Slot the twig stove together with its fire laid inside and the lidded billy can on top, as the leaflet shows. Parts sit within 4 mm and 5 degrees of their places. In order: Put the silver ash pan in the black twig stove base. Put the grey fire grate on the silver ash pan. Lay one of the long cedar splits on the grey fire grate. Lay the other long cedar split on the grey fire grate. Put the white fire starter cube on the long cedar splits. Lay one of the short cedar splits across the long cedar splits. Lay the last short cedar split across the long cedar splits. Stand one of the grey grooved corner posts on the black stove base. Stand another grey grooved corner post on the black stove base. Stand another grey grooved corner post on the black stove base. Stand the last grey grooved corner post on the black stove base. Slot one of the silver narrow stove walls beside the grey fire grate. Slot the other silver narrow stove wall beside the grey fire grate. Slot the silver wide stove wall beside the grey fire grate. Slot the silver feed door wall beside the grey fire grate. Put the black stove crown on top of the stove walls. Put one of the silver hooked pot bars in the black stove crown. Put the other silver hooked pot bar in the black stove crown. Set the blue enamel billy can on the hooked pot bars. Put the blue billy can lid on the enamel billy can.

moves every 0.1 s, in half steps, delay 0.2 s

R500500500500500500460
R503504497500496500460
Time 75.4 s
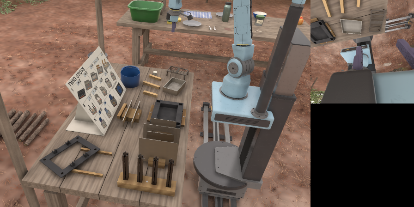C535 R531632615500600500515500599072e607562592

R507512492501492498460
R512528484501484496460
R517542475502472494466
R522552469502466494500
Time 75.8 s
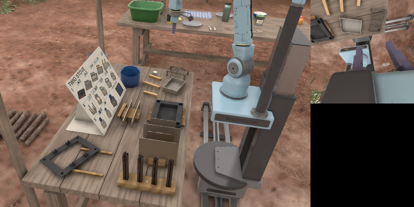C535 R532634614501600500511500599044e607561591

R525556466502464494500
R525558466502464494500
R526558464504462493500
R526558464504462493500
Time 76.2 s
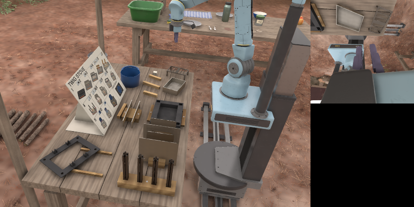C535 R537645607506600503485498599017e607561590

R523556467502464494500
R522554469502464494500
R521552470504462493500
R518548476504464493500
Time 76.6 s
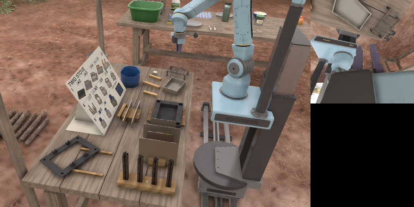C535 R543658599509599507457497590017e606561589

R516544479501464493500
R514542481501464493500
R513542482502464494500
R514554481504466495500
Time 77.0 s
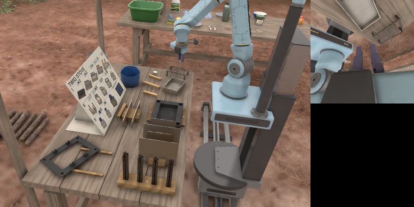C535 R547669594512599512433499575017e602563591

R518574476504470495500e445524526
R517588475503474497500e425532528
R513592479504476498500e413540517
R509580487504480498500
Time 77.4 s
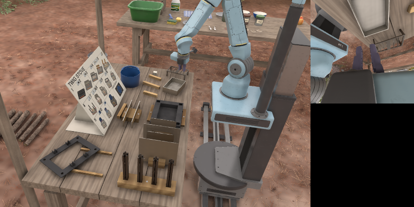C535 R550683589512598518417500556017e593566595

R504554495501486498500
R503528500501492498500
R500510500
hold
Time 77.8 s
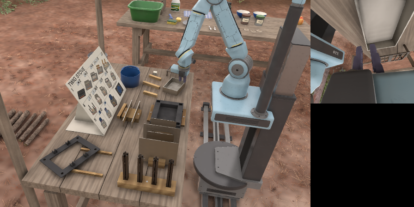C535 R552698587511597521410501544017e576574598

hold
R498502499
R494514495
R491528492500500503500
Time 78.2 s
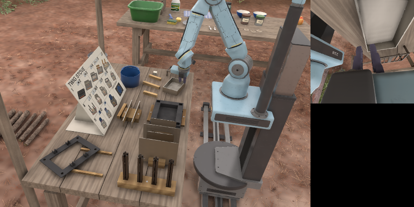C535 R552698587511597522410500544017e575575597

R492534493
R497532497500500500483
R496522502
R495506503
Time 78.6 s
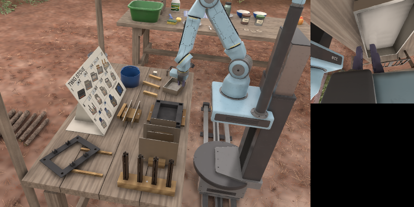C535 R551704586510597522410500544017e569578597

hold
R499500502
hold
hold
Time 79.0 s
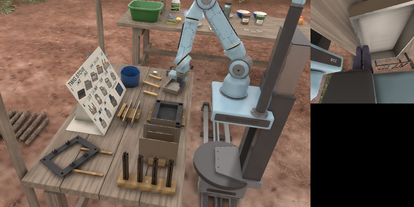C535 R550706586510597522410500544002e566581597

R500494500
R498484496
R496468478500498500500
R493456454500496500500
R487456424502492501500
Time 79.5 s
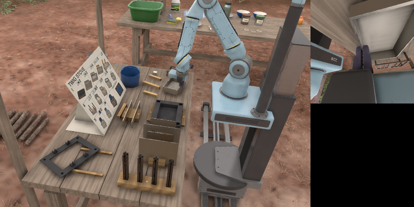C535 R550704585511597521410500544002e567580597

R481464403502486501500
R482474393500482500500
R482480393500484500500
R482484393500484500500e473514455
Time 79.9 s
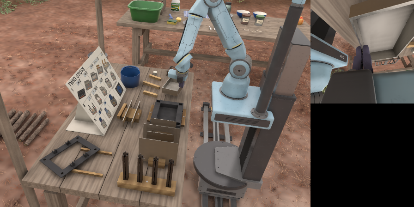C535 R547695568509597523407500536002e571576589

R480486389499484502500
R480488389499484502500
R480490392500482500500
R482496399500484500500
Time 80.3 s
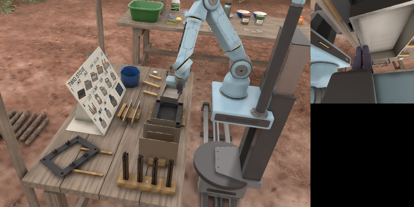C535 R543692544506597524403500525002e565578578

R484500406499490502500
R488506431
R493510459500498500500
R496506483
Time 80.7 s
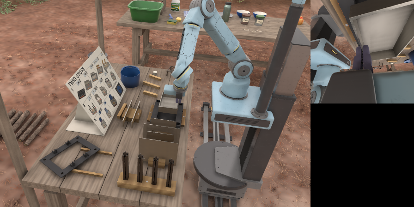C535 R540692522504597524401500515002e559584566

R498502496500500503500
hold
hold
R499504502e493506505
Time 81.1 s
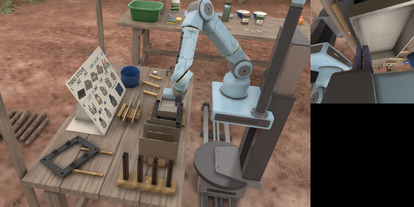C535 R539693519503597524401500514002e557586562

R497512503
R496518505
R497522503
R497520503500500503500
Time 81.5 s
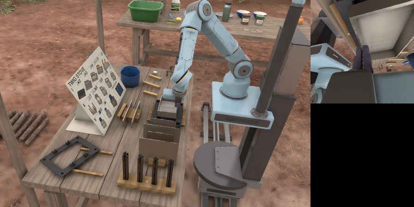C535 R538695519503597524401499515002e556587562

R499516502
R502514501
R500514500
R500516500
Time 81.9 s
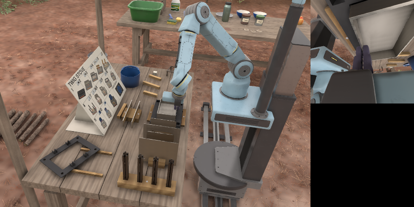C535 R538699520502597524401499514002e554590561

R500520500
R500520500
R500514500
R500508500
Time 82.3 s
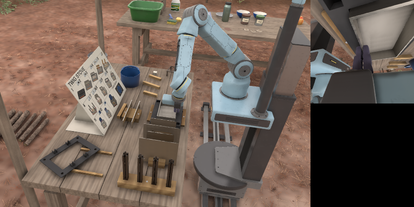C535 R538704520502597524401499515002e552592560

hold
hold
R500502500500502500510
R500502500500502500508
R500502500500500500500
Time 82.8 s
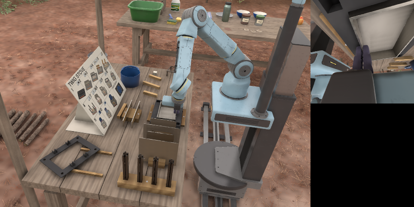C535 R538705520502597524401499514002e551593559

hold
R501494498
R507482498
R511470512
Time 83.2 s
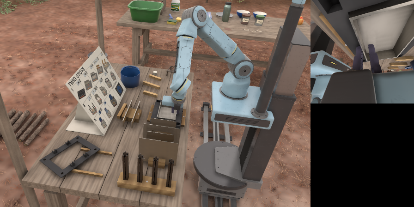C535 R538705520502597524401499515014e551593559

R508464536
R507466565498502499500
R509474587
R509482601496502502506e537464573
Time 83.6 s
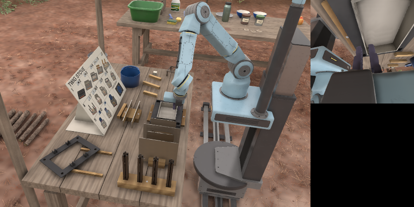C535 R540699523502597524401499515014e555588562

R511488608493506502500
R511492608490508502500
R510494607490508502500
R510494607493508502500
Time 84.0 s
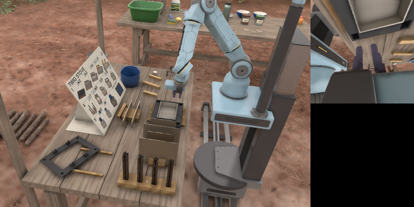C535 R542695545502598520402499518020e563580578

R510496610493508502500
R511498608493508502500
R511498608493506502500e544492565
R511500608493506502500e544496568
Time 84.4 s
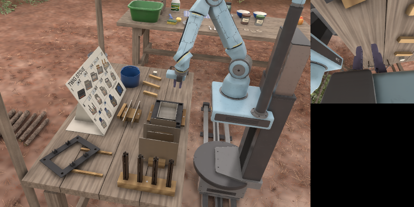C535 R544694568502599514403499524020e574575593

R510500607493506502500e544500562
R510500607493506502500e545504564
R510500607493508502500e547508568
R511502608492508501500
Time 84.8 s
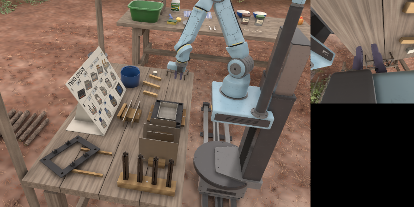C535 R546694592501600508404499529020e583573607

R510502607493508502500
R510504604496506502500
R512508601
R510512580
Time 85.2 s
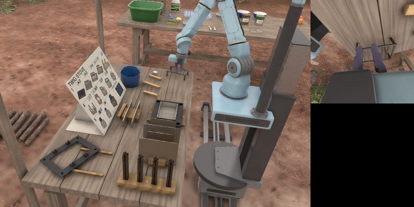C535 R548694615500600501406500534020e594576622

R506512553500500500500
R502510528
hold
hold
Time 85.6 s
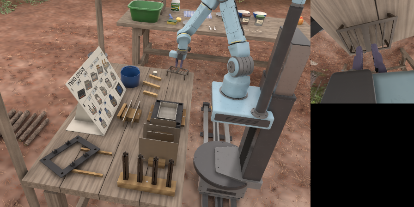C535 R550696633500600500406500535020e599580632

hold
hold
R498514493
R495530488
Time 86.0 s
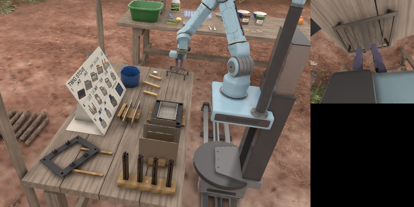C535 R550697634500600500406500535020e599581633

R495540490
R498538496499500502480
R498522499
R499508502500500500500
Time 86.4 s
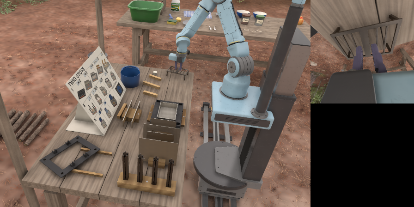C535 R549703632500600500406500535020e594583634

hold
hold
hold
hold
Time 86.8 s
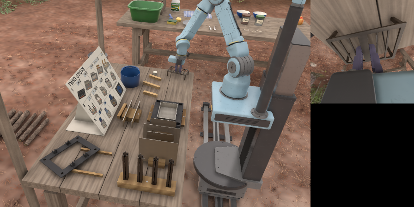C535 R549705632500600500406500535015e592585635

hold
R500496500
R498488496
R494474479500504500500
R490464454500506500500
R485464429500506500500
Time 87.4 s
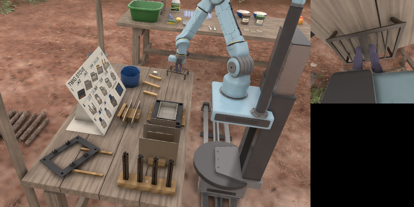C535 R549703632500600500407500536015e593584634

R480470411500506500500e483476453
R482480418500514500500
R486488432500524500500
R487490438498532499500
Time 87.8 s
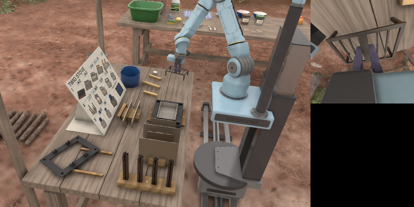C535 R545696615500600500409499541015e591578625

R488490441498536499500
R486492437500536500500
R486492432500534500500
R484492425500536500500
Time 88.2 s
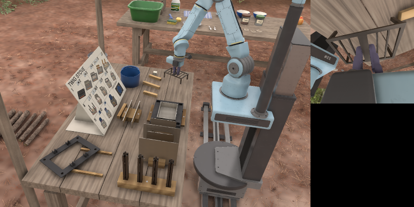C535 R543694602500600500422500562015e586575615

R483492419500536500500
R481490409500534500500
R481490401500536500500
R479492402499536502500
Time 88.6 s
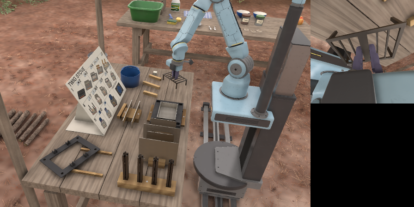C535 R539693584500600501441500581015e581573604

R478492404497536500500
R481492409498536499500
R483494419500536500500e479506455
R485496426500536500500
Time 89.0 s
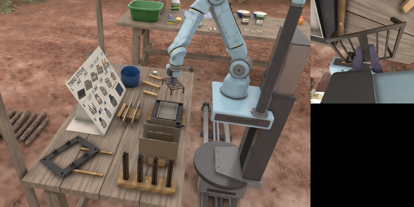C535 R535691563500600500466500594015e575573590

R486496432500536500500
R487496438500536500500
R489496443500534500500
R486498437498528499500
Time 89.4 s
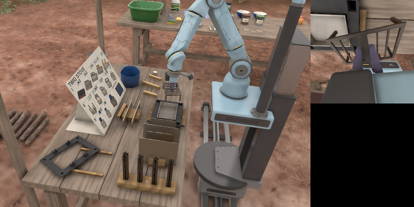C535 R532690547500600500493500600015e571574580

R482498426498520499500
R482500418500510500500
R483502416499504502500
R486506437499504502500
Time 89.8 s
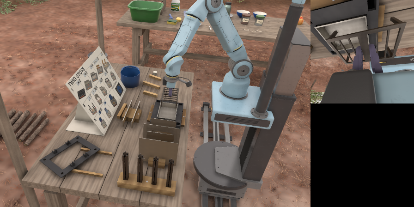C535 R529689532501600500512500599015e568577570

R492510464
R498506485
hold
hold
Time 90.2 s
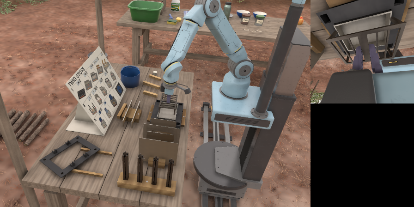C535 R526691520501600500514500599015e564580562

R500510500503500500500
R500522497504500498500
R500524497
R500518500
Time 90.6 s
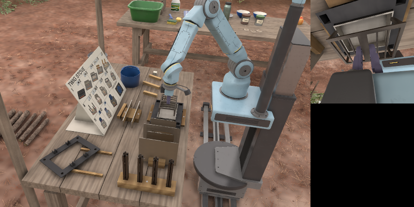C535 R526693520501600501514499599015e563581561

R502514501
R500514500
R500520500
R500526500e483516498
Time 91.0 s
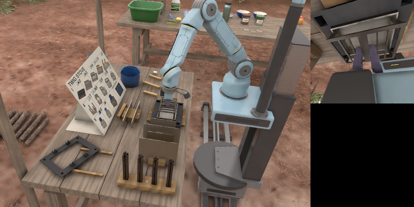C535 R526697520501600501514498599015e561583559

R500528500
R500522500
R500512500
hold
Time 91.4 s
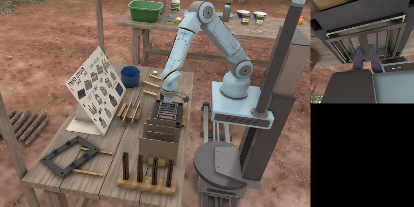C535 R526702520501600501514498599015e558587558

hold
hold
R500502500500500500510
R500502500500500500504
R500500500
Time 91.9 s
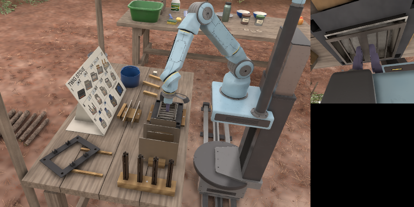C535 R526703520501600501514498599015e557587557

R501492498
R500484497
R500474497
R499466502
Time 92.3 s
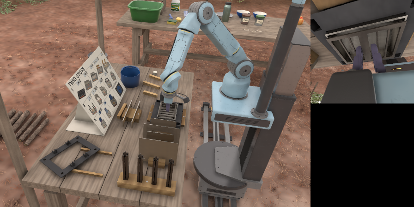C535 R526702519501600501514498599019e557587557

R493468523500502500500
R485476548500504500513
R478488574500510500500
R473498591500516500500
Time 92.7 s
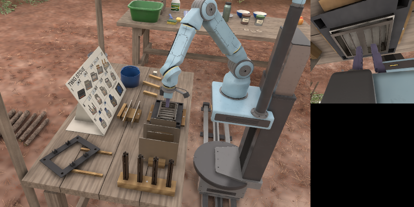C535 R525696523501600501515498599019e560583561

R471504597500516500500
R470506601500516500500
R470506598499514502500
R470508598499514502500
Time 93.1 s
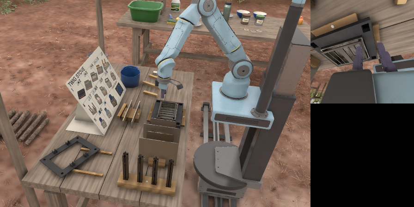C535 R519695542501600501526499597032e561582571

R470508601500514500500e494510559
R471508600502514501500e494512559
R471510597502516501500
R471510597500518500500
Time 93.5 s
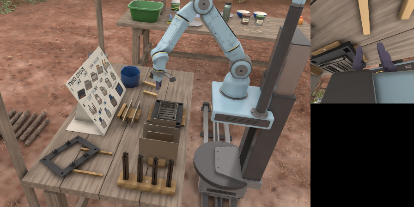C535 R512697564501600500536499593032e560583584

R473514591500514500500
R474518584502510501500
R482520556500506500500
R491520532
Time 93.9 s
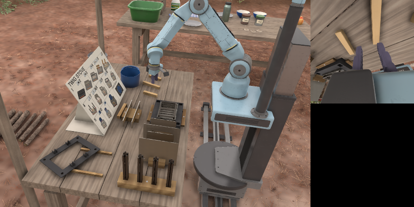C535 R506700585500600500546499589032e558587595

R498510511
hold
R500500500
hold
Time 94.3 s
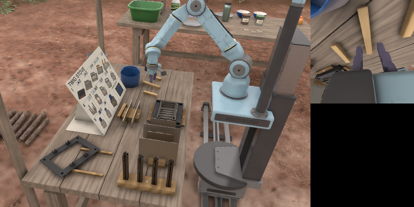C535 R504703591501600500548500588032e556590600

hold
R495506503
R490514505
R490530505500500503500
R496540505
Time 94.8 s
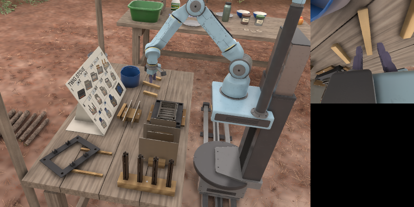C535 R503704591501600500548499588032e556590600

R499536504
R500524503500502500468
R500510503
R503504505
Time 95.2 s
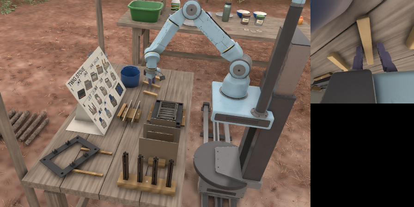C535 R502711592499600500548500588032e552595600

hold
hold
hold
hold
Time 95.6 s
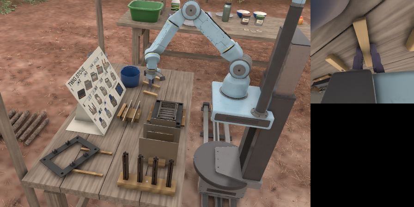C535 R503712593499600500549500587017e551596601

hold
R500494500
R501486496500498500500
R511476475500496500500
R521468452500492500500
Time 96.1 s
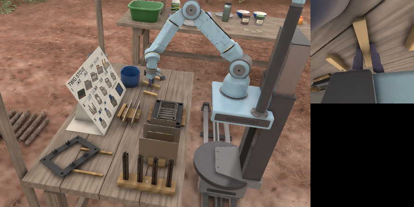C535 R503711593499600500549500587017e551595601

R526468440500486500500
R527474439498482499500
R521484452500474497500
R515488465500466500500
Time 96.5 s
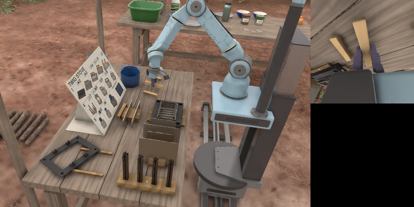C535 R507705583499600500541500591017e555590596

R511492472500462500500e507494504
R512492474500462500500
R514492469500462500500
R516490466500462500500
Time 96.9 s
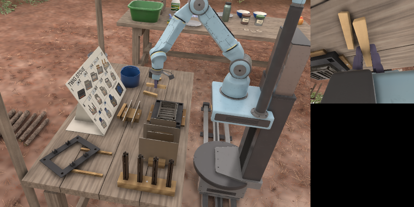C535 R511702575500600500517500599017e557587593

R515490465500464500500
R516488464500464500500
R518488458500462500500
R520488456500464500500
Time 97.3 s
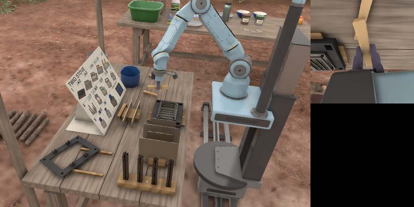C535 R514700568500600500488500599017e559585592

R520488453500462500500
R522486450500462500500
R522486450500462500500
R521488452500464500500
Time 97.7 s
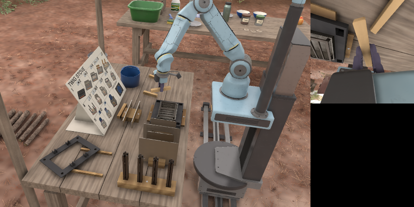C535 R519697558499600500460500592017e560583589

R521490455498464499500
R520490456498462499500
R517490462500462500500
R515492465500464500500e498502496
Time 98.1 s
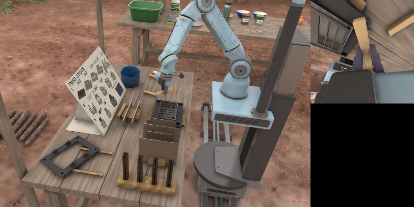C535 R524695547500600499436500577017e562582585

R515494465500464500500e497504497
R514494469500462500500e497502495
R514494469500462500500e497502495
R512496471500462500500
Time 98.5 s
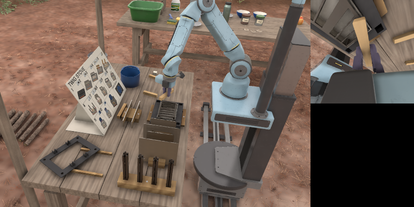C535 R527693540500600499417500555017e562582583

R512498471500464500500
R515496468499466502500
R525498447499474502500
R532504430500484500500
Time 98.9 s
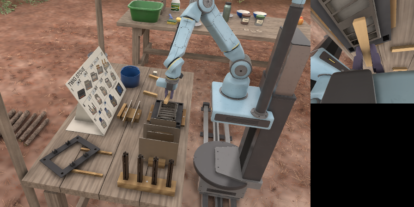C535 R530692533500600499404500530017e561582582

R525512442501488498500
R514518469500490500500
R504514490498494499500
hold
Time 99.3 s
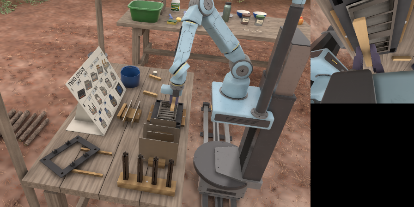C535 R536694521500600500401500517017e559584574

hold
hold
R501512498
R503526500
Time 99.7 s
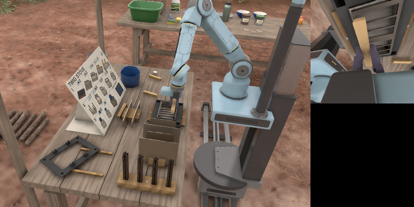C535 R536695520501600499401501515017e557585573

R501528498
R500520500
hold
hold
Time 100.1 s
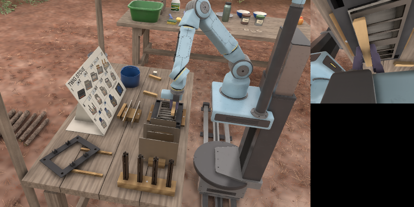C535 R536700520501600499401501515017e555587571

R500502500501500498510
hold
R500500500500500500500
hold
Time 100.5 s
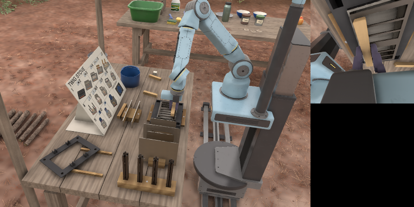C535 R536700520501600500401501515023e555588571

hold
R504496498
R510490498500498500500
R510478498
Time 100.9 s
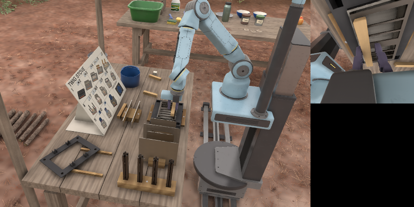C535 R536700520501600499401501515027e555587571

R503466500500504500500
R490458502500514500500
R475458504500520500500
R455466509500524500500e501498520
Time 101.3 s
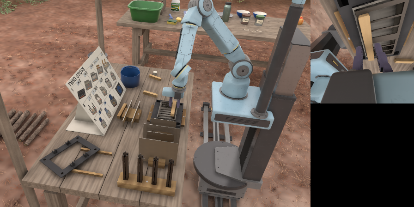C535 R537694520501600499401501517027e558584572

R444478509500526500500
R452490509500530500500
R469496505500536500500
R476498503500538500500
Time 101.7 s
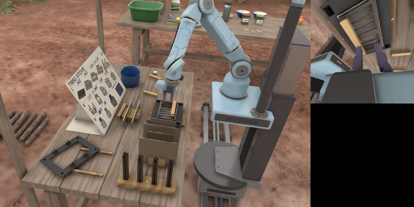C535 R527688522500600499406501535027e559583575

R473500503500538500500
R472502505500538500500
R472500505500538500500
R472500505500540500500
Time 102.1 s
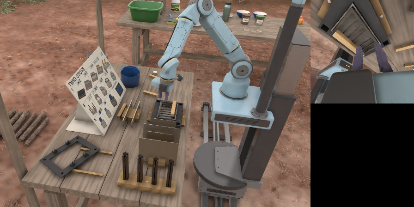C535 R522688522500600499420501560027e558584574

R472502505500540500500
R468502506500538500500
R468502506500538500500
R468504504500538500500
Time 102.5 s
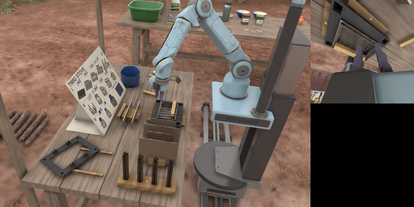C535 R515688523500600499442501582027e557585572

R466504505500538500500
R467504508500538500500
R466504505500538500500e486514495
R466506505500538500500e484516494
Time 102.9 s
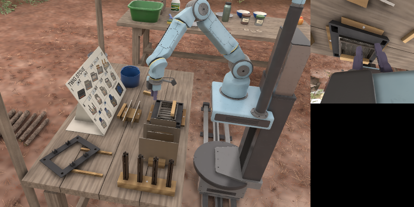C535 R508689525500600499468501595027e555588570

R466506505502538501500e487514491
R466504505502538501500
R466506505500538500500
R468506506500538500500
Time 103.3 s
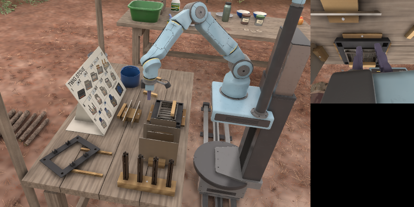C535 R501690526500600500497500600027e552591569

R471504506500538500500
R471504506500540500500
R472506505500538500500
R473504503500536500500
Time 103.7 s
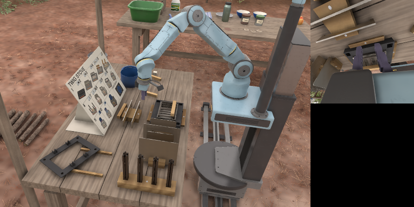C535 R494691527500600500527500596027e549594566

R475504504500538500500
R476506503500540500500
R476504503499538502500
R478504504499538502500
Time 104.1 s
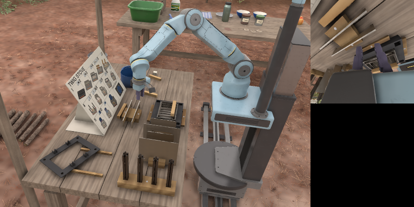C535 R488692528500600500554500584027e547597564

R478504504500538500500
R479506503500538500500
R480504504500538500500
R480502504500538500500
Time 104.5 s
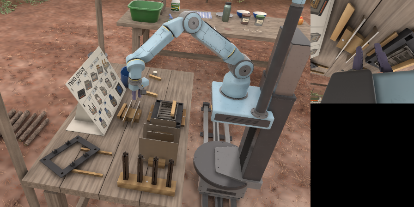C535 R483693528500600500576500565027e545600561

R479504503500538500500
R482506503500538500500
R483504504500538500500e493514496
R485504502500538500500
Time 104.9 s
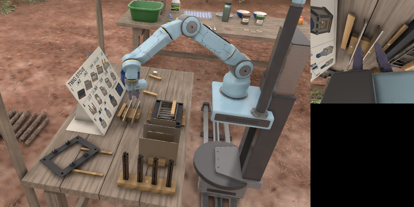C535 R478694529500600500592500540027e543603558

R482504503500538500500
R477506501500538500500
R471508506500538500500
R459514507500536500500
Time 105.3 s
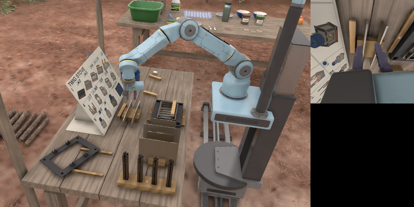C535 R474695529500600501599500511027e542606556

R454518507499532502500
R465518507499526502500
R483514504500516500500
R494506500500506500500
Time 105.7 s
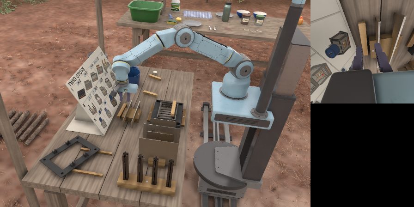C535 R466698531500600500599500485027e538614554

hold
hold
hold
R500512506
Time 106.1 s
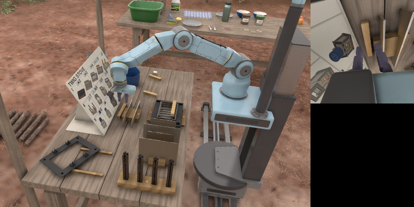C535 R464699531500600500598500480027e536617554

R502526510
R504542511
R503552508
R502548504500502500500
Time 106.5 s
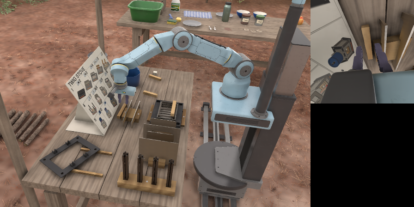C535 R465703533500600500598500480027e536618554

R503534500500502500473
R504514498
R504506498
R503502500
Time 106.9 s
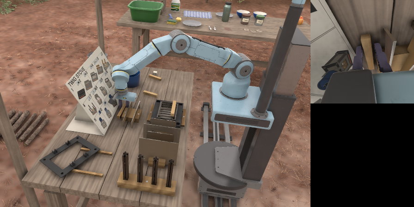C535 R465712533500600500598500479023e534622554

hold
hold
hold
hold
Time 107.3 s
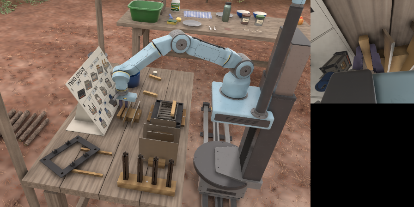C535 R466712533500600500598500479017e534622554

hold
R500496500
R500486500
R501460498
R504436498500498500500
R511414499e523446510
R518408500500498500500e530438511
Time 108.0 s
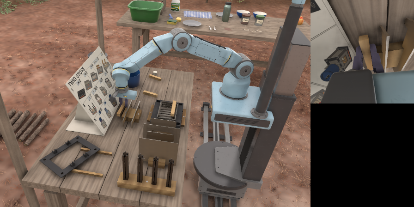C535 R466706533500600500598500480017e535619554

R534424498e536436508
R552454495500498500500
R573482495
R587500494500498500500
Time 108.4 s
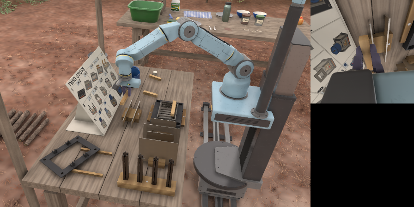C535 R472689533500600500598500481017e541606556

R596506494
R602508493501496498500
R602508493
R600508492498498499500
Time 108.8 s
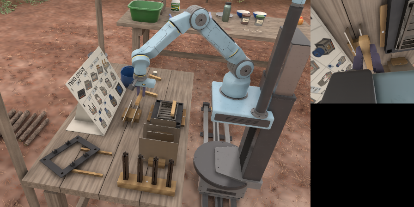C535 R492689532499600500599501483017e552592556

R596510494498498499500
R582516495e533474499
R555522495501498498500e514490499
R527520500
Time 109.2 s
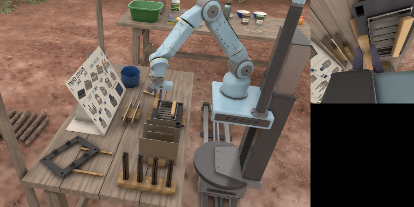C535 R513691531500600500599500485017e563582556

R511514499
hold
hold
hold
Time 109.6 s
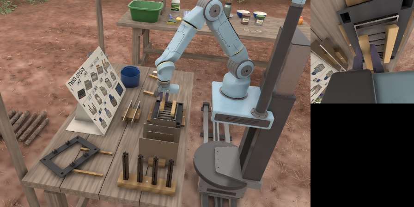C535 R519695530500600500599500486017e565581555

R497516500
R496530502
R496528502
R500518500
R500508500
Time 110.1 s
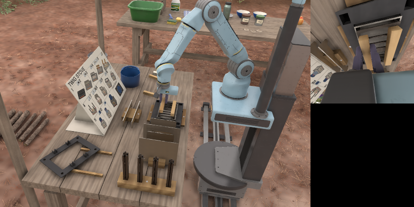C535 R518698530500600500599500485017e563583554

R500504500
hold
hold
R500504500502500501510
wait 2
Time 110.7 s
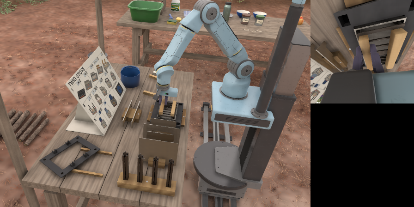C535 R518700531500600500599500485017e562584554

hold
R497488500
R494470500
R492458515
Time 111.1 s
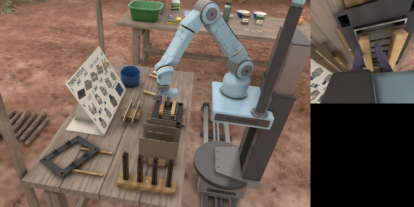C535 R518700531500600501599500485027e562584553

R494462537
R491472564500500500511
R489484591
R487496606
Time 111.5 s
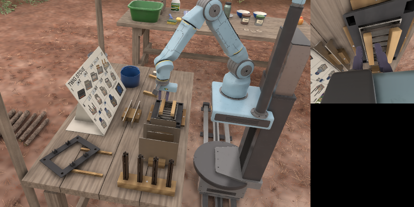C535 R517693534500600501599500486027e565580557

R489502607
R487506609
R487508609e492504567
R487510609e490508569
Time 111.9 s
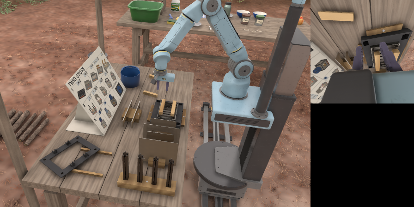C535 R514691556500600501599500486038e566578569

R487510609e491510562
R487512609e491514559
R486512610
R489514607498500499500
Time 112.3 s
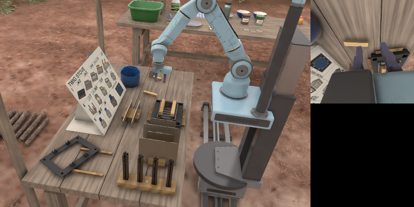C535 R511693579500600501599500486038e564580583

R489514607
R489514607
R487516609
R487518603
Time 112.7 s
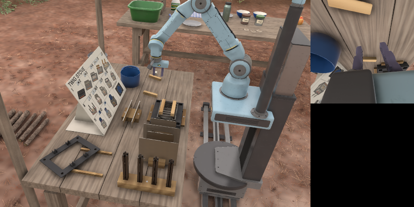C535 R508696603500600500599500486038e562584596

R489520597
R491520580
R494520553
R497514524
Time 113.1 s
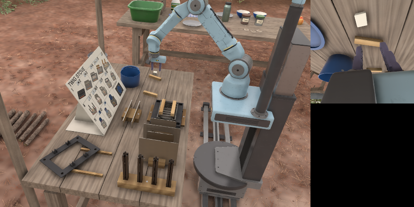C535 R505700626500600500599499486038e560591609

hold
hold
hold
hold
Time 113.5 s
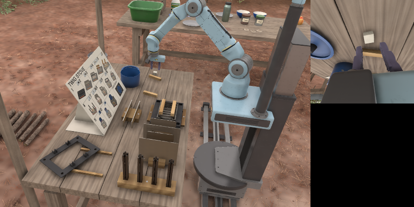C535 R504703634500600500599500486038e558594614

R503518505500502500500
R505534510
R503542508500502500500e490522518
R503538503502502501483
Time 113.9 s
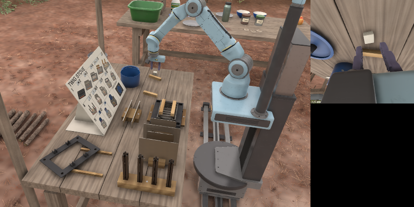C535 R505704634500600500599500485038e558595614

R504526501
R504508498
hold
hold
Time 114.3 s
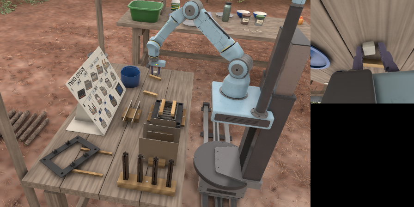C535 R505712635500600500599500484029e556599617

hold
R500500500500500500496
hold
hold
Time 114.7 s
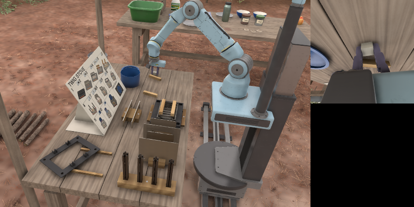C535 R506712635500600500599500484023e556599616

R500494500
R503484497500498500500
R504468480500494500500
R507452458500490500500
R511452430500490500500
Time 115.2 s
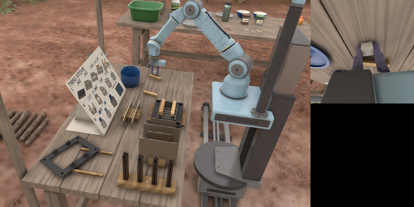C535 R506711635500600500599500484023e556598616

R514462411498490499500
R513474416498484499500
R511482427500476500500
R509488441500468500500
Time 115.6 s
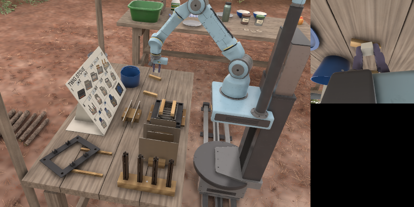C535 R509701621500600500600500492023e561589607

R508488446500464500500
R509490444498462499500e511486488
R510490440500462500500e509488487
R511490435500464500500
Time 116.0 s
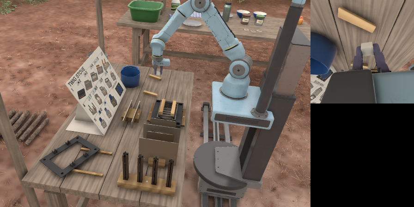C535 R511698607500600500599500515023e563584600

R512490428500464500500
R512490420500462500500
R513490413500462500500
R514492408500464500500
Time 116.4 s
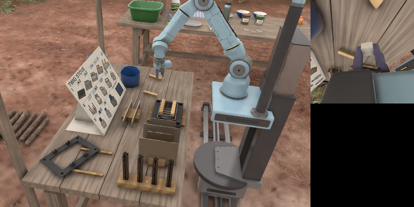C535 R514695592500600500591500542023e565581596

R516492405500464500500
R515492407498462499500
R514492414498462499500
R513494421500462500500
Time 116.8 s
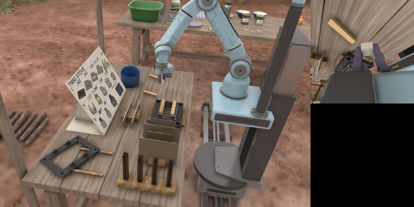C535 R517693572499600500575500566023e566578587

R512494428500464500500e497500476
R511494433500462500500e496502480
R510496440500464500500e495504482
R509496444500464500500
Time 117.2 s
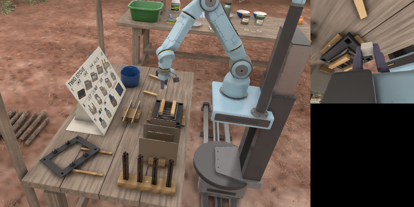C535 R520692555500600500553500585023e566578580

R508498446500464500500
R510498437500470500500
R514498427500478500500
R514498414500486500500
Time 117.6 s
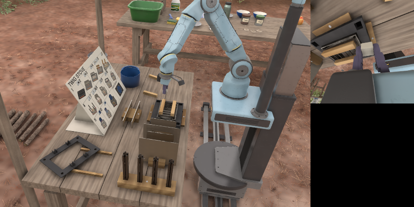C535 R522691542500600500527500596023e565579576

R513500413
R511506433500496500500
R507510458
R503506481
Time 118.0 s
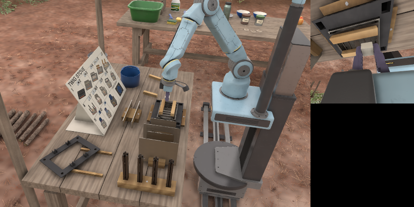C535 R525691525500600500516500599023e563580566

hold
hold
hold
R500510500498498499500
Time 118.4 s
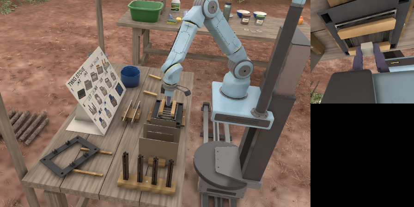C535 R527692519500600500515500599023e562582562

R498518499
R497526500
R500528500
R500528500
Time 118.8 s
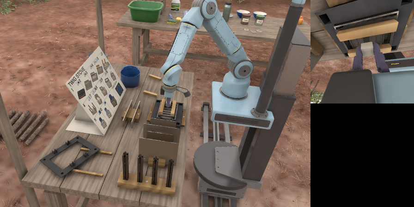C535 R526695519501600499514501599023e561583562

R500524500
R502514501
hold
hold
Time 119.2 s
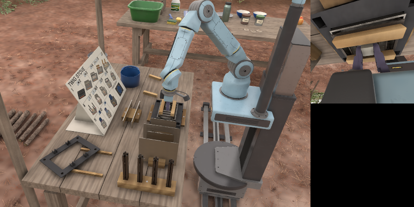C535 R526700519501600499514501599023e558586560

hold
R500502500500500500510
R500502500500500500509
hold
hold
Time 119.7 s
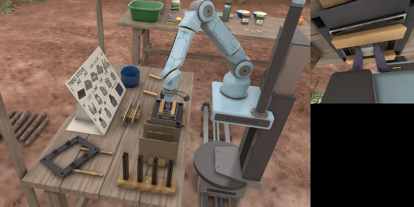C535 R526700519501600499514501599027e558586560

R500488497
R499468492e512488511
R496450499e520480520
R487442518500502500500e525474530
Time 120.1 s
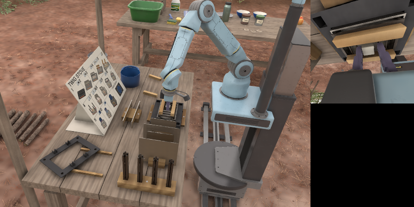C535 R526699518501600499514501599032e558586560

R478450547500508500500
R469470571500512500500
R462488583500512500500
R460500588500514500500
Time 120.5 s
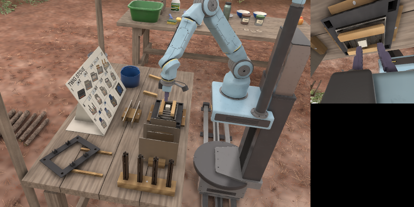C535 R523688525500600499518501598032e563581566

R459510589500514500500
R459516589500514500500
R460522588502514501500
R463528585502514501500
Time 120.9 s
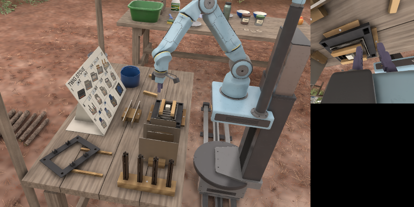C535 R514688544500600499528501596032e563580576

R467538574500512500500e472530542
R472550563500508500500
R480550544
R490538518502502501500
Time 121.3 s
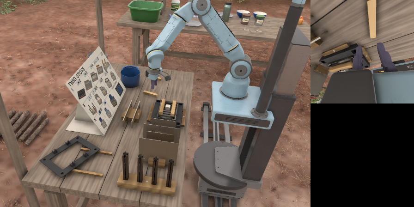C535 R506696561500600499537501593032e558585585

R498522506
hold
R500502500
hold
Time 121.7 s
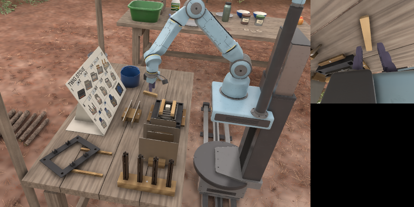C535 R504703566500600500538500592032e553590588

hold
R496506502500502500500
R490516505
R490530505
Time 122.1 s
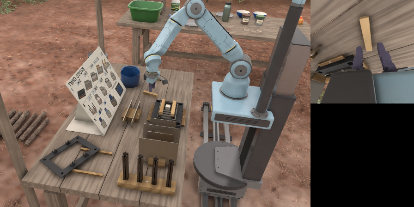C535 R503703566500600500538500592032e553590588

R493540505
R497538503
R500526503500500500468
R502512504
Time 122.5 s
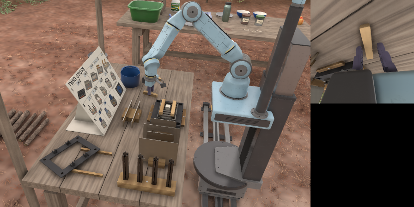C535 R502710567500600500539500592032e549595588

R502504504
R502500504
hold
hold
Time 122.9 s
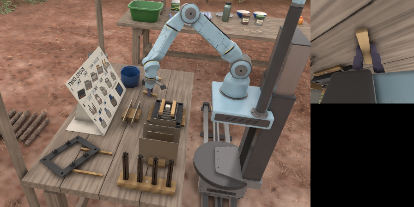C535 R502712567500600500539500592017e547597588

hold
R500494500
R501484498
R504458493500498500500
R507434483500496500500
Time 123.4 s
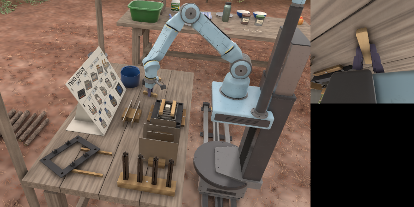C535 R502712568500600500539500592017e548596588

R517422456500494500500
R525428432500494500500e539458473
R534446413498490499500
R536462404498484499500
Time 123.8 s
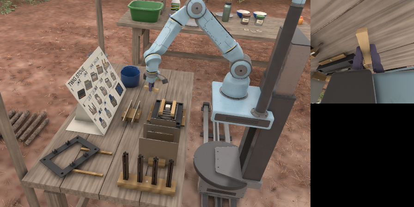C535 R504699563500600500537500593017e554588586

R537476400500484500500
R541484395500486500500
R541490395500486500500
R540494397500486500500
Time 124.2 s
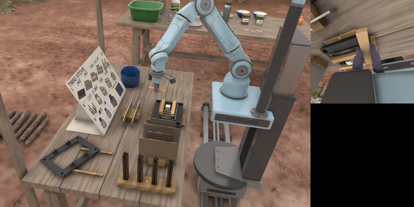C535 R512690542500600500527500596017e560582577

R540496400498488499500
R535502408498490499500
R524510436500494500500e492512467
R515514462e490512481
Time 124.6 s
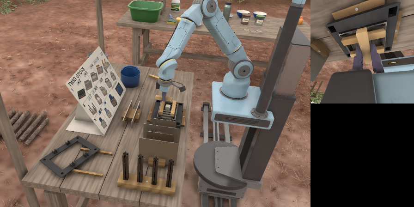C535 R522688520500600500517500598017e562582564

R505508486e495506490
R501502496
hold
hold
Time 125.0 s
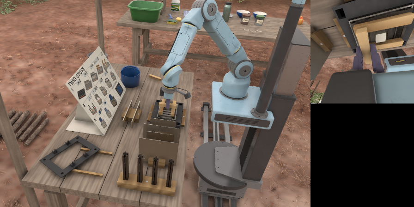C535 R525690510500600500515500599017e561584558

R500514500
R498528499498500499500
R498528499
R500518500
R500510500
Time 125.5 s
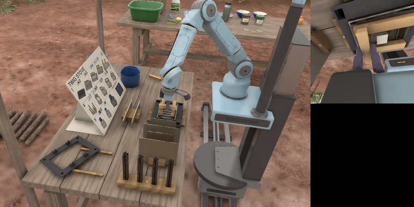C535 R525694510501600499515501599017e559585558

hold
hold
R500502500500500500510
hold
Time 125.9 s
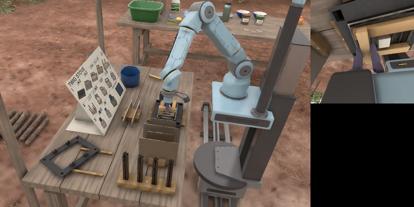C535 R525696510501600499515501599017e558587557

hold
hold
R500496500
R500480494
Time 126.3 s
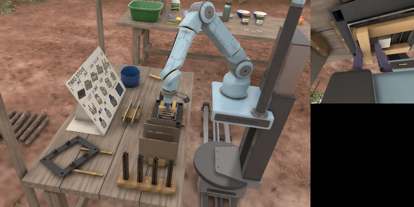C535 R525696510500600499515501599027e558587557

R497460492
R491448511500502500500
R484448536500504500505
R476464567500506500500
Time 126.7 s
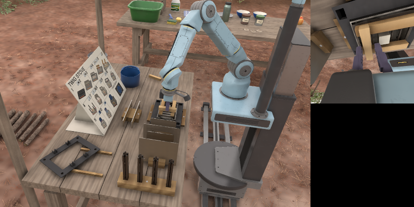C535 R525692509501600499515501599027e560585557

R470482588500508500500
R470500598500512500500
R472508598500514500500
R474514600501514498500e495502554
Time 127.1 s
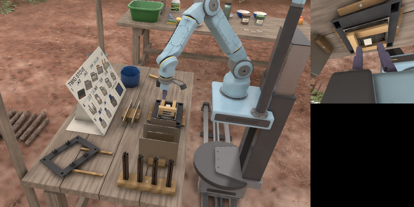C535 R520684522500600499519501598032e564580567

R474516602500512500500
R477518602500510500500
R483518602500510500500
R485520599500510500500
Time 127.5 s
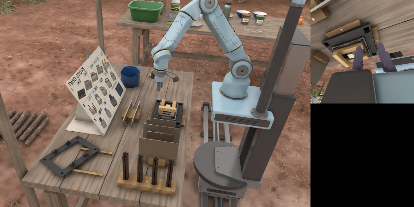C535 R514686544501600499529501596032e563580578

R488518601502510501500
R488518604502510501500
R493518603501510498500
R494518601501510498500e499514555
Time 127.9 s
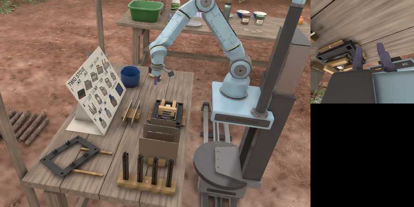C535 R510690566500600499536501593032e563581589

R497520601502512501500
R500520603502516501500
R501522602500516500500
R503524596500510500500
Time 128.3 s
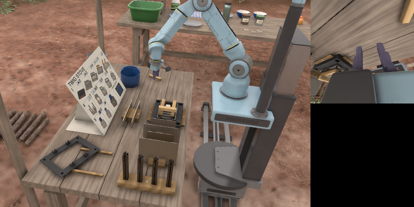C535 R508695589500600500544500590032e563584601

R504526583
R504524556
R502520534500502500500
R501512514
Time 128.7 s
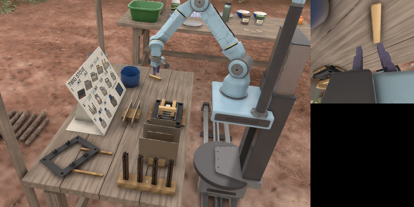C535 R509700609500600500550500586032e563588611

hold
hold
hold
hold
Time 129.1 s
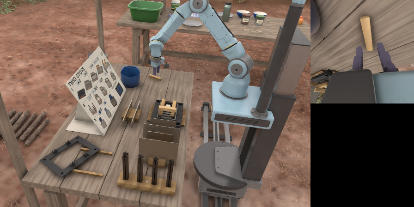C535 R509703614500600499551500586032e563590614

R497506503502498501500
R493516508
R495532509
R498542509
R499536504
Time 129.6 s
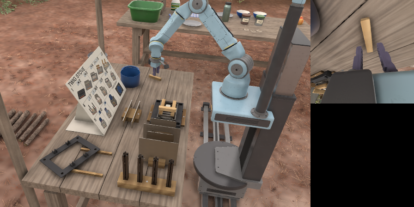C535 R508704615500600500550500586032e562591614

R500524503500498500468
R502510504
R503504505500500500500
hold
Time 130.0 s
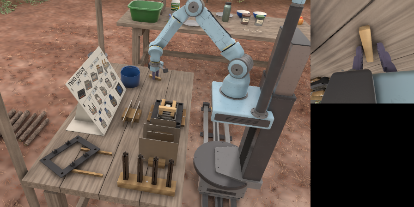C535 R508712616500600500550500587031e558596616

hold
hold
hold
hold
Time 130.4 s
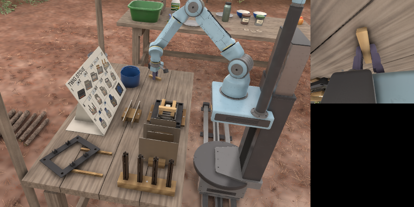C535 R508712617500600500550500587017e558596616

R500494500
R501488496e509494502
R504478474e512482489
R511468448500498500500
R516464421500496500500
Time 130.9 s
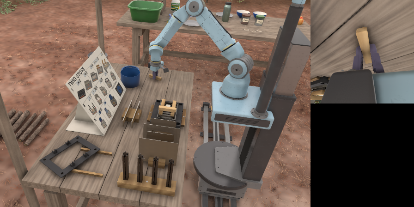C535 R509710616500600500550500587017e559595616

R519468405500492500500
R520472398500486500500
R523472395500482500500
R523474398498482499500
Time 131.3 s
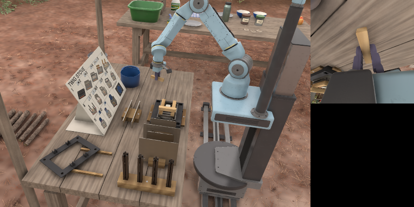C535 R512703598500600500546500589017e561588607

R522476399498484499500
R522476397500486500500e509480450
R523476395500486500500
R520476398500484500500
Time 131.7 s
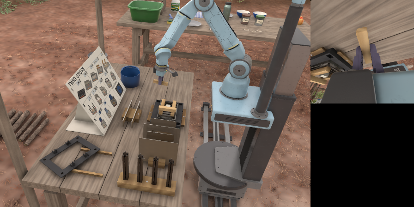C535 R518697576500600500534500594017e564582594

R520478398498484499500
R522480397498482499500
R522482399500480500500
R520486401500486500500
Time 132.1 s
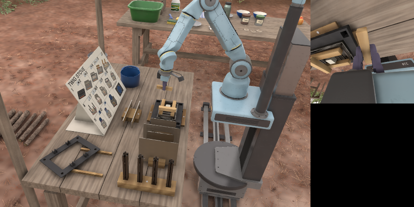C535 R523692553500600500523500597017e566578582

R519490408
R514498432
R509504463
R503504484
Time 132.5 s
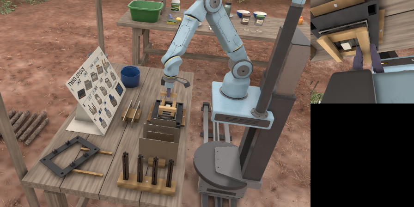C535 R527690532500600500515500599017e566578571

R501502496500498500500
hold
hold
R500514500
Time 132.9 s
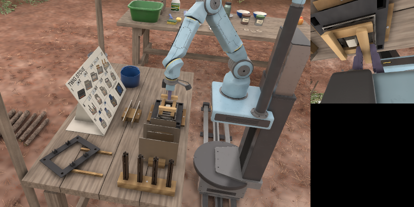C535 R528690529500600500514500599017e566578568

R500528497498502499500
R500526497
R500518500e487510502
R500510500
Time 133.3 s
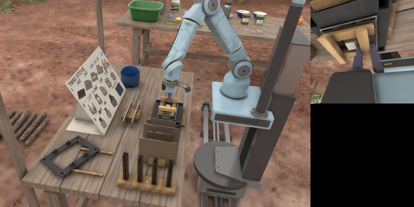C535 R528694529501600500515500599017e564580567

hold
R500502500
hold
R500502500500500500510
hold
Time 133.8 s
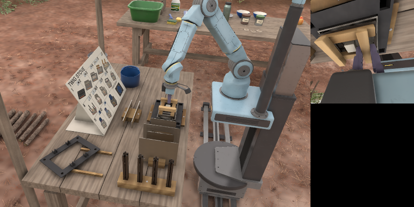C535 R528696529501600500515500599017e562581567

hold
hold
R500496500
R498480499
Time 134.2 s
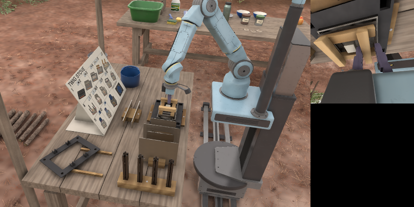C535 R528696529501600500515500599027e562581567

R500460494
R503442484
R505430473500500500503
R509426457
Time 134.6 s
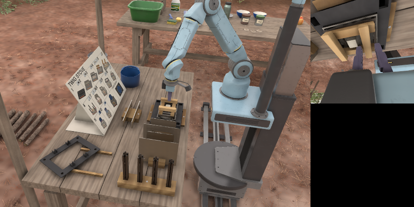C535 R528690528501600500515500599027e565579568

R511434445
R510438434
R513442434
R511446435
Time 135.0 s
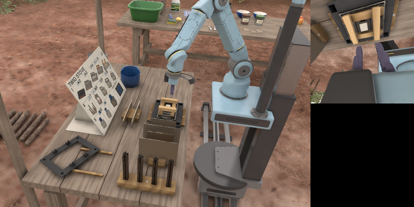C535 R530674518500600500515500599030e573574566

R511456445
R507470461
R505480476
hold
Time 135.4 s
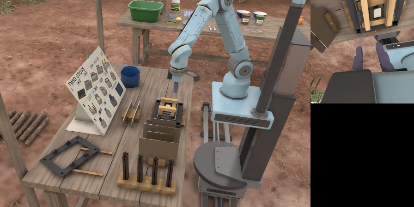C535 R533664505500600500515500599030e576572561

R498498499
hold
R500500500
hold
B500505500
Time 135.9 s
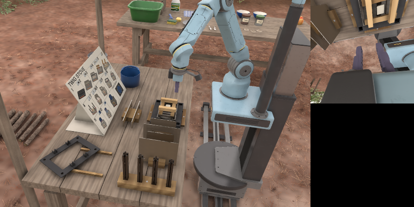C535 R533662503500600500515500599030e577572560

B500513500
B500523500
B500532500
B500541500
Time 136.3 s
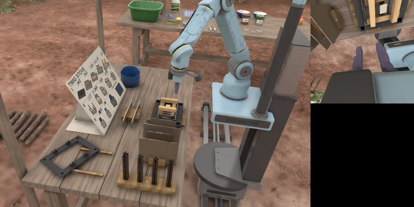C535 R532662499500600500515500599030e577572557

B500547500
B500553500
B500559500
B500562500
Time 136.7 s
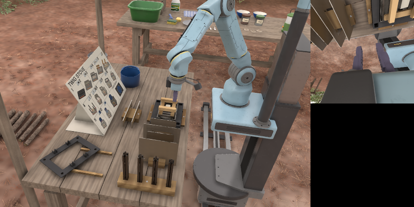C535 R530662481500600500515500599030e574572541

B500564500
B500565500
B500565500
B500565500
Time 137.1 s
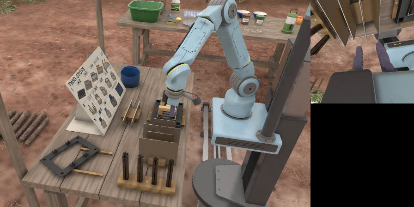C535 R525662453500600500515500599030e570572514

B500561500
B500556499
B500550499
B500544500
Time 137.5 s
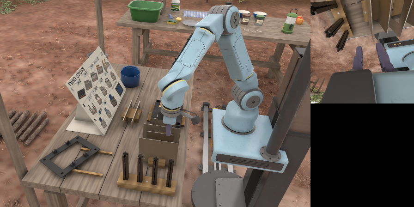C535 R521662426500600500515500599030e565572486

B500536501
B500528500
B499520500
B499510500
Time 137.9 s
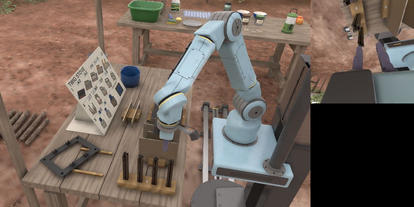C535 R518662408500600500515500599030e562572466

hold
hold
hold
hold
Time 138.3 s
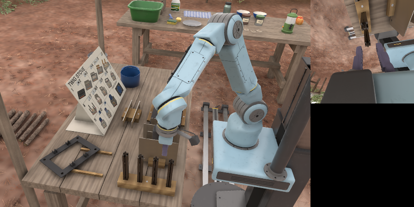C535 R517662404501600500515500599030e562572461

hold
hold
R508498497
R519494493
R535494488
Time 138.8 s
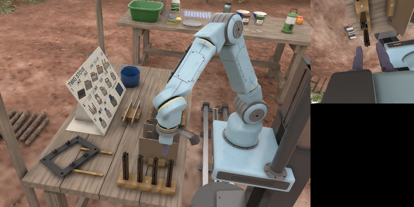C535 R518662404500600500515500599030e562572461

R540498487
R529506491
R515514495
R504512498
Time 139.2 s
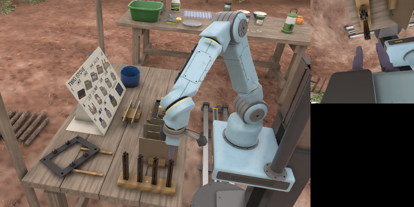C535 R524661402500600500515500599030e565571460

hold
R500500500
hold
hold
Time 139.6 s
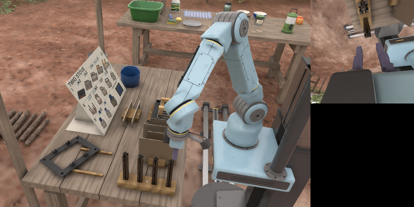C535 R526663401500600500515500599030e565571460

R495508503
R489522506500498503500
R489540506
R495552503500500500500
R496558502
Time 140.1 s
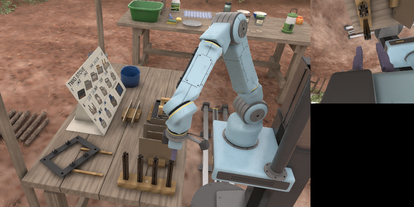C535 R525665402500600500514500599030e564571459

R499556502
R500546500
R500530500500500500470
R502514504
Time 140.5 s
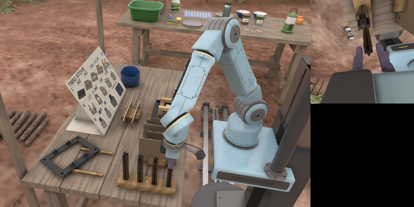C535 R524677403500600500514500599030e558575456

R500504506
hold
hold
R500492500
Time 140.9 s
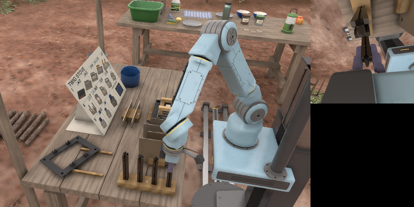C535 R524681403500600500514500599018e556577455

R500484500
R500468500
R500452500
R500424506
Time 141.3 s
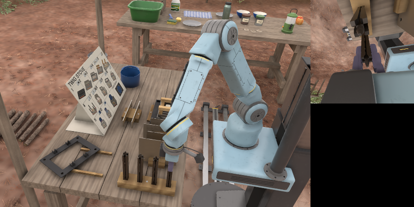C535 R524680403500600500514500599017e557576456

R500404516
R498398536
R497404555
R496418571
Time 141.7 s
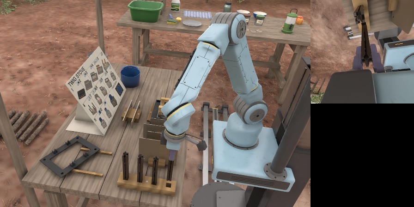C535 R524665405500600500514500599017e565570461

R494432585
R494446595
R494456604
R494466607
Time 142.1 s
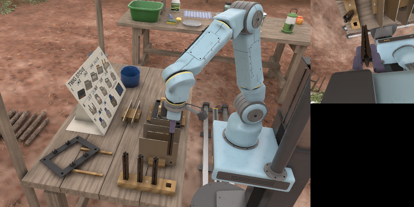C535 R523646420500600500514500599017e580564469

R493476608
R493482611
R495486612
R495492612
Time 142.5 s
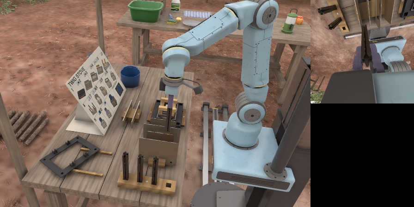C535 R521638443500600499514501599017e592560474

R493496611
R492500613
R493502614502500501500
R493504611
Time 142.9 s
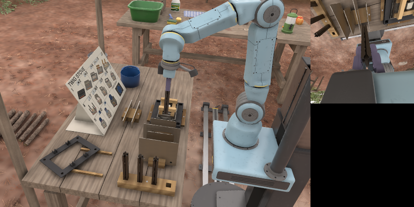C535 R520636468500600499514501599017e597560477

R493508614
R493512611
R494516609
R494520607
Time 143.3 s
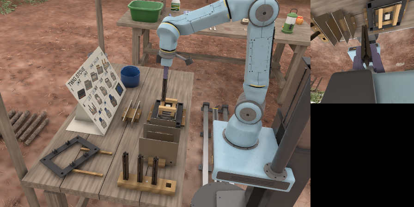C535 R518638493499600499514501599017e594560481

R493528608e468512549
R494536607
R494546601
R493560590503500500500
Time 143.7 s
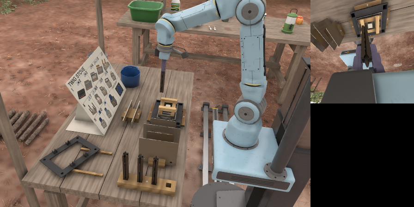C535 R516642516499600499514501599017e588562490

R495574581
R497584561
R497586540
R497570519
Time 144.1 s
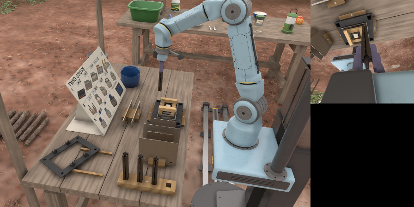C535 R515656537500600500514500599017e578567502

R499544504
R501518498
hold
hold
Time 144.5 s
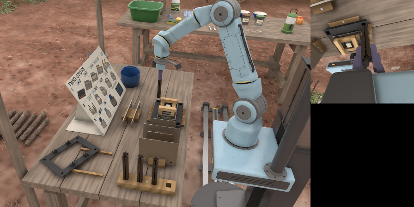C535 R514670543499600500514500599017e572572509

hold
R497510497
R498520496499502502500
R500520497
R500514500500500500500
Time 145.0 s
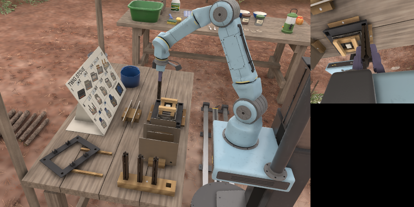C535 R514672542499600500514500599017e571572509

R500514500
R500516500
R500518500
R500520500
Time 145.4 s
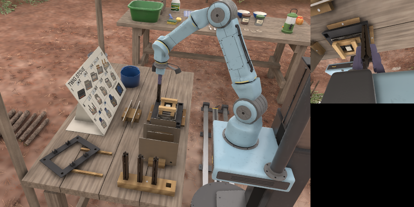C535 R514676542499600500515500599017e570574511

R500520500
R501516498
hold
R500502500
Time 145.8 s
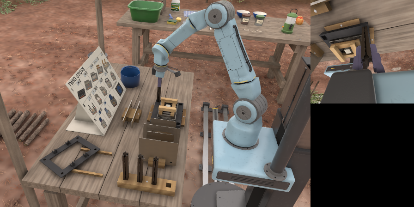C535 R514681542499600500515500599017e568575512

hold
hold
R500502500500500500510
hold
hold
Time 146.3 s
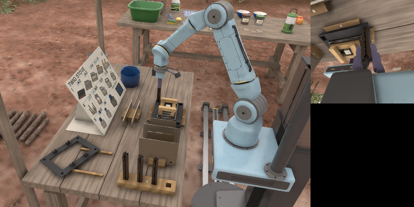C535 R514681542499600500515500599017e567575512

hold
R498492499
R500480497
R500458497
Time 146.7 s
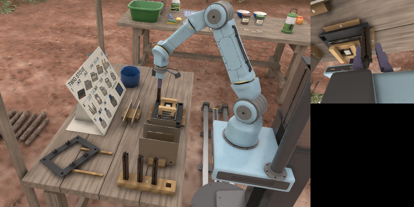C535 R514682542499600500515500599028e567576512

R498430499
R499412489
R499406470
R498418445
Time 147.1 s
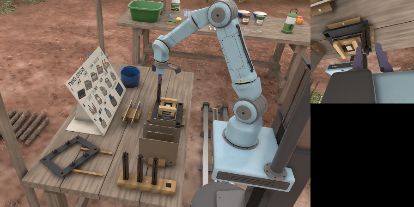C535 R514673542499600500515500599028e571572509

R496440419
R496462401
R496480395
R496492393
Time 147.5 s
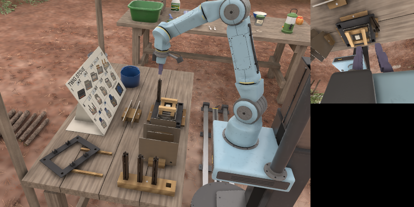C535 R514655530499600500515500599028e579566498

R494498391
R494502394
R494506391
R496508393
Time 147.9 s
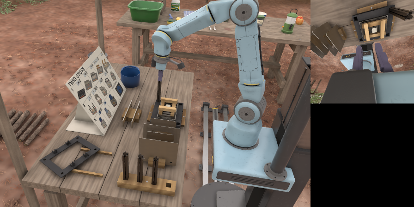C535 R513652507499600500515500599028e583563489

R496508393
R496508393
R494508391
R496508390
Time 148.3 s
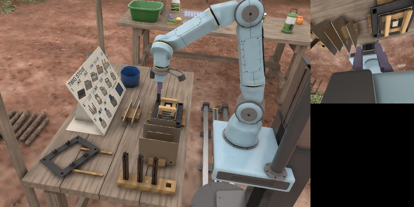C535 R512654483499600501515500599028e584562483

R494508394
R496508393497498500500e471510485
R496508390
R496508393
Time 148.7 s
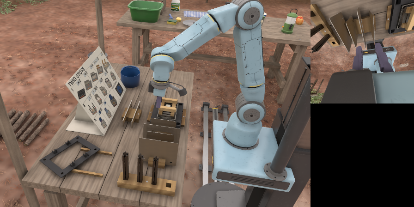C535 R512655459499600501515499599028e580563477

R496508393
R496510390
R494512391
R494514394
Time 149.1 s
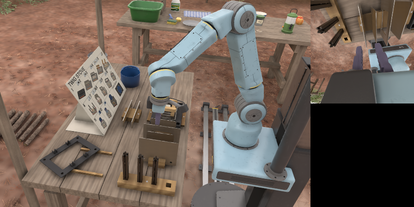C535 R511657435499600500514500599028e572566472

R496516401
R499518419
R498518448500500500500
R498514475
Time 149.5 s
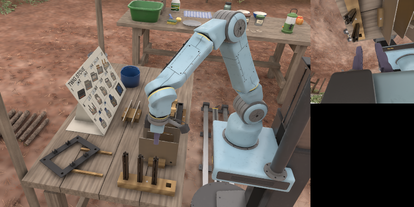C535 R510660412499600500514500599028e563571462

hold
hold
hold
hold
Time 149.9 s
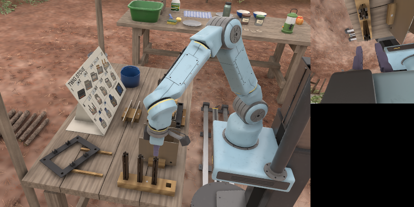C535 R510663404499600500514500599028e560574457

R500510500
R500524500
R500540500
R502552501
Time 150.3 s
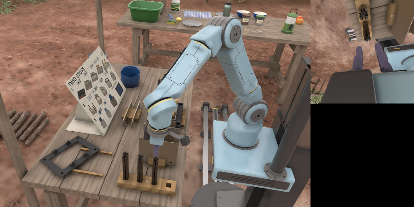C535 R510664404499600500514500599028e559574457

R502556501
R500554500
R500544500
R500528503498500499472
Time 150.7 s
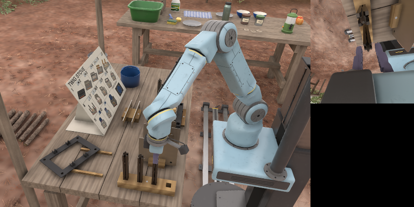C535 R510674405499600500514500599028e555577455

R502514504
R499504504
R500500503
R500500500500500500500
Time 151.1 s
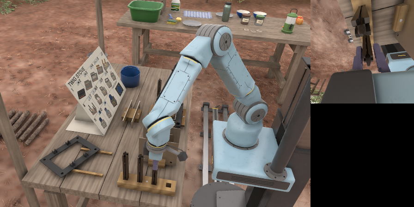C535 R510681405500600499514501599019e552580454

hold
hold
hold
hold
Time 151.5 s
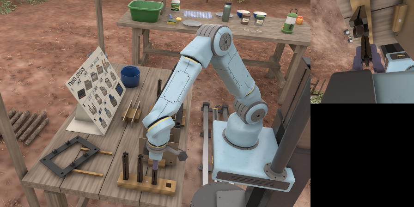C535 R510681405500600500514500599017e552580454

R498492499
R500482500
R500468500
R500452500
R500428506
R505404515
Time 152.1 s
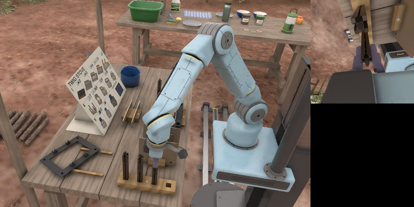C535 R510678405500600500514500599018e554578455

R511400533
R513406549
R517418565
R522430581
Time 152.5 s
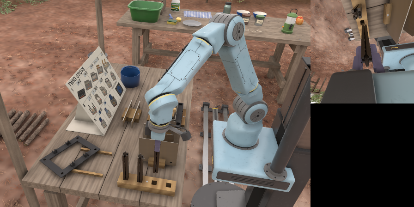C535 R512659409500600500514500599017e564571460

R525444593
R526456597
R528466602
R528476604
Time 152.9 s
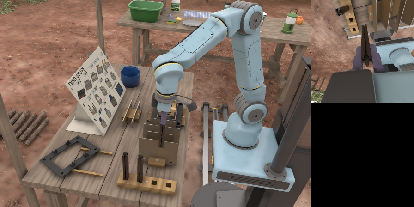C535 R516643426500600499514501599017e579564469

R527484606
R528488604
R530492609
R530496609
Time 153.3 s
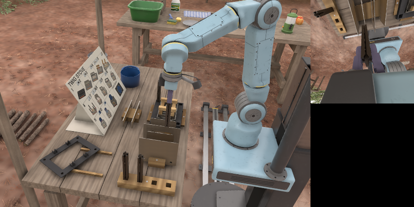C535 R522638449500600499514501599017e595560474

R528498607503500500500
R528502607
R530506609
R528508607
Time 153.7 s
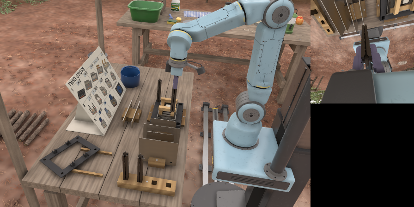C535 R528636472500600499514501599017e605559475

R527510606
R528516604
R528524604
R528528604
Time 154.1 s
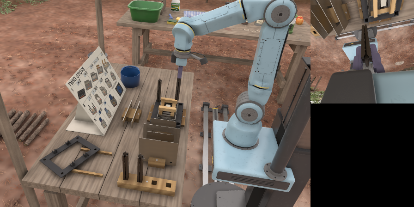C535 R534638496500600499514501599017e608559476

R526536600
R525548596
R523562586
R520572574
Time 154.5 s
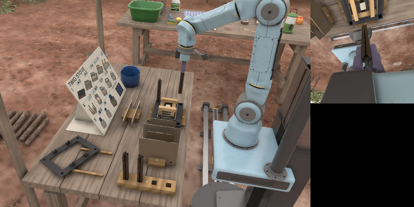C535 R540645519500600499514501599017e603559481

R514584557
R508588539
R504568520
R502542504
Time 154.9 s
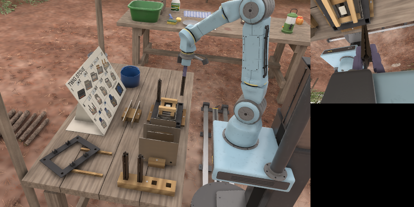C535 R544661535500600499514501599017e592561490

R498520499
hold
hold
R498508499e499502510
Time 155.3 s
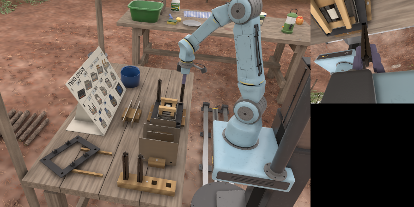C535 R545671538500600500514500599017e586564495

R498520499500502500500
R500520500
R498514499
R500514500
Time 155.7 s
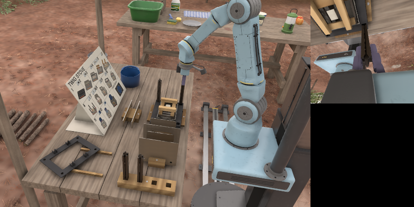C535 R545674538500600500515500599017e585564497

R500514500
R500518500
R501522498
R500520500
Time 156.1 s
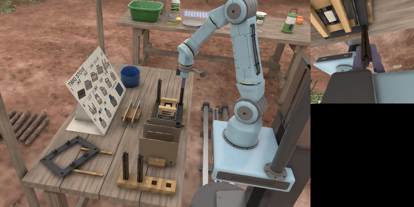C535 R545677537500600500515500599017e583565499

R500514500
R500508500
hold
hold
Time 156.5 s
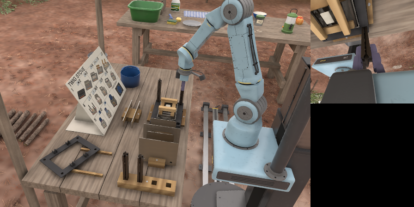C535 R545681537500600500515500599017e580566501

R500504500500500500510
hold
hold
hold
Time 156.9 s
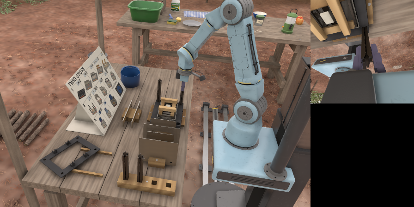C535 R545682537500600500515500599023e580566501

R498490499
R500478497
R500456497
R498430499
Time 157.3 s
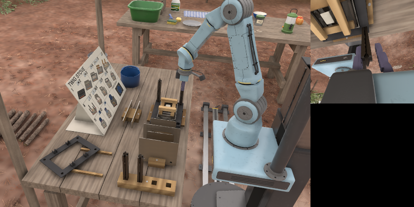C535 R545680537500600500515500599028e580566501

R496420486
R489426467
R478446441
R468464419
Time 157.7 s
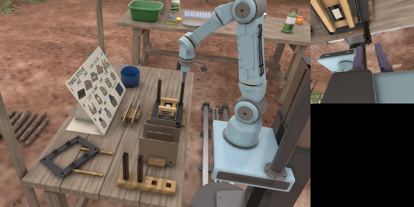C535 R544666535500600500515500599028e589562494

R464478405
R461486402
R461494399
R461498396
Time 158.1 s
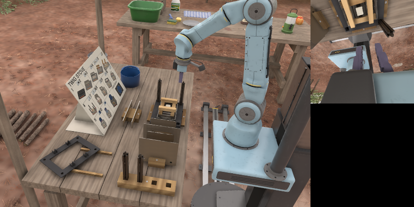C535 R537658517500600500515500599028e595560485

R461500396
R461500399
R459502398
R461502399
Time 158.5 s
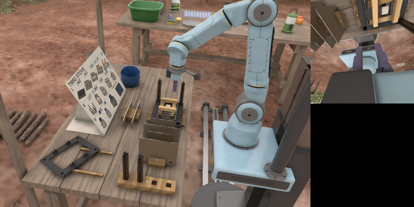C535 R529658494500600500515500599028e595560481

R461502399
R461502396
R462504400
R461502399
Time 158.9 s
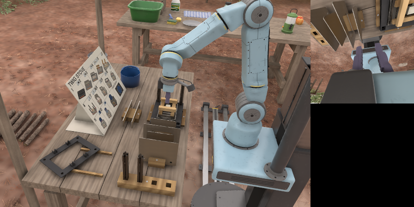C535 R520658471500600500515499599028e589561478

R461502399
R462502398
R462502398
R462502400
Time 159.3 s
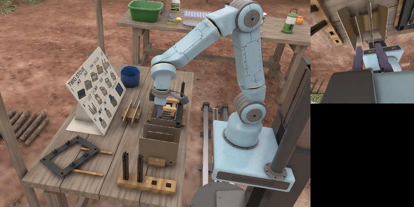C535 R512658449500600500515499599028e579564473

R461504399
R462506398
R464508399
R466512409
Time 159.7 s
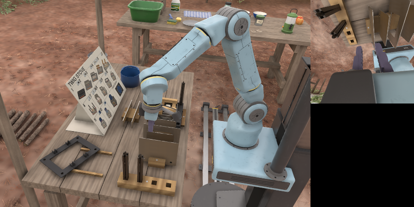C535 R504659427500600501515499599028e567569465

R471514427
R481516452
R491512476
R497506492
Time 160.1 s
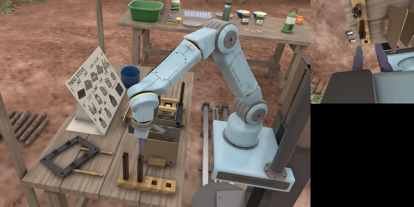C535 R497662408500600501515499599028e557577455

hold
hold
hold
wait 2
R500500503
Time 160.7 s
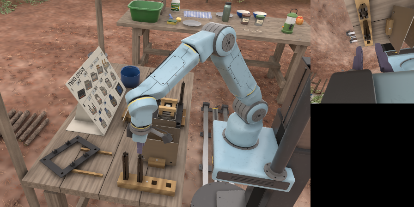C535 R497663406500600500515500599028e555578453

hold
hold
hold
R500510500
R500524500
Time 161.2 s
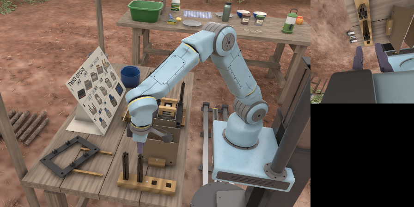C535 R497663407500600500515500599028e555578453

R500540500
R502552501
R499556502
R499554502
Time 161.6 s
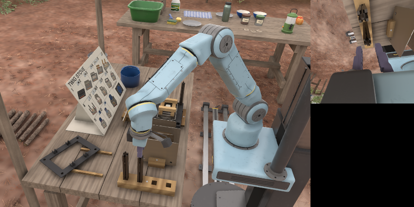C535 R497670407500600500515500599028e553580452

R500542500499498502500
R502530501499498502472
R502516504500500500500
R500504506
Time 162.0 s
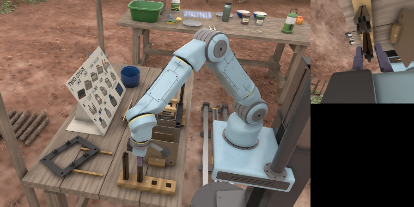C535 R497680407500600500514500599028e549583450

hold
hold
hold
hold
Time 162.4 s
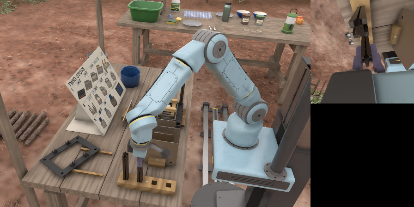C535 R497681408500600500514500599018e548584450

hold
R500492500
R500482500
R500466500
R500450500
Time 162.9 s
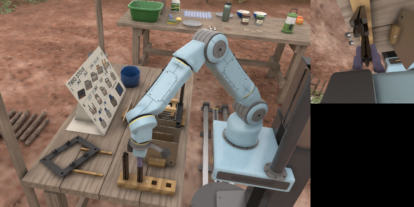C535 R497680408500600500514500599017e549583450

R503428505
R507410514
R513404527
R521410543
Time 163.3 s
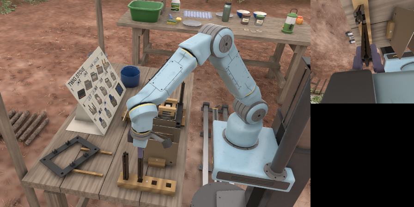C535 R497667408500600500514500599017e553580453

R529422560
R536436574
R539452582
R544462589
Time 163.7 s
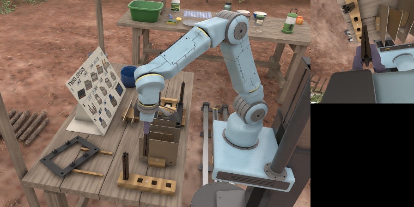C535 R502649419499600500514500599017e565571460

R546476593
R544486595
R544492595
R546498593
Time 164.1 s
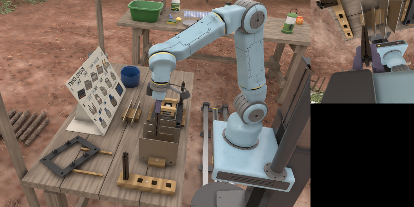C535 R512642439500600500514501599017e580563469

R547504595
R547508595
R546514596
R546520593
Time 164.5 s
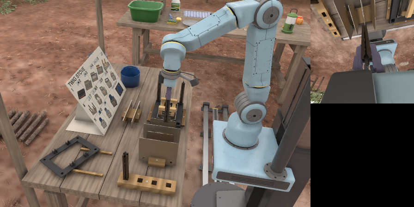C535 R522642460500600499514501599017e594560474

R543530591
R543540588
R538554578
R533566566
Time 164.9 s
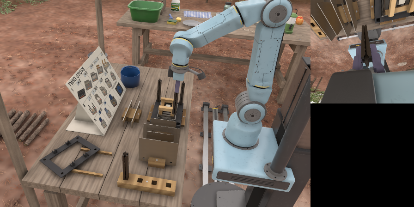C535 R532648481500600499514501599017e603559476

R525578551
R515582534
R507562517
R503538505502500501500
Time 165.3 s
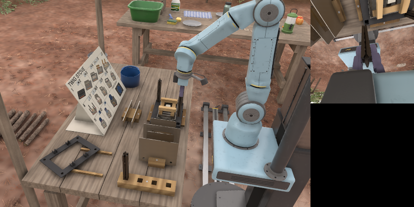C535 R538664494500600499514501599017e600559479

R503518500
hold
hold
hold
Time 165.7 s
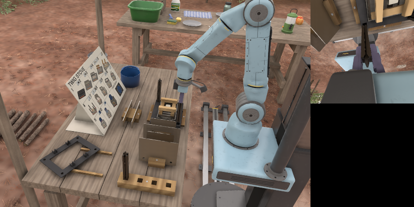C535 R539671495499600500514500599017e593560481

hold
R499508502
R497518503
R497520503
R500516500500502500500
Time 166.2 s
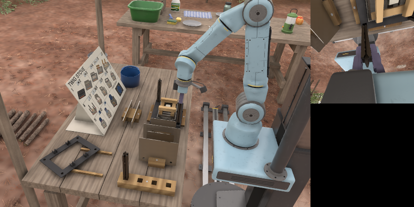C535 R539673495499600500514500599017e592560481

R500514500
R500514500
R500516500
R500520500
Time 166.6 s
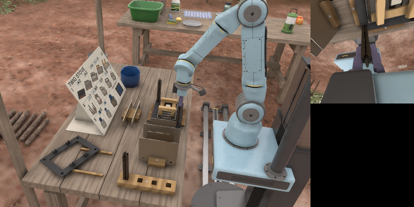C535 R538676496499600500515500599017e588561482

R500520500
R500516500
R500508500
R500502500
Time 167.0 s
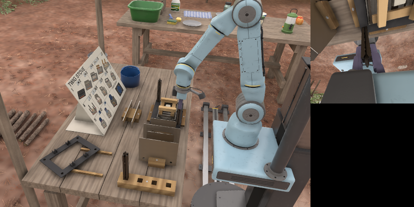C535 R538681496499600500515500599017e584562483

hold
hold
R500502500500500500510
hold
hold
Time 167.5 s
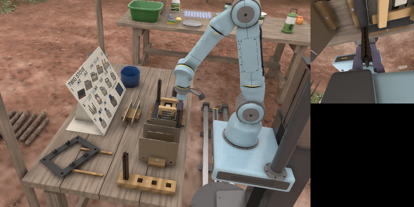C535 R538681496499600500515500599017e583563483

hold
R500492500
R498478499
R500456497
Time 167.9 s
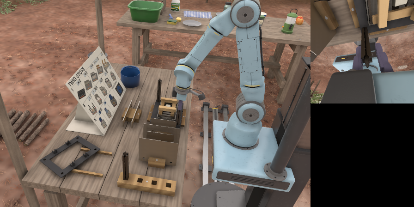C535 R538681496499600500515500599028e583563483

R500430497
R494422489
R483430471
R468446451
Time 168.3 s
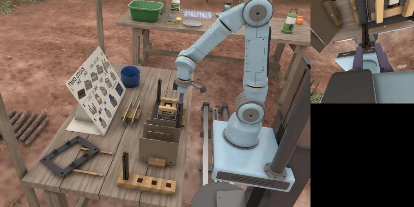C535 R538670495499600500515500599028e592560481

R456456432
R447466421
R446476418
R446482416
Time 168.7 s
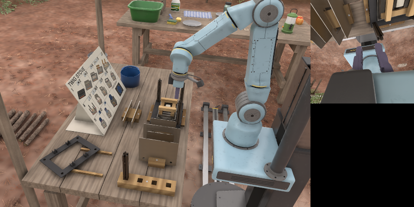C535 R531658483499600500515500599028e598559478

R446486416
R443486413498498499500
R443488416
R445492417
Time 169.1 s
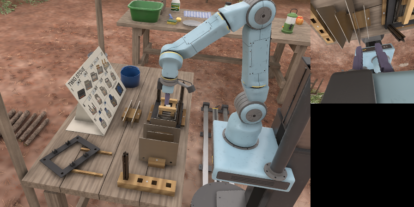C535 R519654464499600500515500599028e590561475

R445492414
R445494414
R445496414
R445500414
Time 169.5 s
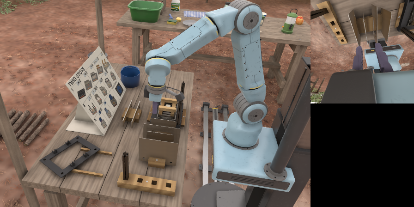C535 R507652445500600500514500599028e577564471

R445502414
R443508416e435540465
R445514417
R450526424
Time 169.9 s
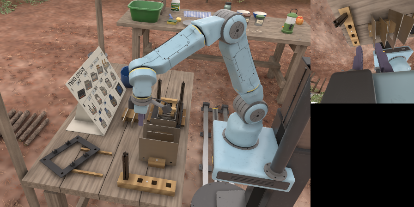C535 R494652426500600500514500599028e564571463

R457540433
R469544454
R483538477
R495524493
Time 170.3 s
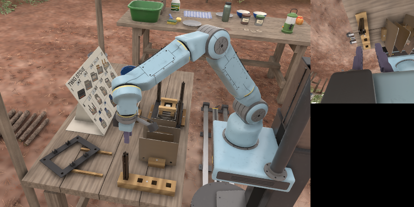C535 R484659410500600500514500599028e551581454

hold
R500502500
hold
hold
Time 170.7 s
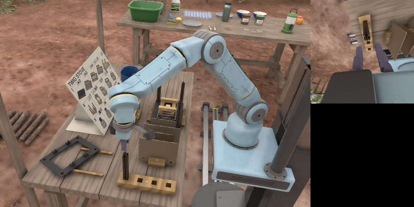C535 R483663409500600500514500599028e547585451

R500510500
R502524501
R500540500
R502552501
R500558500
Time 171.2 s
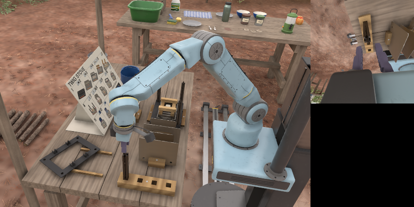C535 R483666409500600500514500599028e547585451

R500554500
R499542502
R500528503500500500472
R502516504
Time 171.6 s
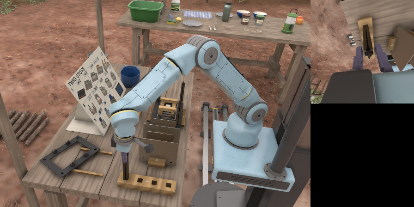C535 R483678409500600500514500599028e543589450

R502506504
hold
hold
hold
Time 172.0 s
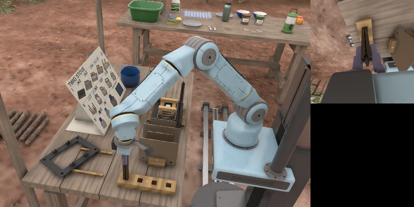C535 R483681410500600500514500599018e542590449

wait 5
R498492499
R498482499
R500466500
R500452500
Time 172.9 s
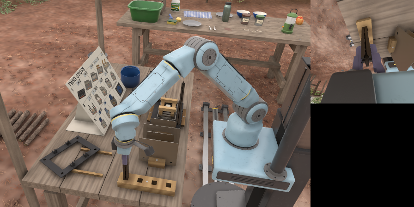C535 R483681410500600500514500599017e542590449

R502430504
R504410511
R507404528
R513410543
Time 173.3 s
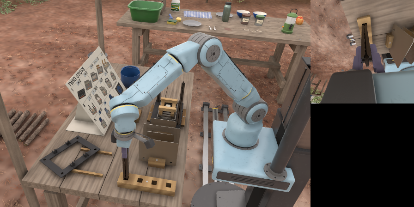C535 R483670410500600500514500599017e546586451

R517420563
R522434578
R524450588
R526462592
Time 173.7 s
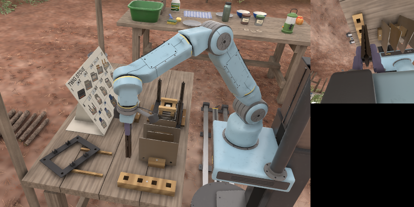C535 R486651419500600500514500599017e554577458

R528476596
R529486597
R528492599
R528496599
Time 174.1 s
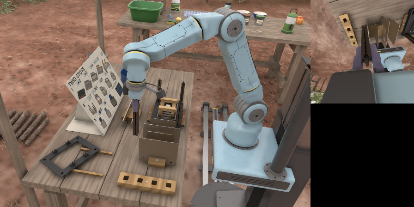C535 R491642439500600499514501599017e565570468

R528502599
R528508599
R528514599503500500500
R528522599
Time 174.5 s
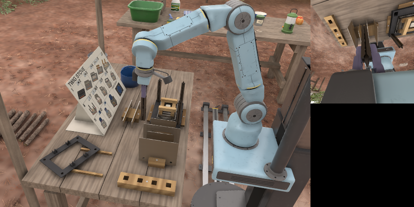C535 R497642461500600499514501599017e574565475

R526530595
R524542591
R522556581
R520568568
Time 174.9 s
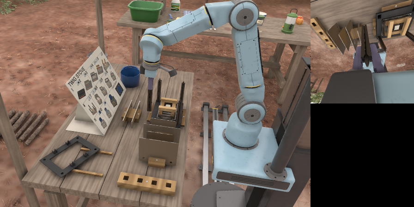C535 R503647483500600500514500599017e578564480

R515578550
R509578532
R505560515
R502536504
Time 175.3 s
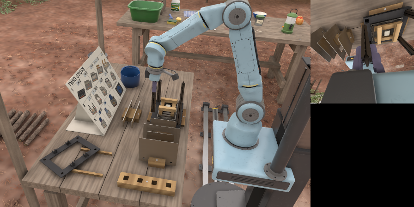C535 R507661498500600500514500599017e575566485

R500516500
R500504500
hold
hold
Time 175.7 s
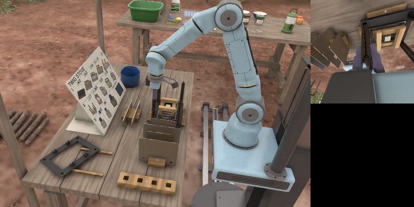C535 R508671500500600500514500599017e570568487

R500510503
R500520503
R500520503499502502500
R499514502
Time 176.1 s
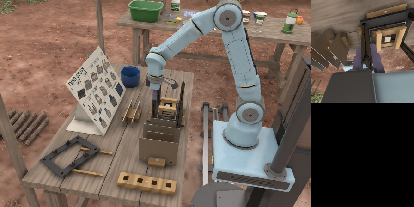C535 R508673500500600500514500599017e569568487

R500512500500500500500
R498514499
R500518500
R500522500
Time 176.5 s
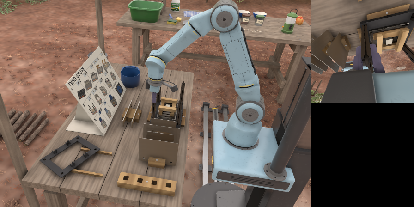C535 R508676500499600500515500599017e567569488

R500520500
R500516500
hold
hold
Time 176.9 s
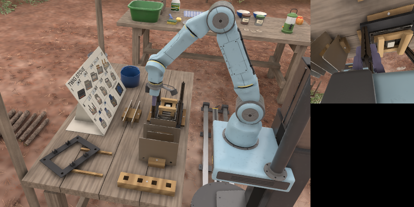C535 R508681500499600500515500599017e564571489

R500502500500500500510
R500502500500500500509
hold
hold
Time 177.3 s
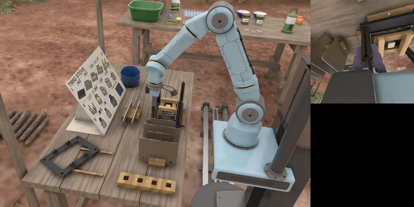C535 R508682500500600500515500599024e563571489

R500498500
R500486497
R500470497
R500444497
R501420496
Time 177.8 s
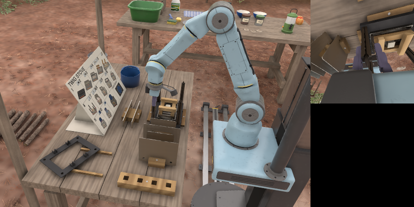C535 R508680500499600500515500599027e564571489

R506412487
R511422472500500500488
R521450446
R530484420
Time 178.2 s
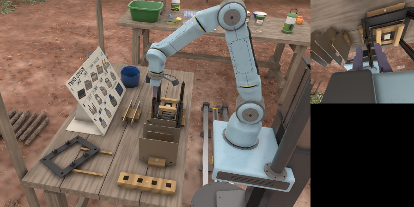C535 R508665499499600500515500599027e574566486

R535514408
R535534411
R529548422498500499500
R524556433
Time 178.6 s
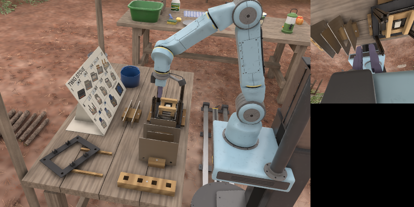C535 R514660483499600500515500599015e582563480

R516548461
R507534483
R501518496
hold
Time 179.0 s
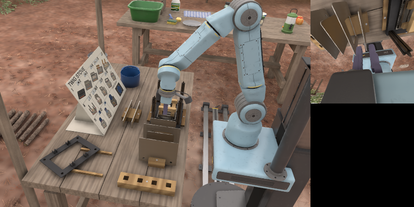C535 R520671470500600500515500599015e579564477

hold
hold
hold
hold
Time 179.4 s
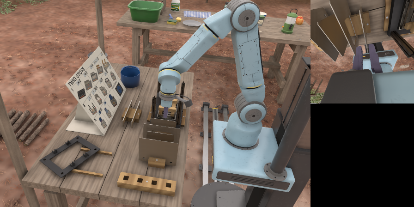C535 R520673469500600500515500599015e578564476

R495512503
R490528505
R490548505
R496558505
R500552503
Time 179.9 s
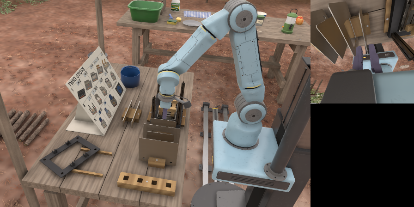C535 R519676470500600500515500599015e575565477

R502536501500500500485
R502520504
R500506506
hold
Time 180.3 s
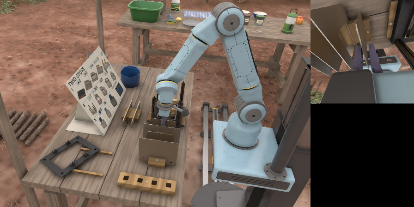C535 R519686470500600500515500599013e566569477

hold
hold
hold
R498490499
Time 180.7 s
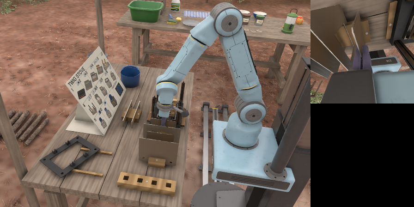C535 R519687471500600500515500599001e565569477

R498478499
R500460500
R500442500
R502420501
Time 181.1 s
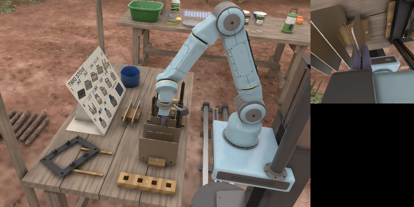C535 R519684471500600500515500599001e567568477

R502404507
R504396520
R505396531
R509404548
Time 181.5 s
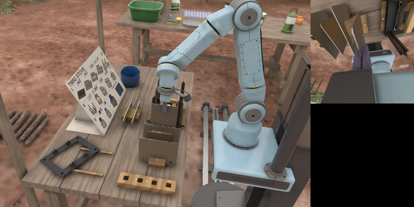C535 R519665472500600500515500599001e580563477

R511414563
R512428580
R515442593
R516460600503500500500
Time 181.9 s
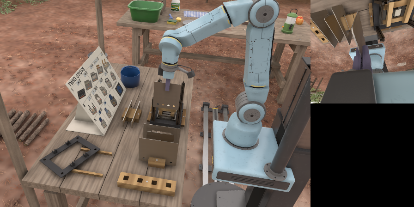C535 R521645484500600499515501599001e594560478

R518474607
R517486608
R517492611
R517498608
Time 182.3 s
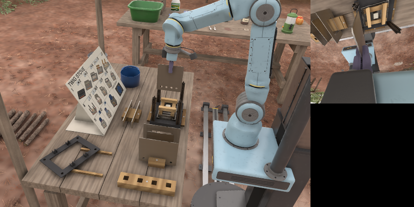C535 R524637506500600500515500599001e598560480

R518504607
R518510604
R515518593
R511524563
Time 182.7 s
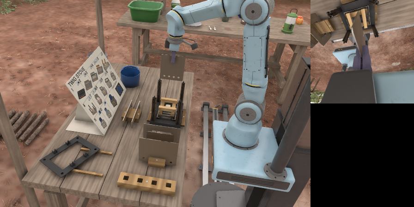C535 R528637530500600500515500599001e593561486

R505524534
R502514510
hold
hold
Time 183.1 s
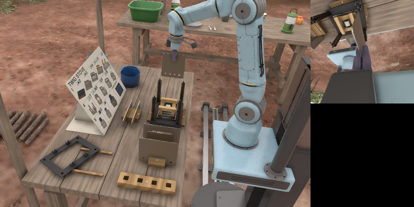C535 R530642542500600500515500599001e588562491

hold
R500506497
R500514497
R498522499
R498524499498500499500
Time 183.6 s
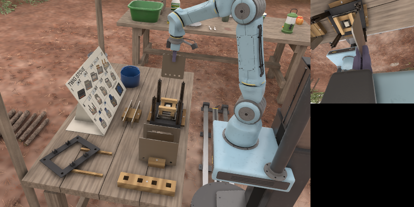C535 R530643542500600500515500599001e587562492

R500524500
R500522500
R500520500
R500522500
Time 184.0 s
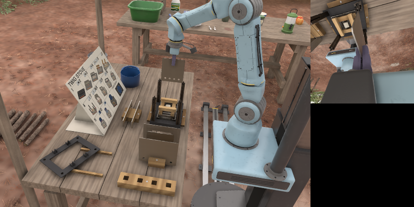C535 R530648542500600500515500599001e585563493

R500532500
R500544500
R500558500
R500564500
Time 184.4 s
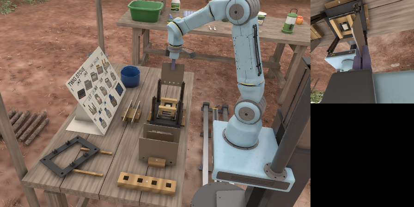C535 R530655542500600500515500599001e583564494

R498566499
R500566497
R500564500
R500558500
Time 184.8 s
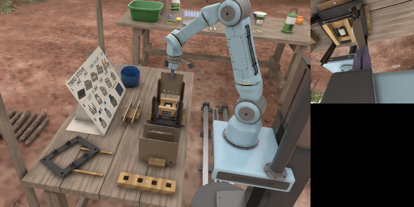C535 R530669542500600500515500599001e577567498

R498544499
R501530498
R501512498
hold
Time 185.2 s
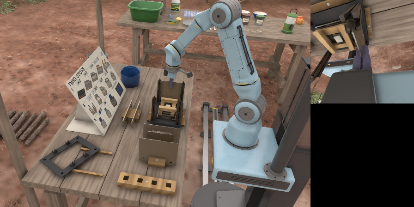C535 R530681542500600500515500599001e570570502

hold
R500504500499500502510
R500504500499500502508
R500504500500500500500
hold
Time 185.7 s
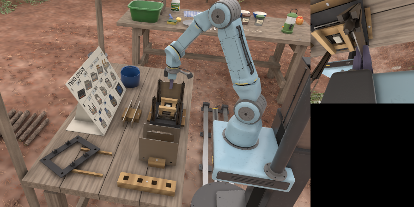C535 R530682541500600500515500599007e570571503

R501494498
R500484497
R498468496
R498450499
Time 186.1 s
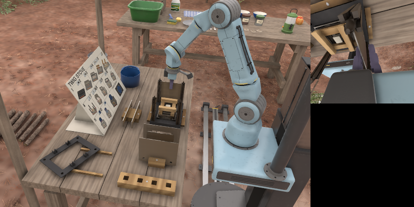C535 R530681541500600500515500599014e570571503

R498434490
R496426475
R491436450
R488464423
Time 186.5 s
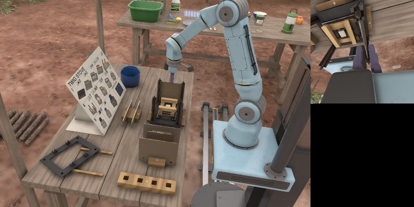C535 R529669539500600500515500599014e576567498

R484490406
R483502398
R483508398
R484510400
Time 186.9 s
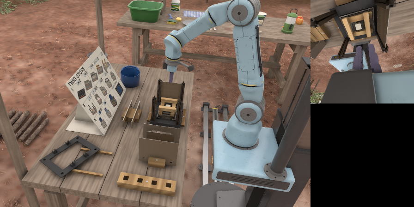C535 R527663522500600500515500599014e583563490

R482510399
R483510398
R484508400
R483508398
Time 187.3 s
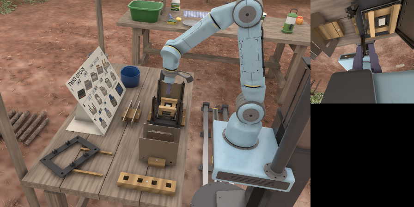C535 R523665500500600500515500599014e584562483

R484510400
R483510398
R484510400
R483510398
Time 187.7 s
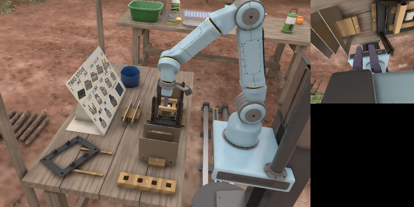C535 R520667477500600501515499599014e583562478

R484512403
R486516410
R488520428
R493522457
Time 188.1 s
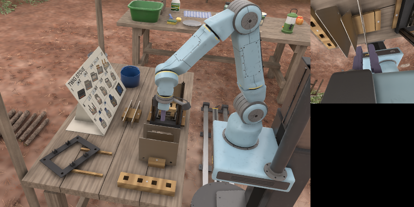C535 R517669456500600501515499599014e577564471

R496516483
hold
hold
R500500500
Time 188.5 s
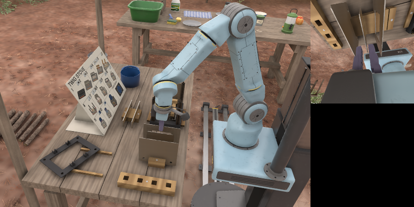C535 R515673447500600501515499599014e572567467

hold
R500508500
R500520503
R499538504
R499554504
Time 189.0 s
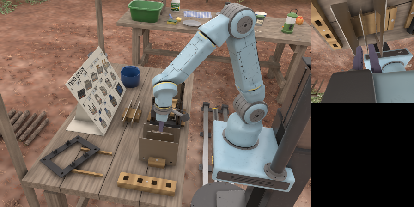C535 R515674447500600500515500599014e572567467

R500556503
R499542502
R500526503499498502486
R502510504
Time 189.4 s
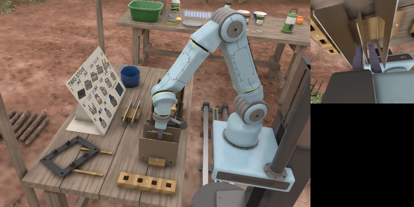C535 R515685448500600500515500599014e565570465

R502500504500500500500
hold
hold
hold
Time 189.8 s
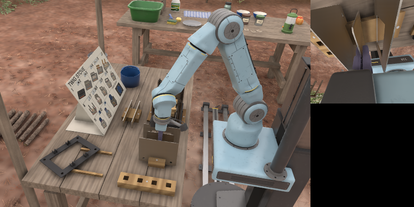C535 R515687449500600500514500599002e562571465

hold
R500490500
R500478500
R500460500
R500444500
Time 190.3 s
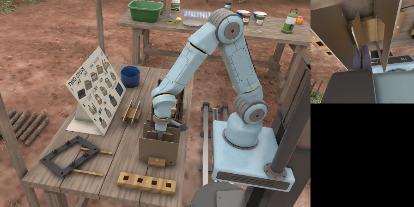C535 R515687449500600500514500599001e563571465

R502422501
R503408505
R502404515
R503404524
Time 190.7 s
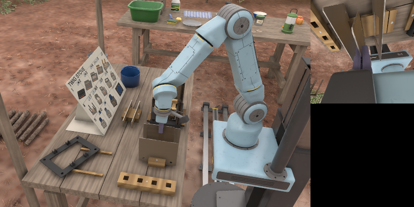C535 R516675449500600500514500599001e571567468

R507410538
R509414550
R511428566
R512444577
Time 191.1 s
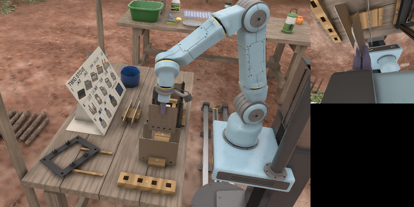C535 R516654454500600500514500599001e585562472

R514460587
R516470597
R518480598
R518488598
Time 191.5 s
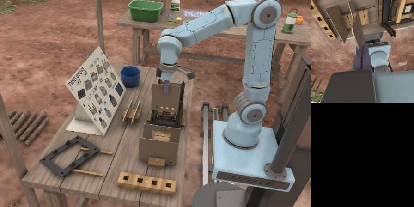C535 R519641471500600500514500599001e595560476

R516500594
R514512578
R509520553
R504522525
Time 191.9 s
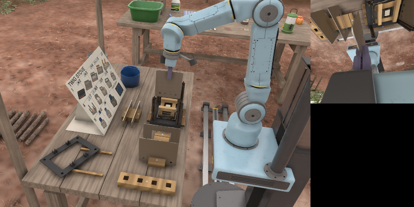C535 R523638492500600499514501599001e598559478

R500514506
R500504500
hold
hold
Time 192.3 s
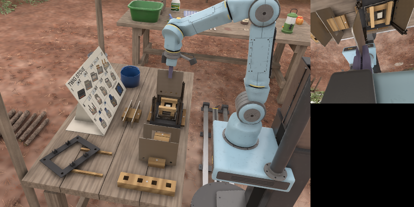C535 R524642500500600499514501599001e597560480

R499506502
R499514502
R497522503502502501500
R497526503
R497524500
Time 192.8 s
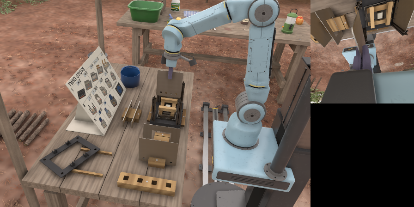C535 R524644500500600500514500599001e596560480

R498520499
R500520500
R500522500
R500532500
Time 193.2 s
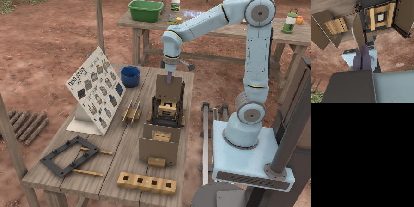C535 R523649500499600500515500599001e593560480

R500544500
R500558500
R500566500
R500566500
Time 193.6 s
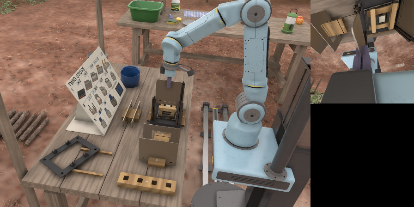C535 R523656500499600500515500599001e589561481

R500564500
R501564498
R501560498
R500544500
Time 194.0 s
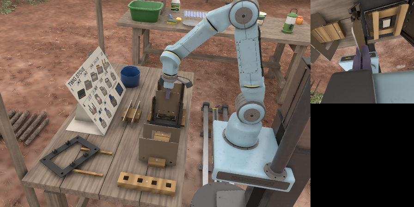C535 R523671500499600500515500599001e580564482

R500528500
R500512500
hold
hold
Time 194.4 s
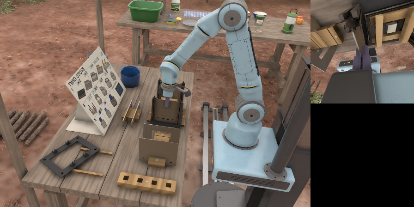C535 R523681500499600500515500599001e572566484

R500504500500500500510
R500504500500500500508
hold
hold
R501494498
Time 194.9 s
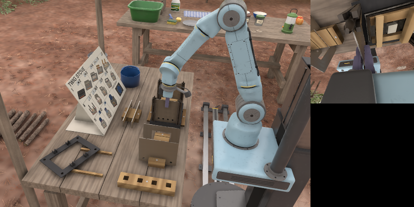C535 R523682500499600500515500599011e572567484

R500486497
R498468496
R500448497
R499434489
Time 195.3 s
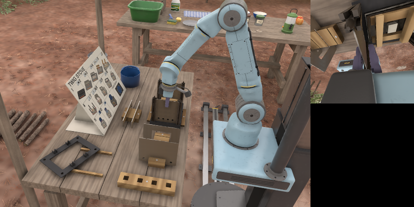C535 R523681500499600500515500599014e573566484

R495424472
R491436444
R487462417498500499500
R482486402
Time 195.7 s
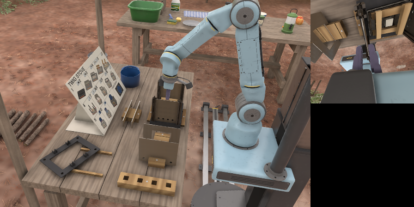C535 R523667496499600500515500599014e583562481

R480500395
R483510395
R483518395
R483522398
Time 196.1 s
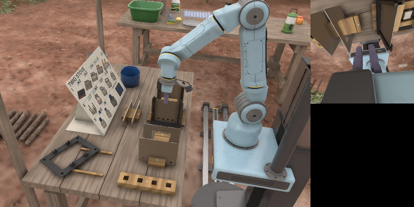C535 R520662476500600500515500599014e585562476

R482522396
R484524400
R484528409
R488528426
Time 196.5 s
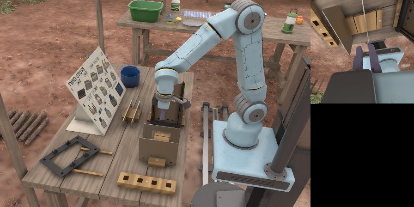C535 R516666453500600500515500599014e578564469

R491524452
R497516479
R498508493
hold
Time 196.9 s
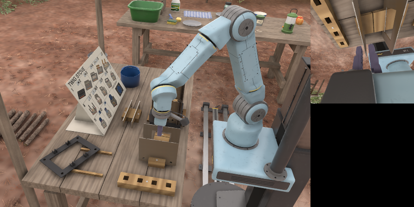C535 R514672437500600500515500599014e571568462

R500500500500498500500
hold
hold
hold
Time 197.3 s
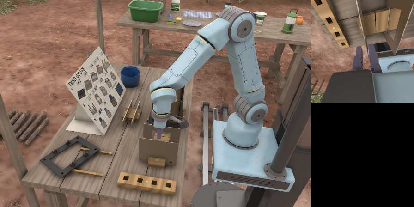C535 R514673436500600500514500599014e570568462

hold
R500500503
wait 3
R498514499
R497530500
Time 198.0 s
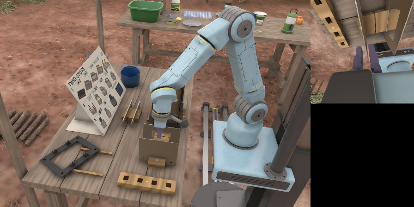C535 R514673437500600500514500599014e570568462

R499548502
R502556501
R502550501
R500536503500502500486
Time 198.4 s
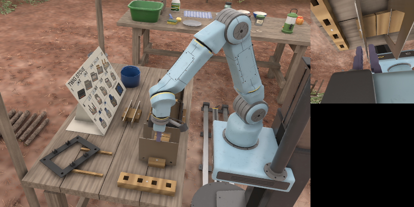C535 R513679437500600500514500599014e566570461

R502520504
R502506504
hold
hold
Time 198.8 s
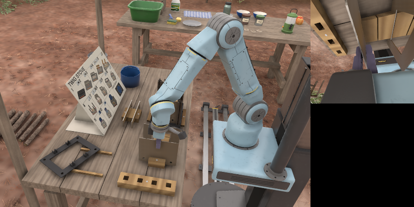C535 R514687437500600500515500599003e561573459

hold
hold
R500490500
R500478500
R500458500
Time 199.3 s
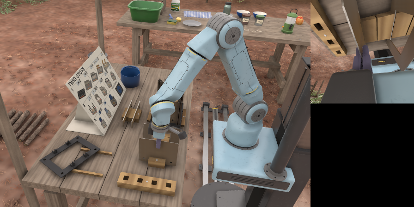C535 R514687438500600501515499599001e561573459

R499442502
R499422507500510500500
R500408516500520500500
R502404531500524500500
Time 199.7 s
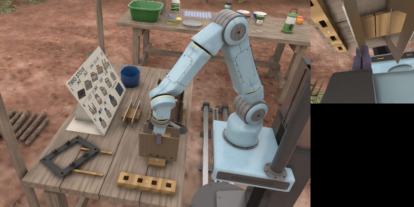C535 R514679438500600500515500599001e566570461

R499410547499524502500
R497422561499522502500
R499438565500522500500
R500454558501528498500
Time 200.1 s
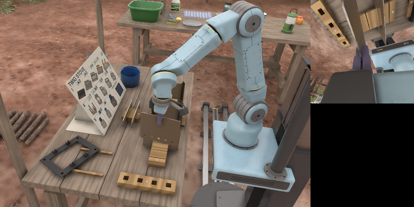C535 R513659445500600500531500595001e579564467

R500468548500534500500
R499476547500536500500
R498478548500536500500
R498478554500536500500
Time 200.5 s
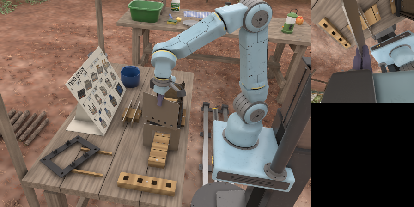C535 R513648457500600500551500586001e586562471

R498476560500536500500
R499478565500536500500
R498480572500536500500
R500480579500536500500
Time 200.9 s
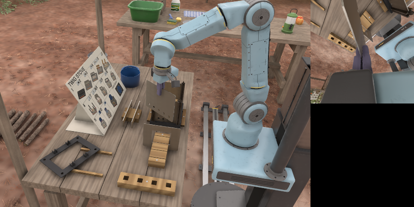C535 R513643469500600500572500569001e588561474

R500482579500536500500
R499484574500536500500
R497488567500534500500
R500490561500536500500
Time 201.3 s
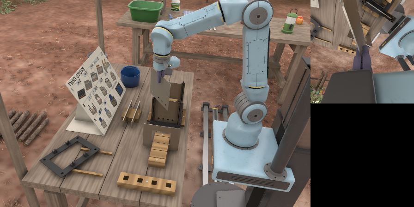C535 R512639486500600500589500546001e589561477

R500492558500536500500
R499494550500536500500
R498496548500536500500
R499496552502532501500
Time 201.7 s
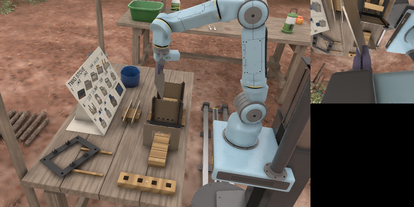C535 R512637500500600500598500520001e587561479

R500498558502526501500
R499510571500522500500
R498522578501516498500
R499528555501512498500
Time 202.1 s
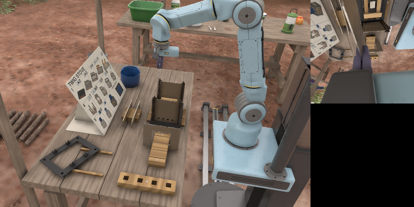C535 R512636512499600500600501496001e584562481

R500524521500508500500
R500514506
hold
hold
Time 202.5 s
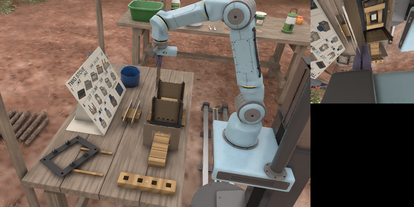C535 R511642523500600500599500486001e578564484

hold
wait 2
R500506500
R500512500
R500520500500502500500
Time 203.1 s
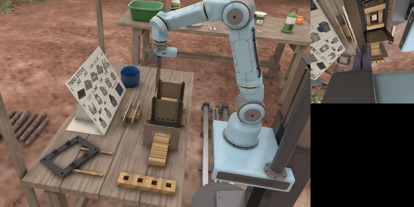C535 R511642523500600500599500486001e577564484

R499522502
R499522502
R500520500
R501520498
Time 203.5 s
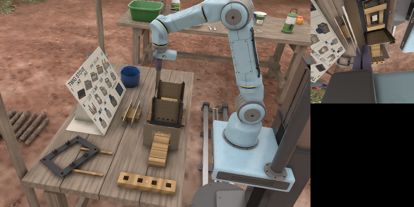C535 R511647523500600500599500485001e576565484

R500522500
R500532500
R500544500
R500556500
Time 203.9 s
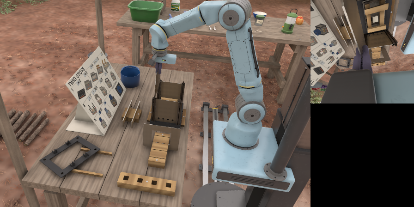C535 R511651523500600500599500485001e574566485

R500564500
R500566500
R500566500
R500562500
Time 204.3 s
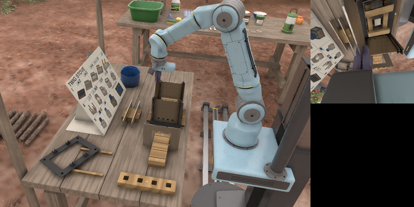C535 R511664523500600500599500485001e568568486

R500558500
R500544500
R503530500
R501512498
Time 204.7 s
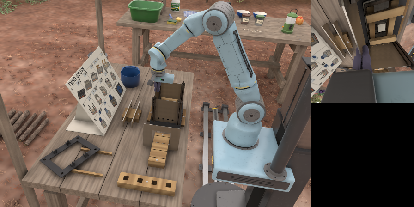C535 R511678523500600500599500485001e561572488

R500502500
hold
hold
R500502500500500500510
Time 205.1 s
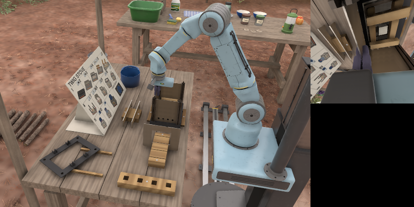C535 R511682523500600500599500485001e558574489

R500502500500500500508
hold
hold
R497496500
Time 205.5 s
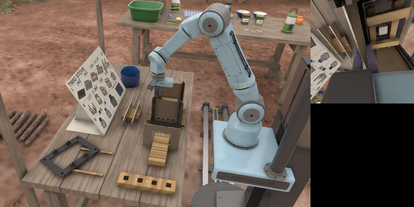C535 R511682523500600500599500485015e558574489

R490488502
R490470502
R494450500
R499438489500494500500
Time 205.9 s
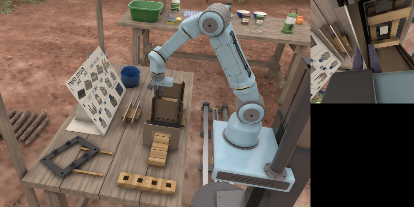C535 R510681524500600500599500485014e558574489

R504438469500482500500
R505450451500474500500
R506470441500472500500
R503488445500470500500
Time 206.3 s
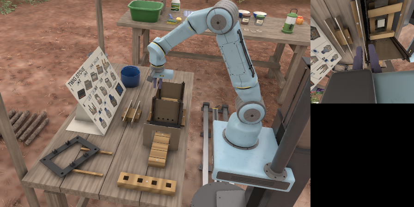C535 R510668521500600500600500491014e566569486

R504496456498466499500
R503498466500462500500
R502500467500464500500
R503500463500464500500
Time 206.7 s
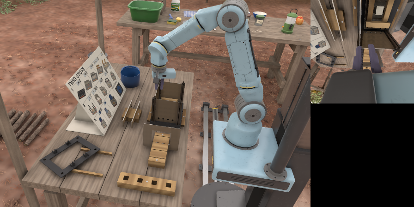C535 R511664509500600500599500515014e572566482

R504502459500462500500
R504502456500462500500
R505504451500464500500
R505506449500464500500
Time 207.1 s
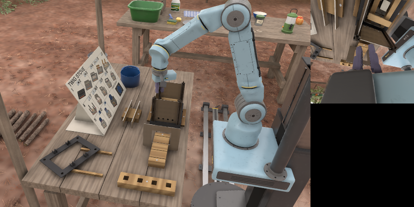C535 R512664501500600500591500542014e575565481

R506506444500462500500
R505506446500464500500
R506508447498464499500
R505508451498462499500
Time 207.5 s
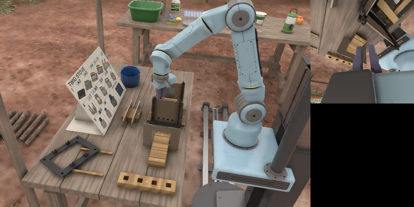C535 R513665490500600500575500566014e577564478

R504506459500464500500
R505506461500464500500
R503506463500464500500
R502506467500462500500
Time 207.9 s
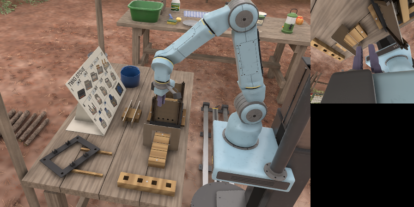C535 R515667479500600500553500585014e578564476

R502506470500462500500
R505510461500470500500
R506516439500480500500
R507520434500488500500
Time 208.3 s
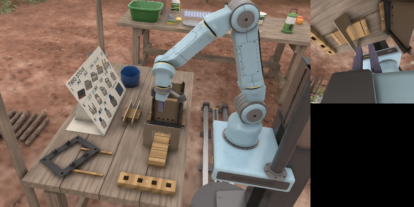C535 R515668472500600500527500596014e577564475

R506520454500492500500
R504514477499494502500
R501506493
hold
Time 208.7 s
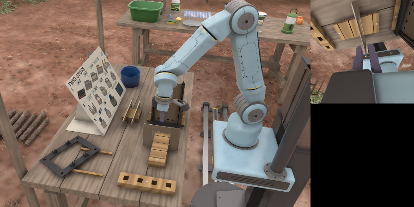C535 R517672460500600500516500599014e575565471

hold
R500514500
R500530497
R500548500501500498500
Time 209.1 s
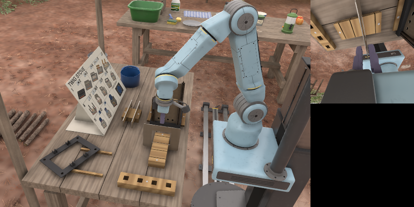C535 R517673459500600500515500599014e575565471

R502556501
R500550503
R500536503500500500486
R502520504
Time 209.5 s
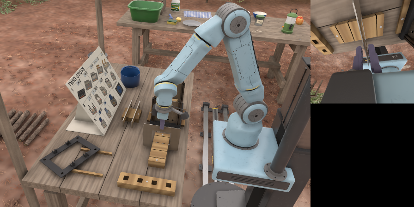C535 R517682459500600500515500599014e567568470

R500506506
hold
hold
R500490500
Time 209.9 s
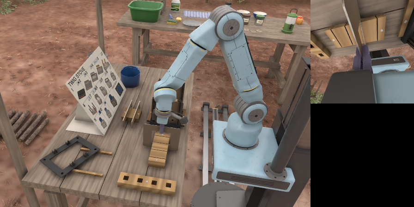C535 R517687460500600500515500599002e564570470

R500478500
R500460500
R500444500500502500500
R502422504499514502500
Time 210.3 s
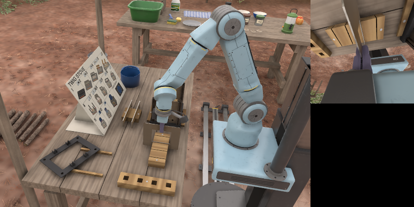C535 R517685460500600500515500599001e565569470

R505408510499526502500
R511404523498530499500
R515406537498532499500
R519422546500532500500
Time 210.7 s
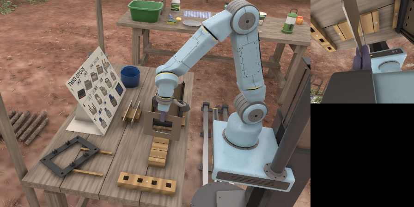C535 R518669461500600500525500597001e578564472

R520440547500532500500
R517458541500534500500
R515470534500534500500
R515478534501536498500
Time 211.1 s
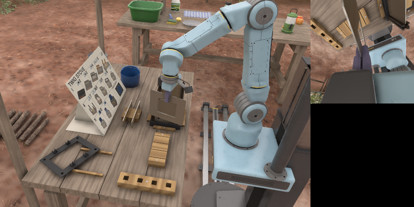C535 R521652470500600500548500588001e592560475

R517478539501536498500
R518480543500536500500
R519480546500536500500
R522482551500536500500
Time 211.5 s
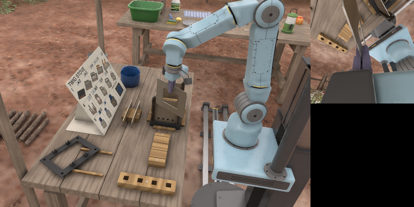C535 R525646478500600500570500572001e598559476

R523484555500536500500
R525484556500536500500
R522486554500536500500
R520488550500536500500
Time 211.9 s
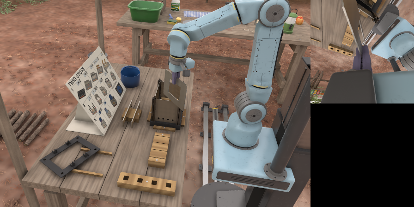C535 R529642489500600500587500550001e603559478

R519492546500536500500
R517492541500536500500
R515494537500536500500
R515494532500534500500
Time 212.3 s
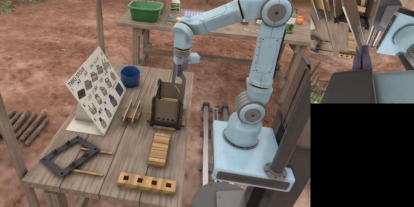C535 R534640500500600500597500524001e607559479

R516496533500534500500
R523502550500526500500
R527508563500518500500
R520514550500512500500
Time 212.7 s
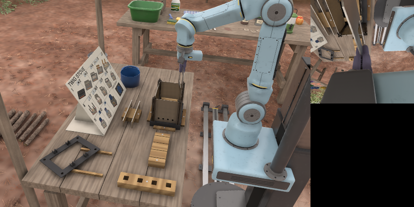C535 R537639508500600500600500497001e608559479

R512518526501510498500
R503514508
hold
hold
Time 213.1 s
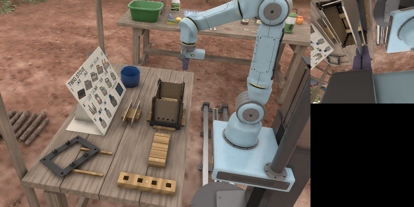C535 R542642518500600500599500486001e606559480

R500498500
R499500502
R499506502
R500512500
R501518498500502500500
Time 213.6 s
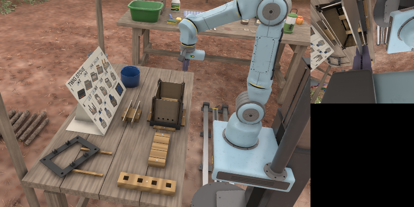C535 R542642519500600500599500486001e606559480

R500524500
R498524499
R500522500
R500518500
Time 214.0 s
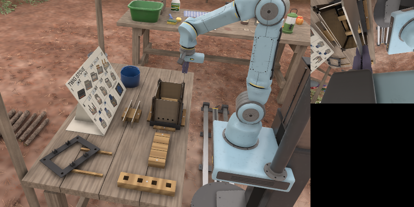C535 R542646519500600500599500485001e604559481

R500520500
R500532500
R500546500
R500558500
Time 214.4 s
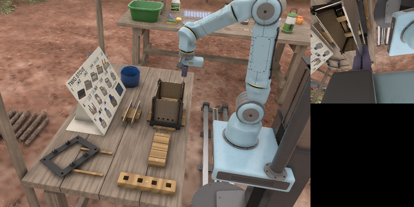C535 R541651519500600500599500485001e601559482

R500564500
R500566500
R500566500
R500564500
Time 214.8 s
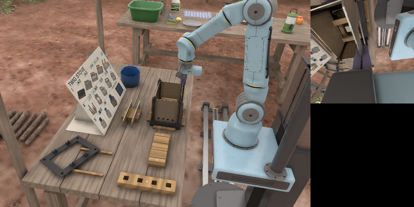C535 R541664519500600500599500485001e593560484

R500558500
R500544500
R500528500
R501512498
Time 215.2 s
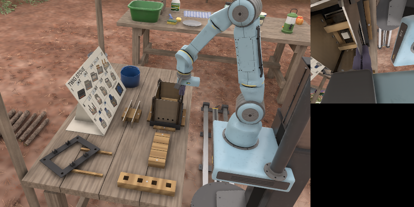C535 R541678519500600500599500485001e582563487

hold
hold
R500502500500500500510
R500502500500500500508
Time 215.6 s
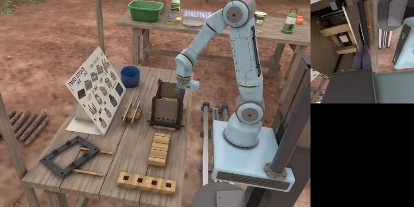C535 R542681519500600500599500485001e579564489

hold
hold
R497494500
R494486500
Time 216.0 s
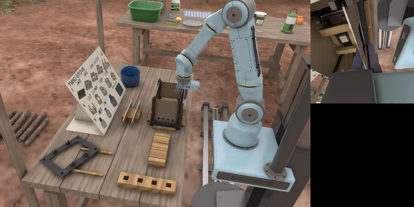C535 R542682519500600500599500485014e579565489

R496470502
R497450500
R488436492
R473430479497502500500
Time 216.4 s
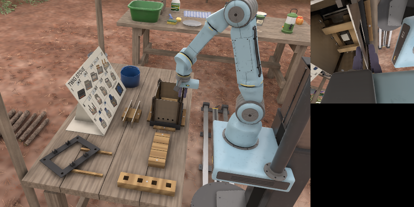C535 R541678519500600500599500485014e581564488

R451444462497504500500
R426466445498504499500
R412488433496506499528
R409502431494510500500
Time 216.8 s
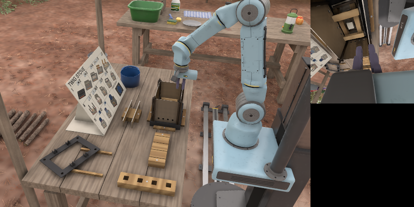C535 R535664514500600499599500483014e589561483

R412510433493514502500
R409516431492518501500
R411520432492518501500
R412524433492514503500
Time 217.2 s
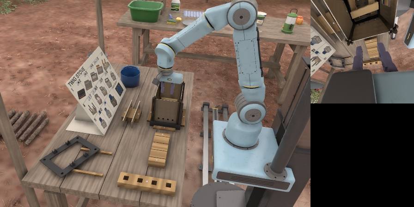C535 R516664500500600496597499476039e578564481

R412526433493514502500
R412526433493512502500
R412528433493512502500
R411530435495512503500
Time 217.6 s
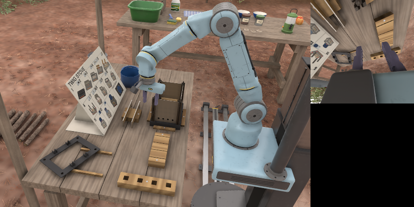C535 R496668485499600490593497464042e562571477

R412530436496510502500
R412532433493512502500
R411532435493514502500
R412532436493514502500
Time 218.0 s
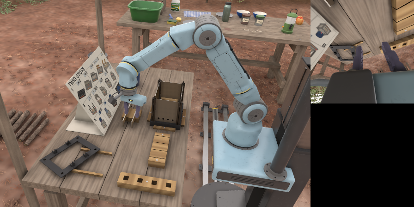C535 R477674470498599486590496456042e547581471

R414534435492516503500
R415534436490518502500
R414536438492516501500
R412540439496510502500
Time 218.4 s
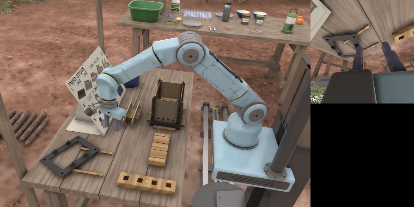C535 R458682455495598481584494447042e533595464

R421540444
R432538451
R441538461499500502500
R459534474
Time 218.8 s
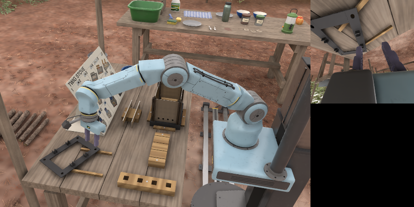C535 R440689441494597478580492440042e521615458

R473532485499502502500
R488518492
hold
hold
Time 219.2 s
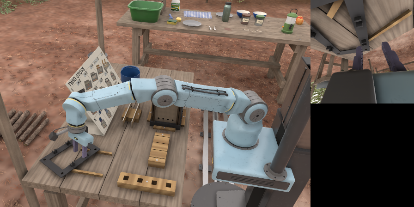C535 R431697434494597478579491440042e514634456

hold
R494510510
R491522519
R494540516
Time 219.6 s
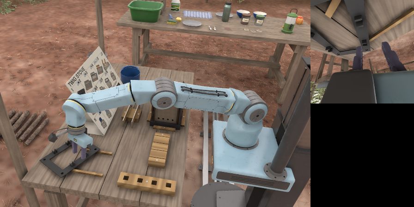C535 R430698434493597477579492440042e514635456

R498550506
R499548502
R502536501500500500460
R504518498500500500460
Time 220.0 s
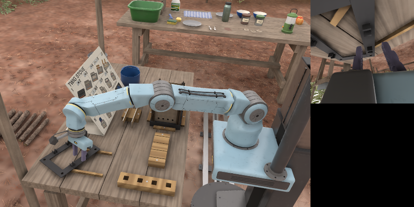C535 R429706437493597477579491440042e512640457

R504506495500500500461
hold
hold
hold
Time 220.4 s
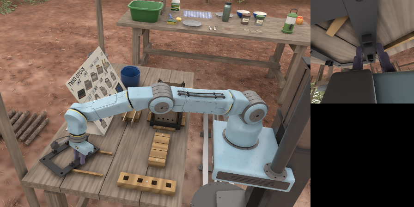C535 R430710437493597477579491440030e512642457

R500494500
R500484500
R500456500502498501500
R502428501502496501500
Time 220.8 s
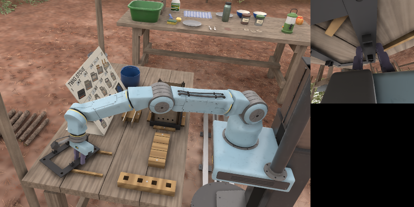C535 R430710436494597477579491440029e512641457

R503404503502496501500
R505392504502494501500
R507388504500494503500
R509392508500496503500
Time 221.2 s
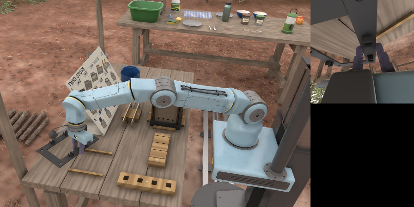C535 R430693437493597478581492442029e514634457

R514390512500496500500
R519394514500494500500
R527396521502494501500
R536400529502494501500
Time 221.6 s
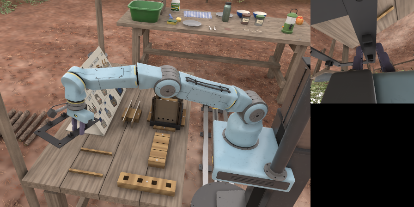C535 R433669439494597477583493445029e517624459

R546428535502492501500
R552454541500490503500
R563466547500488503500
R570484554502490501500
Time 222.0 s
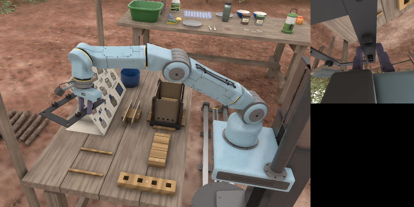C535 R441651445494597477586494450029e524608461

R573498556500492500500
R582500561500492500500
R585500564502492501500
R589500568502492501500
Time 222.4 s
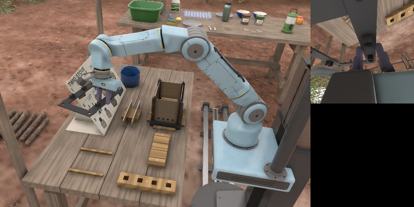C535 R457648457494597476590495457029e539588466

R589498568500492500500
R588500569500492500500
R589500568502492501500
R588498567502492501500
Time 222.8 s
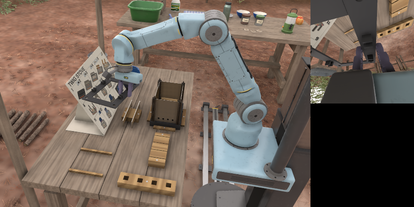C535 R476648472495597476593496463029e554575473

R588498567502492501500
R588500569499492502500
R585500567499490502500
R585500567502490501500
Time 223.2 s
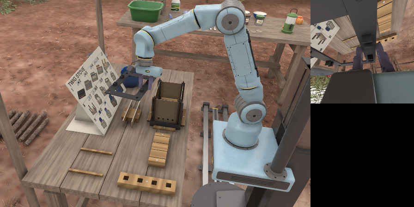C535 R496648487495597476595498469029e569567478

R588500567502492501500
R589500568502492501500
R587502568500492500500
R587510568500490500500
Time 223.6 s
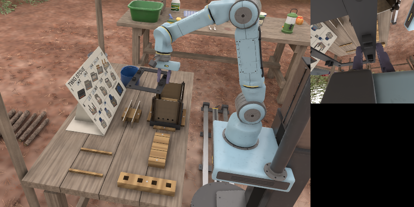C535 R515649501495597476597499475029e582563482

R581524563502488501500
R564548551502490501500
R545562537
R526556522500498500500
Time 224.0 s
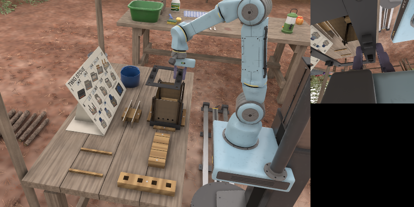C535 R533653515496597475599500484029e591561485

R509538508
R500516503
R500504500
R500498500
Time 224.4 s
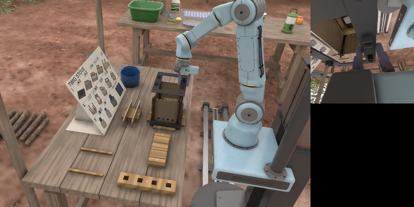C535 R538664519496597475599500485029e586562488

hold
hold
R500502500
R498516499
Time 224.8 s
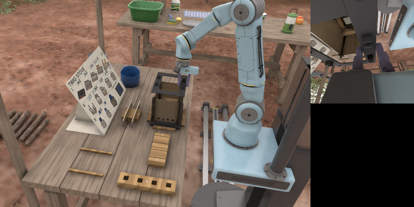C535 R538664519496597475599500485029e586562489

R497532500
R499534502
R500528500
R500522500
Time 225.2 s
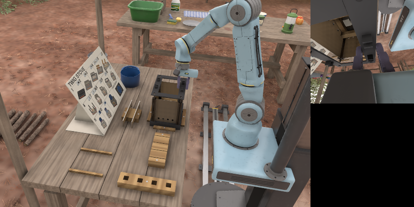C535 R538669519496597475599500485029e583563490

R500518500
R500510500
hold
hold
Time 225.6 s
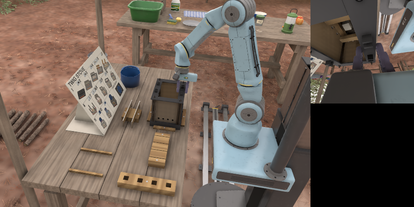C535 R538673519496597475599500485029e579565492

R500504500500500500510
R500504500500500500509
hold
hold
R500498500
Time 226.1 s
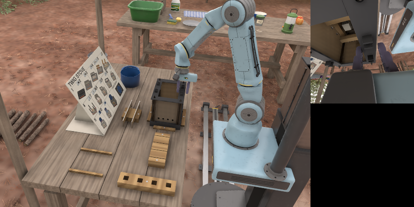C535 R538674519496597475599500485038e579565492

R497492500
R497484500
R497472500
R496458499
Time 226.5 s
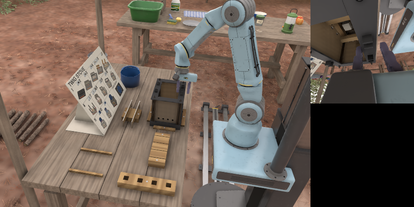C535 R538673519496597475599500485038e579565492

R483446498503500500500
R462440498506500500478
R432460496507500498500
R409484495510500498500
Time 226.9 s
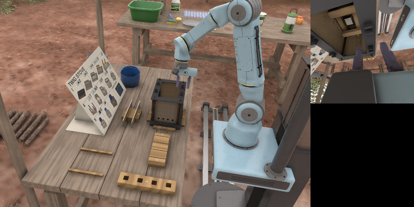C535 R536664519496597476599500485038e584563489

R396504494510500498500
R396514494508500499500
R398520495508500499500
R399522494508500499500
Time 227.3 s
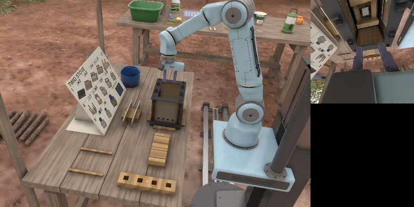C535 R518659518498598483599499485030e575565488

R397522493509500502500
R400526495510500501500
R406540495510500501500
R415560497511500499500
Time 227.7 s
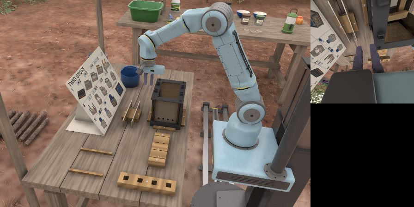C535 R495663516499599489599500485016e558573487

R435578499508500499500
R455590500506500500500
R473594500504500501500
R486588501504500501500e462542507
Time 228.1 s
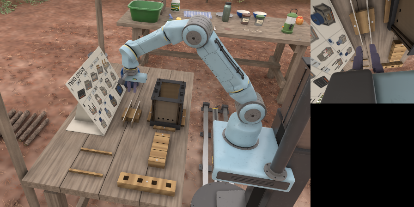C535 R477676515500600496599500485016e542586486

R494566500504500501500e475530507
R499542502
R500518500
hold
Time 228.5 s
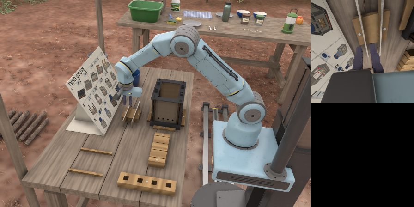C535 R473694515500600499599500485016e533595487

hold
hold
R500508506
R502518510
R502532507
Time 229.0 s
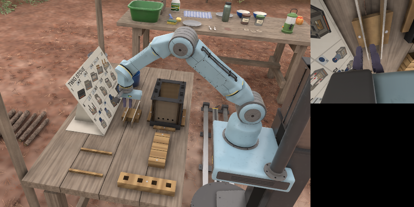C535 R473696515499600500599501485016e532596487

R502540504501500498500
R503536503
R503524500500500500484
R504510498
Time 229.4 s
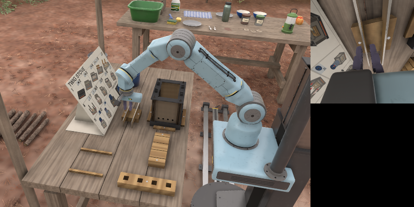C535 R473703517500600500599500485016e530600488

R506504500
hold
hold
hold
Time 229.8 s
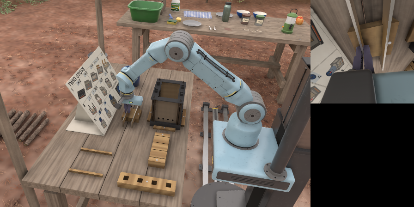C535 R474706517500600500599500485004e529601489

hold
R499476502
R500450500500496500500
R501420498500484500500
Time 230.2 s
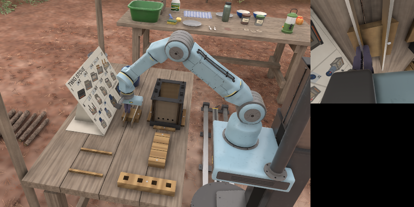C535 R474706517500600500599500485003e529601489

R504404501500472500500
R510392504500466500500
R519392506500464500500
R527400505500462500500
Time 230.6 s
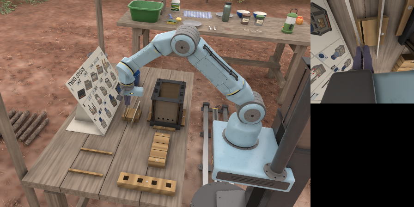C535 R474690517500600500600500497003e535593488

R534408506500462500500
R539426507501462498500
R540444509501462498500
R540458509498462499500
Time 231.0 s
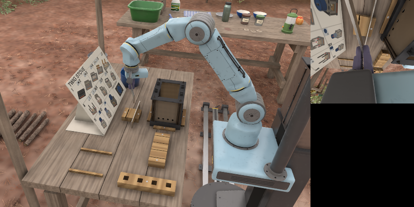C535 R480668518499600500597501525003e548581489

R539468510498462499500
R543476511500462500500
R547480510500464500500
R556484512501462498500
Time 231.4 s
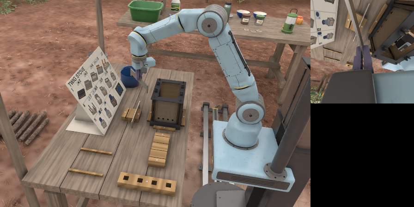C535 R489658520500600500585500553003e558574491

R560490513501462498500
R562494512500462500500
R558496513500464500500
R555498513500462500500
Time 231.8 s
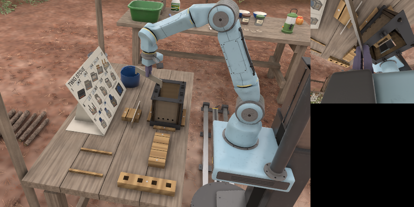C535 R501655523500600500566500575003e568569492

R547500510500462500500
R540500509500462500500
R537502509501464498500
R552512511501470498500
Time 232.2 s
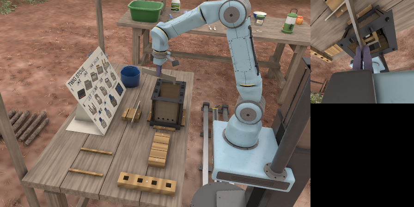C535 R513654525500600500542500591003e577566492

R563520513500478500500
R550524512500484500500
R526524507500488500500
R509516502
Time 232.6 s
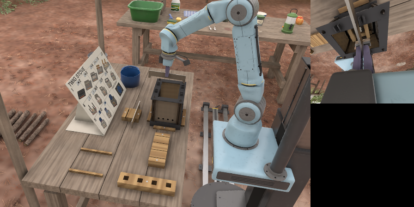C535 R524657528500600500520500598003e583564491

hold
R500500500
hold
R500502500
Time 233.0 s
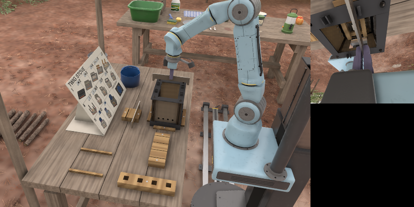C535 R528660529500600500515500599003e584563492

R500514500
R503526500
R502528501
R502526501
R500524500
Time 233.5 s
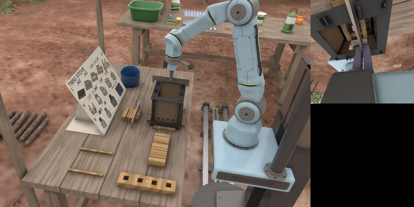C535 R528663529500600500515500599003e583564493

R500520500
R500512500
hold
hold
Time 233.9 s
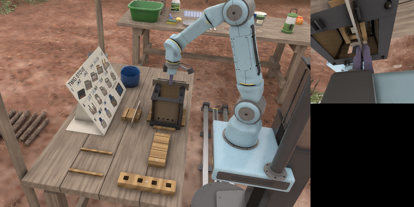C535 R528669529500600500515500599003e580565495

R500502500500500500510
R500502500500500500508
hold
hold
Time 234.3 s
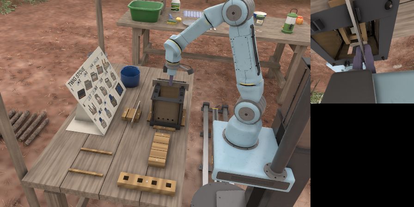C535 R528669529500600500515500599012e580565495

R500488497
R500468494
R494442492500492500500
R485418492500478500500
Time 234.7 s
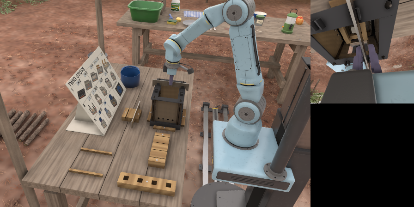C535 R528667529500600500515500599014e580565494

R473414492500468500503
R460430488500464497503
R451454486500464497500
R454472489500462500500
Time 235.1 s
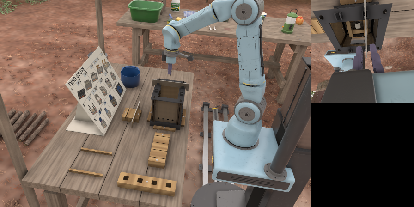C535 R524651527500600500497500600017e586563490

R458482490499462502500
R454488489500464500500
R447494485500464500500
R442500481500462500500
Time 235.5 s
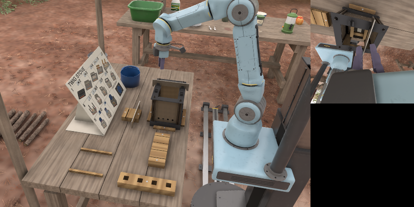C535 R513644524500600500469500595017e582564491

R444510485500464500500
R450520488500464500500
R457530489500464500500
R464538490499464502500
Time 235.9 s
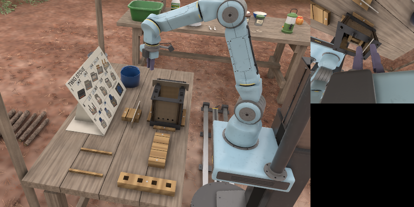C535 R501645521501600500443500582017e574567494

R468552491499462502500
R471566493502464501500
R474576493502464501500
R477586493500462500500
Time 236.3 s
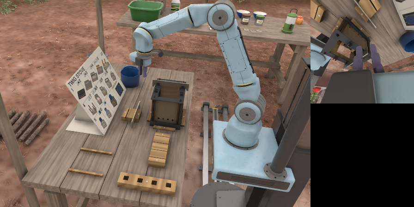C535 R493655518501600500423501563017e566571497

R481590497500464500500
R487598497500464500500
R491600498500466500500
R494598498500468500500
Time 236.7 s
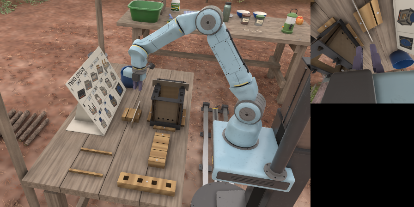C535 R489674517501600500408501539017e557578502

R497580497500472503500
R500552500500482503500
R502530501500490500500
hold
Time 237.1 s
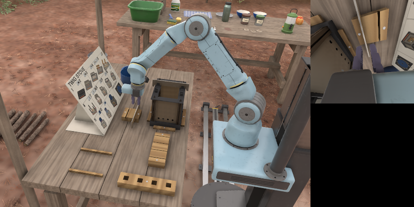C535 R488694517500600500401500517017e547587507

hold
hold
hold
R500508494
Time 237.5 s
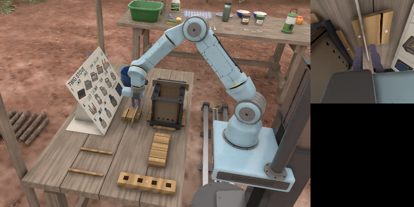C535 R488696517500600500401500514017e546589509

R498516490
R495530490
R497542495
R500538497
R498524499502500501483
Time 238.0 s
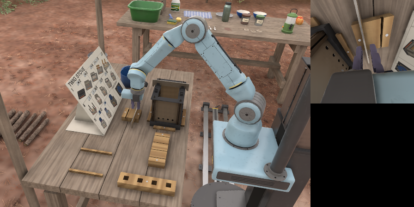C535 R487700515500600500401500514017e544590508

R497512500
R494504500
hold
hold
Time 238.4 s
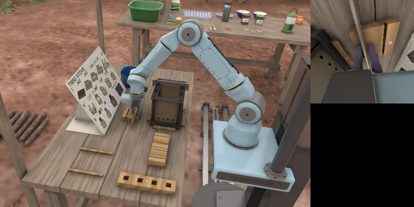C535 R487706515500600501401500514011e541594509

hold
hold
R500476500
R500450500498502499500
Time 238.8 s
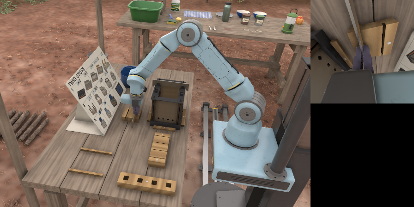C535 R486706515500600501401500515003e540594509

R503424500500514500500
R500406500500528500500
R501394498500534500500
R503394500500536500500
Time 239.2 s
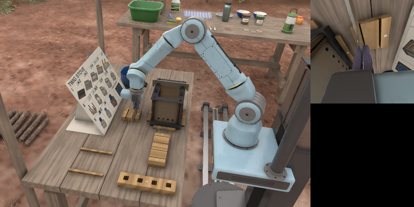C535 R486696515500600500402500519003e545589507

R503394500500536500500
R503398500500536500500
R504398501500536500500
R507400498498536499500
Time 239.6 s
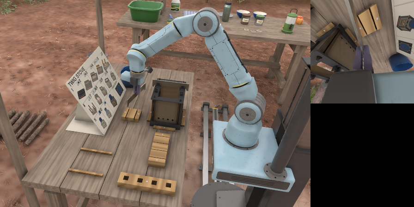C535 R487673515500600501410500545003e555579501

R511406499498538499500
R511418499500536500500
R514436499500532500500
R517460499501526498500
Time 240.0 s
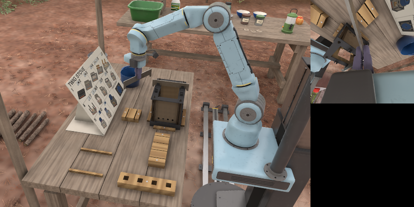C535 R488651515500600500427500568003e563573496

R520484499501522498500
R528502498500522500500
R541516496500526500500
R552524495500532500500
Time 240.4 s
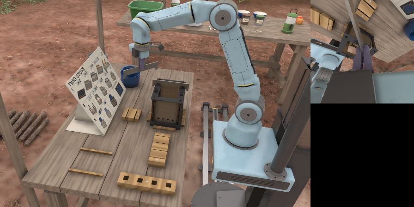C535 R492642514501600501443500582003e568570493

R558526495500534500500
R561528495500536500500
R561528495498536499500
R561528495498536499500
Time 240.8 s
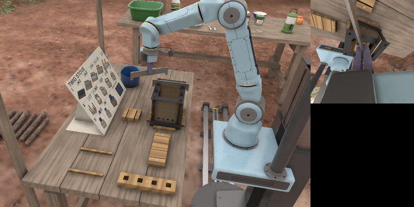C535 R503646514500600501463500593003e575566490

R559526496500536500500
R556526496501536498500
R546526496501534498500
R535524496500528500500
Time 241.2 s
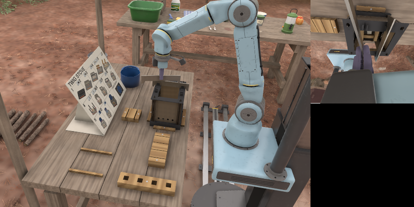C535 R516653513501600500491500600003e583563487

R524526497500518500500
R514526499500512500500
R506516500
hold
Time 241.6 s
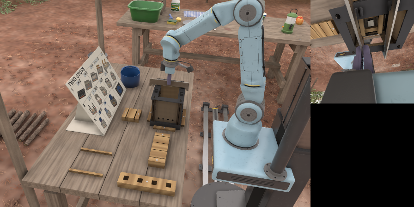C535 R525659512501600500512500599003e587562486

hold
hold
R499512502498500499500
R497524503
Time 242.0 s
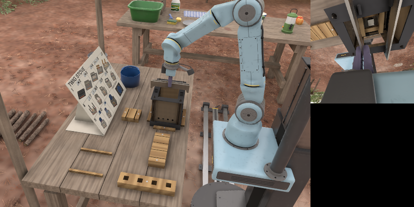C535 R525661512501600500514500599003e586562486

R497530503
R500526500500502500500
R500524500
R499520502
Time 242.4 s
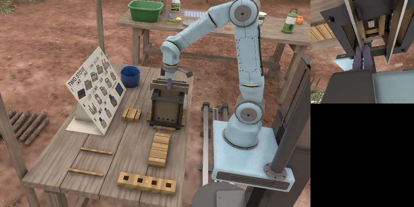C535 R525665512502600499514500599003e583563487

R500510500
hold
hold
R500502500500500500510
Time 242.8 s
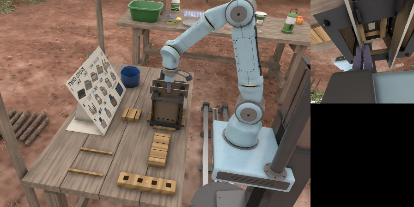C535 R525669512502600499515500599003e580564488

R500502500500500500508
hold
hold
hold
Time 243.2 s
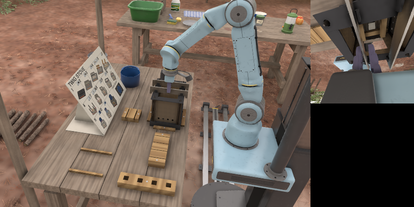C535 R525669512502600500515500599014e580564488

R500496494
R499488492
R499476492
R497466497
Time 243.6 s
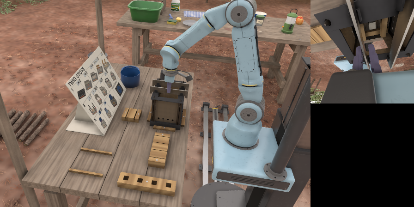C535 R525669512502600499515500599014e580564488

R490458515500496500500
R477458536500494500504
R463470561500494500500
R453488581500492500500
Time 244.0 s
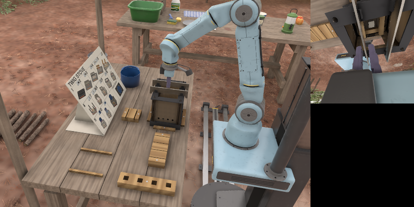C535 R523661513502600500513500599014e584563487

R448502590500484500500
R446510589500478500500
R449516586502478501500
R449520586502480501500
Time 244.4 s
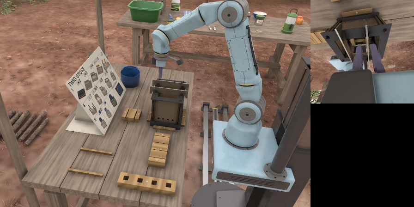C535 R513658531502600500504500600018e575567494

R449520586500482503500
R449522586499484502500
R449526586500484500500
R449528583502482501500
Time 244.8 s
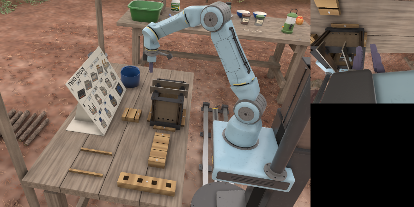C535 R501662549501600500489501599018e563576506

R450530581502478501500
R452536583502476501500
R452544583502482501500
R455548575500490500500
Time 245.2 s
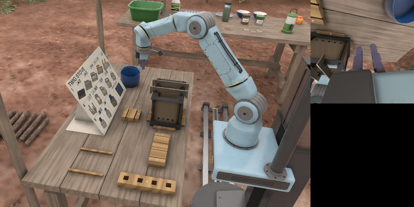C535 R490669568501600500474500596018e552589520

R460558564499494502500
R471564549500494503500
R482552530502496501500
R491536511
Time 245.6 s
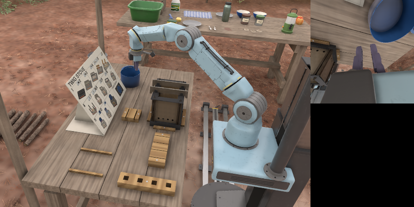C535 R480680583501600499466501594018e543609532

R497516500502498501500
R500506500
R500500500500500500500
hold
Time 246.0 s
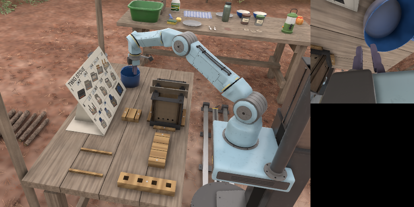C535 R479687586500600500464500593018e540617536

hold
R491510498
R484524497
R487542499
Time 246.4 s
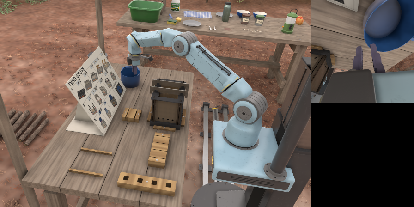C535 R478687586500600500464500593018e540617536

R494552500
R497550503
R499536502500500500482
R499518504
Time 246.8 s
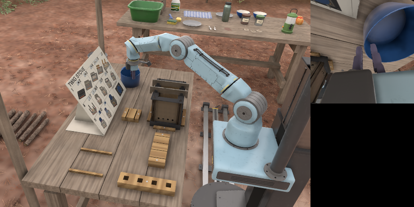C535 R476697586500600500464500593018e537622537

R499506504
hold
hold
hold
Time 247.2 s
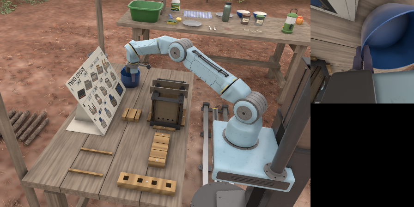C535 R476700586500600500464500593003e537626538

hold
R499494502
R500484500
R501458498
R503430497
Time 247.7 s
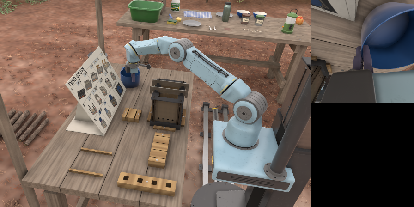C535 R476700586501600500464501593003e537626538

R508410488
R514400478
R522400466
R530408457
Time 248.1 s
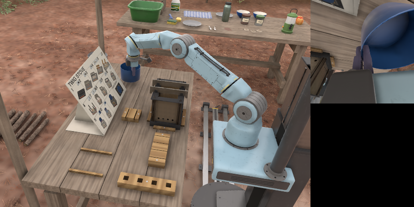C535 R477687585500600500464500593003e539618535

R538416448
R543424439
R547436432
R550446427
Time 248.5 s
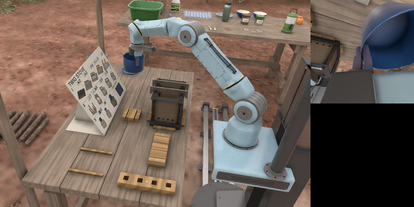C535 R483667576500600500464500593003e546600527

R554454423
R556460418
R556466418
R558472415
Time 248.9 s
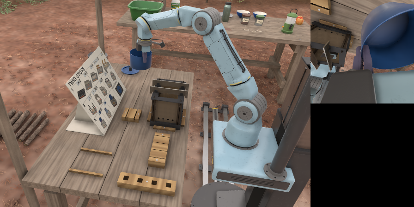C535 R494655560500600500464500593003e559582515

R558476415500498500500
R558478415
R558480415
R558482415
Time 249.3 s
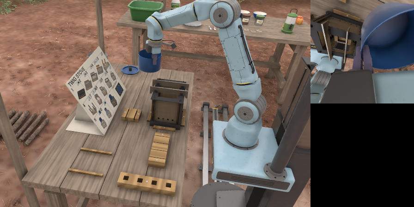C535 R507649542500600500464500593003e572570502

R560484414
R557488417
R554494420
R548502427
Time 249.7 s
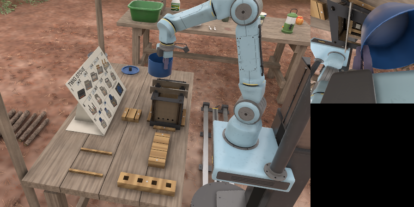C535 R521645523500600500463500593003e588562489

R535512448
R518516473
R505510491
hold
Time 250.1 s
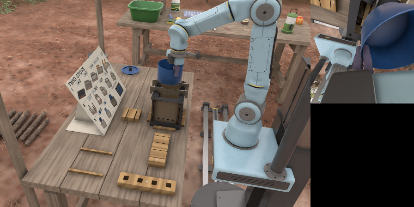C535 R532645508500600500463500593003e600559481

hold
R499514502
R500528503
R500526503
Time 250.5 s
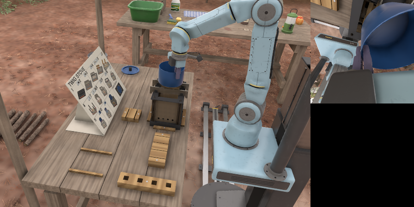C535 R532647507501600500463501593003e600559481

R500516503
R500508500
R500502500
R500500500502500501500
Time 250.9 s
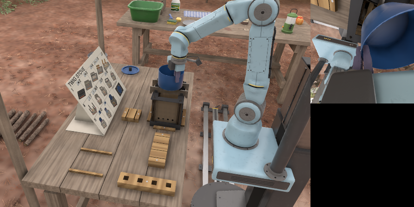C535 R532652508501600500463501593003e597560482

hold
hold
R500502500500500500510
hold
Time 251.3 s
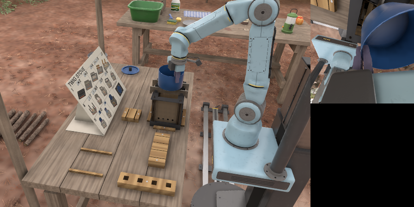C535 R532652508500600500463500593003e598560482

hold
hold
hold
R502494491
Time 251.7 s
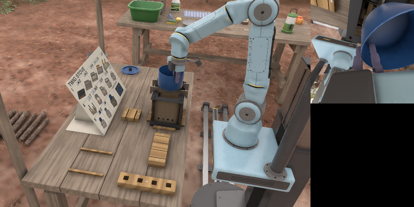C535 R532653508500600500463500593016e597560482

R505484486
R505462488
R501442498
R491432513
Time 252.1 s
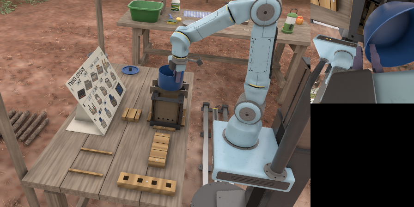C535 R533650506500600500463500593016e599560481

R478432531500500500516
R461458556
R447486579
R442506585
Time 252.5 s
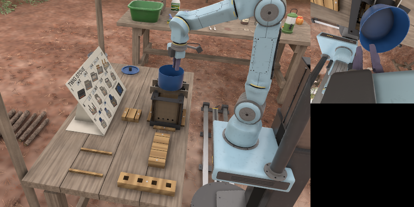C535 R530636510500600501463499593019e602559480

R447512579
R463510558
R477508536
R490504515
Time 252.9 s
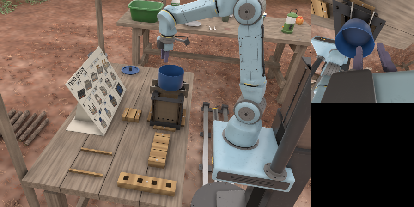C535 R518637527500600500463500593032e588562489

R496502505
hold
hold
B500499500
B500495500
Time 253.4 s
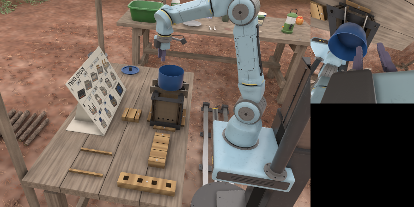C535 R515637531500600500463500593032e584564492

B500487500
B501477500
B501468500
B499460501
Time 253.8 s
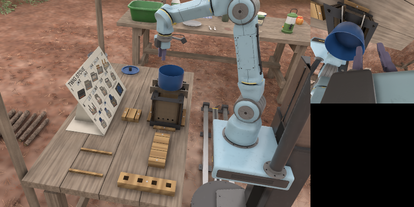C535 R516637534500600500463500593032e584564494

B499453501
B501447501
B501442501
B500438501
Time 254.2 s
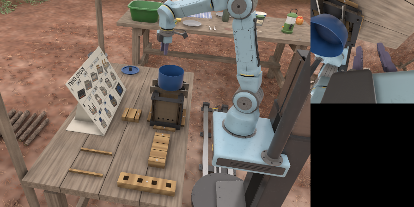C535 R519637552500600500463500593032e587563511

B499437500
B500435500
B500435501
B499435501
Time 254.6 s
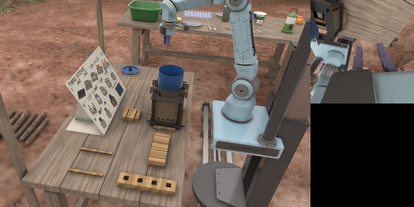C535 R523637580500600500463500593032e591564538

B500438501
B500444501
B500449501
B500456500
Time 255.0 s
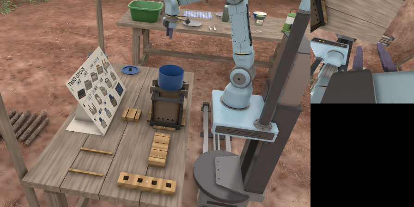C535 R527637607500600500463500593032e595563566

B500463500
B500471500
B499480500
B500489500
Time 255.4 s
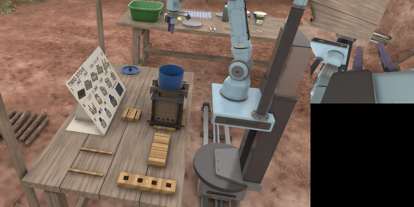C535 R530637625500600500463500593032e598564586

hold
hold
hold
hold
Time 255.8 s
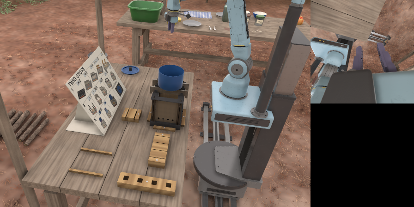C535 R530637629500600500463500593032e599564591

hold
hold
hold
R487510502
R472522505
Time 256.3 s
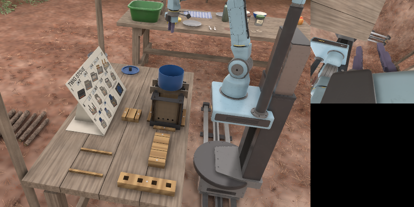C535 R531637629500600500463500593032e599564591

R450540509
R431556512
R419566514
R416566514
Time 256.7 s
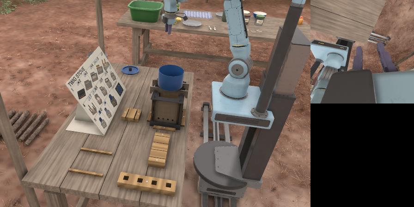C535 R525642630500600500463500593032e593566594

R413568514
R412570516
R415570516500502500500
R416572514
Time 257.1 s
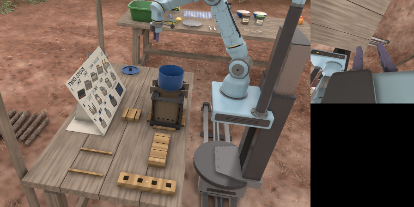C535 R506657633500600500463500593032e575576601

R417574515
R420576515
R426580512
R431584512
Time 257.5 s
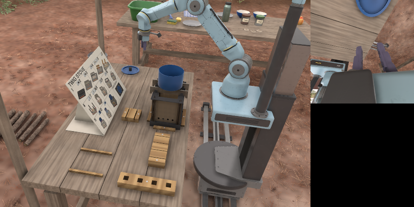C535 R488673636501600500463500593032e557592607

R443588511
R455586509500502503500
R472566505
R487542502
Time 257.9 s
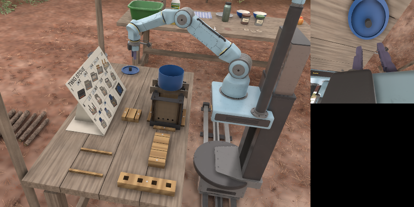C535 R473691639501600500463500593032e544611611

R497518500
R500506500500500500500
hold
hold
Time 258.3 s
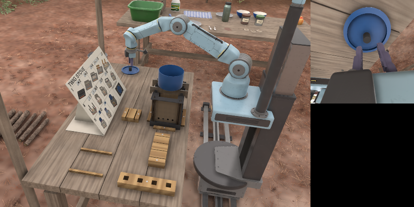C535 R469701639500600500464500593032e540620612

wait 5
R497508497
R494520495
R495534496
R497542500
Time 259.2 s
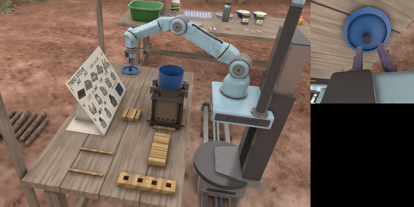C535 R469702639500600500464500593032e539620612

R499538502
R499524502500500500468
R499512504
R498504506
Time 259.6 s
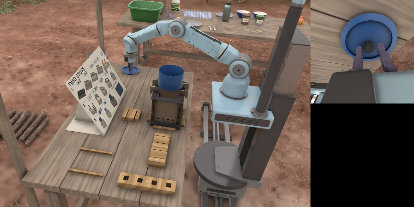C535 R468710639500600500464500593032e538625612

R499500504
hold
hold
hold
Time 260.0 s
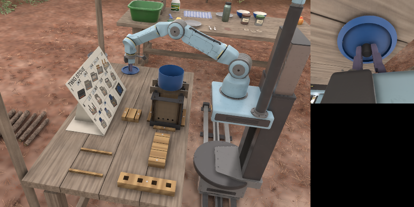C535 R468711639500600500464500593019e537627613

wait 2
R500494500
R501482498
R502458494
R506434487
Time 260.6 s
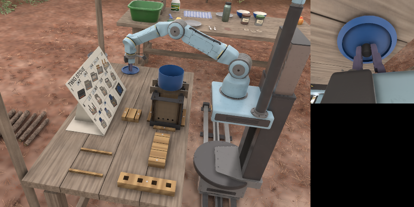C535 R468711639500600500464500593019e537626613

R512416474
R520406459
R526414446
R530420436
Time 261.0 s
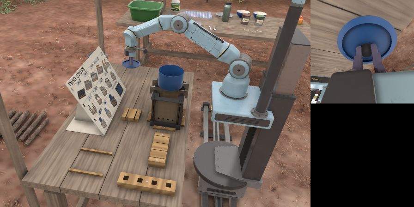C535 R470695635500600500464500593019e541616610

R535424427
R538428424
R537436421
R538440417
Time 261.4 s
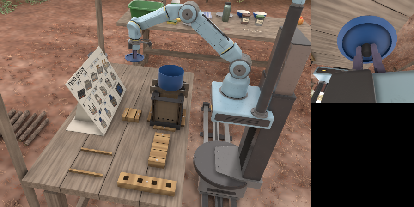C535 R477678621500600500464500593019e549599601

R538446417
R540448415
R541450414
R542450412500498500500
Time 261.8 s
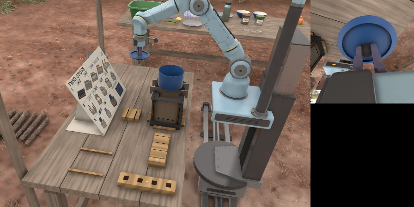C535 R486665603500600500464500593019e559585591

R542452412
R542456412
R541458411
R542458409
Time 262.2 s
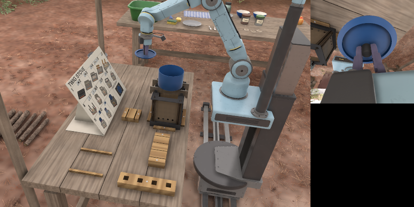C535 R495655584500600500463499593019e570575582

R542460409
R544460408
R544462408
R544462408
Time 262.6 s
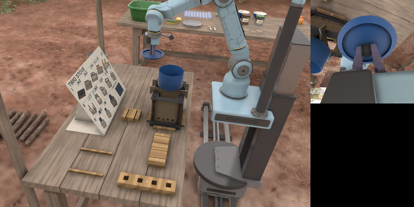C535 R505646564500600501463499593019e581569574

R542466409
R545468409498500499500
R545472406
R545480406
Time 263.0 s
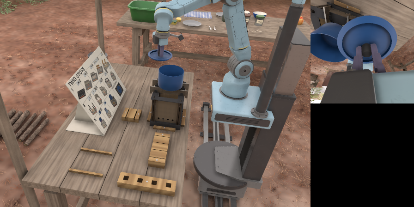C535 R515638544500600501463499593019e589566569

R542496409
R539508420
R524520449
R508526478
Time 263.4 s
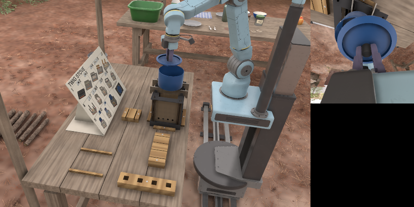C535 R525635523500600500463500593019e593565564

R502518494
hold
hold
hold
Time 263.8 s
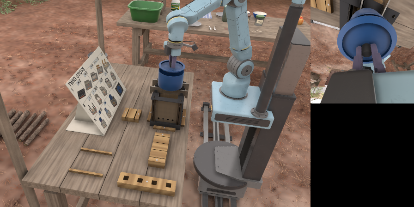C535 R527639518500600500463500593019e593565562

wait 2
R499512504500498500500
R499522507
R499522504
R500518500
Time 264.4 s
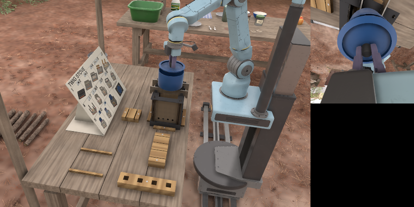C535 R527640519500600500463500593019e593565562

R501516498
R500514500
hold
hold
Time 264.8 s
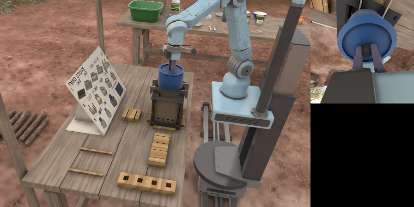C535 R527644519500600500462500593019e591566561

R500502500500500500510
R500502500500500500509
hold
hold
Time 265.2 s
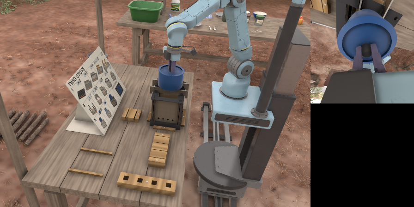C535 R527645519500600500462500593019e591566561

hold
R501496498
R502490494
R502476494
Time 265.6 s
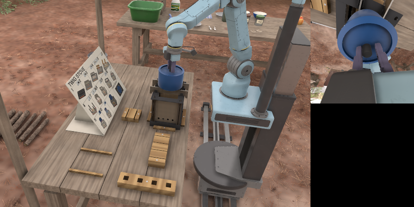C535 R527645519500600500463500593028e591566561

R501462496500500500540
R506440502500500500540
R515420510500500500540
R527416518500500500535
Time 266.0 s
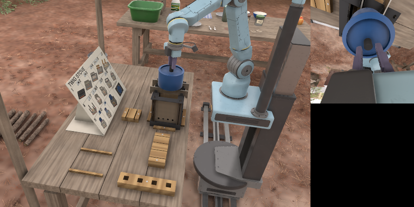C535 R528639518500600500462500593032e593565561

R537426524
R531446522
R521466516
R509486508
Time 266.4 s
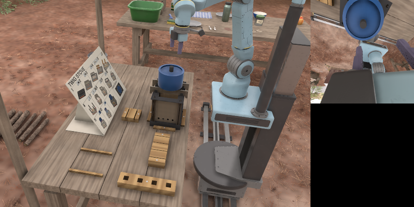C535 R534622523500600500462500593072e602562565

R505496504
hold
hold
hold
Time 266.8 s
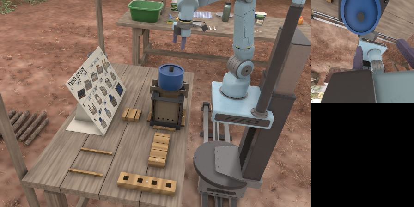C535 R536619524500600500462500593072e605561567

hold
hold
hold
hold
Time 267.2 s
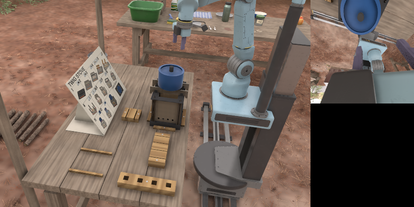C535 R536619524500600500462500593072e605561567

hold
hold
hold
hold
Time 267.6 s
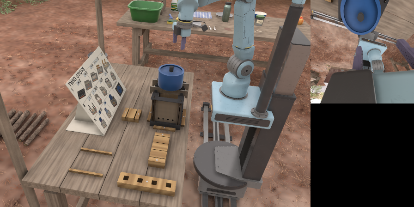C535 R536619524500600500462500593072e605561567

done
